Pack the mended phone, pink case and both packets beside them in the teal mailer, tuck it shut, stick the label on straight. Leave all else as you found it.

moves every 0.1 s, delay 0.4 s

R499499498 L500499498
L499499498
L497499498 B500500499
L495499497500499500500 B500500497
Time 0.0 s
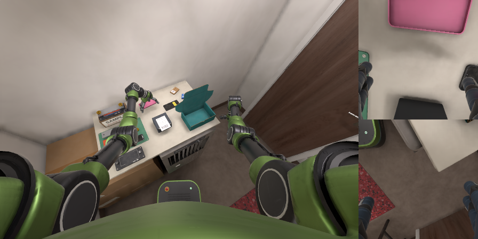C558 R595714369500600500498500600126t500425646i512574647m488574647e572631308 L440694405500600501583499555126t500575645i512426647m488426647e435630308 E498558

L493499496 B501499495
L491499494500498500500 B501499494
L489499494 B501499493
L486499493500498500500 B501499492
L483499492500498500500 B501499490
L481499490500497500500 B501499489
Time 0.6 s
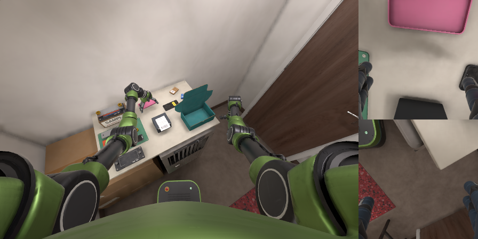C558 R595714369500600500498500600126t500425646i512574647m488574647e572631308 L438695404500600501583499556126t500575645i512426647m488426647e435631308 E498558

L480499489500497500500 B501499488
L478499488500497500500 B501498487
L476499488500496500500 B501498485
L475500486500496500500 B502498484
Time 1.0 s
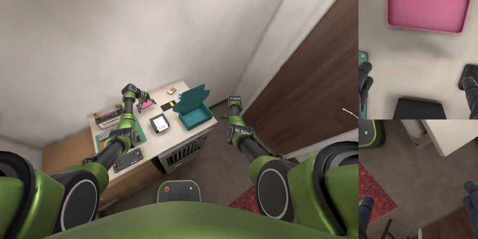C558 R595714369500600500498500600126t500425646i512574647m488574647e572631308 L433694402500600501581499558126t500575645i512426647m488426647e433633306 E498558

L473499485500496500500 B502498483
L471499484500496500500 B502498482
L469499483500495500500 B502498481
L468499481500495500500 B502498480
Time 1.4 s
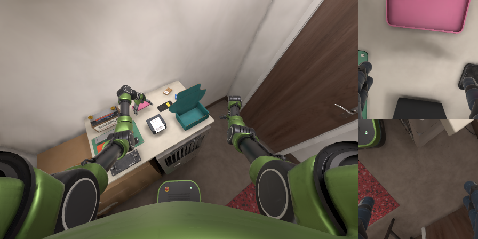C558 R595714369500600500498500600126t500425646i512574647m488574647e572631308 L426694399500600501579499561126t500575645i512426647m488426647e430635303 E498558

L467499480500495500500 B502498479
L466499479500495501500 B502498479
L466499478500494501500 B503497478
L465499477500494500500 B503497477
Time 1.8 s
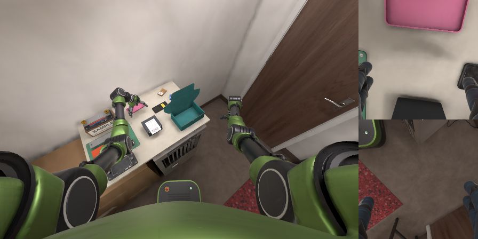C558 R595714369500600500498500600126t500425646i512574647m488574647e573631308 L416694394500600501576499566126t500575645i512426647m488426647e427638298 E498558

R501499499 L465500476500494500500 B502497477
L465499475500494500500 B502498477
L465499472500494500500 B503497476
L464499471500494500500 B503497475
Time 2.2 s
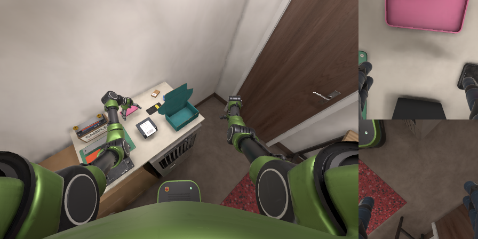C558 R596714370500600500498500600126t500425646i512574647m488574647e573631308 L404694387500600501571499570126t500575645i512426647m488426647e424640294 E498558

L464500472500494500500 B502497475
R500499499 L465500471500494500500 B502498475
L465499470500494500500 B503497475
L465499469500493501500 B503497476
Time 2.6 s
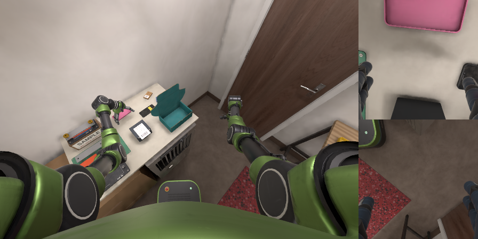C558 R596714370500600500498500600126t500425646i512574647m488574647e572631308 L390694377500600501565499576126t500575645i512426647m488426647e420642287 E498558

L467499468499493501500 B503497476
L468500468499494500500 B502497476
L468499468500494500500 B502497475
L469499467500494500500 B502497476
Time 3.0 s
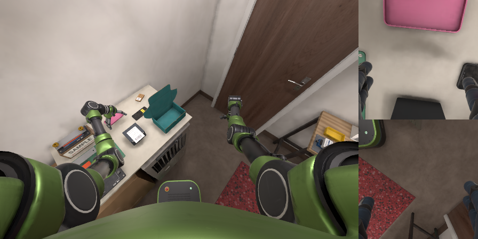C558 R596714370500600500498500600126t500425646i512574647m488574647e573630308 L379694369500600501560499580126t500575645i512426647m488426647e417644283 E498558

L471499467500494500500 B503498476
L472499467500494500500 B503498477
L472499469500494500500 B503498478
L473500469499494500500 B502497479
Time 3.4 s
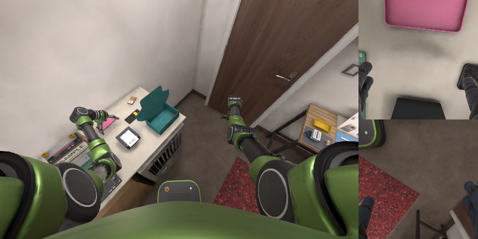C558 R596714370500600500498500600126t500425646i512574647m488574647e572630308 L366694357500600501553499585126t500575645i512426647m488426647e414645277 E498558

L475499469499495501500 B502497479
L478499469500495501500 B502498479
L479499470500495501500 B502498480
L480500471500495500500 B502498482
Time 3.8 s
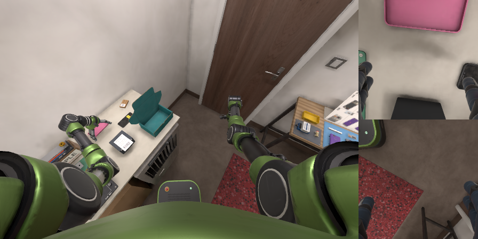C558 R596714370500600500498500600126t500425646i512574647m488574647e572630308 L357695346500600501547499588126t500575645i512426647m488426647e412646272 E498558

L481500473500496500500 B502498483
L482499474500496500500 B502498484
L484499476500496500500 B502498485
L486499477500496500500 B501498486
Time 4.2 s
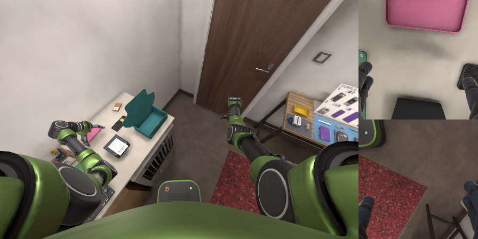C558 R596714370500600500498500600126t500425646i512574647m488574647e573630308 L349694338499600501542499591126t500575645i512426647m488426647e411647269 E498558

L487499479500497500500 B501499487
L488499480500497500500 B501499488
L490499482500497500500 B501499489
L491499485 B501499491
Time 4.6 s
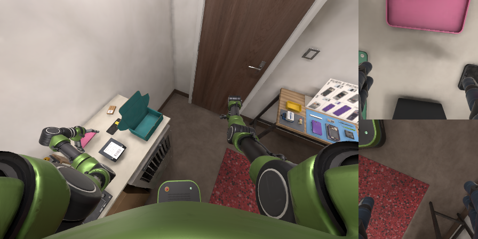C558 R596714370500600500498500600126t500425646i512574647m488574647e573630308 L343695329500600501538499593126t500575645i512426647m488426647e410647266 E498558

L493499487500498500500 B501499493
L494499489 B501499494
L495499490500498500500 B501499495
L497499492 B500500496
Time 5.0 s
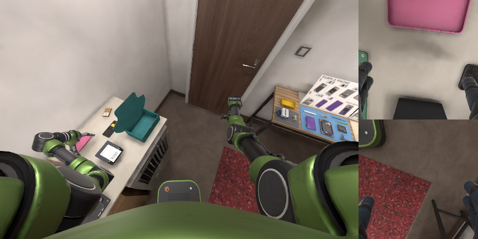C558 R596714370500600500498500600126t500425646i512574647m488574647e572630309 L339695323500600501534499594126t500575645i512426647m488426647e408647264 E498558

L498499495
hold
hold
hold
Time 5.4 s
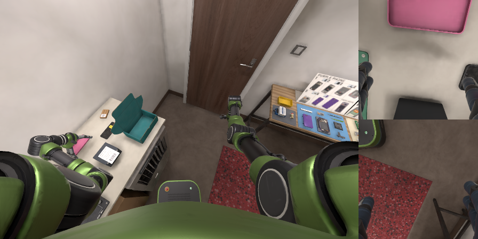C558 R596714370500600500498500600126t500425646i512574647m488574647e572630309 L337694320500600501532499595126t500575645i512426647m488426647e408647263 E498558

hold
hold
E510500
E535500
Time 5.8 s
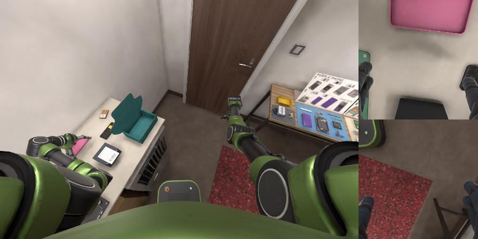C558 R596714370500600500498500600126t500425646i512574647m488574647e572630309 L337695319500600501532499595126t500575645i512426647m488426647e408647263 E498558

E566499
E590499
E596498
E580499
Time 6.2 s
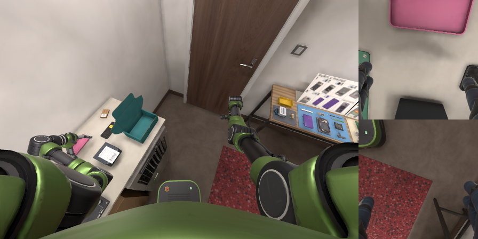C558 R606714362500600500506500600126t500425646i512574647m488574647e578630303 L343694331500600501539499592126t500575645i512426647m488426647e410647269 E503558

E549499
hold
hold
hold
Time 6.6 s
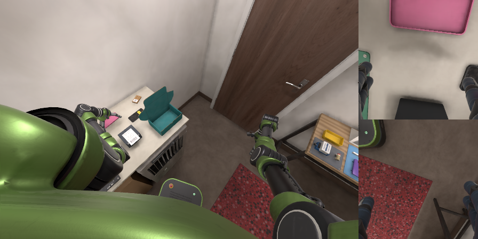C558 R645714313500600500542500591126t500425646i512574647m488574647e597630269 L390695381500600501570499571126t500575645i512426647m488426647e429647299 E524558

hold
hold
hold
L499500499502509504500t500494500i500506500m500506500
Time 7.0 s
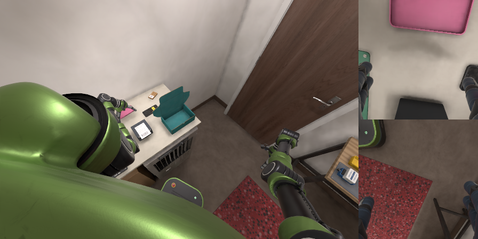C558 R649714306500600500546500589126t500425646i512574647m488574647e599630264 L397695386500600501574499568126t500575645i512426647m488426647e432647303 E527558

L498502500503520509500t500488500i500512500m500512500
L497503502505533514500t500488500i500512500m500512500
L497504504507541518500t500489500i500511500m500511500
L497503507508547519500t500497500i500502500m500502500
L497502509509549519500t500489501i500509501m500509501
L498500512509550518500t500499500i500501500m500501500
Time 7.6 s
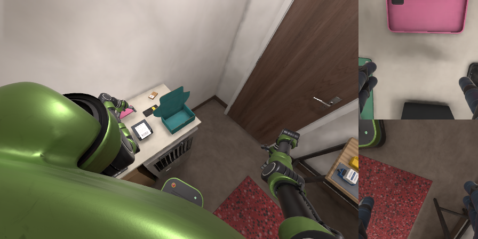C558 R649714306500600500546500589126t500425646i512574647m488574647e599630264 L396696387490599506588506547109t500564646i512438647m488438647e433647303 E527558

L499499513509550518500t500490501i500508501m500508501
L500498514509551518500t500501499i500500499m500500499
L500497514508551517500t500495500i500504500m500504500
L499497513507551517500t500504499i500498499m500498499
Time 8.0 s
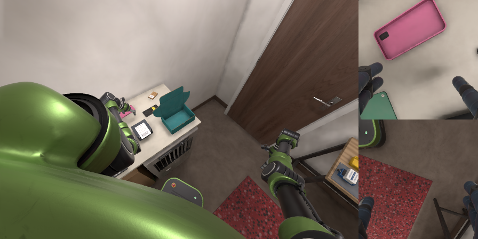C558 R649714306500600500546500589126t500425646i512574647m488574647e599630264 L395696391478595524597522500095t500556646i512444647m488444647e434648303 E527558

L498497512507551517500
L495498509506551518500
L494498506504551519500
L494498504503551519500
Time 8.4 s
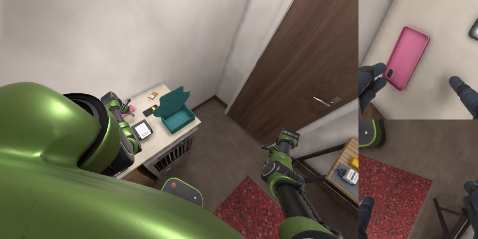C558 R649714306500600500546500589126t500425646i512574647m488574647e599630264 L394696397482586549570546445092t500555646i512446647m488446647e435647304 E527558

L495498503502552518500
L498499502500552516500
L501499500499552516500
L503498500498552515500
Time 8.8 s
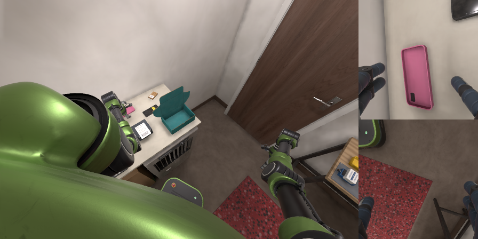C558 R649714306500600500546500589126t500425646i512574647m488574647e599630264 L393695400495580559523559422096t500557646i512444647m488444647e434647305 E527558

L504498499498553515500
L505498499497553514500
L505498499497553514500
L503496501498552515500
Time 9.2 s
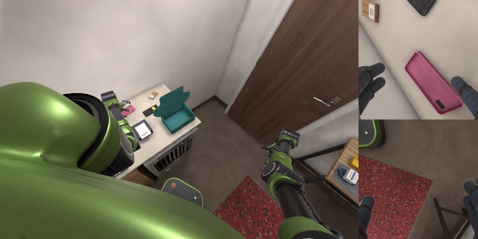C558 R649714306500600500546500589126t500425646i512574647m488574647e599630264 L393695400516582556463557427096t500558646i512444647m488444647e433646307 E527558

L501496502498552515500
L499496504498552516500
L497495506498551518500
L492495509498550520500
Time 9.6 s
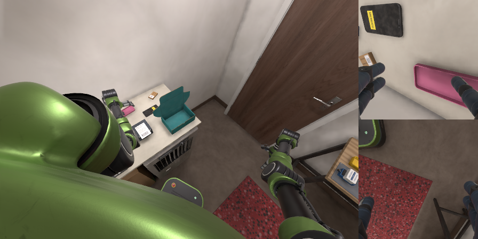C558 R649714306500600500546500589126t500425646i512574647m488574647e599630264 L395695400532587537418545464096t500558646i512444647m488444647e433644310 E527558

L489496509497547520500
L491498506498533515500
L495499503499517508500
hold
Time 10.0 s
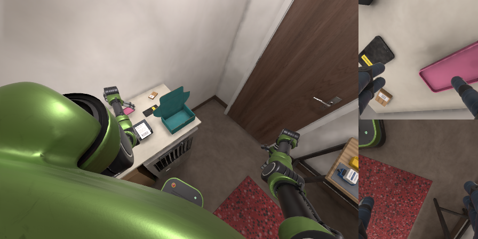C558 R649714306500600500546500589126t500425646i512574647m488574647e599630264 L394694402529594515406526519096t500558646i512444647m488444647e433643313 E527558

hold
hold
L500499498500500500500
hold
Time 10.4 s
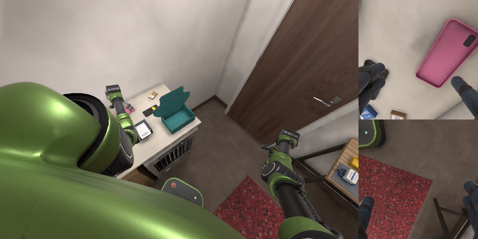C558 R649714306500600500546500589126t500425646i512574647m488574647e599631264 L391693404520598506412515546096t500558646i512444647m488444647e433642315 E527558

L497501501499508504500
L490504507498522512500
L486510510498529517500
L487517509498526516500
L492517505499517511500
L497511502
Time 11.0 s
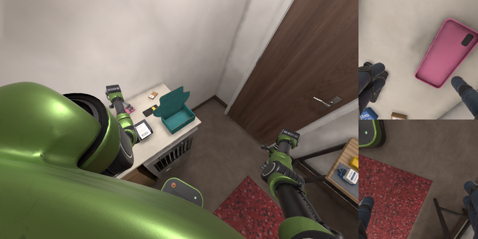C558 R649714306500600500546500589126t500425646i512574647m488574647e599630264 L390694405516599503416511554096t500558646i512444647m488444647e433641316 E527558

L499504500
hold
hold
hold
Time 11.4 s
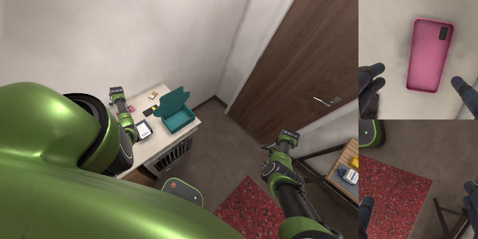C558 R649714306500600500546500589126t500425646i512574647m488574647e599630264 L386699408501600499431501572096t500558646i512444647m488444647e434641316 E527558

hold
L500498498
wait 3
L491502498500503500500t500496500i500504500m500504500
L483506498500505500500t500497500i500503500m500503500
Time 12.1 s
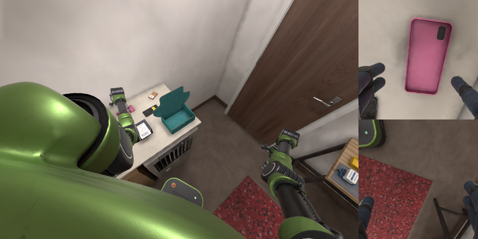C558 R649714306500600500546500589126t500425646i512574647m488574647e599630264 L386700408501600500431501573096t500558646i512444647m488444647e434641316 E527558

L483513498t500489501i500509501m500509501
L489519498500503500500t500498500i500502500m500502500
L495521498t500491500i500507500m500507500
L499519498t500503499i500498499m500498499
L500516499i500498500m500498500
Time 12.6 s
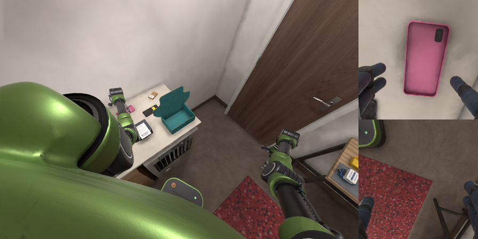C558 R649714306500600500546500589126t500425646i512574647m488574647e599631264 L383701407501600499434501575091t500555646i512447647m488447647e431640317 E527558

L501514499
L501509499t500502500
hold
hold
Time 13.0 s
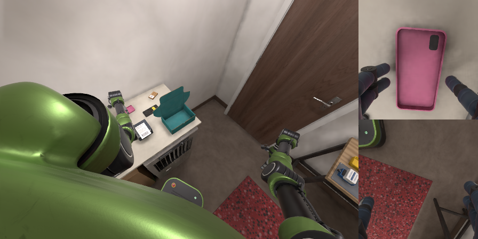C558 R649714306500600500546500589126t500425646i512574647m488574647e599630264 L381708407501600499435501576082t500550646i512451647m488451647e431639318 E527558

L500499498
hold
hold
L500500499
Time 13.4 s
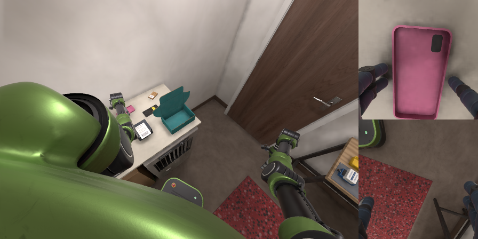C558 R649714306500600500546500589126t500425646i512574647m488574647e599631264 L381712407501600499435501576088t500553645i512448647m488448647e430639318 E527558

L500502499
L500503499
L500499499
hold
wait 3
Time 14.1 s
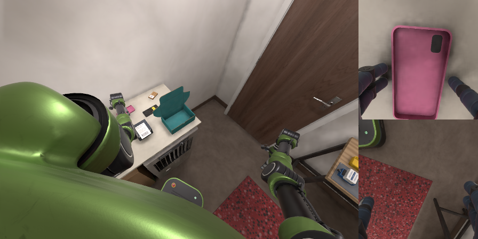C558 R649714306500600500546500589126t500425646i512574647m488574647e599630264 L381712408501600499435501576088t500553645i512448647m488448647e430638319 E527558

hold
Lt500497500i500503500m500503500
L500499498500499500500t500495500i500505500m500505500
Lt500495500
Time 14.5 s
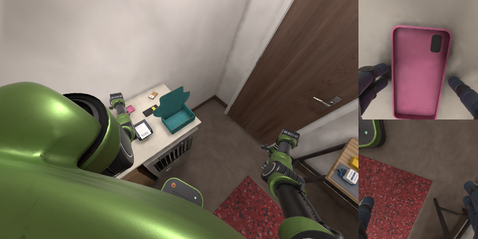C558 R649714306500600500546500589126t500425646i512574647m488574647e599630264 L381712407501600499435501576087t500553645i512448647m488448647e430639319 E527558

Lt500495500i500505500m500505500
Lt500495500i500505500m500505500
Lt500495500i500505500m500505500
Lt500495500i500505500m500505500
Lt500499500i500505500m500505500
Lt500498500i500501500m500501500
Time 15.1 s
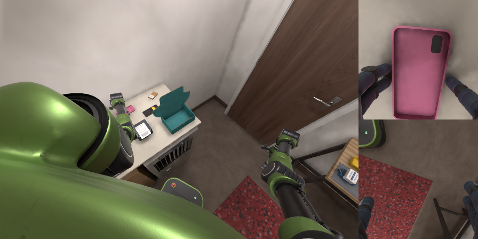C558 R649714306500600500546500589126t500425646i512574647m488574647e599630264 L381712407501600499435501576076t500547645i512454647m488454647e430639318 E527558

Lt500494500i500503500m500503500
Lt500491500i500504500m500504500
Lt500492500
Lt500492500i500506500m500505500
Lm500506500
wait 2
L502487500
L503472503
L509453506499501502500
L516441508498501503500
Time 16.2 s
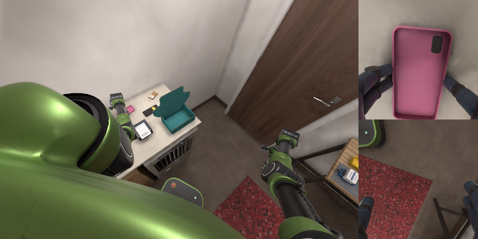C558 R649714306500600500546500589126t500425646i512574647m488574647e599630264 L381712407501600499435501576071t500545645i512456647m488457647e430639318 E527558

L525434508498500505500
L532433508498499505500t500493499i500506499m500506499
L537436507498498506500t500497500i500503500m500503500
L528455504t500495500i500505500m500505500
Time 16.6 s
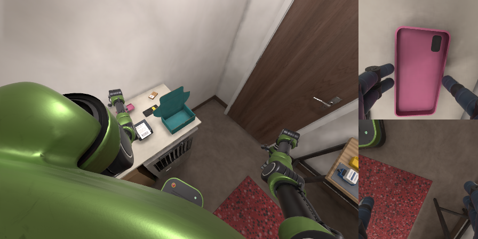C558 R649714306500600500546500589126t500425646i512574647m488574647e599630264 L384696410498600498435500576060t500538645i512461647m488461647e432639318 E527558

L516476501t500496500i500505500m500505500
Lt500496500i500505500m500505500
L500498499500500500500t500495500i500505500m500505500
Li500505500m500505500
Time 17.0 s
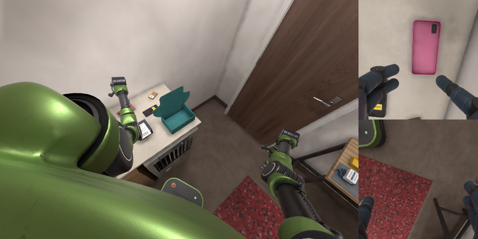C558 R649714306500600500546500589126t500425646i512574647m488574647e599630264 L394678412492600497434497575052t500534645i512465646m488465646e437639320 E527558

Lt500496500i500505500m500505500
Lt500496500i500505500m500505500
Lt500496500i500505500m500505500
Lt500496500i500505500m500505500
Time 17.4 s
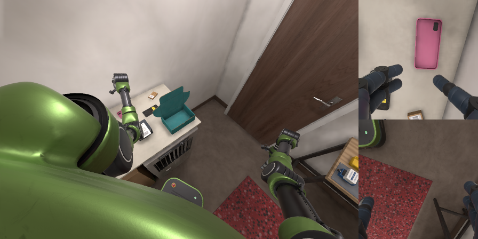C558 R649714306500600500546500589126t500425646i512574647m488574647e599631264 L395676412492600496434498575040t500528645i512471646m488471646e438639320 E527558

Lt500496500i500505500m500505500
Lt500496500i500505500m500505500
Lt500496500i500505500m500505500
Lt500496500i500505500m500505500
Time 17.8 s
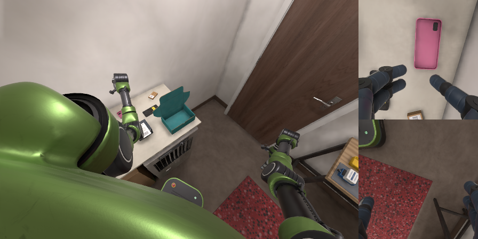C558 R649714306500600500546500589126t500425646i512574647m488574647e599631264 L395676412492600496434497575030t500524645i512477646m488477646e438639321 E527558

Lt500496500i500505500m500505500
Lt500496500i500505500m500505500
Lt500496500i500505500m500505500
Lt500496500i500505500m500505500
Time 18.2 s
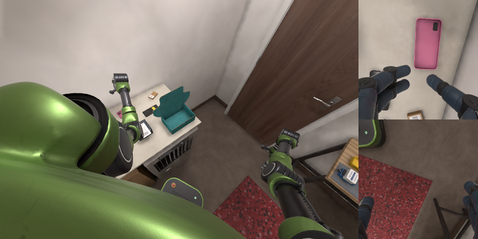C558 R649714306500600500546500589126t500425646i512574647m488574647e599631264 L395676412492600496434497575021t500520645i512482646m488482646e438639321 E527558

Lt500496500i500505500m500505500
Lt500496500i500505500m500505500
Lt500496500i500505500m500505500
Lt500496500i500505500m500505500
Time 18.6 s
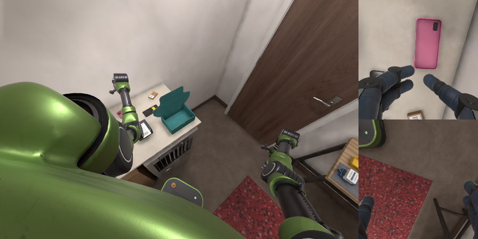C558 R649714306500600500546500589126t500425646i512574647m488574647e599631264 L395676412492600496434498575011t500515645i512487647m488487647e438639321 E527558

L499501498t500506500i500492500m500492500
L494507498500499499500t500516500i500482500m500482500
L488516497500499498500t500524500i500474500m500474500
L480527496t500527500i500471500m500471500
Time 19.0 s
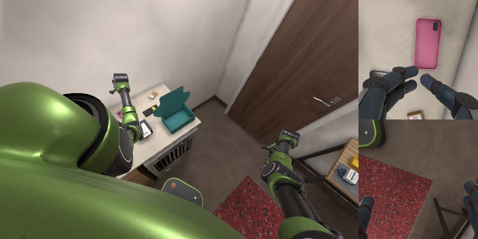C558 R649714306500600500546500589126t500425646i512574647m488574647e599631264 L395676412492600496434498575000t500510645i512493647m488493647e438639321 E527558

L476534494500499498500t500528500i500472500m500472500
L474537494501498497500t500526500i500473500m500473500
L475534494502498496500
L480527496503499495500
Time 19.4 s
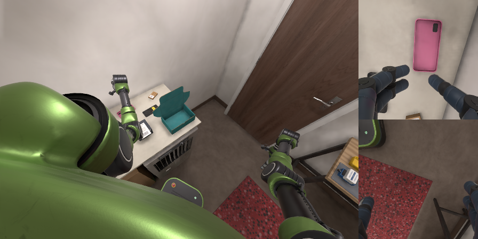C558 R649714306500600500546500589126t500425646i512574647m488574647e599631264 L391683412494600496433499574052t500536645i512466647m488466647e436639320 E527558

L486519497504499495500i500496499m500496499
L492510497
hold
hold
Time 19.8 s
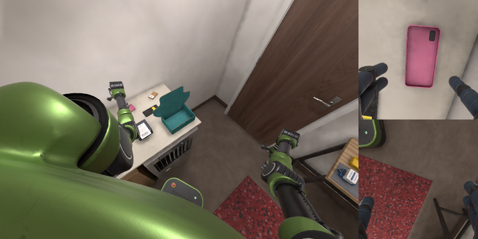C558 R649714306500600500546500589126t500425646i512574647m488574647e599631264 L383694410499600497432501573095t500557646i512445647m488445647e432638320 E527558

hold
L500508498t500498500i500502500m500502500
L499518497
L499525496t500494501i500505501m500505501
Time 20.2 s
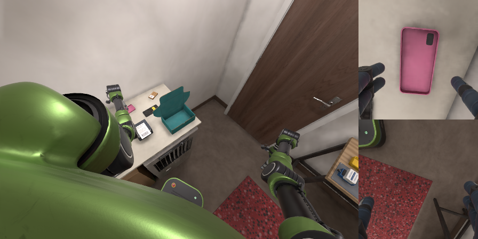C558 R649714306500600500546500589126t500425646i512574647m488574647e599631264 L382696410501600499431501573096t500557645i512444646m488444646e431638320 E527558

L499524497500499500500t500499500i500501500m500501500
L499521497t500496500i500504500m500504500
L500517498t500500499i500501500m500501500
L500516498t500497500i500502500m500502500
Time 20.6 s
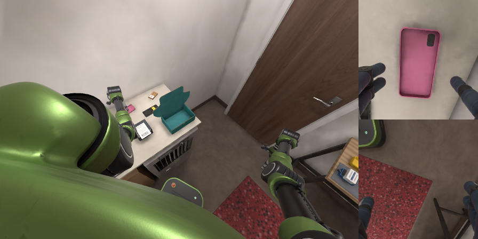C558 R649714306500600500546500589126t500425646i512574647m488574647e599630264 L381701410501600499431501573092t500555646i512446647m488446647e431638319 E527558

L501514498t500501500i500499500m500499500
L501509498i500499500m500499500
L500504499t500501500i500499500m500499500
hold
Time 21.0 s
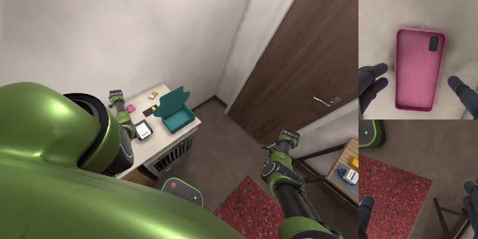C558 R649714306500600500546500589126t500425646i512574647m488574647e599631264 L381708409501600499431501572087t500553645i512448647m488448647e430637320 E527558

hold
hold
hold
L500500499
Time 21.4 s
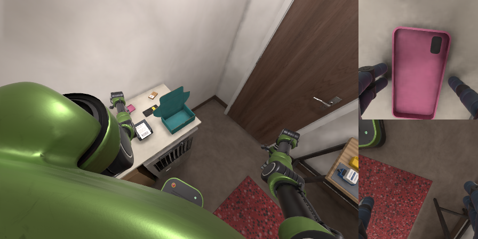C558 R649714306500600500546500589126t500425646i512574647m488574647e599631264 L381711409501600499431501572088t500553646i512448647m488448647e430637321 E527558

L500502499
L500504499
L500504499
L500499498
L501499498t500501500i500501500m500501500
hold
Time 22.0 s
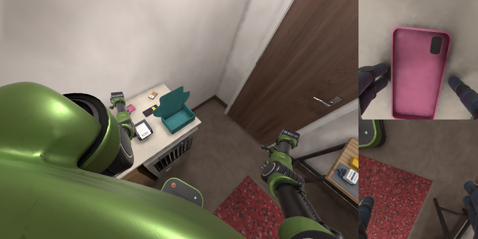C558 R649714306500600500546500589126t500425646i512574647m488574647e599631264 L381712410501600500431501572088t500552645i512447647m488448647e430637321 E527558

hold
hold
hold
L500500498t500497500i500503500m500503500
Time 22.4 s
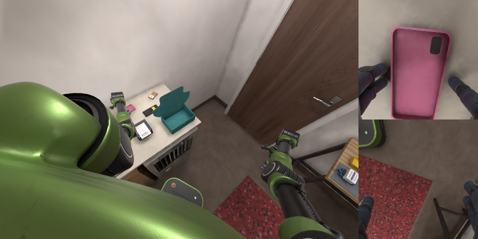C558 R649714306500600500546500589126t500425646i512574647m488574647e599630264 L381712409501600499431501572088t500553645i512448647m488448647e430637321 E527558

L500501498t500495500i500505500m500505500
Li500505500m500505500
Lt500495500i500505500m500505500
Lt500494500i500505500m500505500
Li500505500m500505500
Lt500494500i500505500m500505500
Lt500494500i500505500m500505500
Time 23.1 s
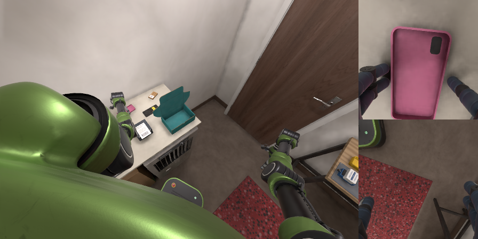C558 R649714306500600500546500589126t500425646i512574647m488574647e599630264 L381712409501600500431501572082t500551645i512451646m488451647e430637321 E527558

Li500505500m500505500
Lt500499500i500501500m500501500
Lt500495500i500503500m500503500
Lt500492500i500505500m500505500
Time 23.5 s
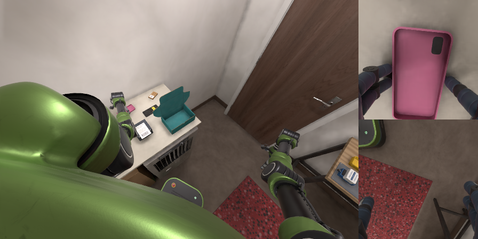C558 R649714306500600500546500589126t500425646i512574647m488574647e599630264 L381712410501600500431501572073t500546645i512456646m488456646e430637321 E527558

hold
Lt500492500i500506500m500506500
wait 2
L502488500
L504474503499501501500
L509454508500501502500
L517442510499501503500
L527435512500501504500
L536434513500501505500
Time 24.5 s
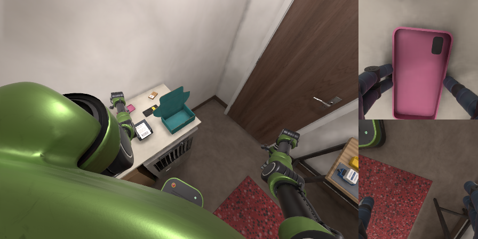C558 R649714306500600500546500589126t500425646i512574647m488574647e599630264 L382707410500600499431501573071t500545645i512457646m488457647e430637320 E527558

L542435512500501505500
L546437510500500505500
L549440508501499505500
L552443506502498505500
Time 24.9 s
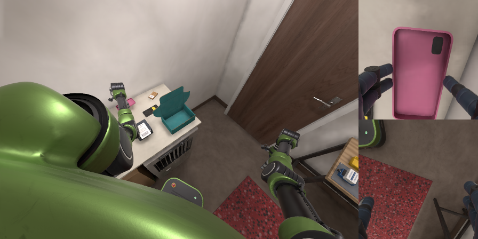C558 R649714306500600500546500589126t500425646i512574647m488574647e599631264 L391686415495600499432497573071t500545645i512457646m488457647e435638321 E527558

L555446504503498505500
L558449502503499504500
L561452499503500503500
L563455497502501502500
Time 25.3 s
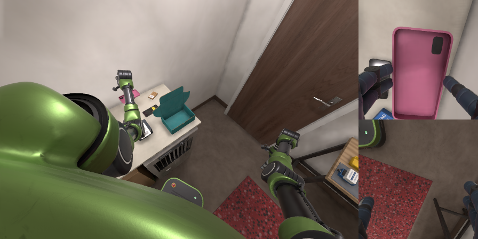C558 R649714306500600500546500589126t500425646i512574647m488574647e599631264 L405668417489599500432492573071t500545645i512457646m488457647e442638323 E527558

L565459495502502502500
L567462494502503501500
L568466492502504501500
L569468490502505500500
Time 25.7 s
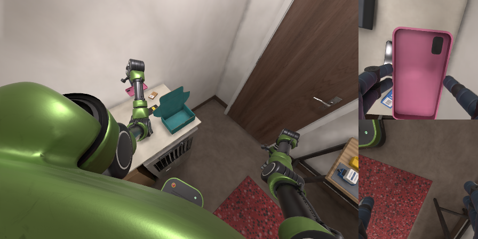C558 R649714306500600500546500589126t500425646i512574647m488574647e599631264 L428649418485599505432486572071t500545645i512457646m488457647e451637326 E527558

L570471488501507500500
L571474486501508500500
L572477484500510500500
L571479482500510500500
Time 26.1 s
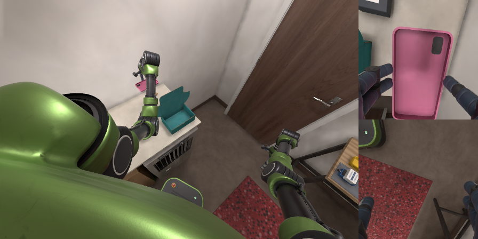C558 R649714306500600500546500589126t500425646i512574647m488574647e598631264 L452637415484598508436483575071t500545645i512457646m488457647e461636327 E527558

L571482479499511500500
L571486476499511500500
L570492472499511500500
L568500468498510499500
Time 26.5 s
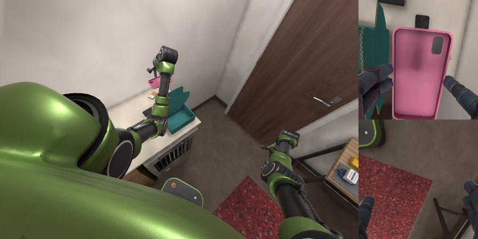C558 R649714306500600500546500589126t500425646i512574647m488574647e598631264 L474630411484598510444482581071t500545645i512457646m488457647e472634327 E527558

L561513465498509498500
L553527463497506496500
L536545464497502495500
L519558468496498494500
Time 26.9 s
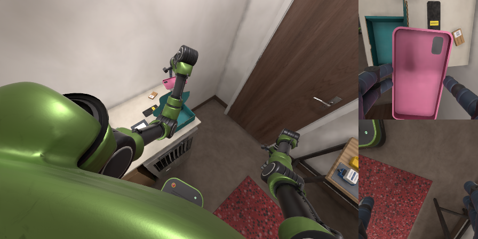C558 R649714306500600500546500589126t500425646i512574647m488574647e598631264 L501628400485598511456484588071t500545645i512457646m488457647e484633324 E527558

L501567473496494494500
L489570477496492494500
L481571479496490494500
L478570480496490494500
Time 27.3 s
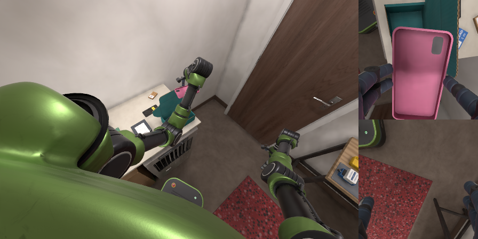C558 R648715306500600500546500589126t500425646i512574647m488574647e598631264 L513640390490599508458488590071t500545645i512457646m488457647e485640313 E527558

L476568482496490495500
L477563485497492496500
L480552491498494497500
L484538497499496498500
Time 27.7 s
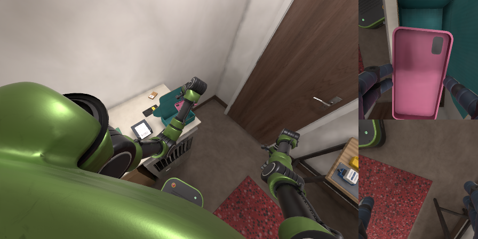C558 R649714306500600500546500589126t500425646i512574647m488574647e598631264 L508668382497600502447497584071t500545645i512457646m488457647e476648301 E527558

L490522500
hold
hold
hold
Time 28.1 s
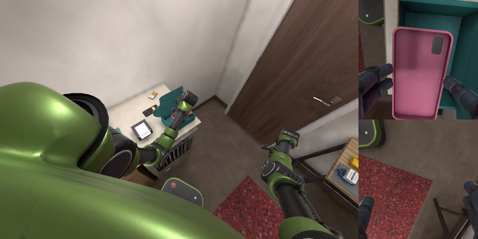C558 R649714306500600500546500589126t500425646i512574647m488574647e598631264 L502684379500600499441501581071t500545645i512457646m488457647e469652294 E527558

hold
hold
hold
L498499500
hold
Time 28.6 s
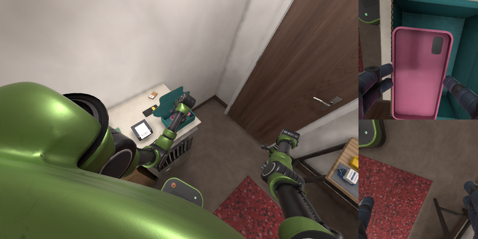C558 R649714306500600500546500589126t500425646i512574647m488574647e598631264 L501687379500600499440501580071t500545645i512457646m488457647e468652293 E527558

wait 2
L497504503
L495508506500499500500
L494510509
L495509508
L496506505
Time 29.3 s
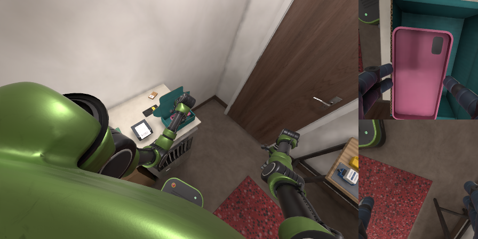C558 R649714306500600500546500589126t500425646i512574647m488574647e598631264 L501687379500600499440501580071t500545645i512457646m488457647e468652293 E527558

hold
hold
hold
L496509503500501500500
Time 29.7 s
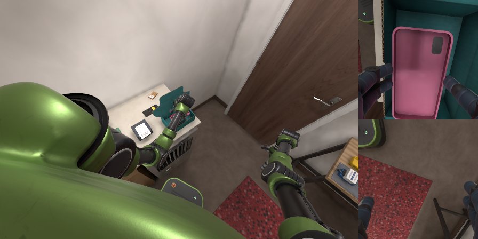C558 R649714306500600500546500589126t500425646i512574647m488574647e598631264 L499690382500600499440501580071t500545645i512457646m488457647e468652294 E527558

L494520506
L494532505500501500500
L496538503500501499500
L498537500
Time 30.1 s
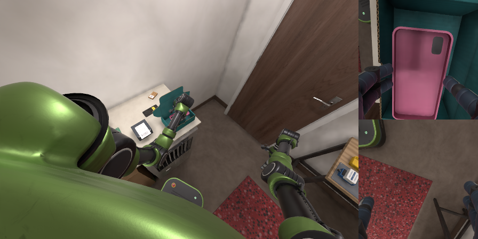C558 R649714306500600500546500589126t500425646i512574647m488574647e598631264 L499691383500600499440501580071t500545645i512457646m488457647e468652295 E527558

L499532499
L499525498
L499519499
L499511499
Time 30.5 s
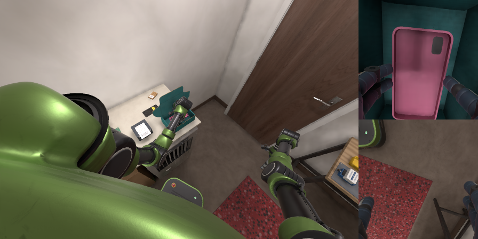C558 R649714306500600500546500589126t500425646i512574647m488574647e598631264 L498703385501600499441501581071t500545645i512457646m488457647e467652294 E527558

L499505499
hold
hold
R507501508506503494500 Lt500495500i500505500m500505500
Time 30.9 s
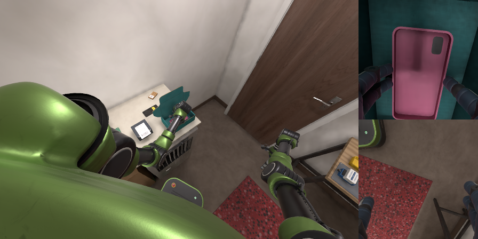C558 R649714306500600500546500589126t500425646i512574647m488574647e598631264 L498711385501600499441501581071t500545645i512457646m488457647e467652294 E527558

R515502519512507488500 L499500499500500500500t500498500i500502500m500502500
R525499531519517482500 Lt500501500i500499500m500499500
R531492539524526480500 L499498499t500502500i500498500m500498500
R529483536525537484500 L499487500t500503500i500496500m500496500
R523475530524544491500 L499473500t500504500i500495500m500495500
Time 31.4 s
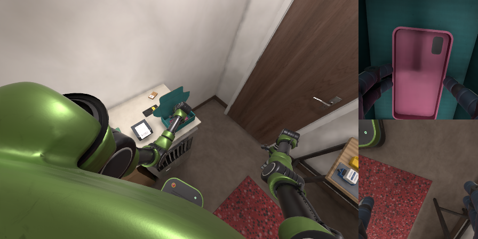C558 R650715308503600503548496588126t500425646i512574647m488574647e598632263 L498711384501600499441501581071t500545645i512456646m488456647e467652294 E527558

R514469520520549500500 L499460500t500505500
R507466512517551506500 L500453499
R503464508515551509500 L502449497t500502500
R501464507514552509500 L506446494499502500500
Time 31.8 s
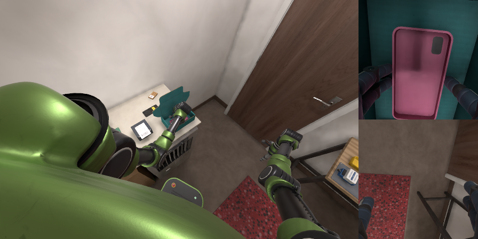C558 R661712320528593523569464563126t500425646i512574647m488574647e596635259 L498709384501600499441501581076t500547645i512454647m488454647e467652294 E527558

R501463508514552508500 L514443488498507498500
R501462508515552506500 L523439483496514496500
R501464506517551506500 L530438478495522494500
R501465505519551506500 L533437476495528493500
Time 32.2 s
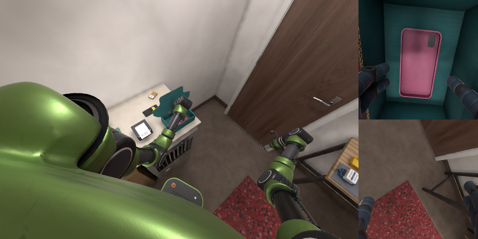C558 R664699326538590520592462497126t500425646i512574647m488574647e595637256 L498691384501600499441501581083t500551645i512451647m488451647e468652295 E527558

R501468503520549507500 L530435481497532492500
R501470503521546508500 L524433490499533491500
R501476502519538507500 L510434509503527490500
R501482502515529506500 L496438528506519490500
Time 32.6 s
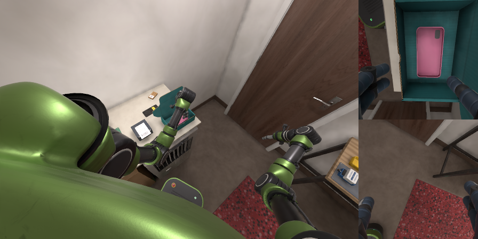C558 R665688328541590513578472444126t500425646i512574647m488574647e591641253 L506672378505600495457507590083t500551645i512451647m488451647e471650297 E527558

R500489501510517503500 L483445543508509490500
L473451550508501491500
L465458552508495492500
L459463552508492493500
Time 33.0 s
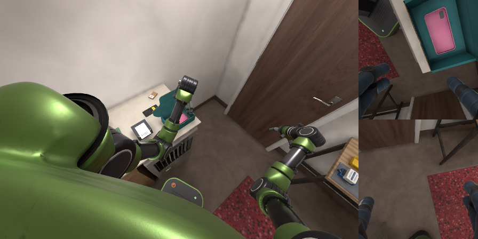C558 R666678330540591513537497407126t500425646i512574647m488574647e587644250 L514647379514599493494508599083t500551645i512451647m488451647e475646307 E527558

R499498499 L453471551508490494500
L448480549507488495500
L443494545505486497500
L440508540502485499500
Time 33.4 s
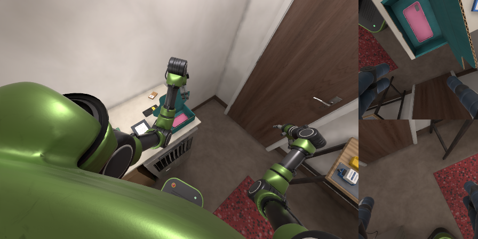C558 R666677330540591514530502405126t500425646i512574647m488574647e586645248 L504632396524597502493500600083t500551645i512451647m488451647e472640320 E527558

L439523533500484501500
L441536525498484503500
L445546516497485505500
L449553509496486506500
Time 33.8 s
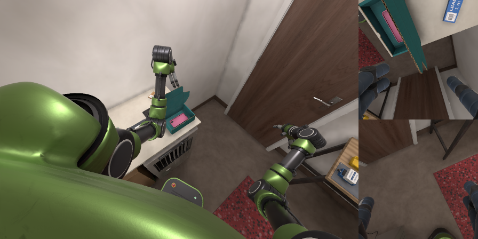C558 R666677330540591514530502405126t500425646i512574647m488574647e586645248 L488628411527596511480495598083t500551645i512451647m488451647e464636328 E527558

L453558502495487507500
L457561497494488507500
L459563492494489507500
L460563489494490507500
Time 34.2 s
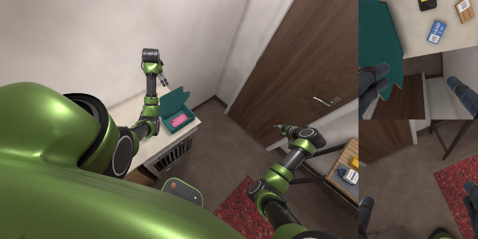C558 R666677330540591514530502405126t500425646i512574647m488574647e586645248 L468640420522597512462497593083t500551645i512451647m488451647e458637326 E527558

L462563486494491508500
L464564483494492508500
L469563482495493507500
L474560483496494506500
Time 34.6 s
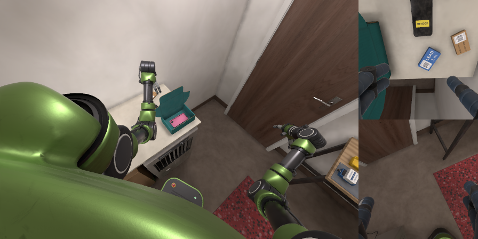C558 R666677330540591514530502405126t500425646i512574647m488574647e586645248 L451664420512599507449500586083t500551645i512451647m488451647e454642320 E527558

L481550486497496504500
L489537490
L495522494499499501500
hold
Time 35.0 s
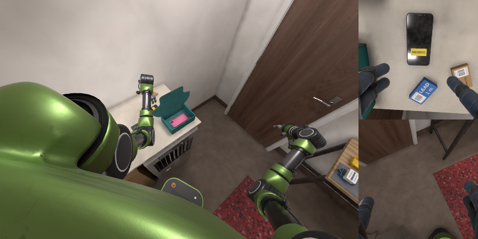C558 R666677330540591514530502405126t500425646i512574647m488574647e586645248 L440687414503600501441501581083t500551645i512451647m488451647e453645314 E527558

hold
hold
hold
hold
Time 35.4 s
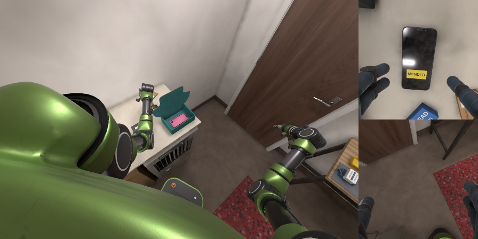C558 R666677330540591514530502405126t500425646i512574647m488574647e586645248 L437697412501600499439501580083t500551645i512451647m488451647e452646312 E527558

hold
R499499498
R499499497
hold
R500499498
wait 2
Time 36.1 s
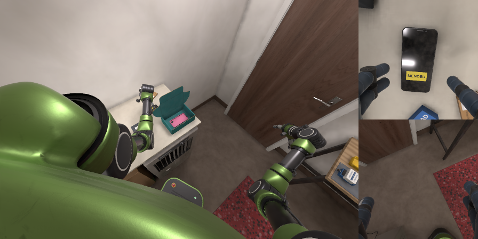C558 R666677330540591514530502405126t500425646i512574647m488574647e586645248 L437697412501600499439501580083t500551645i512451647m488451647e452646312 E527558

L501499499
L503499500500501500500 B500500502
L507499502 B499500505
L511499503500502500500 B499500508
L514499505500503500500 B499499510
L518500506500503500500 B499499512
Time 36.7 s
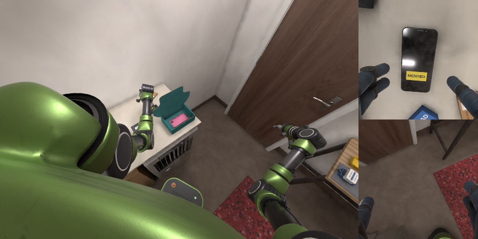C558 R666677329540591514530502405126t500425646i512574647m488574647e586645248 L437697412501600499439501580083t500551645i512451647m488451647e452646312 E527558

L522500507500503500500 B498499514
L527499508500504500500 B498500516
L529499509500504500500 B498500518
L532499510500505500500 B497499520
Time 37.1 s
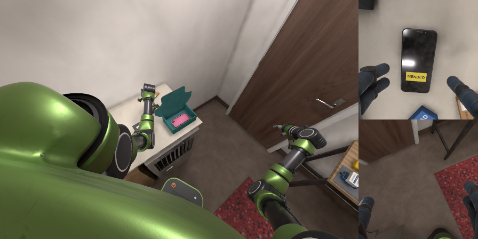C558 R666676329540591514530502405126t500425646i512574647m488574647e586645248 L442697414501600499442501581083t500551645i512451647m488451647e454645314 E527558

L534499510501505500500 B497499521
L537499509501506500500 B497499522
L538498510501506499500 B497499522
L539499510500506499500 B497499523
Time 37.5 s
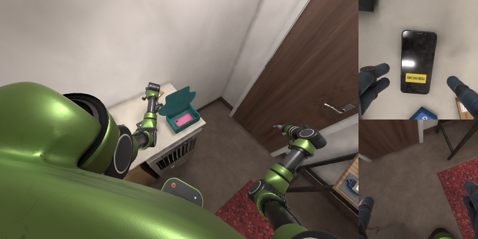C558 R666677329540591514530502405126t500425646i512574647m488574647e586645248 L452697417500600499446501584083t500551645i512451647m488451647e457644316 E527558

L540499509500506500500 B498499524
L540499508500506500500 B498499524
L540500507500506500500 B497499523
L540499507500505499500 B497499522
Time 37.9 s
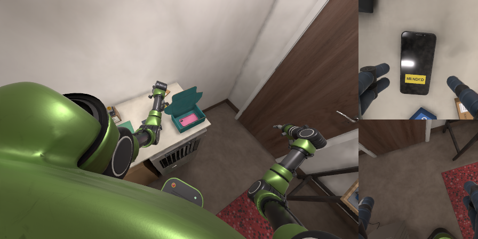C558 R666677329540591514530502405126t500425646i512574647m488574647e586645249 L463697420500600499451501587083t500551645i512451647m488451647e461642319 E527558

L538499505500505500500 B497499521
L536498504500505500500 B497499521
L534499503500505500500 B497499519
L531499503500505499500 B498500517
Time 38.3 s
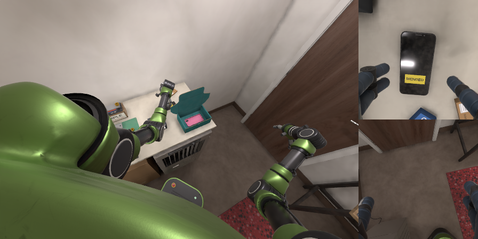C558 R666677329540591514530502405126t500425646i512574647m488574647e586645248 L477697423500600499457501590083t500551645i512451647m488451647e466638323 E527558

L528499502500504499500 B499500516
L524499502500504500500 B499499514
L520499501500503500500 B498499511
L517499500 B498500509
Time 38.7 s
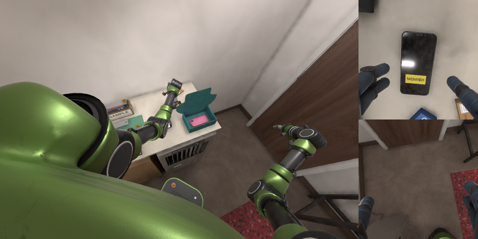C558 R666677329540591514530502405126t500425646i512574647m488574647e586645249 L490697425500600499463501593083t500551645i512451647m488451647e471635327 E527558

L513498499501502500500 B499500507
L508498499 B500500504
hold
hold
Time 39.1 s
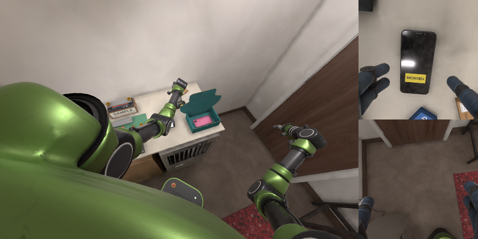C558 R666677329540591514530502405126t500425646i512574647m488574647e586645248 L498697426500600498467502594083t500551645i512451647m488451647e475633328 E527558

hold
L499499499
hold
hold
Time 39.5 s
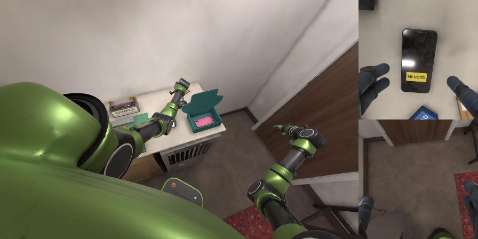C558 R666677329540591514530502405126t500425646i512574647m488574647e586645248 L501697426500600499468501595083t500551645i512451647m488451647e477632329 E527558

L499509498
L499520497
L499526497
L499526497500499499500
L499522498
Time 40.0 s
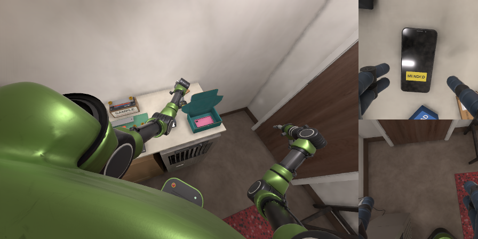C558 R666677329540591514530502405126t500425646i512574647m488574647e586645248 L501697426500600499468501595083t500551645i512451647m488451647e476632329 E527558

L499519498
L499516499
L499515499
L499510498
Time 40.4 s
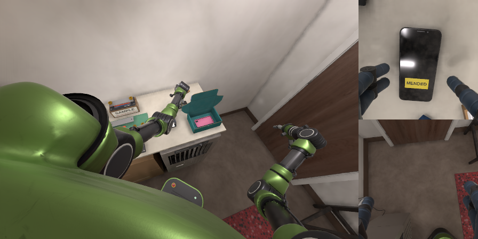C558 R666677329540591514530502405126t500425646i512574647m488574647e586645248 L501706425500600499468501595083t500551645i512451647m488451647e477631330 E527558

hold
L499501498
hold
Lt500499500
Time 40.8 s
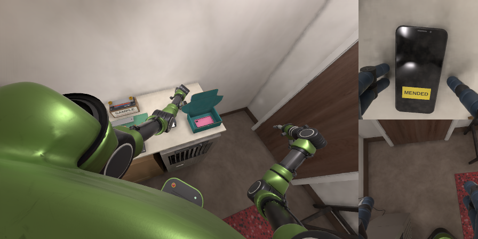C558 R666677329540591514530502405126t500425646i512574647m488574647e586645248 L501712426501600499468501595083t500551645i512451647m488451647e477629332 E527558

hold
Lt500494500i500505500m500505500
hold
Lt500494500
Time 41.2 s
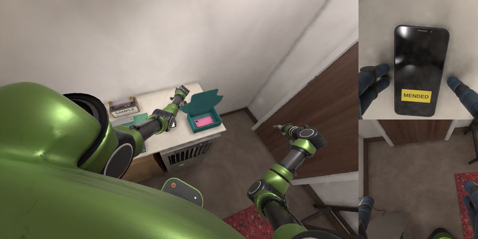C558 R666677329540591514530502405126t500425646i512574647m488574647e586645248 L501712426501600499468501595083t500551645i512451646m488451646e477629332 E527558

Lt500494500i500506500m500505500
Lt500494500m500505500
Lt500494500i500505500m500505500
Lt500494500i500505500m500505500
Lt500494500i500505500m500505500
Lt500499500i500501500m500505500
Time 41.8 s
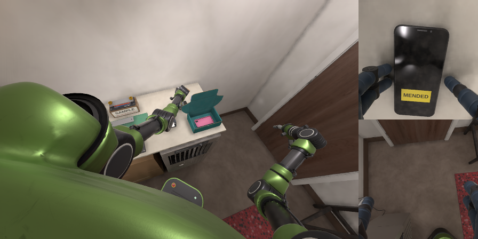C558 R666677329540591514530502405126t500425646i512574647m488574647e586645248 L501712426501600499468501595073t500546645i512455646m488455646e477629332 E527558

Lt500495500i500504500m500503500
Lt500490500i500508500m500507500
Lt500485498i500511499m500511499
hold
Lt500485498i500512499m500511499
Lm500512499
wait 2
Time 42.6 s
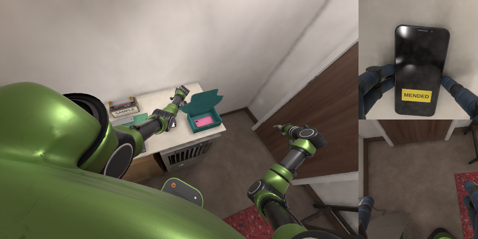C558 R666677329540591514530502405126t500425646i512574647m488574647e586645248 L501712426501600499468501595065t500541645i512459646m488459646e477629332 E527558

L499488500
L501473502500499500500
L504451504500498499500
L508436503498497498500
L512427501497496497500
L516423500496496495500
L519423497495496494500
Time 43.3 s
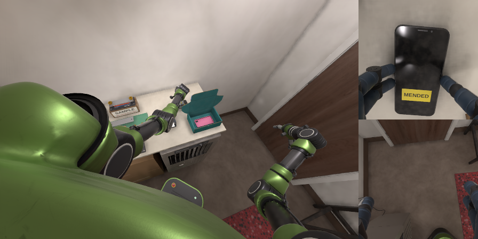C558 R666677329540591514530502405126t500425646i512574647m488574647e586645248 L502702426501600499466501594064t500541645i512459646m488459646e477630330 E527558

L521424495494496494500
L522425493494497494500
L524426489494497494500
L527428484494499494500
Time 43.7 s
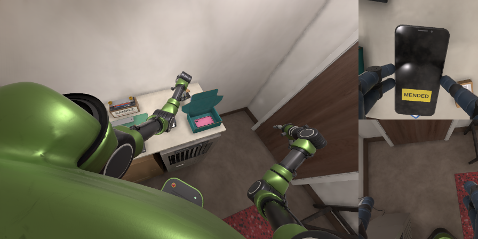C558 R666677329540591514530502405126t500425646i512574647m488574647e586645248 L507680427506600495462507592064t500541645i512459646m488459646e479628332 E527558

L531431479494500495500
L537437472494502498500
L542444466495503500500
L548455459497505503500
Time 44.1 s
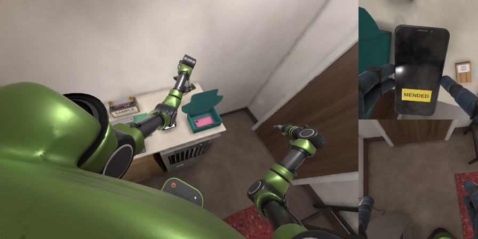C558 R666677329540591514530502405126t500425646i512574647m488574647e586645248 L516652423514598488460516590064t500541645i512459646m488459646e483622337 E527558

L551465454499506505500
L554476449501507508500
L555485446502508509500
L555494444504508511500
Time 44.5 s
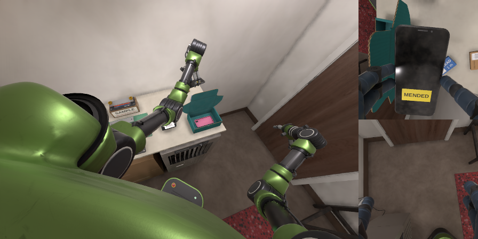C558 R666677329540591514530502405126t500425646i512574647m488574647e586645248 L531634411513598483464520591064t500541645i512459646m488459646e491616338 E527558

L553502442506509511500
L549511441508509511500
L543521441509508511500
L531537450509506508500
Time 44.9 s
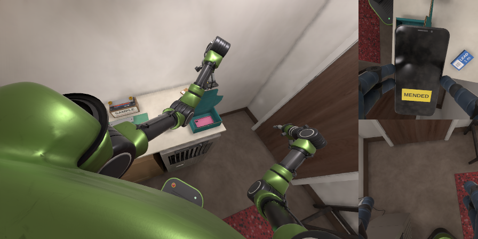C558 R666677329540591514530502405126t500425646i512574647m488574647e585645248 L550629393500599486470513595064t500541645i512459646m488459646e504616329 E527558

L518552462508504504500
L499564481506501500500
L485569497503498496500
L474571509501496493500
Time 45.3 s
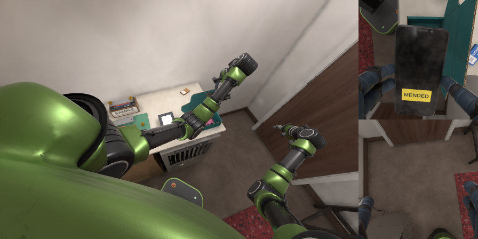C558 R666677329540591514530502405126t500425646i512574647m488574647e585645248 L563638375488599497478500598064t500541645i512459646m488459646e512621315 E527558

L470570513499495492500
L470567514499495492500
L473561514499495493500
L478550513499496494500
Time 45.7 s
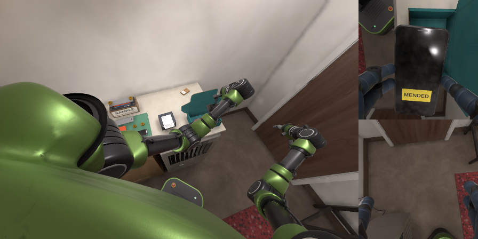C558 R666677330540591514530502405126t500425646i512574647m488574647e585645248 L561659373490600501477497597064t500541645i512459646m488459646e504633307 E527558

L485537511
L491521507
hold
hold
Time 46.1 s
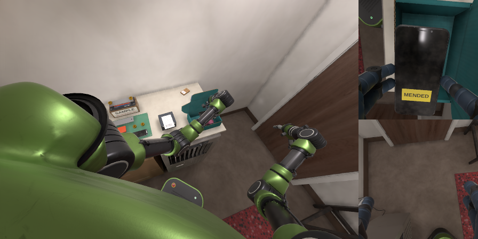C558 R666677329540591514530502405126t500425646i512574647m488574647e586645248 L552681378499600499471501596064t500541645i512459646m488459646e494640305 E527558

hold
hold
L499510500
L500522502
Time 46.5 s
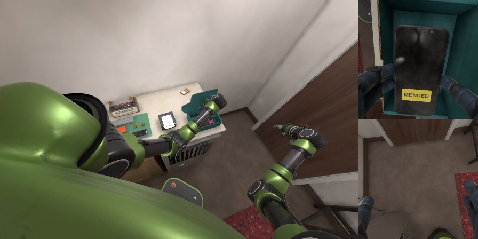C558 R666677329540591514530502405126t500425646i512574647m488574647e586645248 L550687380500600499470501595064t500541645i512459646m488459646e492641305 E527558

L500534502
L499539502
L499538500
L498533499
L499525499
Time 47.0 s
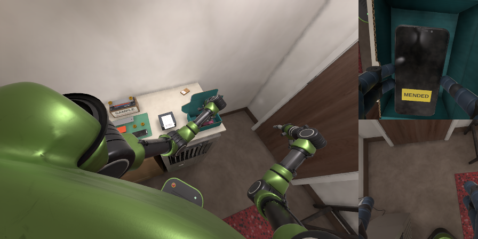C558 R666677329540591514530502405126t500425646i512574647m488574647e586645248 L551693381500600499470501595064t500541645i512459646m488459646e492641305 E527558

L499518499
L499510499
hold
hold
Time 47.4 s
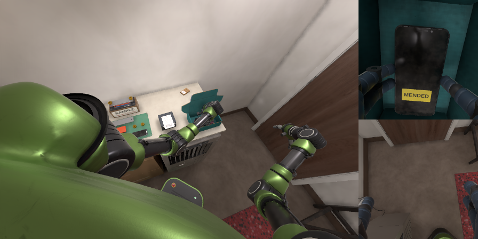C558 R666677329540591514530502405126t500425646i512574647m488574647e586645248 L551705381500600499470501595064t500541645i512459646m488459646e492640305 E527558

L498499499
hold
hold
hold
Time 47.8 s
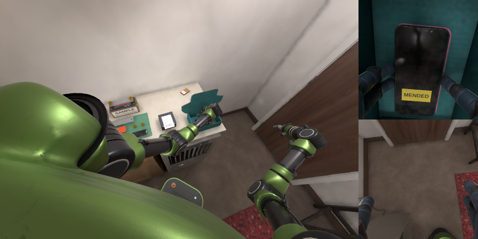C558 R666677329540591514530502405126t500425646i512574647m488574647e586645248 L551708381500600499470501595064t500541645i512459646m488459646e493640306 E527558

hold
L498500500
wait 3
Lt500493500i500506500m500506500
Lt500499500i500501500m500501500
Lt500502500i500499500m500499500
Lt500503500i500497500m500497500
Lt500504500i500496500m500496500
Lt500506500i500494500m500494500
Li500496500m500496500
Li500498500
hold
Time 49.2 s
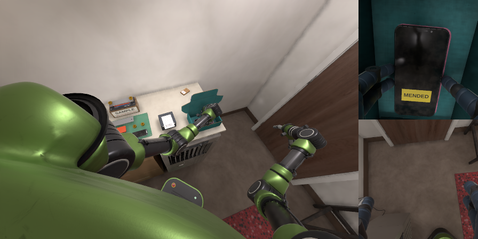C558 R666677329540591514530502405126t500425646i512574647m488574647e586645248 L550708381500600499470501595070t500543645i512457646m488457647e493640306 E527558

Lt500500501
hold
hold
L499492499
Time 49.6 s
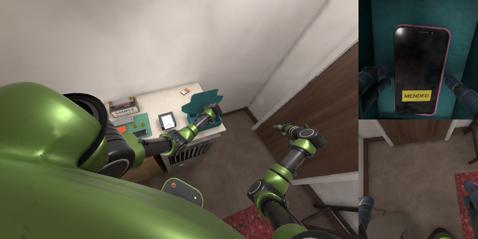C558 R666677329540591514530502405126t500425646i512574647m488574647e586645248 L550708381500600499470501595079t500549645i512453647m488453647e493640306 E527558

L499480499
L498467499
L498457500
L498452496500497498500
L498449489499493495500
L493454482498483489500
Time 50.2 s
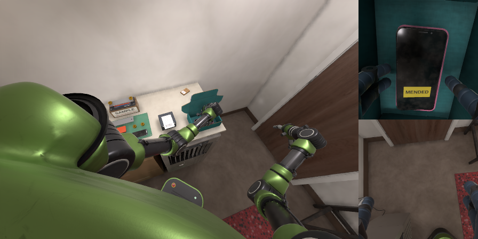C558 R666677329540591514530502405126t500425646i512574647m488574647e586645248 L550703381500600499470501595079t500548646i512453647m488453647e492641305 E527558

L486466478498471482500
L478479477497461476500
L473489479496456474500
L470493482495454473500
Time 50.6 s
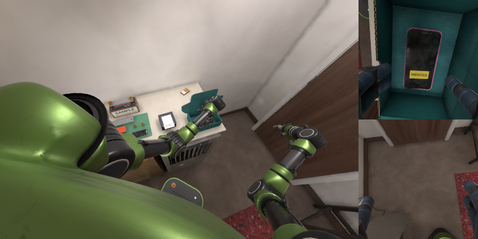C558 R666677329540591514530502405126t500425646i512574647m488574647e585645248 L550687378506600499463503593079t500548646i512453647m488453647e490642303 E527558

L469495484494454474500
L469496485493454474500
L469497485492455473500
L469497484491455473500
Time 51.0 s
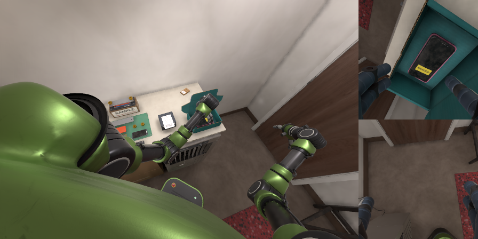C558 R666677329540591514530502405126t500425646i512574647m488574647e586645248 L543681371535594505427523564079t500548646i512453647m488453647e479649296 E527558

L469497483489456473500
L470496483487456473500
L471496484485457472500
L471495485482457473500
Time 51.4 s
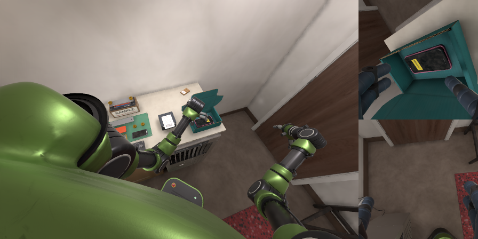C558 R666677329540591514530502405126t500425646i512574647m488574647e586645248 L533680367556580522417553517079t500548646i512453647m488453647e467654286 E527558

L472494486480458473500
L473493488478458474500
L474493488476459475500
L476493489475461476500
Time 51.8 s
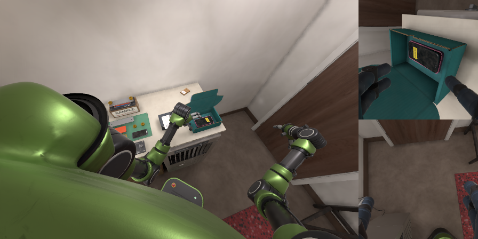C558 R666677330540591514530502405126t500425646i512574647m488574647e586645249 L524678362563566541443575468079t500548646i512453647m488453647e457656274 E527558

L477493489473463477500
L480494490475467480500
L485495491479474484500
L490497493485483489500
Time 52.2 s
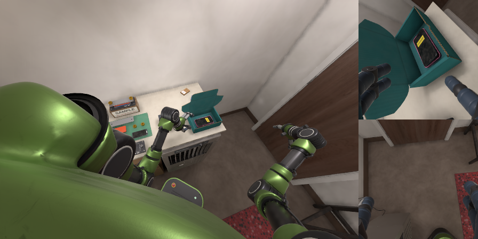C558 R666677330540591514530502405126t500425646i512574647m488574647e586645249 L515675358558561554491571430079t500548646i512453647m488453647e452656264 E527558

L494498496492491494500
hold
L499500499
hold
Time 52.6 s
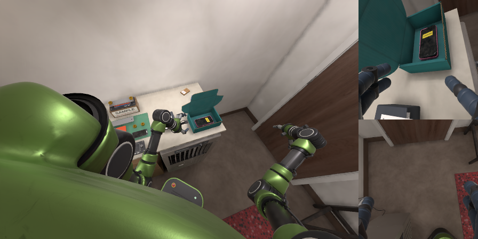C558 R666677330540591514530502405126t500425646i512574647m488574647e586645249 L509674355552564556530548417079t500548646i512453647m488453647e452656260 E527558

hold
hold
hold
B500499501
B500496504
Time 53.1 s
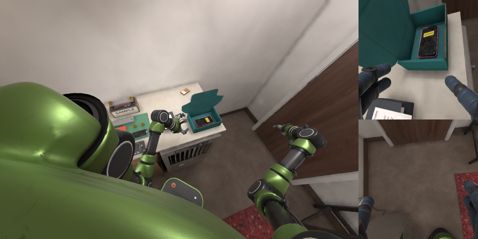C558 R666677330540591514530502405126t500425646i512574647m488574647e586645249 L509674355552565556533545417079t500548646i512453647m488453647e452655259 E527558

B501492508
B501488513
B502484517
B502480522
B503476526
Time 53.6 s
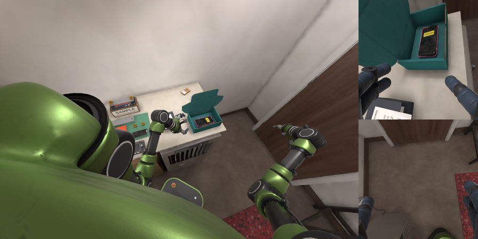C558 R667676330540591514530502405126t500425646i512574647m488574647e587645248 L509674355552565556533545417079t500548646i512453647m488453647e453655259 E527558

B503472530
B504469534
B504465538
B505461542
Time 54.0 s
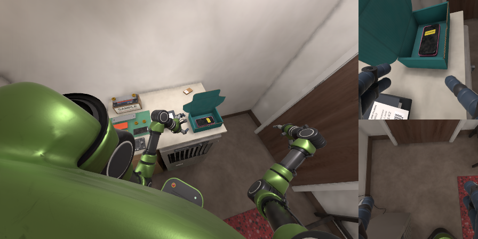C558 R666677330540591514530502405126t500425646i512574647m488574647e585645248 L509674355552565556533545417079t500548646i512453647m488453647e451655260 E527558

B505458546
B506455549
B506452552
B506448555
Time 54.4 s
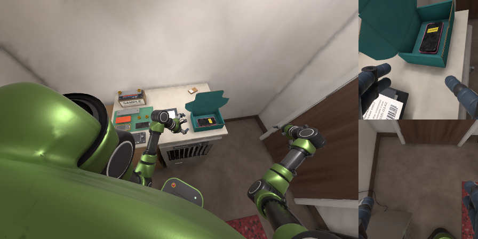C558 R667676330540591514530502405126t500425646i512574647m488574647e587645249 L509674355552565556533545417079t500548646i512453647m488453647e452655259 E527558

B506446558
B508444561
B509442564
B510439567
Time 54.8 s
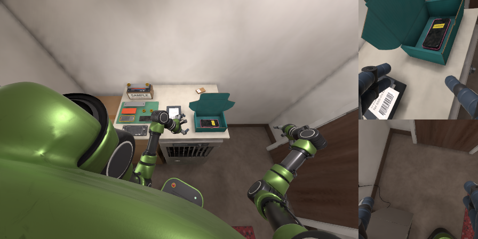C558 R667676327540591514530501405126t500425646i512574647m488574647e588645243 L510674352552565555533544417079t500548646i512453647m488453647e453655253 E527558

B511438569
B512436570
B511435572
B510433573
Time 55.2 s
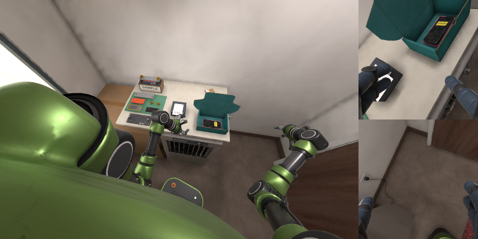C558 R667676328540591514530502405126t500425646i512574647m488574647e588645246 L510674353552565556533545417079t500548646i512453647m488453647e453655256 E527558

B510433574
B510432575
B509431576
B509430576
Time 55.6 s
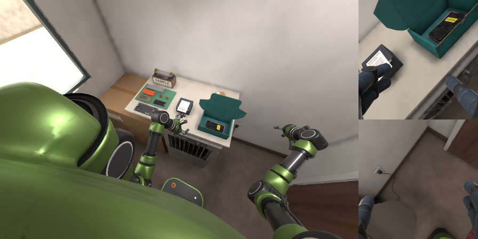C558 R667676327540591514530502405126t500425646i512574647m488574647e584645245 L509674353552565556533545417079t500548646i512453647m488453647e449655258 E527558

B510431576
B511432576
B511432575
B511432574
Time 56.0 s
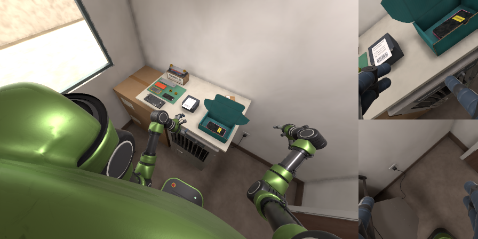C558 R664677330539591515530502405126t500425646i512574647m488574647e579645247 L506674355551565556533545417079t500548646i512453647m488453647e446655261 E527558

B511433573
B511434572
B510435570
B510436569
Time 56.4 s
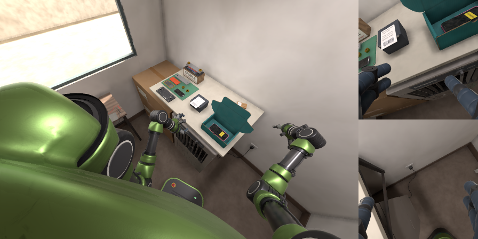C558 R666676330540591514530502405126t500425646i512574647m488574647e583645247 L509674355552565556533545417079t500548646i512453647m488453647e450655261 E527558

B510438567
B510440565
B509443562
B508446559
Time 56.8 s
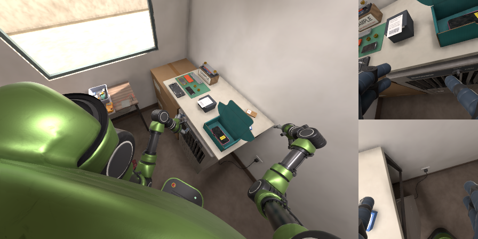C558 R666677330540591514530502405126t500425646i512574647m488574647e586645250 L509674356552565556533545417079t500548646i512453647m488453647e452656260 E527558

B507449556
B506451554
B506454550
B506457547
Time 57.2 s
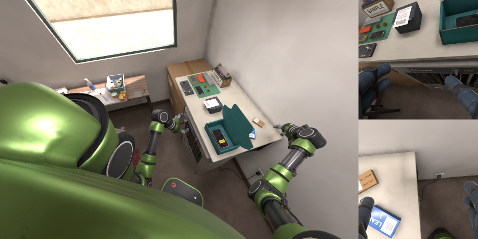C558 R666677330540591514530502405126t500425646i512574647m488574647e584645248 L509674355552565556533545417079t500548646i512453647m488453647e450655262 E527558

B505461543
B504464539
B504468535
B504471532
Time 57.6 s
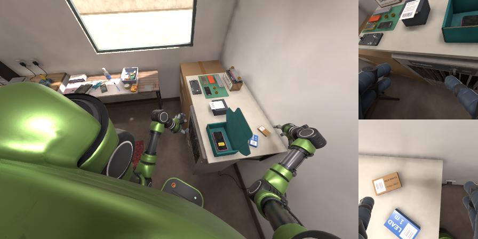C558 R666677330540591514530502405126t500425646i512574647m488574647e586645249 L509674355552565556533545417079t500548646i512453647m488453647e451655260 E527558

B503475527
B502479523
B501483519
B501487514
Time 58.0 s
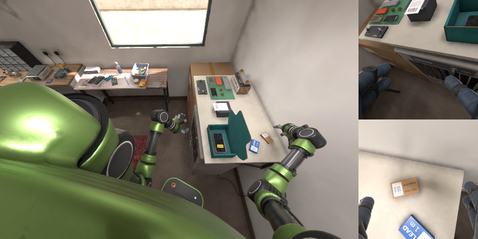C558 R666677330540591514530502405126t500425646i512574647m488574647e585645249 L509674355552565556533545417079t500548646i512453647m488453647e450655260 E527558

B501491510
B501495505
hold
hold
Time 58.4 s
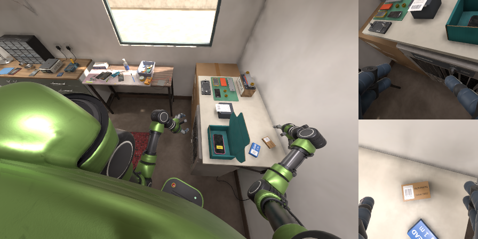C558 R666677330540591514530502405126t500425646i512574647m488574647e585645249 L509674355552565556533545417079t500548646i512453647m488453647e451655260 E527558

hold
hold
hold
hold
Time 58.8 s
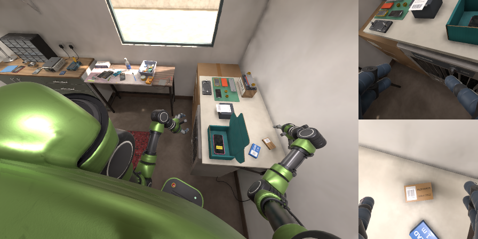C558 R666677330540591514530502405126t500425646i512574647m488574647e586645249 L509674355552565556533545417079t500548646i512453647m488453647e451655259 E527558

E494500
E471500
E439500
E408500
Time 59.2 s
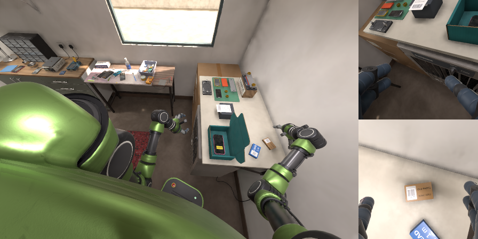C558 R666677330540591514530502405126t500425646i512574647m488574647e586645249 L509674355552565556533545417079t500548646i512453647m488453647e452655259 E527558

E391501
E393501
E415500
E448500
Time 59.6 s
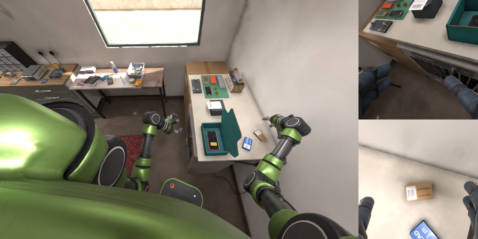C558 R643677362536591522549502413126t500425646i512574647m488574647e581645266 L484674355539565565549545426079t500548646i512453647m488453647e448655249 E515558

hold
hold
hold
hold
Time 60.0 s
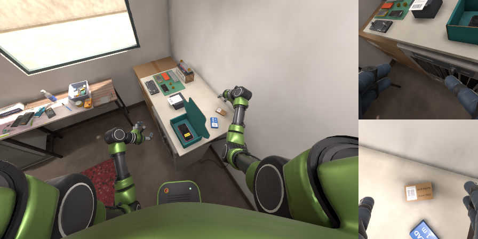C558 R583677408525591534579502438126t500425646i512574647m488574647e563645296 L439674340511565575574545450079t500548646i512453647m488453647e446655228 E493558

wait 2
R495510497497500498500t500506500i500494500m500494500
R490521496495500497500t500512500i500488500m500488500
R488536497494500497500t500510500i500491500m500491500
R491543499494500498500t500506502i500496501m500496501
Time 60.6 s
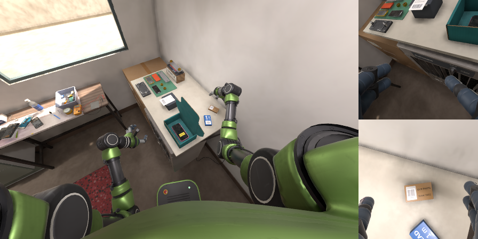C558 R577677410524591535581502441126t500425646i512574647m488574647e561645298 L436674338509565576576545453079t500548646i512453647m488453647e446655227 E491558

R496542501t500501500i500499500m500499500
R500533501498500500500t500505501i500496501m500496501
R501520500t500515501i500488501m500488501
Rt500525501i500481502m500481502
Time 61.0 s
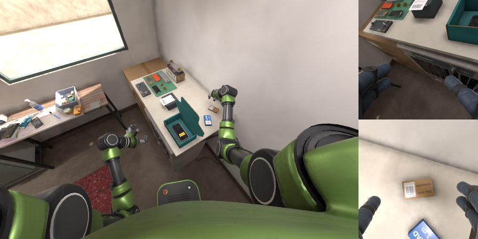C558 R575687410526592529581496441110t500436646i512564647m488564647e559645298 L436674338509565576576545453079t500548646i512453647m488453647e446655227 E491558

Rt500499499i500501499m500501499
R500499499t500489498i500508498m500508498
hold
hold
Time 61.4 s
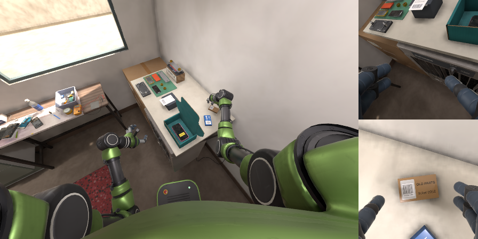C558 R575696410526593527581494441088t500449648i512554649m488554649e559644299 L436674338509565576576545453079t500548646i512453647m488453647e446655226 E491558

Rt500497499
hold
R499499499
hold
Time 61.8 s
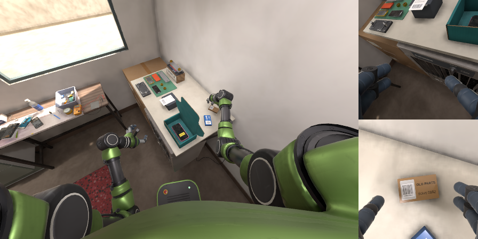C558 R575696410526593527581495441106t500438646i512561647m488561647e559644299 L436674338509565576576545453079t500548646i512453647m488453647e446655227 E491558

hold
R502509501500499500500
R504518503
R505525504500498500500
R505524504
R504522502
R503519501500499500500
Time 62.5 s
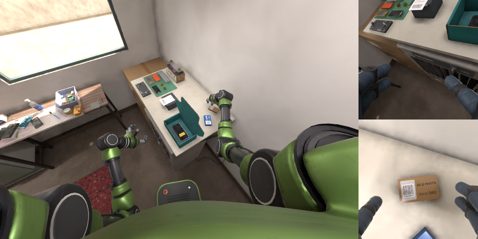C558 R575700411526593527581494442106t500438645i512561647m488561647e560644300 L436674338509565576576545453079t500548646i512453647m488453647e446655227 E491558

R501516500
R501513500
R500509500
hold
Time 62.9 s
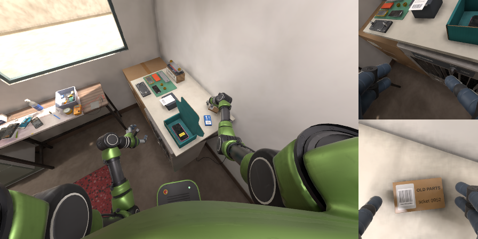C558 R577707412526593528582494443106t500438645i512561647m488561647e560642302 L436674338509565576576545453079t500548646i512453647m488453647e446655226 E491558

hold
hold
hold
hold
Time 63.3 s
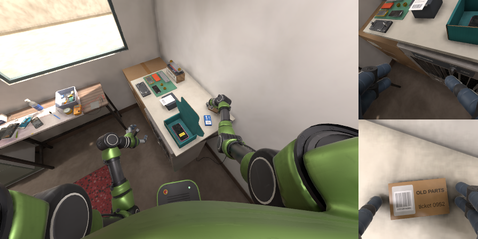C558 R577711413526593528582494443106t500438645i512561647m488561647e561641304 L436674338509565576576545453079t500548646i512453647m488453647e446655227 E491558

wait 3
Rt500505500i500495500m500495500
hold
Rt500505500i500495500m500495500
Rt500506500i500495500m500495500
Rt500506500i500495500m500495500
R500500499t500506500i500495500m500495500
Rt500506500i500495500m500495500
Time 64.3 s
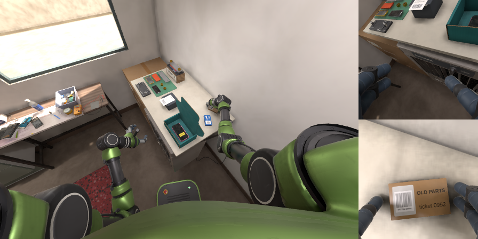C558 R577711413525593528582495443100t500441645i512558647m488558647e561641304 L436674338509565576576545453079t500548646i512453647m488453647e446655227 E491558

Rt500506500i500495500m500495500
Rt500507500i500495500m500495500
Rt500507501i500495500m500495500
Rt500502501i500495500m500499500
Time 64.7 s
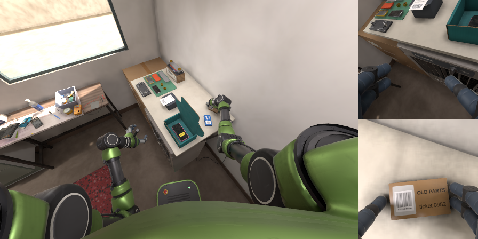C558 R577711413525593528582495443088t500446645i512552646m488552646e561641304 L436674338509565576576545453079t500548646i512453647m488453647e446655227 E491558

Ri500499500
Rt500505500i500498500m500497500
Rt500508500i500496500m500495500
hold
Rm500494500
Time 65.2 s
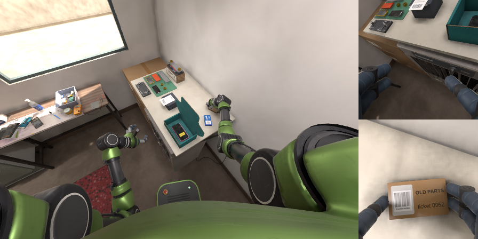C558 R577711413525593528582495443081t500449645i512547646m488549646e561641304 L436674338509565576576545453079t500548646i512453647m488453647e446655227 E491558

Rt500507500
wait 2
R498488500500500500500
R495474501500500501500
R488456504501501503500
R480444505501502505500
R469439506501503507500
R460439506500504509500
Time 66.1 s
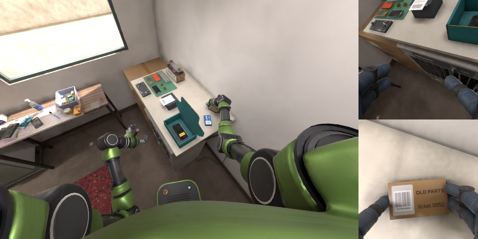C558 R576709413525593528582495443078t500451645i512546646m488549646e561642303 L436674338509565576576545453079t500548646i512453647m488453647e446655227 E491558

R452443505500504510500m500492500
R448447504500504512500
R444451502500503512500
R442453500500502512500
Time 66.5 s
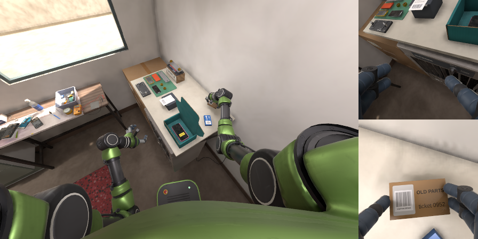C558 R569691415520594529581501441078t500452645i512544646m488549646e558642304 L436674338509565576576545453079t500548646i512453647m488453647e446655227 E491558

R441455498501500510500
R440456496502499509500
R439458494502498507500
R438459493503497506500
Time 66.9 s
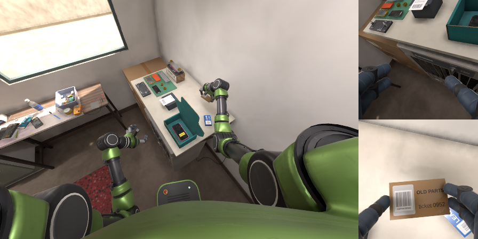C558 R551673417508596528577511438077t500452645i512544646m488549646e554640306 L436674338509565576576545453079t500548646i512453647m488453647e446655226 E491558

R438460491504496504500
R438460489506495502500
R438461486507494501500
R438462483508494500500
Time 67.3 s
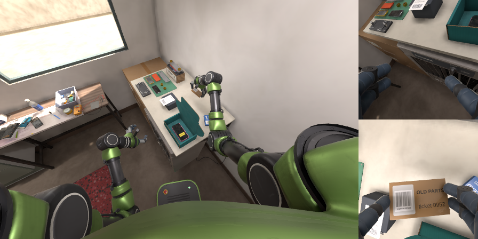C558 R527657416498595530577521439077t500452645i512544646m488549646e547639308 L436674338509565576576545453079t500548646i512453647m488453647e446655226 E491558

R437467478508494499500
R438473472508494498500
R443487462506495496500
R450502453504496495500
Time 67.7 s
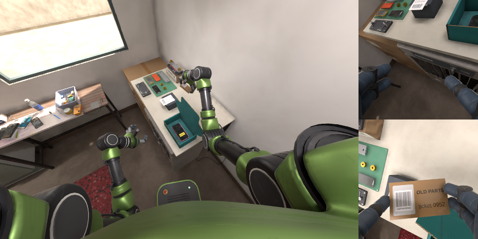C558 R505644412494593537580527446077t500452645i512544646m488549646e539638308 L436674338509565576576545453079t500548646i512453647m488453647e446655226 E491558

R464520446500498494500
R479534444498500493500
R495545445495502492500
R506550448494504492500
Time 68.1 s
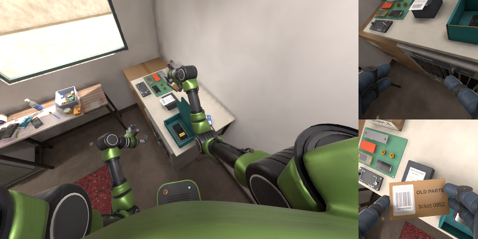C558 R487637403495590544584527453077t500452645i512544646m488549646e531640302 L436674338509565576576545453079t500548646i512453647m488453647e447655226 E491558

R515552450493504491500
R520552452493505491500
R524551453494505490500
R528550455495505490500
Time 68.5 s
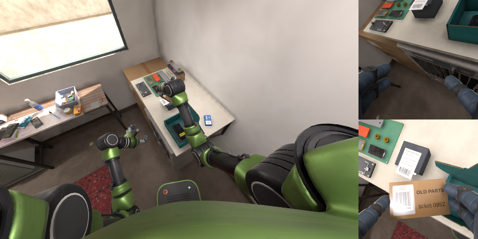C558 R480652383504591540586517451077t500452645i512544646m488549646e531647288 L436674338509565576576545453079t500548646i512453647m488453647e447655227 E491558

R530549458495504491500
R531546465496504492500
R527539476497503494500
R521530487498502496500
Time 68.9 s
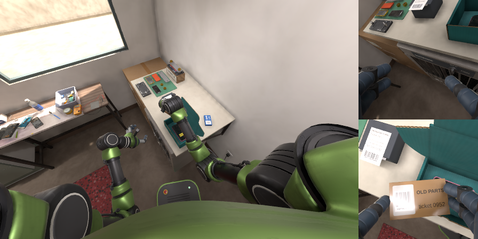C558 R487667369515593534584506446077t500452645i512544646m488549646e538653273 L436674338509565576576545453079t500548646i512453647m488453647e446655227 E491558

R513518494
R506509498
hold
hold
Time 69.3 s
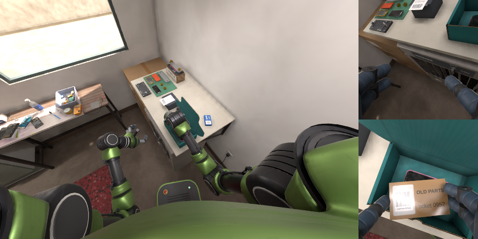C558 R497684357525593528582495442077t500452645i512544646m488549646e545655264 L436674338509565576576545453079t500548646i512453647m488453647e446655227 E491558

hold
hold
hold
R501499499
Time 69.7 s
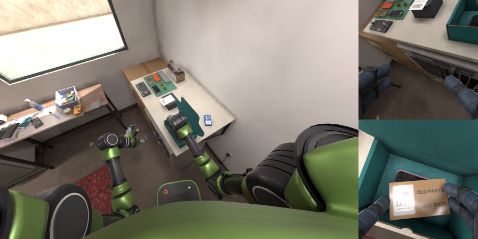C558 R499686357526593528581495442077t500452645i512544646m488549646e546656262 L436674338509565576576545453079t500548646i512453647m488453647e446655227 E491558

R501498499
hold
R501499499
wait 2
R504509501
R507520503
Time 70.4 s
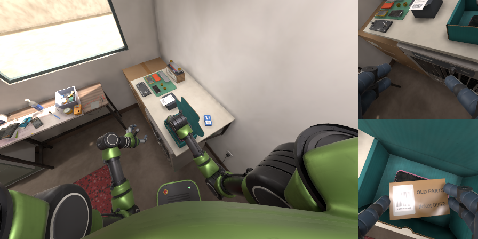C558 R499686357526593528581495442077t500452645i512544646m488549646e546656262 L436674338509565576576545453079t500548646i512453647m488453647e446655227 E491558

R507531503
R505536502
R503535500
R501530499
R500523499
R500518499
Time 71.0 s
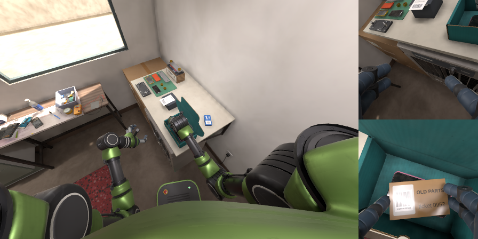C558 R501695358526593527581494442077t500452645i512544646m488549646e547656261 L436674338509565576576545453079t500548646i512453647m488453647e446655227 E491558

R501511499
hold
hold
hold
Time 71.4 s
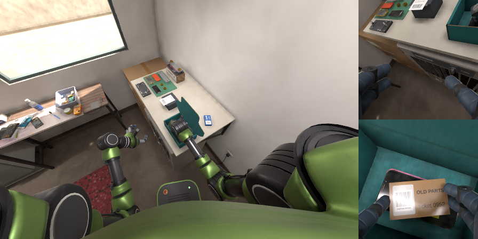C558 R501704358526593528581494442077t500452645i512544646m488549646e548656260 L436674338509565576576545453079t500548646i512453647m488453647e446655227 E491558

Rt500503500i500499500m500496500
Rt500501500i500500501m500500501
Rt500498500i500502500m500502500
Rt500497500i500503500m500503500
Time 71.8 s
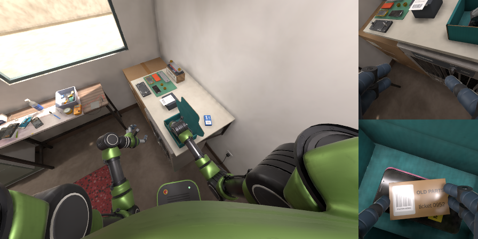C558 R501705359526592528581495442077t500452645i512544646m488549646e548656260 L436674338509565576576545453079t500548646i512453647m488453647e446655227 E491558

Rt500495500i500504500m500503500
Rt500492500i500511500m500507500
Rt500492500i500512500m500504500
Rt500493500i500510500m500501500
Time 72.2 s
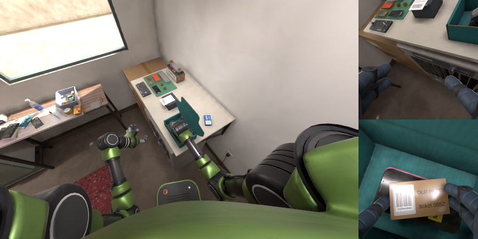C558 R501705359526592528581495442080t500451645i512545646m488551647e548656260 L436674338509565576576545453079t500548646i512453647m488453647e446655227 E491558

Ri500502500
hold
hold
R500500499t500499501i500498500
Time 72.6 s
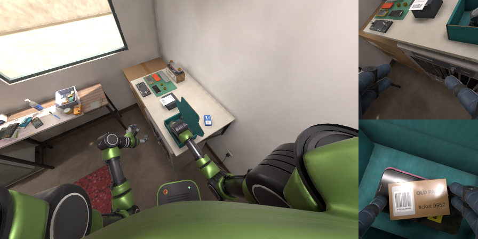C558 R501706358526593528581495442097t500442645i512557647m488556647e548656260 L436674338509565576576545453079t500548646i512453647m488453647e446655227 E491558

R500493499t500500501i500499500
R500482499
R500468499t500502500
R500458499t500502500
R497450499t500502500
R493444500501500501500
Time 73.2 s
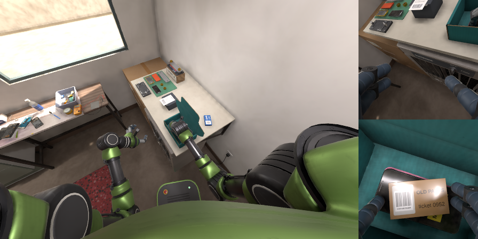C558 R501704358526593528581495442097t500441646i512555647m488555647e548656260 L436674338509565576576545453079t500548646i512453647m488453647e446655227 E491558

R488438501502501503500
R486433503504502505500
R487429505505503506500
R489428506506503507500
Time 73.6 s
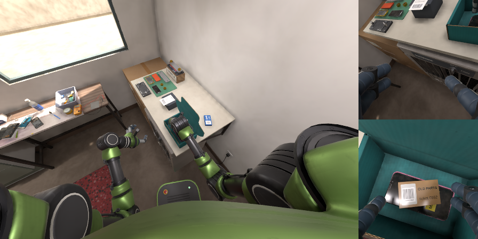C558 R500688358525593528581495442095t500443646i512555647m488555647e546656262 L436674338509565576576545453079t500548646i512453647m488453647e446655227 E491558

R493427507506503508500
R496426507507503509500
R504428508507502508500
R514431510506500506500
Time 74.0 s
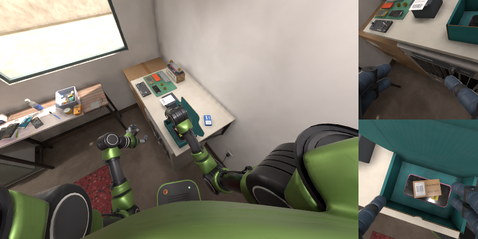C558 R495661360519592534580506440095t500443646i512555647m488555647e541654269 L436674338509565576576545453079t500548646i512453647m488453647e446655227 E491558

R529441516505497502500
R543456524503494497500
R555477530501491492500
R561495532499488489500
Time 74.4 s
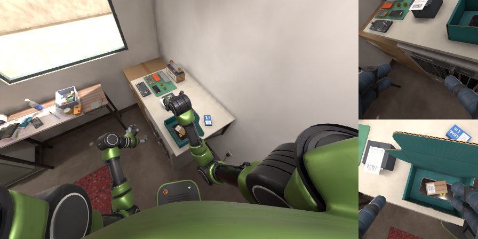C558 R497637364511591540578517439095t500443646i512555647m488555647e536652278 L436674338509565576576545453079t500548646i512453647m488453647e447655227 E491558

R563512531498486488500
R562524527498485488500
R559536522498485488500
R554544516498485489500
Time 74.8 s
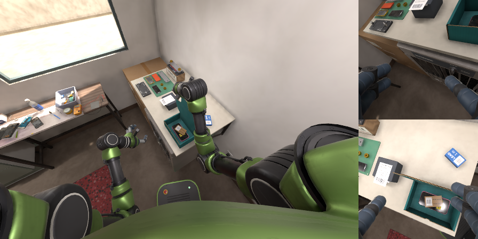C558 R515629374515589543585510449095t500443646i512555647m488555647e538648289 L436674338509565576576545453079t500548646i512453647m488453647e446655227 E491558

R549551511498485491500
R544556505498485493500
R540561500499486495500
R536564495499487496500
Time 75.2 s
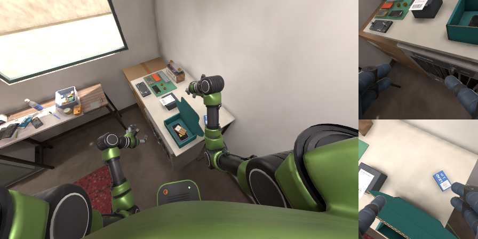C558 R532640381519588543593498463095t500443646i512555647m488555647e547649289 L436674338509565576576545453079t500548646i512453647m488453647e446655227 E491558

R532565492500488498500
R529566490500489499500
R525566489500490500500
R521565490501492500500
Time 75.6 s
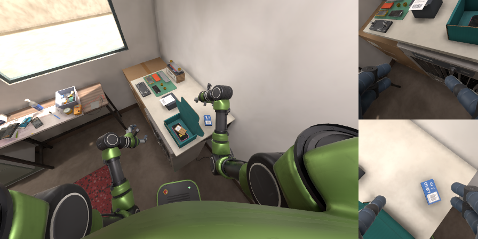C558 R547660382517588544597491480095t500443646i512555647m488555647e552653279 L436674338509565576576545453079t500548646i512453647m488453647e446655227 E491558

R516557493501495500500
R511544497501497500500
R505529499
R502515500
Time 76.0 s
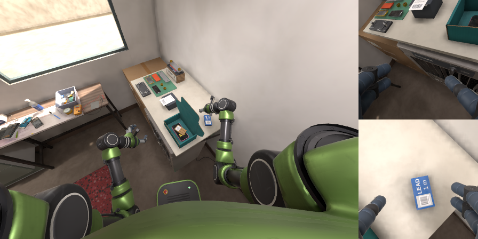C558 R556686379512588546599491493095t500443646i512555647m488555647e554655270 L436674338509565576576545453079t500548646i512453647m488453647e446655227 E491558

hold
hold
hold
R501508502500499500500t500503500i500496500m500496500
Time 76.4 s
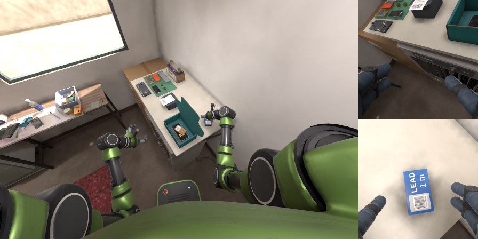C558 R559696379511588547599491495095t500443646i512555647m488555647e554655268 L436674338509565576576545453079t500548646i512453647m488453647e446655227 E491558

R502518505t500509500i500495500m500495500
R502525506500498500500i500495500
R502525506t500503500i500495500m500495500
R501522504i500499500m500499500
R501519503t500503500i500496500m500496500
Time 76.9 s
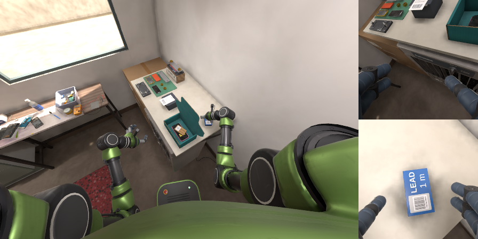C558 R559698380511588547599491495092t500445646i512554647m488554647e554655269 L436674338509565576576545453079t500548646i512453647m488453647e446655227 E491558

R500516501t500502499
R500514501t500502500
R500509500
hold
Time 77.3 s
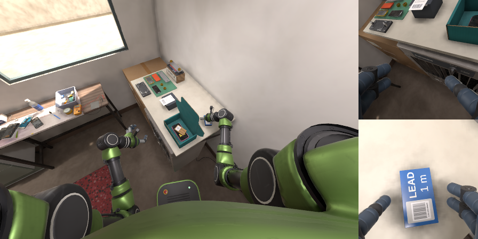C558 R559706382510588547599491496082t500450646i512549646m488549647e554655270 L436674338509565575576545453079t500548646i512453647m488453647e446655227 E491558

R500502499
hold
hold
R500500499t500504500i500495500m500495500
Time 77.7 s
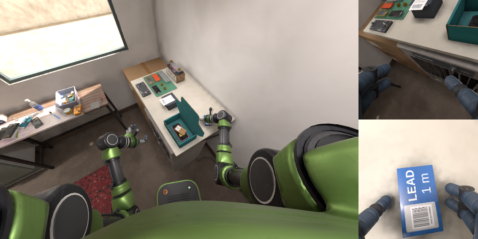C558 R559710383510588547600491496077t500452646i512547646m488547647e555655271 L436674338509565576576545453079t500548646i512453647m488453647e446655227 E491558

R500499499
Ri500495500m500495500
Rt500505500i500495500m500495500
Rt500505500i500495500m500495500
Rt500505500i500495500m500495500
Rt500505500i500495500m500495500
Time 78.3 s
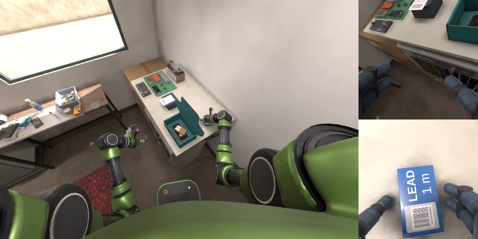C558 R559710383509588547600491496071t500455646i512543646m488543647e555655271 L436674338509565576576545453079t500548646i512453647m488453647e446655227 E491558

Rt500505500i500495500m500495500
Rt500505500i500495500m500495500
Rt500505500i500495500m500495500
Rt500505500i500495500m500495500
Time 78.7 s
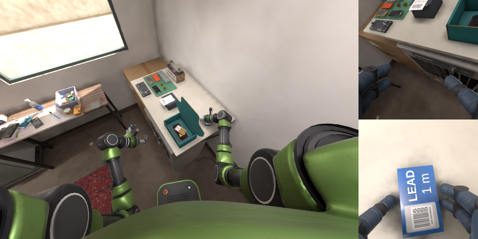C558 R559710383510588547600491496061t500460646i512538646m488538647e555655271 L436674338509565576576545453079t500548646i512453647m488453647e446655227 E491558

Rt500500499i500495500m500500499
Rt500502500i500499500m500498500
Rt500506499i500497499m500496499
Rt500508499m500495499
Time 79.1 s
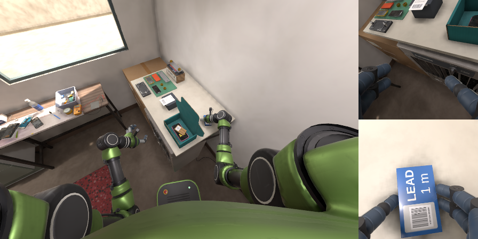C558 R559710383510588547599491496052t500464646i512531647m488534647e555655271 L436674338509565576576545453079t500548646i512453647m488453647e446655227 E491558

Rt500507499
Ri500496499m500495499
Ri500496500m500494499
R500492500
R499480502
R498463504501502501500
R496447507501504501500
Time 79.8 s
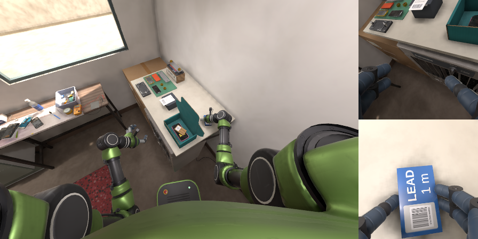C558 R559710383510588547599491496049t500466645i512531646m488534646e555655271 L436674338509565576576545453079t500548646i512453647m488453647e446655227 E491558

R493435508502507502500i500500499
R490429509503509503500
R486427507503511504500
R483426507504512505500
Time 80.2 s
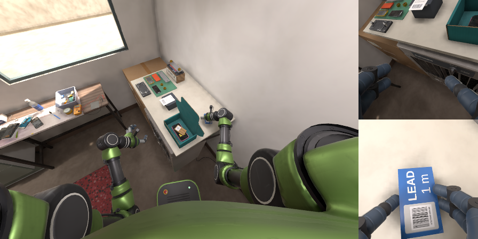C558 R559697384511587548599491494048t500466645i512529646m488534646e555654272 L436674338509565576576545453079t500548646i512453647m488453647e446655227 E491558

R479427504505513507500
R476428502505513509500
R473429499506513511500
R469431496506512512500
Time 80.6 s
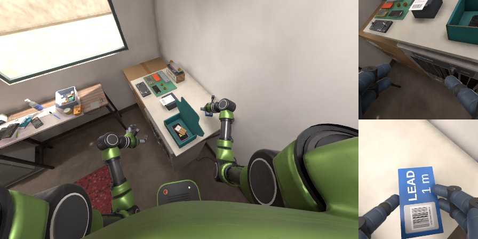C558 R554672388513586549598497480048t500466645i512529645m488534646e554654275 L436674338509565576576545453079t500548646i512453647m488453647e446655227 E491558

R464435493506510512500
R459438490505508513500
R453444487505505513500
R447450484504502512500
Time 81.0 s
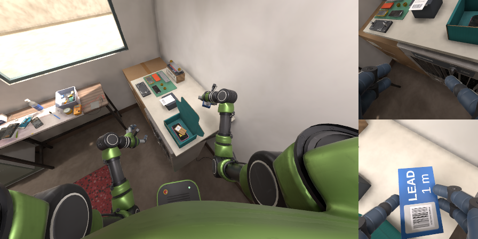C558 R546651388511584553594509467048t500466645i512529645m488534646e553652280 L436674338509565576576545453079t500548646i512453647m488453647e446655227 E491558

R441459482503499510500
R436468482502495508500
R433481480501493505500
R431495479499491502500
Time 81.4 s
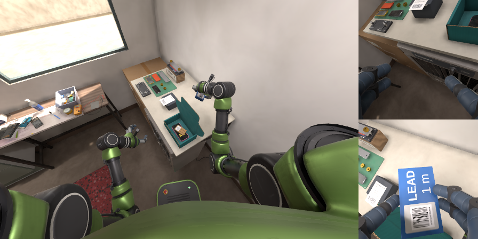C558 R530631384502582557589524461048t500466645i512529645m488534646e549651285 L436674338509565576576545453079t500548646i512453647m488453647e446655227 E491558

R435512476497492499500
R443530475495494496500
R456547473493497493500
R471559473493500491500
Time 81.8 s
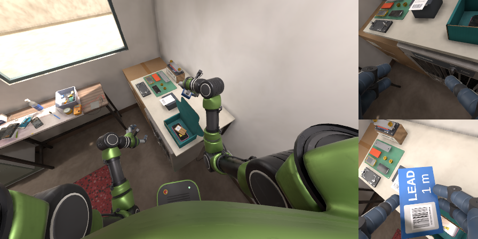C558 R504624378492581558590530469048t500466645i512529645m488534646e542650287 L436674338509565576576545453079t500548646i512453647m488453647e446655227 E491558

R485566474493502489500
R497569475493503487500
R505569475494503487500
R511569476495502486500
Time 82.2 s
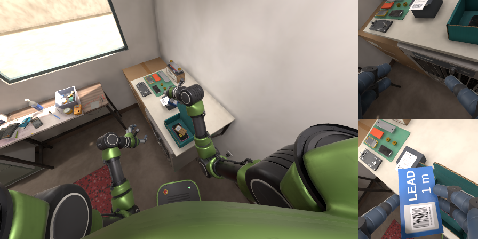C558 R490640369498586551593520469048t500466645i512529645m488534646e538652280 L436674338509565576576545453079t500548646i512453647m488453647e447655227 E491558

R515568477496502487500
R519565480496501488500
R520556485497501490500
R518543491
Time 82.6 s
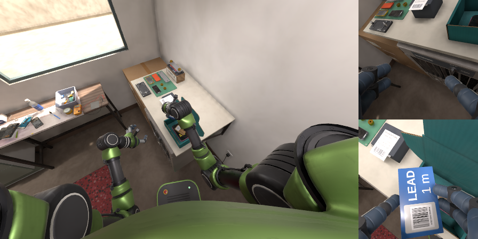C558 R491661362512589545594505466048t500466645i512529645m488534646e542655268 L436674338509565576576545453079t500548646i512453647m488453647e446655227 E491558

R513528496499500496500
R507514499
hold
hold
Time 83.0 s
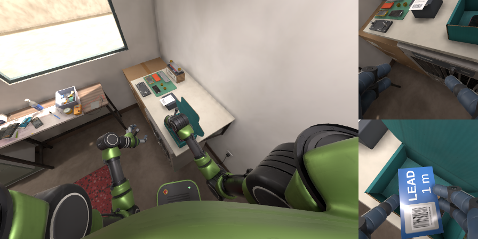C558 R497683357524588541593492464048t500466645i512529645m488534646e548656260 L436674338509565576576545453079t500548646i512453647m488453647e446655227 E491558

hold
R501499499i500501501m500493499
hold
R503504500
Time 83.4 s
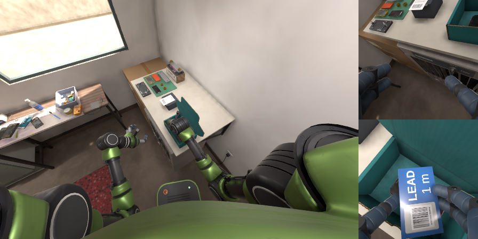C558 R499685357525588541593490465048t500466645i512529645m488534646e549656258 L436674338509565576576545453079t500548646i512453647m488453647e446655227 E491558

R507511502
R509521503
R508528502
R505530500
R502527499
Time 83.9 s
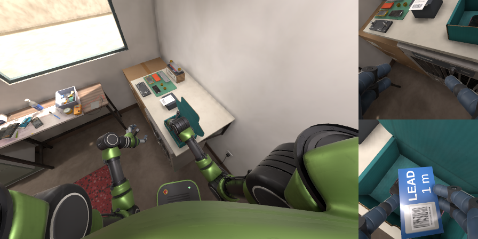C558 R499687357525588541593490465048t500466645i512530646m488534646e549656258 L436674338509565576576545453079t500548646i512453647m488453647e446655227 E491558

R501521499
R500516499
R500512499
hold
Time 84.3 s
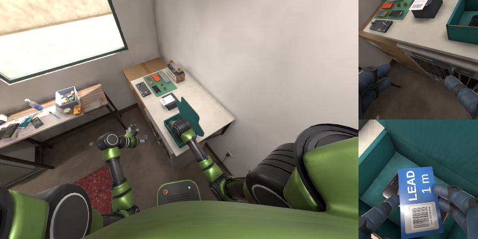C558 R501696358525588541593490465048t500466645i512530646m488534646e550656256 L436674338509565576576545453079t500548646i512453647m488453647e446655227 E491558

hold
hold
hold
Rt500502500m500496500
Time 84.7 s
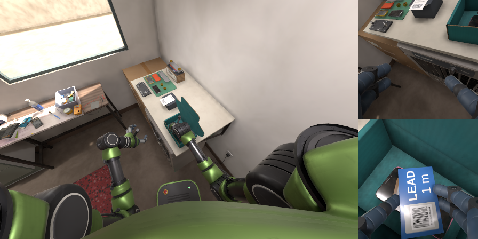C558 R501701358525588541593490465048t500466645i512530646m488534646e550656256 L436674338509565576576545453079t500548646i512453647m488453647e446655227 E491558

Rt500499500m500499500
Rt500498500i500502500m500501500
Rt500497500i500503500m500503500
Rt500496500i500505500m500504500
Rt500495500i500508500m500506500
Ri500507500m500503500
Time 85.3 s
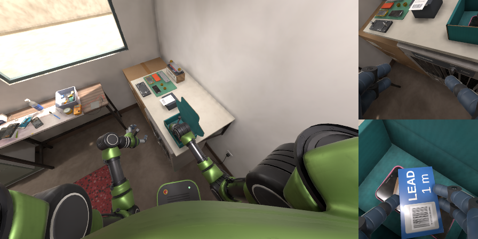C558 R501701358525588541593490465050t500465646i512530646m488535647e550656256 L436674338509565576576545453079t500548646i512453647m488453647e446655227 E491558

Rm500502500
Ri500503500
hold
hold
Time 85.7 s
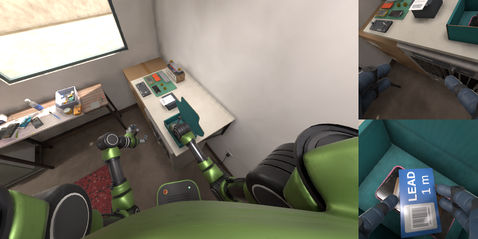C558 R501701358525588541593490465062t500460646i512538646m488540647e550656256 L436674338509565576576545453079t500548646i512453647m488453647e446655227 E491558

hold
R501493499
R501482499
R500469499
R499459498
R497455490500496501500
R496454476499489501500
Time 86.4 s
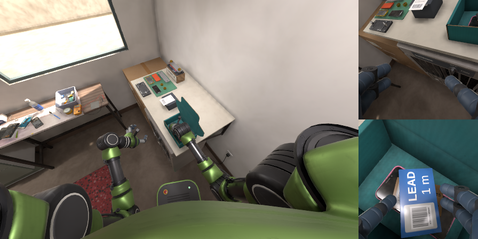C558 R501700358525588541593490465063t500459645i512540646m488540647e550656256 L436674338509565576576545453079t500548646i512453647m488453647e446655227 E491558

R498462459497479501500
R504473444495469502500
R509483436494464503500
R513488435495462505500
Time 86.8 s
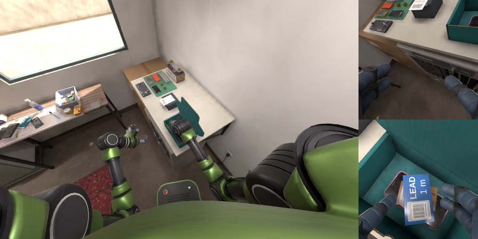C558 R501687356523588542594491467063t500459645i512540646m488540647e550656256 L436674338509565576576545453079t500548646i512453647m488453647e446655227 E491558

R512489444497466507500
R510491456499473508500
R505493471500482507500
R502496484
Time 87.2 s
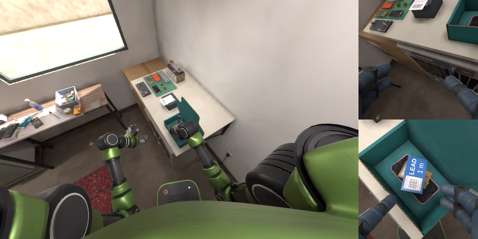C558 R501678338506590542600493502063t500459645i512540646m488540647e558655243 L436674338509565576576545453079t500548646i512453647m488453647e446655227 E491558

hold
hold
hold
hold
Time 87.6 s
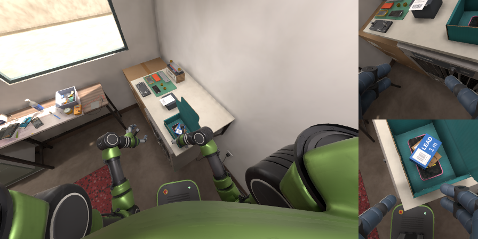C558 R503674324485590540595501532063t500459645i512540646m488540647e561653233 L436674338509565576576545453079t500548646i512453647m488453647e446655228 E491558

hold
B500504496
B500510489
B500517480
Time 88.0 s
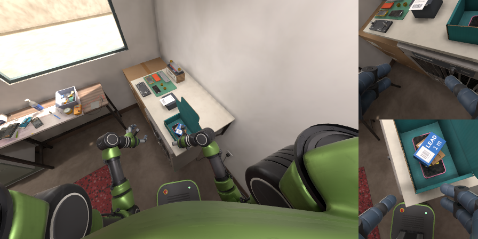C558 R503674323485590540594502533063t500459645i512540646m488540647e561653232 L436674338509565576576545453079t500548646i512453647m488453647e446655227 E491558

R497499499500500500500 B500524472
B500532464
B500538457
B500544450
R499500499 B500549444
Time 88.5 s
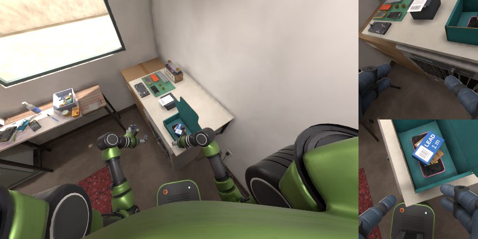C558 R503675323484590540594502533063t500459645i512540646m488540647e558653231 L435674338508565576576545453079t500548646i512453647m488453647e443655228 E491558

B501553438
B502557434
B502561430
B502564427
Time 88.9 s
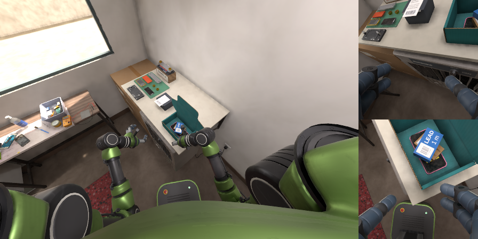C558 R503674324484590540594502533063t500459645i512540646m488540647e558653231 L435674338509565576576545453079t500548646i512453647m488453647e443655228 E491558

B502566424
B502567422
B503568422
B503568422
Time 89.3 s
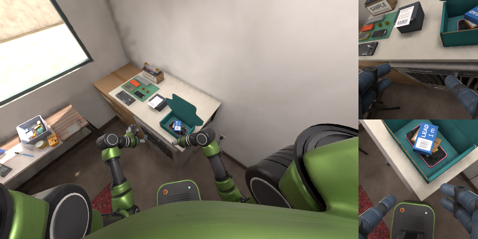C558 R503674324484590540594502533063t500459645i512540646m488540647e560653233 L435674338509565576576545453079t500548646i512453647m488453647e446655228 E491558

B502566423
B502564426
B502562429
B502559432
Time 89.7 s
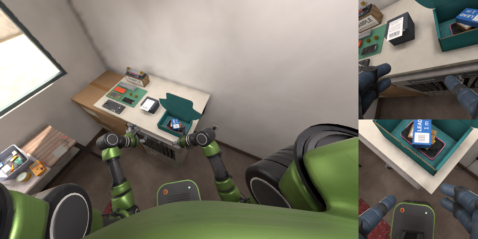C558 R503674324484590540594502533063t500459645i512540646m488540647e561653233 L436674339509565576576545453079t500548646i512453647m488453647e446655228 E491558

B501554437
B501550443
B501545448
B500539455
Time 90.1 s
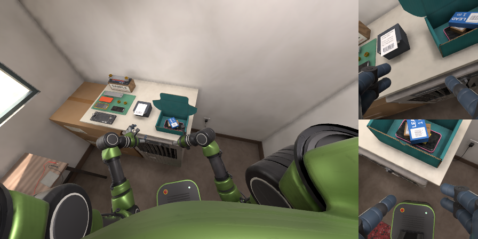C558 R504674324485590540594502533063t500459645i512540646m488540647e558653231 L436674339509565576576545453079t500548646i512453647m488453647e444655229 E491558

B500533462
B500526470
B500519477
B499512486
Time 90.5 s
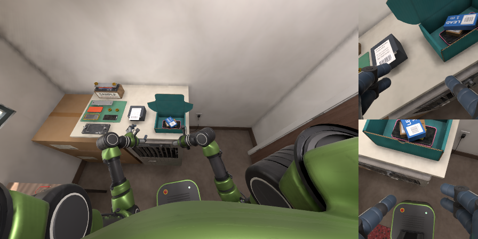C558 R504674324485590540594502533063t500459645i512540646m488540647e560653231 L436674339509565576576545453079t500548646i512453647m488453647e445655228 E491558

B500506494
hold
hold
hold
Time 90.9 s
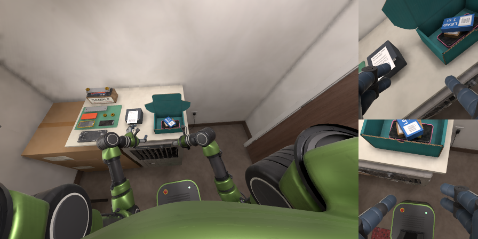C558 R504674324485591540594502533063t500459645i512540646m488540647e562653232 L436674338509565576576545453079t500548646i512453647m488453647e447655228 E491558

hold
hold
R504497508501498500500t500503500i500497500m500497500 L497496508498498496500t500498500i500503500m500503500
R510495520503496500500t500505500i500495500m500495500 L496493519497497491500t500489500i500512500m500512500
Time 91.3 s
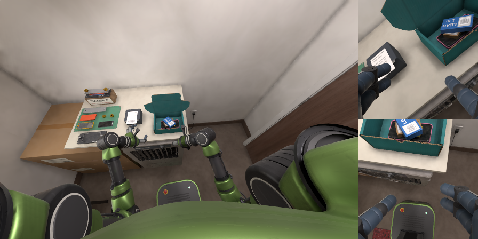C558 R503675323484591540594502533063t500459645i512540646m488540647e561653232 L435674338509565576576545453079t500548646i512453647m488453647e446655227 E491558

R517492535505495501500 L493488534495495486500i500512500
R522490547507495501500t500505500i500495500m500495500 L491485545494493483500t500489500i500512500m500512500
R525488554508495501500t500505500i500495500m500495500 L488480553492492481500t500499500i500501500m500501500
R527488558510496502500t500501500i500499500m500499500 L487478555491491479500t500494499i500504500m500505500
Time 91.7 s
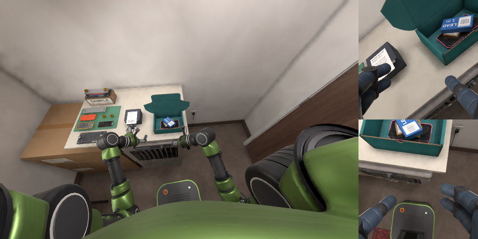C558 R504674325484590540594502534061t500460646i512539646m488539647e559654234 L435673340509566575577543453077t500548646i512454647m488454647e445656232 E491558

R528487559510497502500t500504500i500497500m500497500 L488480553491492480500t500498500i500501500m500501500
R529487559510497503500t500502500 L492486547491494483500t500494499i500505500m500505500
R529486558510494504500t500504500m500497500 L497496536494496489500t500497500i500503500m500503500
R530486557510492505500t500501500 L502504525496498494500t500496499i500503499m500503499
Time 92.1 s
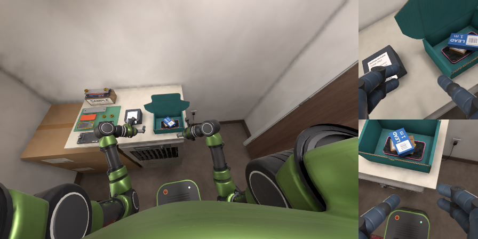C558 R511671341480587546592500540049t500466646i512533646m488533647e553656246 L432668355517569571588522457056t500537646i512465647m488464647e437655251 E491558

R527488555509492506500i500499500m500499500 L503506513t500491499i500507499m500507499
R523493551508492506500t500499500 Lt500498500i500502500m500502500
R513501541506494504500 L501501500t500502501i500500501m500500501
R505507529504497502500
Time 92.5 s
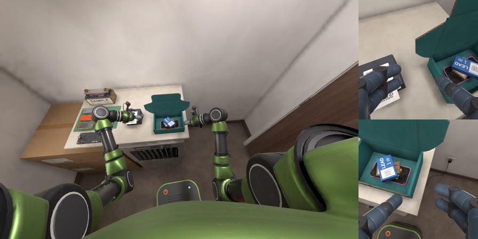C558 R521666361474580554589499545045t500469646i512531646m488531647e552656262 L430665370525572565593501462047t500532645i512468647m488468647e431651265 E491558

R499507515502499501500
Lt500501500m500499500
hold
R500499499
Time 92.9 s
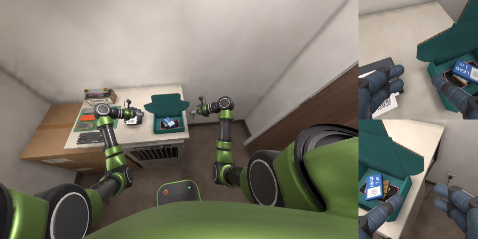C558 R528665379463573558585500553045t500468646i512531646m488531647e554654275 L430666373526572564593500463043t500531646i512470647m488470647e430651266 E491558

hold
hold
hold
hold
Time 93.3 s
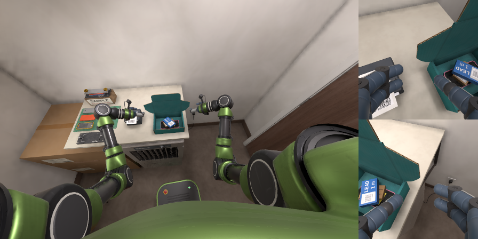C558 R528666381463572559585500553045t500468646i512531646m488531647e554653276 L431666373526572564593500463045t500532646i512470647m488470647e431651266 E491558

L501499499
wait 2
R495501509501495501500 L503501510502505499500
R490503520503490502500 L505503521503510498500
R483505531504484503500 L508505533504515498500
R478508536504482503500 L511507538504517498500
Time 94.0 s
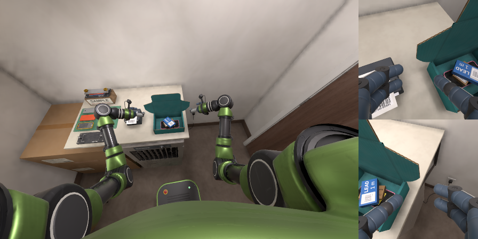C558 R527666381463572559585500553045t500468646i512531646m488531647e554653276 L431666373526572564593500462045t500532646i512470647m488469647e431651266 E491558

R470508529502484501500 L521508534503515499500
R463508518500490500500 L531508525500510500500
R462506506498499497500 L535506513497501502500
R467504499495509496500 L532504505494492504500
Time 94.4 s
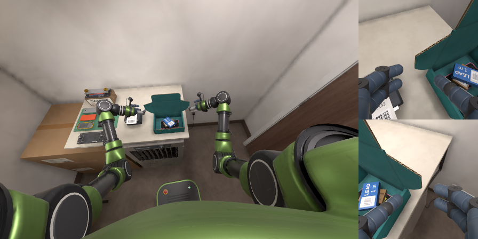C558 R522668390452569555576500565045t500468646i512531646m488531647e555650288 L434668383537569562586500449045t500532646i512470647m488469647e427646277 E491558

R478501496494517494500 L523501500493483505500
R488499496493522494500 L514499498492478504500
R493499495493525495500 L508499497492475503500
R494499494493526496500 L507499496492474502500
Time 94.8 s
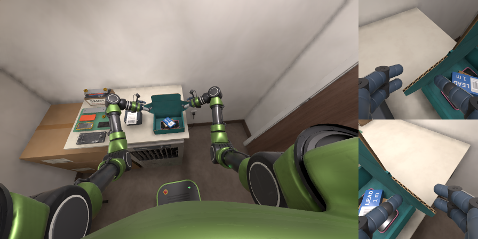C558 R509671394453572551574500567045t500468646i512531646m488531647e551647293 L445671389537572559585500447045t500532646i512470647m488469647e430644282 E491558

R493499493493526497500 L508499494493473502500
R492498492494527498500 L509498493494473501500
R490498490496527499500m500496499 L511498493496473501500m500504500
R488498489499527499500m500494499 L513498492499473500500m500507499
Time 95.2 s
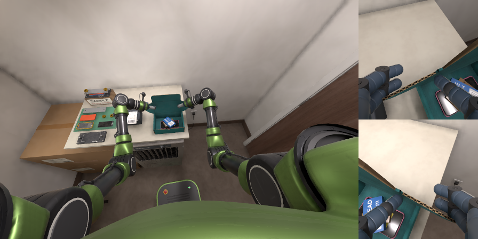C558 R507671394474579555590500543046t500468646i512531646m488533647e548650288 L448671388516579559597499474046t500532646i512470647m488467647e435647278 E491558

R485499486502525499500m500493499 L518499490502475501500m500508499
R481499483505522500500m500493499 L523499488505479501500m500508499
R478499483507516500500 L526500488506484501500m500508499
R477499485507511500500m500492499 L526500489507489501500
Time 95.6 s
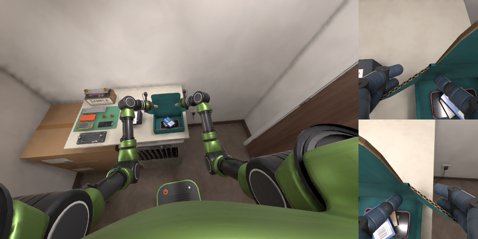C558 R504671391493582557599500513046t500468646i512531647m488534646e545651282 L451671386497582557600500506047t500532645i512470647m488465647e440650271 E491558

R482500489506507500500 L520500493505493501500m500509499
R488499493m500492499 L513499496m500509499
R496499497m500493499 L505499498i500501499
R502499499500499500500i500497500 L498499498
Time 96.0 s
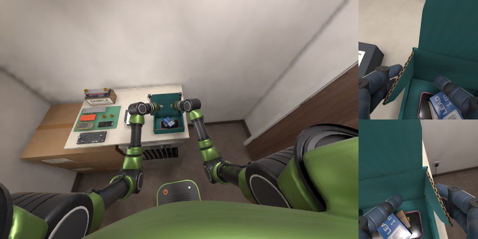C558 R498671387504578562600500495046t500468646i512531647m488533647e543654274 L457671383486579560597500523046t500532645i512470647m488467647e444653263 E491558

R512498501499497500500i500496500 L488498498500503500500i500503499
R521497502498495500500 L479497497499505500500
R527497502498495500500 L473497497498505500500i500501500m500503499
R527497502498495500500i500500499m500497500 L474497497498505499500
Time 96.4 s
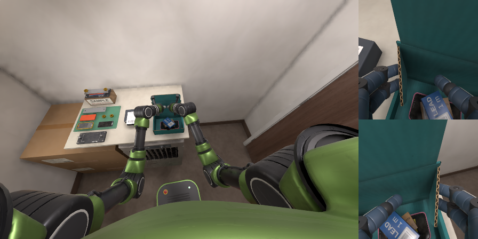C558 R496671386505577564600500492045t500468646i512533647m488529647e543654272 L460671383483577562596500526045t500532646i512468647m488471647e444653261 E491558

R519498501498497500500i500501500m500499500 L482498498m500500499
Ri500501500m500502500 L491499498499502500500m500498500
Rm500504500 Lm500496501
Rm500504500 L499499499m500496501
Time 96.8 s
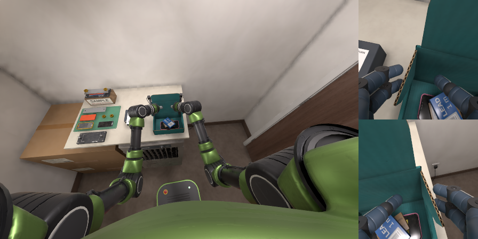C558 R505670387501578562600500498042t500468646i512529646m488526646e545654273 L451670382488578561598500520042t500532646i512470646m488474646e442653262 E491558

hold
hold
hold
hold
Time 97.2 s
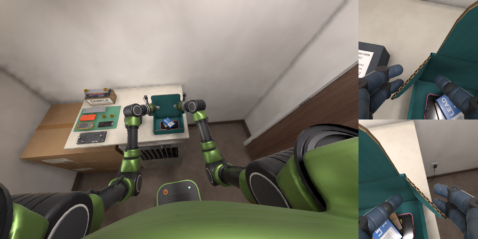C558 R506670387501579562600500499044t500468646i512530647m488529646e546654273 L450670382488579561598500519044t500532645i512470646m488471647e442653262 E491558

R500489491t500495500i500505500m500506500 L502491493t500505500i500495500m500495500
R500477482 L503482486
R499464471501498497500 L505472477t500504500
R497458466503494493500 L503466474499498499500m500498500
R493462469507485483500 L490465481496491493500m500499500
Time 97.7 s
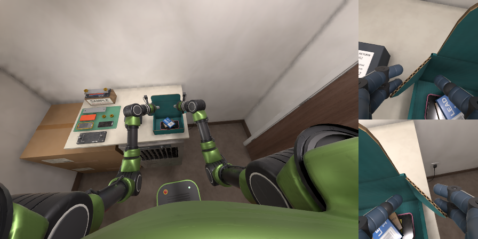C558 R506670386501579562600500499046t500468646i512531647m488531646e546654273 L450670382488579561598500519046t500532646i512469646m488469647e442653262 E491558

R488472478511476473500 L473470493492483488500
R482482487513470466500 L459486511486476486500
R478487492513467463500 L453503526480473486500
R474488492513466463500 L456517533476472489500
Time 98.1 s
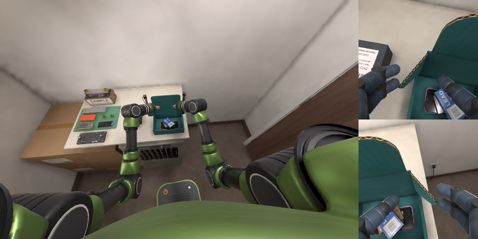C558 R505659378502577563600495503054t500464646i512535647m488536646e546655270 L451661375488579560598499520054t500536645i512465646m488465647e442653260 E491558

R473486491514466463500 L462522531474474491500
R473484489514467463500 L473520523478478494500
R475484488514468462500 L482514515484483496500
R477486489514469462500 L491507507491489498500
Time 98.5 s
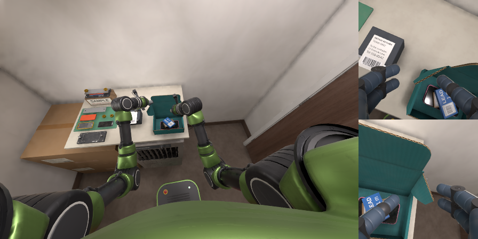C558 R499652374506565576583455532054t500464646i512535647m488536646e542654272 L438658380487590541588490547054t500536645i512465646m488465647e437648275 E491558

R479489493512471463500
R483497504509478471500
R488503513505485480500
R494506513
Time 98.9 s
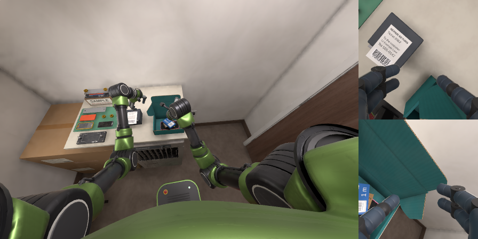C558 R489646370499548588532417546054t500464646i512535647m488536646e538653272 L428665387488598513572500570054t500536645i512465646m488465647e435641287 E491558

R498503508501497496500
hold
hold
hold
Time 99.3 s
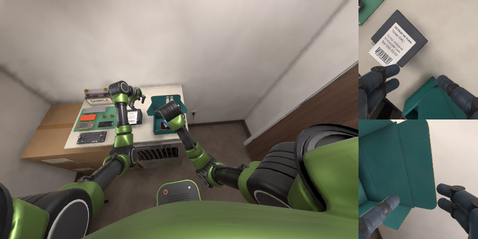C558 R484646373492542590497409542054t500464646i512535647m488536646e535652274 L428665387487598512570500571054t500536645i512465646m488465647e435641288 E491558

hold
R498499512498500500500
R497499525497501500500
R495504537496501500500
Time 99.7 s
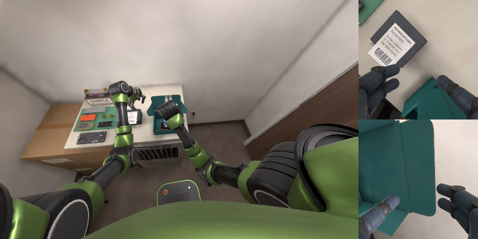C558 R484646374492542590496409542054t500464646i512535647m488536646e534652274 L428665387487598512570500571054t500536645i512465646m488465647e435641288 E491558

R495511539498501500500
R497517530506501500500
R499519516515500501500
R501516503523500502500
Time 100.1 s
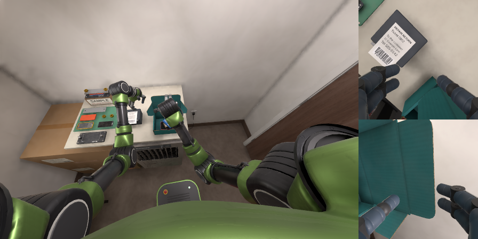C558 R483646379492544589496410544054t500464646i512535647m488536646e531650280 L428665387487598512570500571054t500536645i512465646m488465647e435641288 E491558

R502512494528500503500
R502508490529500503500
R502508490529499502500
R502510491529499502500
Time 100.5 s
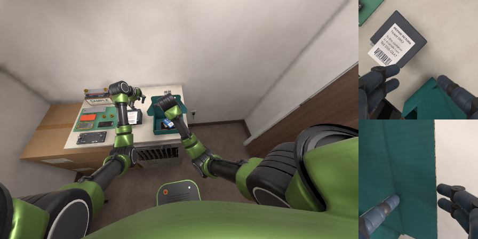C558 R482652389493533594497406533054t500464646i512535647m488536646e533651278 L428665387487598512570500571054t500536645i512465646m488465647e435641287 E491558

R501512491530500502500m500498500
R501517490529500503500
R501523488526499502500t500497500i500497499
R501529486518498502500m500495500
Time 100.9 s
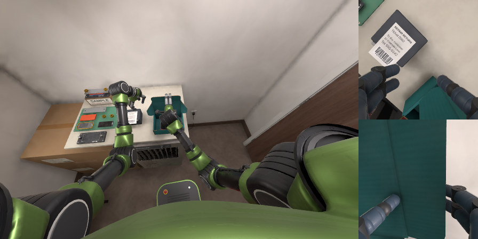C558 R482654388493504600499400504055t500464645i512537647m488537646e541655267 L428665388487598512570500571054t500536645i512465646m488465647e435641289 E491558

R501534486511498501500i500494499m500493500
R501535488503499500500i500491499m500491500
R501534490499500500500t500500501m500491500 L500500500
R501527493i500492500m500492500
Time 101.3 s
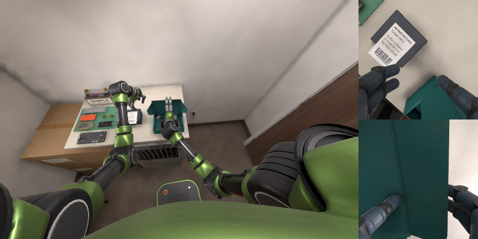C558 R482658385494472596502404472059t500464645i512541647m488541647e545656262 L428665388487598512570500571054t500536645i512465646m488465647e435641289 E491558

R501520495t500501500i500492500m500492499
hold
R501503499i500494500m500493499
R501491499
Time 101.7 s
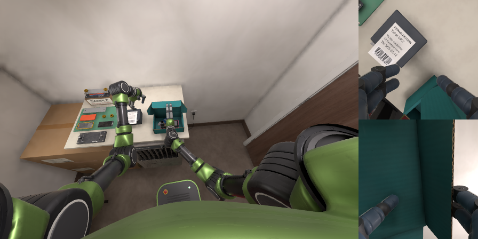C558 R482669381493468594503405468058t500462646i512538646m488537647e545656260 L428665388487598512570500571054t500536645i512465646m488465647e435641288 E491558

R501480499
R501473499
R501471499m500497499
R501479499i500499499
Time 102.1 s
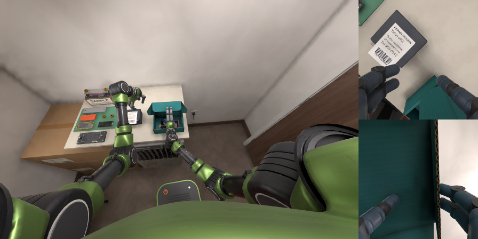C558 R482672380493468595503405468053t500463645i512534647m488534647e545656260 L428665388487598512570500571054t500536645i512465646m488465647e435641288 E491558

Rm500500499
Ri500503500m500501500
Ri500504500m500502500
R501499498500500500500m500503500
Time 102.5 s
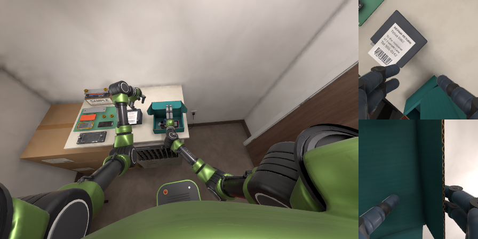C558 R483663380493469595503405469050t500464645i512531646m488531646e547656259 L428665387487598512570500571054t500536645i512465646m488465647e435641288 E491558

Rm500503500
Rm500503500
hold
hold
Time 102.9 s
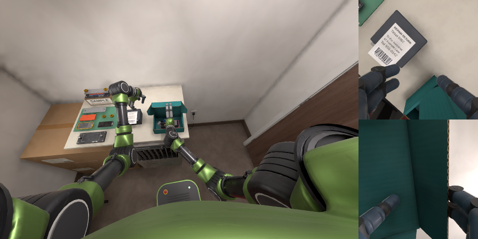C558 R483663380493469595503405469052t500464645i512534646m488532646e547656259 L428665387487598512570500571054t500536645i512465646m488465647e435641288 E491558

R502497488
R503496475
R504494460
R506492453500501501500
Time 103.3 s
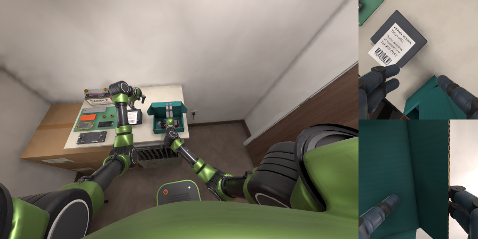C558 R483663380493469595503405469054t500464645i512535646m488535646e547656259 L428665387487598512570500571054t500536645i512465646m488465647e435641288 E491558

R515488456498505508500
R525483466495510516500
R536481485491516526500
R542482502489521534500
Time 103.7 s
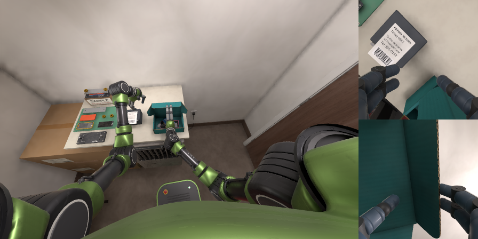C558 R483661371493469595503405469054t500463645i512535646m488535646e553656253 L428665387487598512570500571054t500536645i512465646m488465647e435641288 E491558

R545484514488524538500
R544487517488524540500
R542490517488524540500
R539493516487524540500
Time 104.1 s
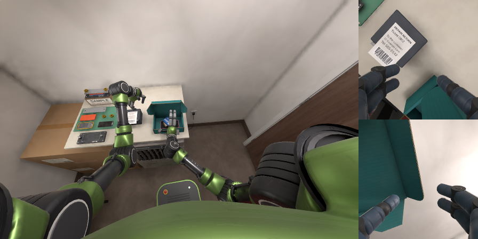C558 R492656362511476597519405475054t500463645i512535646m488535646e557656250 L428665388487598512570500571054t500536645i512465646m488465647e434641289 E491558

R537495518487524540500
R535498520487524540500
R534501524487524539500
R531505527486524539500
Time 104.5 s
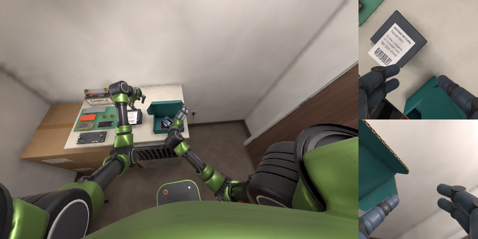C558 R508653367543503590555419477054t500463645i512535646m488535646e552656253 L428665387487598512570500571054t500536645i512465646m488465647e435641288 E491558

R526510531484523539500
R519516533481522539500
R511520534479520539500
R505521533478517538500
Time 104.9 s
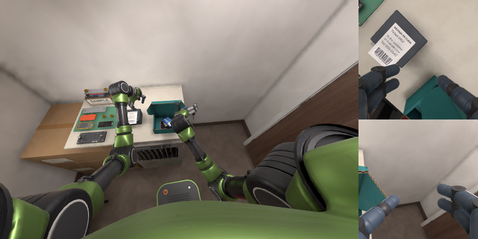C558 R521654374556541572579448468054t500463645i512535646m488535646e546655263 L428665387487598512570500571054t500536645i512465646m488465647e435641288 E491558

R498517531477515538500
R491511527478514536500
R484505518483510527500
R480501510490507518500
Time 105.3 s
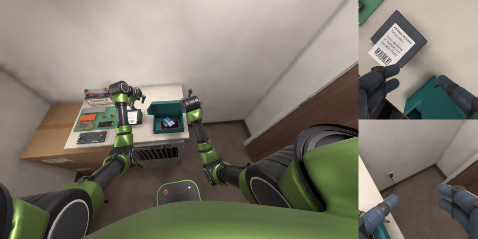C558 R527661385543578545586479454054t500463645i512535646m488535646e543652281 L428665387487598512570500571054t500536645i512465646m488465647e435641288 E491558

R484499503495503509500
hold
hold
hold
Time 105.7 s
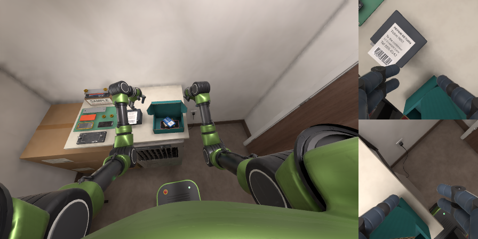C558 R522665393514597519582499443054t500463645i512535646m488535646e544646295 L428665387487598512570500571054t500536645i512465646m488465647e434641287 E491558

R500500499
hold
hold
R492499498 L512499501
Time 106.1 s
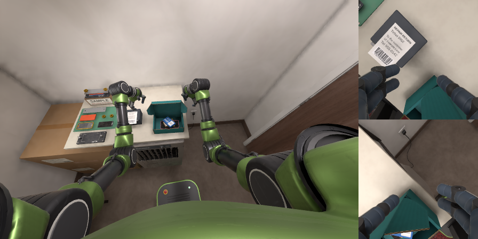C558 R519665394509598516581502442054t500463645i512535646m488535646e544645297 L428665387487598512570500571054t500536645i512465646m488465647e435641288 E491558

R484499498 L525499502501501499500
R475499498500501500500 L539499504
R472499498 L545499505502502499500
R471499497 L547499505
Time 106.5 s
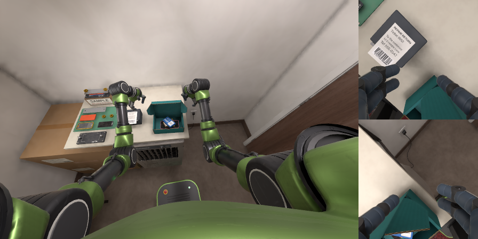C558 R519665394509598516581502442054t500463645i512535646m488535646e543645296 L428665387487598512570500571054t500536645i512465646m488465647e435641288 E491558

R471499496 L545500503502501500500
R473500492501500501500 L539500498502501499500
R477500488502501501500m500499500 L532500492503501499500
R482502482505500503500 L523501486506501498500
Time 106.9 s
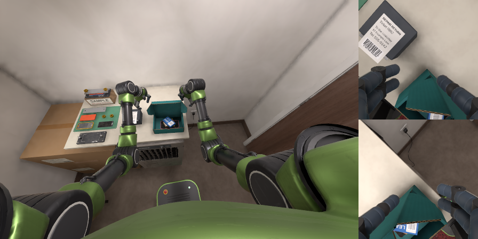C558 R510665394509598516581502441054t500463645i512535646m488535646e540645297 L443665389488598514572499570054t500536645i512465646m488465647e440641288 E491558

R488504477508500505500 L516504480509501497500m500502500
R495507472512499507500 L509508474513501495500m500503500
R500510469516498509500m500497500 L505510469516502493500
R503514468518497510500m500497501 L502514468519503492500m500504500
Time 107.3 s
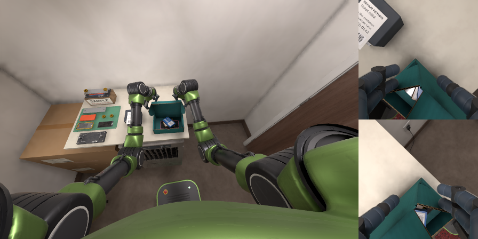C558 R501666391508598518581504441055t500463645i512535646m488537646e537645294 L454665388489598517572496569055t500536645i512465646m488463647e444643285 E491558

R503517469519496511500m500497501 L501517468520504492500
R503520471519495511500 L501520470520505492500
R503523473519494511500t500501500m500497500 L500523473520505492500m500503499
R503526476518493510500 L500525476520506492500
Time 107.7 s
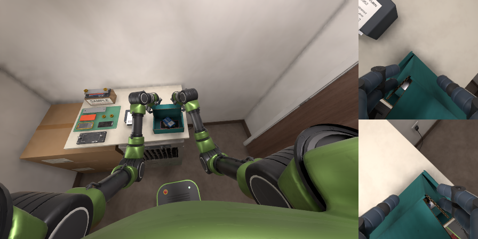C558 R500668383500595532581518444055t500463645i512535646m488536646e543653277 L457668380495595531573482566055t500536645i512465646m488464647e443651268 E491558

R504526479517493510500m500496500 L500527479518507493500
R503524484514494508500 L499524484515507494500
R503519489511495506500 L499518489511505495500
R502512494m500497499 L499511494507503497500m500502500
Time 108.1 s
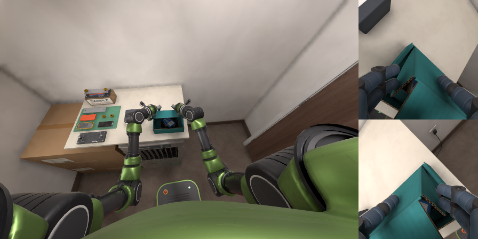C558 R500675374486585552580540456055t500463645i512535646m488536647e551656257 L457675372507585553574460554054t500536645i512465646m488465647e442656247 E491558

hold
hold
Lt500499500
Rt500502501 Lm500501501
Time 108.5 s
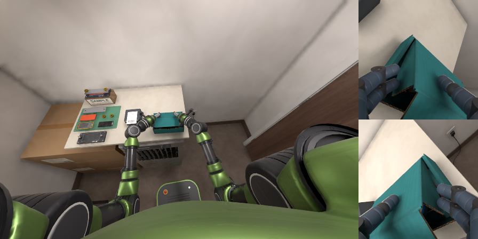C558 R501682370475573563579553470054t500463645i512535646m488534647e554656247 L457682367517573566574446540054t500537646i512465646m488466646e442656238 E491558

hold
R502501501500502503500m500499500 L500494498501500501500
R505502505499504507500t500502500 L499483495501501504500
R507504507499506510500 L498470492502502508500
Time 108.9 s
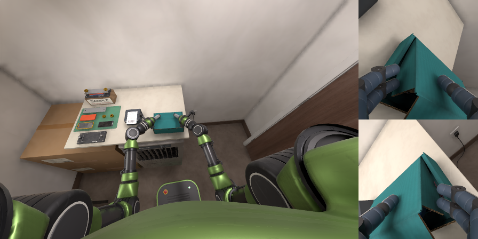C558 R501683369474573564579554470054t500463646i512535646m488534647e554656246 L457683367518573566574446540054t500536646i512465646m488465647e442656237 E491558

R507505507499506510500 L499458489503503511500
R506506505499505508500t500503499 L507456484504504515500
R504507502 L519462478504505519500m500503499
R503507501500502503500 L531474473505506522500m500500499
R501508500m500499500 L540487470505506523500
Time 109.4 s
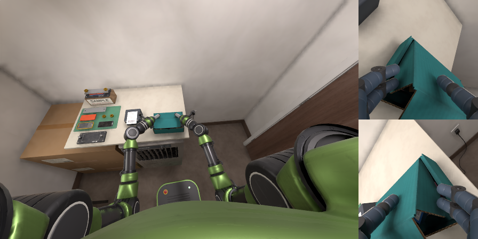C558 R503684371471571564572561466054t500463646i512535646m488534647e554656246 L457675365514572568579451537054t500536646i512465646m488464647e443656235 E491558

R500507499m500499500 L545498470506506522500m500498500
Rm500500499 L545504472505506521500
Rm500501500 L541510477505506519500
L534515484504505516500
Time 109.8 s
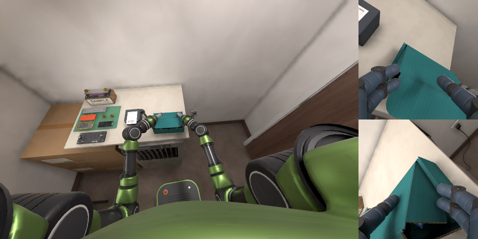C558 R504685372469570565568564463053t500464646i512535646m488534647e553656246 L463665358502571571589467530053t500536646i512465646m488467646e441656230 E491558

L526520491503504513500
L519522496502503510500
L513518499502502507500
L507511499
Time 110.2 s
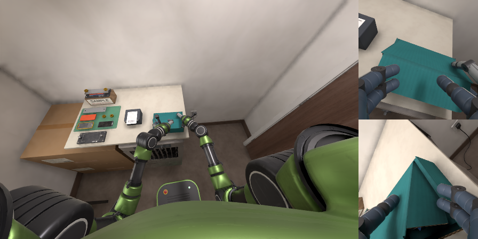C558 R504687372469569565567564463053t500464645i512535646m488535646e553656246 L479667349489565576597491522054t500536646i512465646m488465646e437655225 E491558

hold
hold
Rm500500501 L500500499
hold
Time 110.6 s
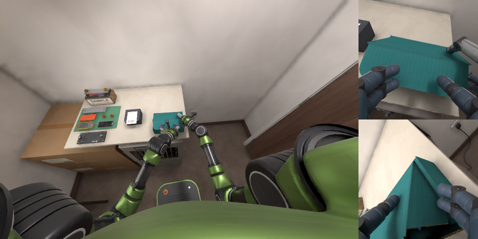C558 R504687372469569565567564463053t500464645i512535646m488535646e553656246 L484673348485562577598499519054t500536646i512465646m488465647e436655226 E491558

L500501500
R500502500 L500507502
R499503500m500501500 L499514504
L499519506
L499521508
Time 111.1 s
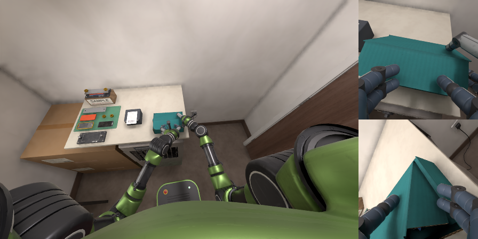C558 R504687372470569565567564463053t500464645i512535646m488534647e553656246 L484674348485561578598500519054t500536646i512465646m488465647e436655226 E491558

L499521511
Rm500503501 L499520514
R499502499500499499500t500501500 L498517516t500501500
R498502499500498497500m500504501 L498515515
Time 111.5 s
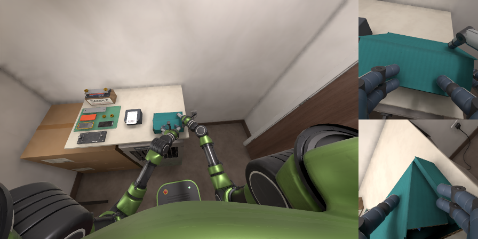C558 R504687373470570565568564463053t500464645i512535646m488533646e553656246 L484679350485561578598500519053t500536645i512465646m488465646e436655227 E491558

R496502499501496493500 L499513511
R494503499501493489500t500499500m500506501 L499512505
R493503498501491485500 L499510501
R493504497501489483500m500506501 L499509498t500502501
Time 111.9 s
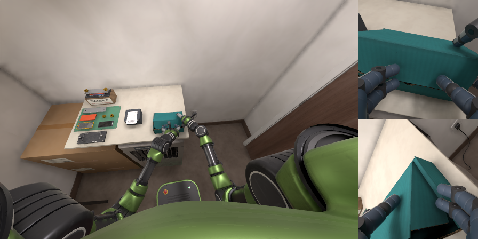C558 R504687373470570565569563464051t500465645i512535646m488532646e553656247 L484685355486561578598499519053t500535645i512465646m488465647e438656230 E491558

R493505497502489482500t500499500m500507501 L500507497
R493505497502488481500 L500506496
R493506496502488480500m500508501 L498504493500501502500
R493507495501488480500 L496501490500502503500
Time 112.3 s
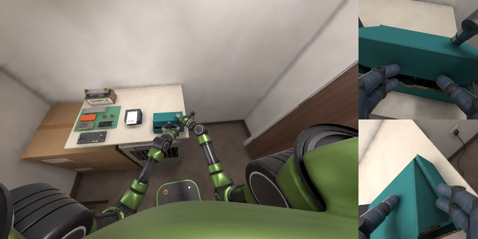C558 R502688372475573563580552471052t500464645i512535646m488533646e553656249 L484689356486561578598499519053t500536645i512465646m488465647e438656231 E491558

R494508495501488480500m500508501 L490498482500505507500
R494508494501488480500 L483496476500508510500
R495509494501488481500 L474493474499510514500t500500499
R496509494500489482500m500509501 L468489478499512516500t500499499
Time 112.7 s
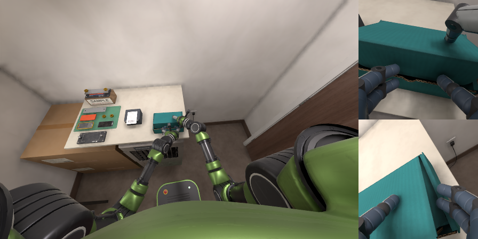C558 R500688371484576563593533484053t500464645i512535646m488533647e552656252 L483691353485562577598501517054t500537646i512465646m488465647e437656229 E491558

R497509495500489483500t500499501 L466485483499513517500
R497509495500490484500m500508501 L466483488499513518500
R498509495500491486500 L468482492499512517500
R499508495500493488500 L471482495499512517500
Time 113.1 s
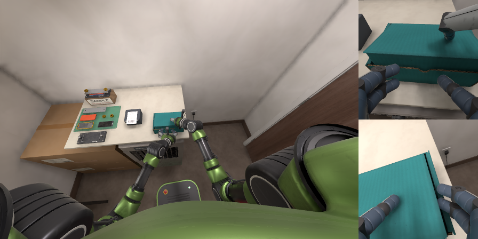C558 R499690370492578563599513496053t500464645i512535646m488535646e551656254 L476689346485560579599516507054t500537645i512465646m488465647e435654220 E491558

R500507496500494491500 L476484497499510514500
R501507497499496493500m500506501 L483488498500507511500
Rt500499500m500505501 L490492498500504506500
hold
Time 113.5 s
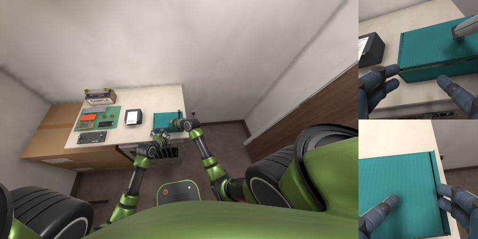C558 R498691369499578563600495507054t500464646i512535646m488536647e551656257 L463682343486557581592537490054t500536645i512465646m488465647e437653216 E491558

R502505498499499499500
hold
Rm500504501
hold
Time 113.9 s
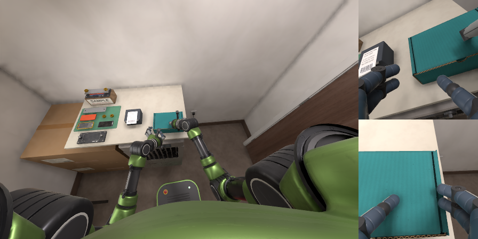C558 R498692369501578563599490510055t500464646i512535646m488536647e550656258 L460680342486556582589544485054t500536645i512465646m488465647e439653215 E491558

hold
Rm500504501 L501500500
Rm500503501 L501500501
Rt500500499
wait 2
R501494498m500503501 L490502502501503506500t500496500i500504500m500504500
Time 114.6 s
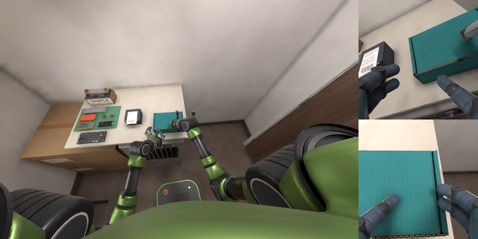C558 R498692369501578563599490510055t500463646i512535646m488536647e550656258 L460680342486556582589544485054t500536645i512465646m488465647e439653215 E491558

R501483499499499500500 L478505504502507512500t500495500i500505500m500505500
R500471506497493499500t500500501 L461509507502511521500
R498467514495484498500m500498499 L449512509503514527500t500495500i500505500m500505500
R497476524492473499500m500497499 L440514510502516533500t500496500i500505500m500505500
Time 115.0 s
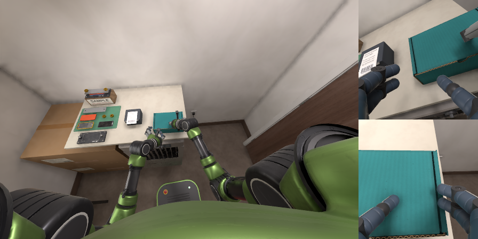C558 R498691369502578562599489511055t500464645i512535646m488537647e550656258 L458680343485555582587547484051t500535645i512466646m488466647e439653215 E491558

R496489531491465500500 L436514510502518536500t500496500i500505500m500505500
R497497536491461502500 L433513510500520537500i500502500m500502500
R499498536492461504500m500499500 L433513510499522537500t500498500i500502500m500502500
R501497528494468505500 L437514512497521534500t500496499i500503499m500503499
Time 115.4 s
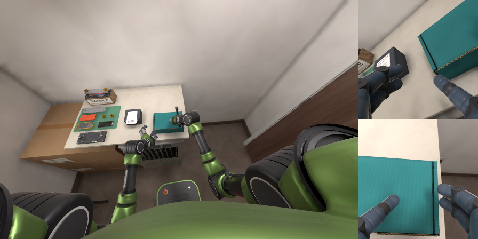C558 R497683373493581558596489527055t500463646i512535646m488537647e547655267 L443684346484548586568569475041t500530645i512471646m488471647e443654217 E491558

R502496518496476505500 L445515514496519529500t500501500i500499500m500501500
R501497508498486504500 L461514517497513519500t500500501i500500501
L477512518498508511500t500501501i500499501
L490507513
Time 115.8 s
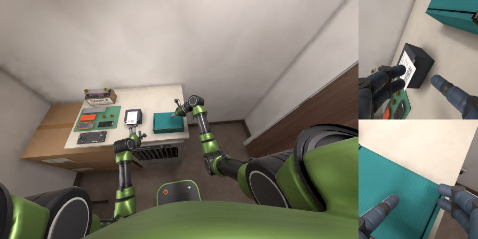C558 R496682385466585540573497569054t500464646i512535646m488535647e544649289 L418689351488541590521590462034t500526645i512475646m488475646e446655223 E491558

L497503506
hold
hold
hold
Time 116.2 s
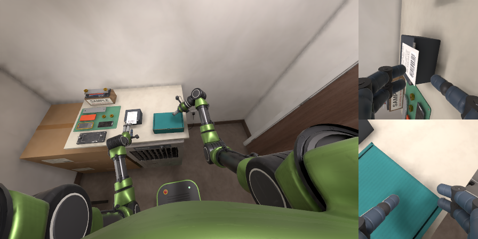C558 R496682386460585535566500575054t500464646i512535646m488535647e545646295 L411693356492542590505591458035t500527646i512474647m488475646e444656232 E491558

hold
hold
hold
L500499498
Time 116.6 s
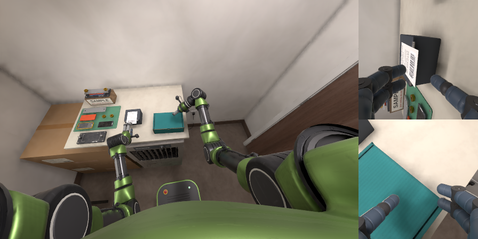C558 R496682386460585535566500575054t500464646i512535646m488535647e544646295 L410693357491542590504591458035t500527646i512474647m488475646e444656232 E491558

hold
hold
L500500499
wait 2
L499502507t500495500i500506500m500505500
L499504515
L499505520t500495500
L499505520t500497499i500502499
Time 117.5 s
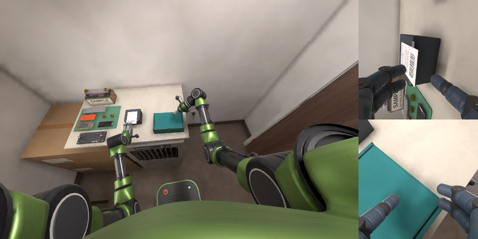C558 R496682386460585535566500575054t500464646i512535646m488535647e544646295 L410693357491542590504591458035t500527646i512474647m488475646e444656232 E491558

L499503518t500494498i500505498m500504499
L498501516t500498500i500502500m500501500
L499500510t500496499i500504499m500503499
Lt500494498i500505499m500505499
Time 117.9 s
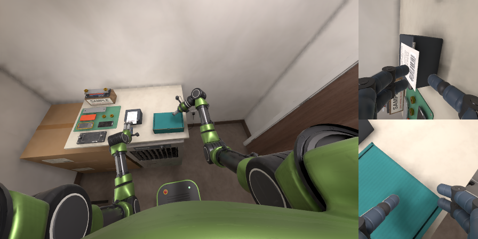C558 R496682386460585535566500575054t500464646i512535646m488535647e544646295 L410695362491542590504591458025t500522646i512479647m488479646e442656238 E491558

Lt500502501i500499501m500500501
Li500497501
Lm500497501
hold
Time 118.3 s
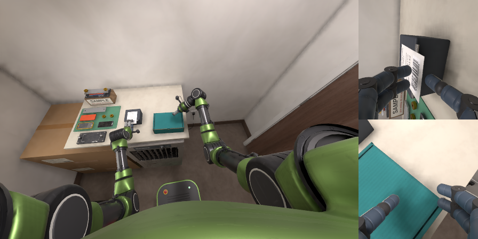C558 R496682386460585535566500575054t500464646i512535646m488535647e544646295 L409696367491542590504591458019t500518645i512483646m488482646e441656242 E491558

Lt500495500i500505500m500505500
Li500505500
Lt500494500i500505500
Lt500495500i500505500m500506500
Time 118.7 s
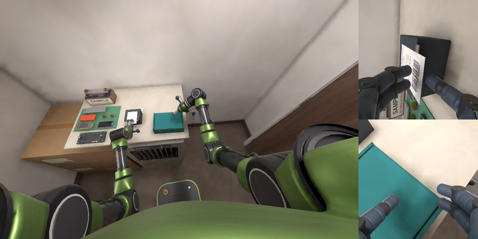C558 R496682386460585535566500575054t500464646i512535646m488535647e544646295 L409696367491542590504591458022t500520646i512481647m488481647e441656242 E491558

Lt500495500i500505500m500506500
Lt500495500i500505500
Lt500495500i500505500m500506500
Lt500495500i500505500m500506500
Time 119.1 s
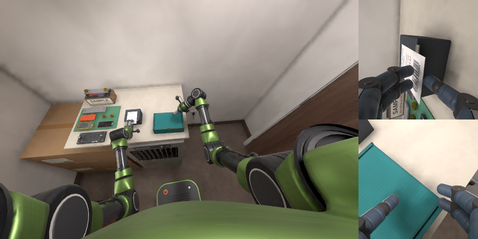C558 R496682386460585535566500575054t500464646i512535646m488535647e544646295 L409696367491542590504591458010t500514646i512486647m488487647e441656242 E491558

Lt500495500i500505500
Lt500497498i500502499m500503498
Lt500494496i500503498m500505497
Lt500491495i500505497m500507496
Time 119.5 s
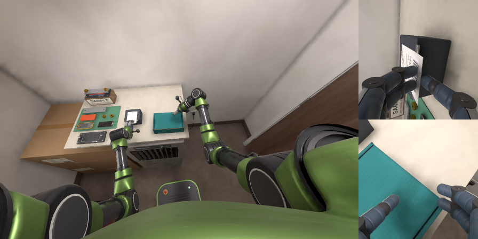C558 R496682386460585535566500575054t500464646i512535646m488535647e544646295 L409696367491542590504591458000t500509646i512492647m488493648e441656242 E491558

Lt500492496
Lt500492497i500506498m500508497
Rt500505500i500496501m500496500 L500499498
Rt500512500i500489501m500488500 L501492495
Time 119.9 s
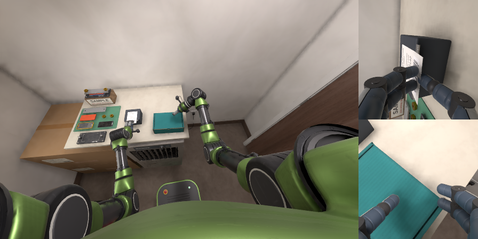C558 R496682386460585535566500575054t500464646i512535646m488535647e544646295 L409695367491542590504591458000t500508645i512493646m488493647e441656242 E491558

Rt500512500i500488501m500488500 L501485491
Rt500513500i500488500m500488500 L502479486
Rt500513500i500487500m500488500 L502475485t500494497i500507497
Rt500513500i500487500m500488500 L502473486
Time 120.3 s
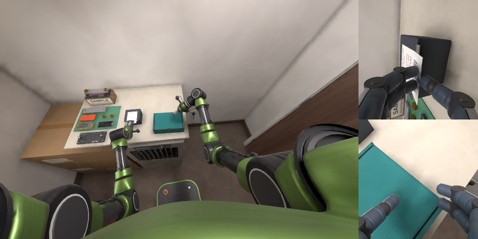C558 R496682386460585535566500575042t500470646i512530647m488529647e544646295 L409694367491542590504591458000t500507645i512493647m488493647e441656241 E491558

Rt500503499i500497499m500498499 L501472486
Rt500506497i500495498m500495498 L502469485t500497499i500505498m500504498
Rt500501500i500498500m500498500 L503465484
Rt500505499i500496499m500496500 L509463484
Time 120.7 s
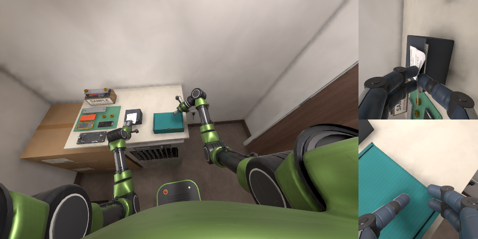C558 R496682386460585535566500575016t500483646i512517647m488517647e544646295 L410687363491542590504591458000t500506645i512493647m488494647e442656238 E491558

Rt500505499i500495499m500496499 L517465486
Rm500497499 L532473492500501500500
Rt500498501i500501501m500501501 L546482500
Rt500501500i500499500m500499500 L557491506
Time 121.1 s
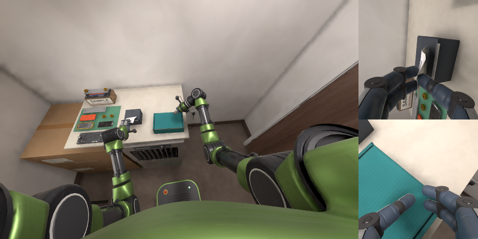C558 R496682386460585535566500575007t500488645i512512646m488513646e544646295 L411675357491542590504591458000t500507645i512493647m488494647e443656235 E491558

Rt500497502i500501501m500499501 L563496510500501500500
Rt500501500i500499500m500499500 L564498511
Rt500498501i500500501m500499501 L565499512500502500500
L564499511
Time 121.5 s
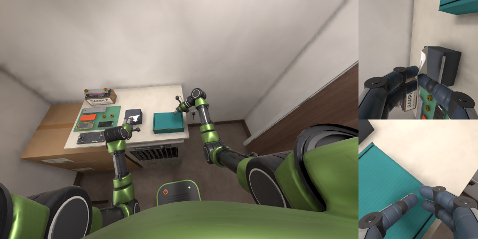C558 R496682386460585535566500575004t500490644i512511646m488512646e544646295 L427669357492542590504591458000t500507645i512493647m488494647e443656233 E491558

L565499511
L564499511
L564499511501502500500
L560500511
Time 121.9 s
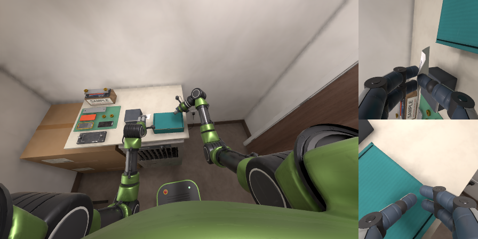C558 R496682386460585535566500575004t500489645i512511647m488511647e544646295 L446669361492542590503591458000t500507645i512493647m488494647e442656236 E491558

L554502510
L539507509
L524511507
L510510503
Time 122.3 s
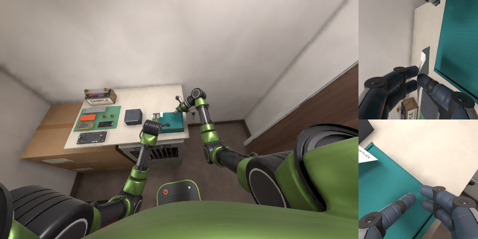C558 R496682386460585535566500575005t500488645i512511647m488511647e544646295 L468669365493542591503591458000t500507645i512493647m488494647e444656244 E491558

L503505501
hold
hold
hold
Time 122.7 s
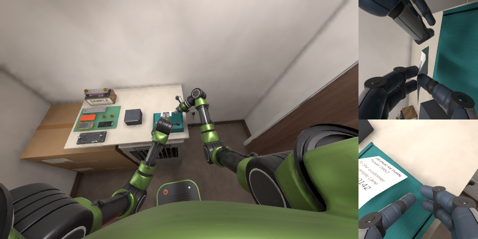C558 R496682386460585535566500575005t500488645i512511647m488511647e544646295 L479672367494542591502591458000t500507645i512493647m488494647e447655248 E491558

L500507497500502500500
L500515496499504500500
L500521494499504500500
L500522493498503500500i500506497
L500522492497502499500
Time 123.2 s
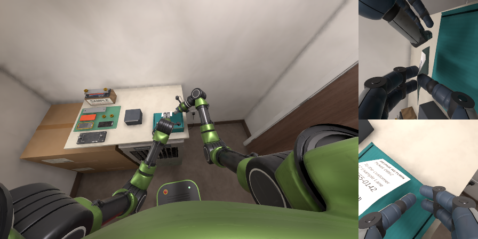C558 R496682386460585535566500575005t500488645i512511647m488511647e544646295 L479672368494542591503591458000t500507645i512493647m488494647e447655248 E491558

R498499498 L500521492495501499500
R489501498 L500521492494501500500
R479502497500499500500 L500518493494500500500
R469504496 L500512495
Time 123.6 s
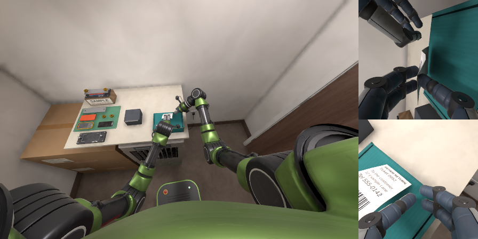C558 R496682386460585535566500575005t500488645i512511647m488511647e544646295 L479680366498544590501590456000t500507645i512493646m488494647e446656246 E491558

R463504495 L500506497
R461505494
R463506494
R471508496
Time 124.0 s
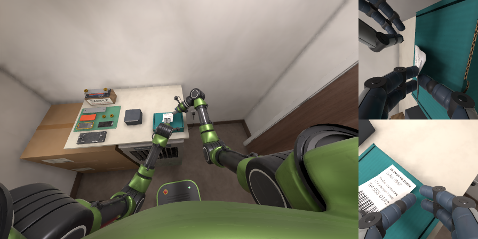C558 R490683386460585535566500575005t500488645i512511647m488511647e542646295 L479687364499550587501587450000t500507645i512493646m488494647e445656245 E491558

R479511497
R488513498
R494514498
R498510498
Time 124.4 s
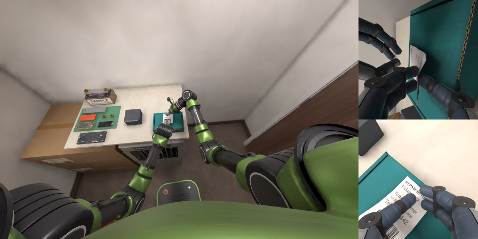C558 R478685384460585535566500575005t500488645i512511647m488511647e538645296 L479688363499550587501587450000t500507645i512493646m488494647e446656245 E491558

hold
hold
hold
hold
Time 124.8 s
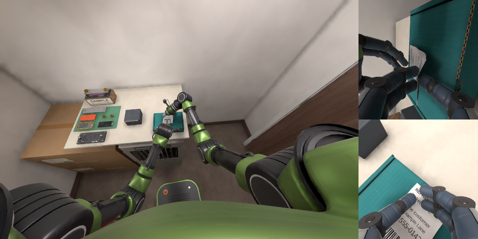C558 R474689384460585535566500575005t500488645i512511647m488511647e537645296 L479688363499550587501587450000t500507645i512493646m488494647e446656245 E491558

R500501499
R500503499
R500505499
R500505499
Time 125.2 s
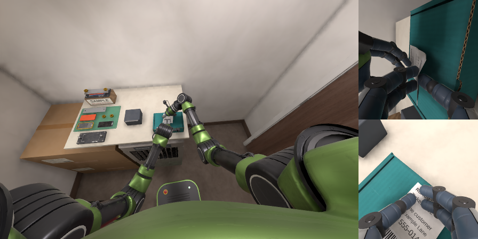C558 R474690384460585535566500575005t500488645i512511647m488511647e537645296 L479687363499550587501587450000t500507645i512493646m488494647e446656245 E491558

R500506499
R500506498
hold
Rm500502501
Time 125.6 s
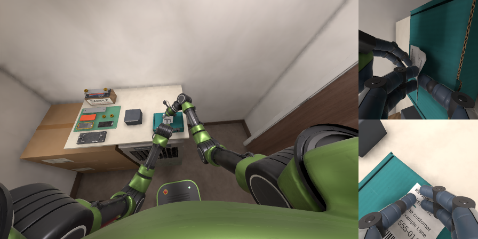C558 R474691384460585535566500575004t500488645i512511647m488510646e537645296 L479688364499550587501587450000t500507645i512493646m488494647e446656245 E491558

Rm500503501
Rm500503502
R500504498
Rm500504502
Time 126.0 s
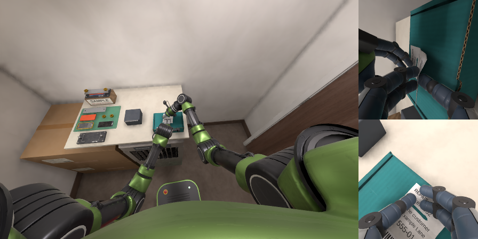C558 R474691385460585536566499575004t500488645i512511647m488509646e537645296 L479688364499550587501587450000t500507645i512494646m488493647e446656246 E491558

Rm500504503 Lt500498499i500502499m500503499
R500505498 Lt500499500i500501500m500501500
Rm500505503 Lt500502500i500498500m500498500
Lt500503500i500497500m500497500
R500505498 Lt500504500i500496500m500496500
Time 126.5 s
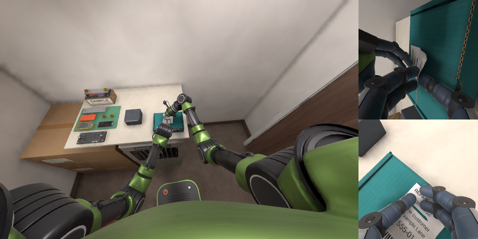C558 R474691385460585535566499575004t500488645i512511647m488509645e536645296 L479688364499550587501587450000t500507645i512494646m488493647e446656246 E491558

R500504498m500506503 Lt500507500i500494500m500493500
Lt500507500
Rm500507504 Lt500507500i500496500
hold
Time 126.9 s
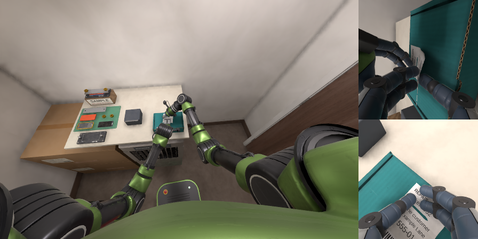C558 R474691385460585536566499575004t500488645i512511647m488509646e536645297 L479687364499550587501587450001t500509645i512492646m488491647e446656246 E491558

hold
hold
Rm500508503
Lt500499500
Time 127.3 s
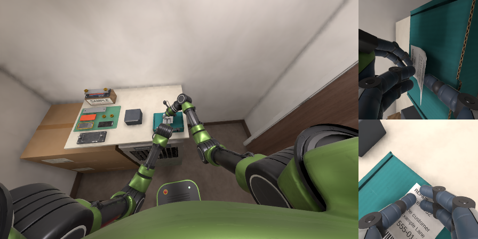C558 R474691385460585535566499575004t500488645i512511647m488509646e537645297 L479687364499550587501587450014t500517645i512487646m488486647e446656246 E491558

hold
Lt500498500
Rm500509504 Lt500498500
L500499499500502500500t500498500
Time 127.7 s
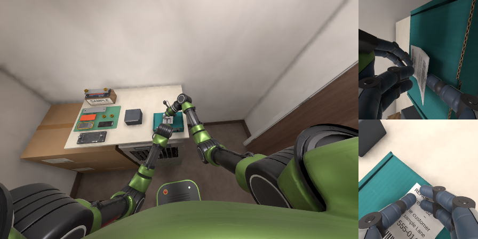C558 R474691385460585535566500575004t500488645i512511647m488509646e537645297 L479687364499550587501587450016t500518645i512486646m488485647e446656246 E491558

L499499500500506500500
L499500500500511500500
L498500500500515500500t500499500
Rm500509504 L498500499500517500500
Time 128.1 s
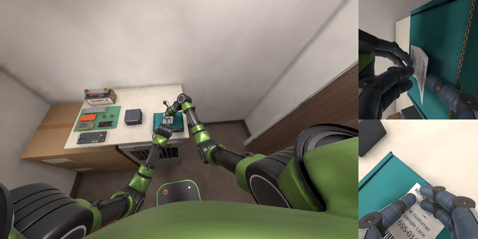C558 R474691385460585535566500575004t500488645i512511647m488509646e537645297 L479687364499550587501587450014t500517645i512486646m488485647e446656246 E491558

Rm500510504 L498499499500515500500
L499500497500511500500
L500500493
L499500488500503500500
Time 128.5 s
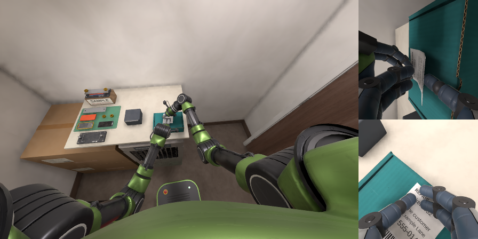C558 R474691385460585535566500575004t500488645i512511647m488510646e537645297 L479687364513550586493587450013t500515645i512486646m488485647e444656245 E491558

L498499483
Rm500512504 L495498477
Rm500514505 L492499472t500498498
R500503499m500515505 L491499475t500497498
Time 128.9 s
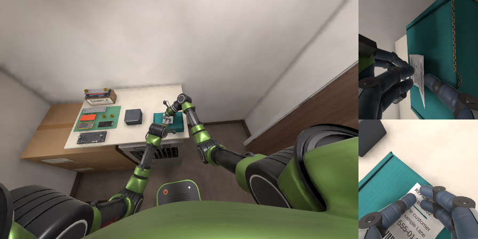C558 R474691384460585535566500575004t500488645i512511647m488509646e537645296 L479688363521550584488587451014t500517646i512486646m488485647e444656242 E491558

Rm500516505 L494499483
Rm500515505 Lt500499500
R501505501m500514504 Lt500501501
hold
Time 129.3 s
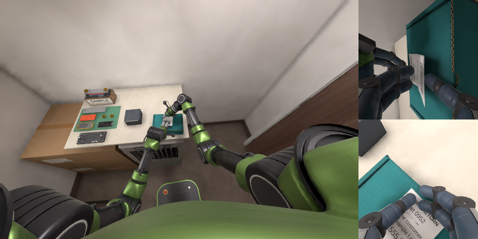C558 R474691384460585535566500575003t500488645i512511647m488508646e537645296 L477687355522550584488587452013t500515645i512486646m488485647e441656235 E491558

hold
Rm500514505
hold
R501503499 L495501495501498500500
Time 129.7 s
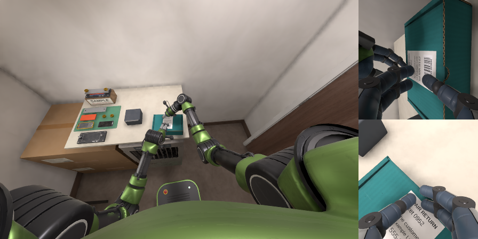C558 R474691385460585535566500575005t500488645i512511647m488510646e537645297 L476687354522550584488587451012t500515645i512486646m488485647e441656234 E491558

R501500499m500515505 L487502489502494500500
R502499497 L478507483503491500500
R502499494m500514505 L473514478504488500500
R502501491 L473522477505488500500
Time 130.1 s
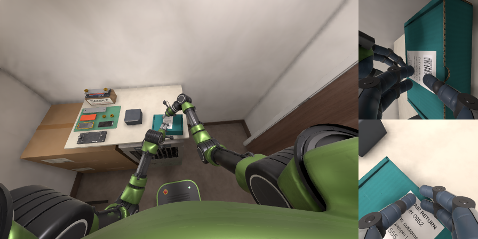C558 R474691385460585535566500575005t500488645i512511647m488510646e537645297 L475687353521549584489587452013t500515646i512486646m488485647e441656234 E491558

R502502489m500507502 L476530479505488500500
R503505490 L480533483504490500500
R503507493m500502501 L484531488503492500500
R502508496m500498500 L489523495502494500500
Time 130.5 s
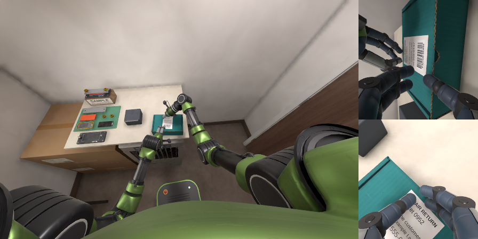C558 R474690383460584535566500575009t500488645i512511647m488519650e537646295 L466693346509546589495589455013t500515646i512486646m488485647e438655223 E491558

R502508497m500496500 L494514503
Rm500494499 L498506508
Rm500492499
Rm500491498
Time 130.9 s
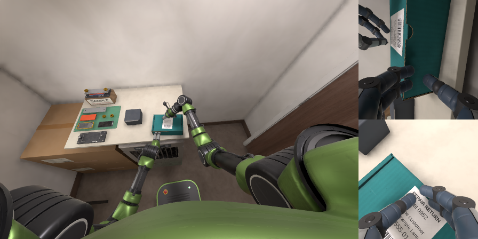C558 R475690382460584536566499575010t500488645i512511647m488521650e538646294 L460703343501542591499591458013t500515646i512486646m488485647e436654218 E491558

Rm500489497
Rm500489497
Rm500488496
Rm500488497
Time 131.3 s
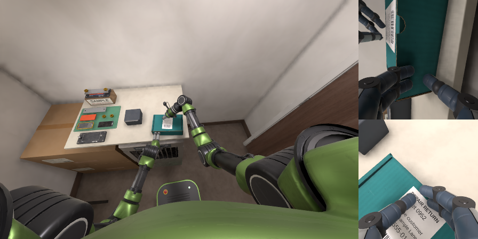C558 R475691382460584537566498575009t500488645i512511647m488519649e537646293 L460704345500542591500591458013t500515646i512486646m488485647e437654219 E491558

R500506494m500487496
R500505488m500486496
R500504482m500486496
R500504476m500485495
R500504474m500482494
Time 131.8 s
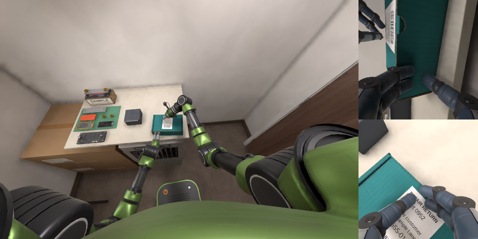C558 R475691382460584537566498575007t500488645i512511647m488516648e537647293 L460703345500542591500591458013t500515646i512486646m488486646e437654219 E491558

R500504473 Li500497502
R500504473m500475491 Li500495503
R499504472m500471489 Li500493504m500495502
R499505472m500468488 Li500491504
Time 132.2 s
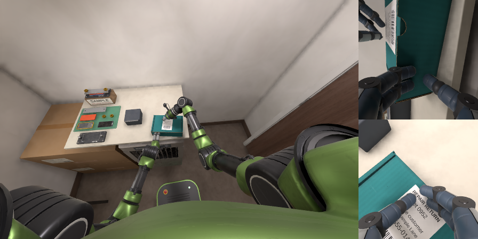C558 R475690377460584537566498575011t500488645i512511647m488523651e539649289 L460704344500542591500591458009t500515646i512490644m488488645e437654219 E491558

R498504471m500465487 Li500488505m500494502
R498504471m500462486 Li500485507m500493503
R499502474m500476491 Li500486506m500496502
R501499479m500504502 Lm500501500
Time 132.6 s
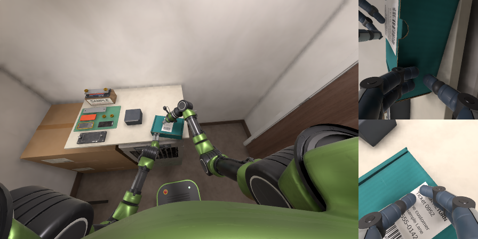C558 R475690370461584538566497575015t500488645i512511647m488531652e540651283 L459704343500543591500591457007t500515646i512494643m488489645e436654218 E491558

R501501478m500507504 Li500495501
R501502478m500508504 Li500497500
R500503479m500509504 Li500499499
R501503481 Li500502498m500501499
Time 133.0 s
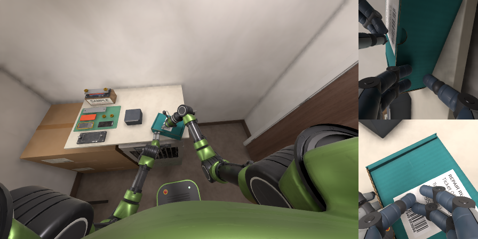C558 R475691361460585535566500575000t500488646i512511647m488500642e542653276 L460703345500542591500591458016t500515646i512480650m488484648e437654219 E491558

R500502487 Li500506498
Rm500504501 Li500506498
hold
hold
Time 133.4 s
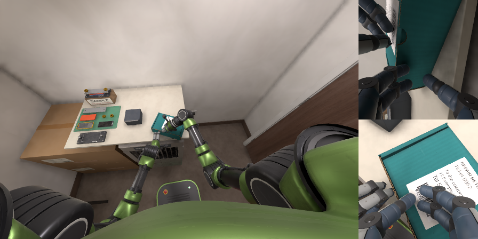C558 R475692355460585535566500575004t500488646i512511647m488508646e544654271 L460703345500542591500591458016t500515646i512479649m488485647e437654220 E491558

Rm500502501
hold
R502498498 L501497493t500508500i500492500m500492500
R502490497 L501493482500499499500t500517500i500484500m500483500
R507486491500504500500 L497485476499496495500t500518500i500483500m500482500
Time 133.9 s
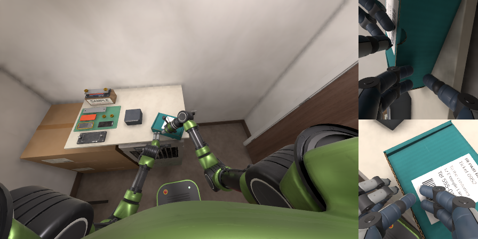C558 R475692354460585535566500575005t500488646i512511647m488510646e545655269 L460704345500542591500591458013t500515646i512485647m488486646e437654220 E491558

R514488481500511500500m500500501 L488476478497490489500
R522496470500517500500m500499500 L479468484494485484500
R527500464500521500500 L473464490493481480500
R530504462500522500500m500499499 L470462494492479478500
R530506462500523500500 L468461496492478477500
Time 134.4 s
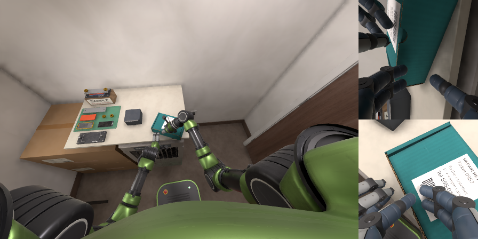C558 R477689351462585537569500572006t500488646i512511647m488512647e546655265 L459699339498544590506590456046t500533646i512469647m488469646e436653213 E491558

R525512468500521500500 L468461497492478477500
R517521479500516500500 L468463497492479477500
R509528490500511500500 L471467498493481480500
R504531498500508500500 L476473498494484484500
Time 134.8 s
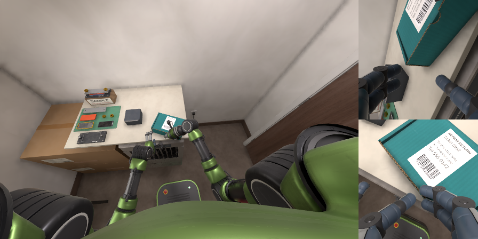C558 R485689341471585544583500555005t500488646i512511647m488511647e555656247 L450689337491552585534582453050t500535646i512467647m488467646e440653213 E491558

R503526504500506500500 L484482499496489489500
R505516510 L491491499
R507507514 L497496499
R508501516
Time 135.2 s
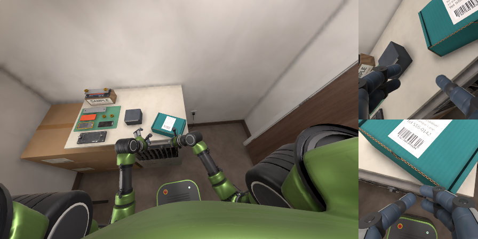C558 R491698334480585549593500538005t500488646i512511647m488510646e560654239 L438676336486564576567563459050t500535646i512467647m488467646e444654219 E491558

R508500517
R508500518
R507499518i500501500
R507500517
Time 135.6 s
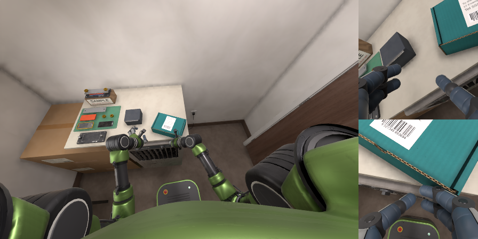C558 R493702337482585549594500535005t500488646i512510647m488510646e559655240 L436673336486566574572558462050t500535646i512467647m488467646e445655221 E491558

R507499518
R508499518
R508500517
R508500517i500502500
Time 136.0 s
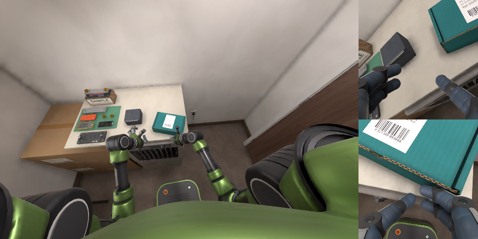C558 R495702343482585549594500535005t500488646i512510647m488510646e556655244 L436673336486566574572558462050t500535646i512467647m488467646e445655221 E491558

R506500513
hold
hold
hold
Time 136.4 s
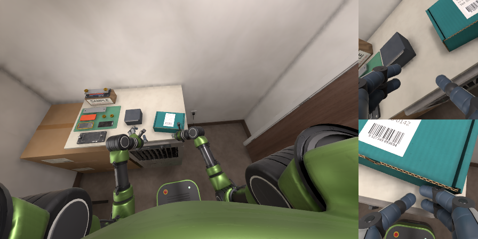C558 R498702350482585549594500535005t500488646i512510646m488510646e554656248 L436673336486566574572558462050t500535646i512467647m488467646e445655221 E491558

R501499499
hold
R501499497t500496500i500506501m500505500
R501496489t500487500i500516500m500513500
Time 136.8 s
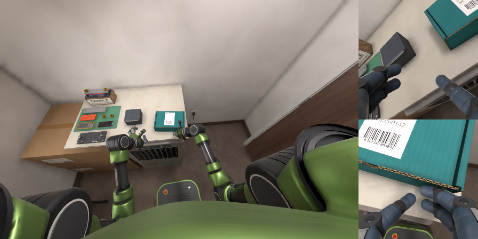C558 R499702353482585549594500535005t500488646i512511646m488510646e553656249 L436673336486566574572558462050t500535646i512467647m488467646e445655221 E491558

R503492479t500483500i500522500m500517500
R507482475t500487500i500514500
R512472478499499500500i500506500
R518460487
R522452495499498500500i500499500
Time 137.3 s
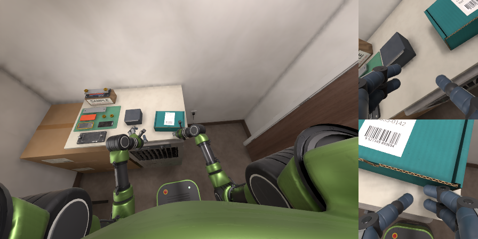C558 R499701350482585549594500535026t500478646i512523647m488520647e554656246 L436674335486566574572558462050t500535646i512467647m488467646e445654221 E491558

R523448501499498499500
R523450502499498499500
R519458502499498499500
R515469501
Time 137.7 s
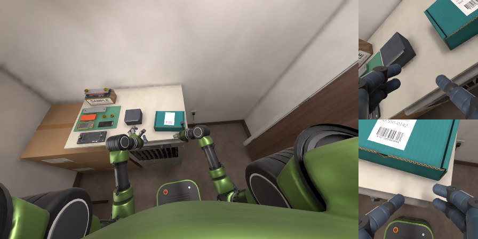C558 R504689345481585548593500536040t500471646i512529647m488528647e555655242 L436673336486566574572558462050t500535646i512467647m488467646e445655221 E491558

R509481500
hold
hold
R500499499
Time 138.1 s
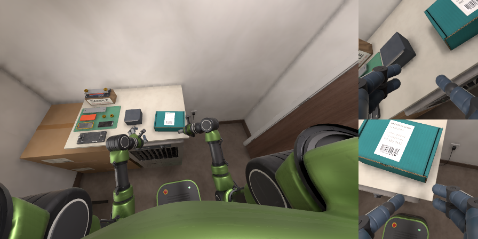C558 R512674345480586547592500539040t500471646i512529647m488528647e553656246 L436674336486566574572558462050t500535646i512467647m488467646e445655221 E491558

hold
hold
hold
hold
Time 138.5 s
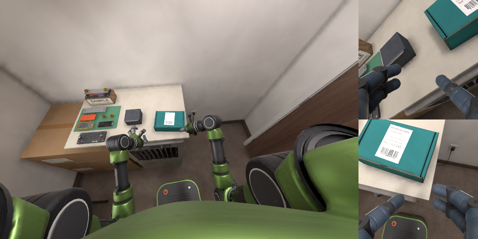C558 R512672345480586547592500539040t500471646i512529647m488528647e553656247 L436673336486566574572558462050t500535646i512467647m488467646e445655221 E491558

hold
hold
hold
hold
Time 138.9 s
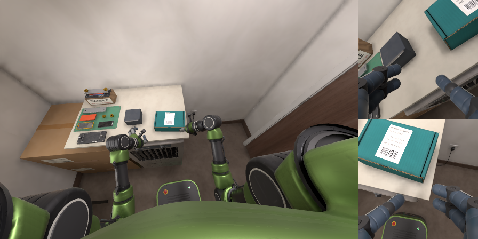C558 R512672345480586547592500539040t500471646i512529647m488528647e553656247 L436673336486566574572558462050t500535646i512467647m488467646e445655221 E491558

hold
hold
hold
hold
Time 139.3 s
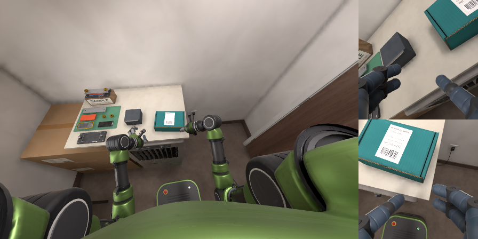C558 R512672345480586547592500539040t500471646i512529647m488528647e553656247 L436673336486566574572558462050t500535646i512467647m488467646e445655221 E491558

done
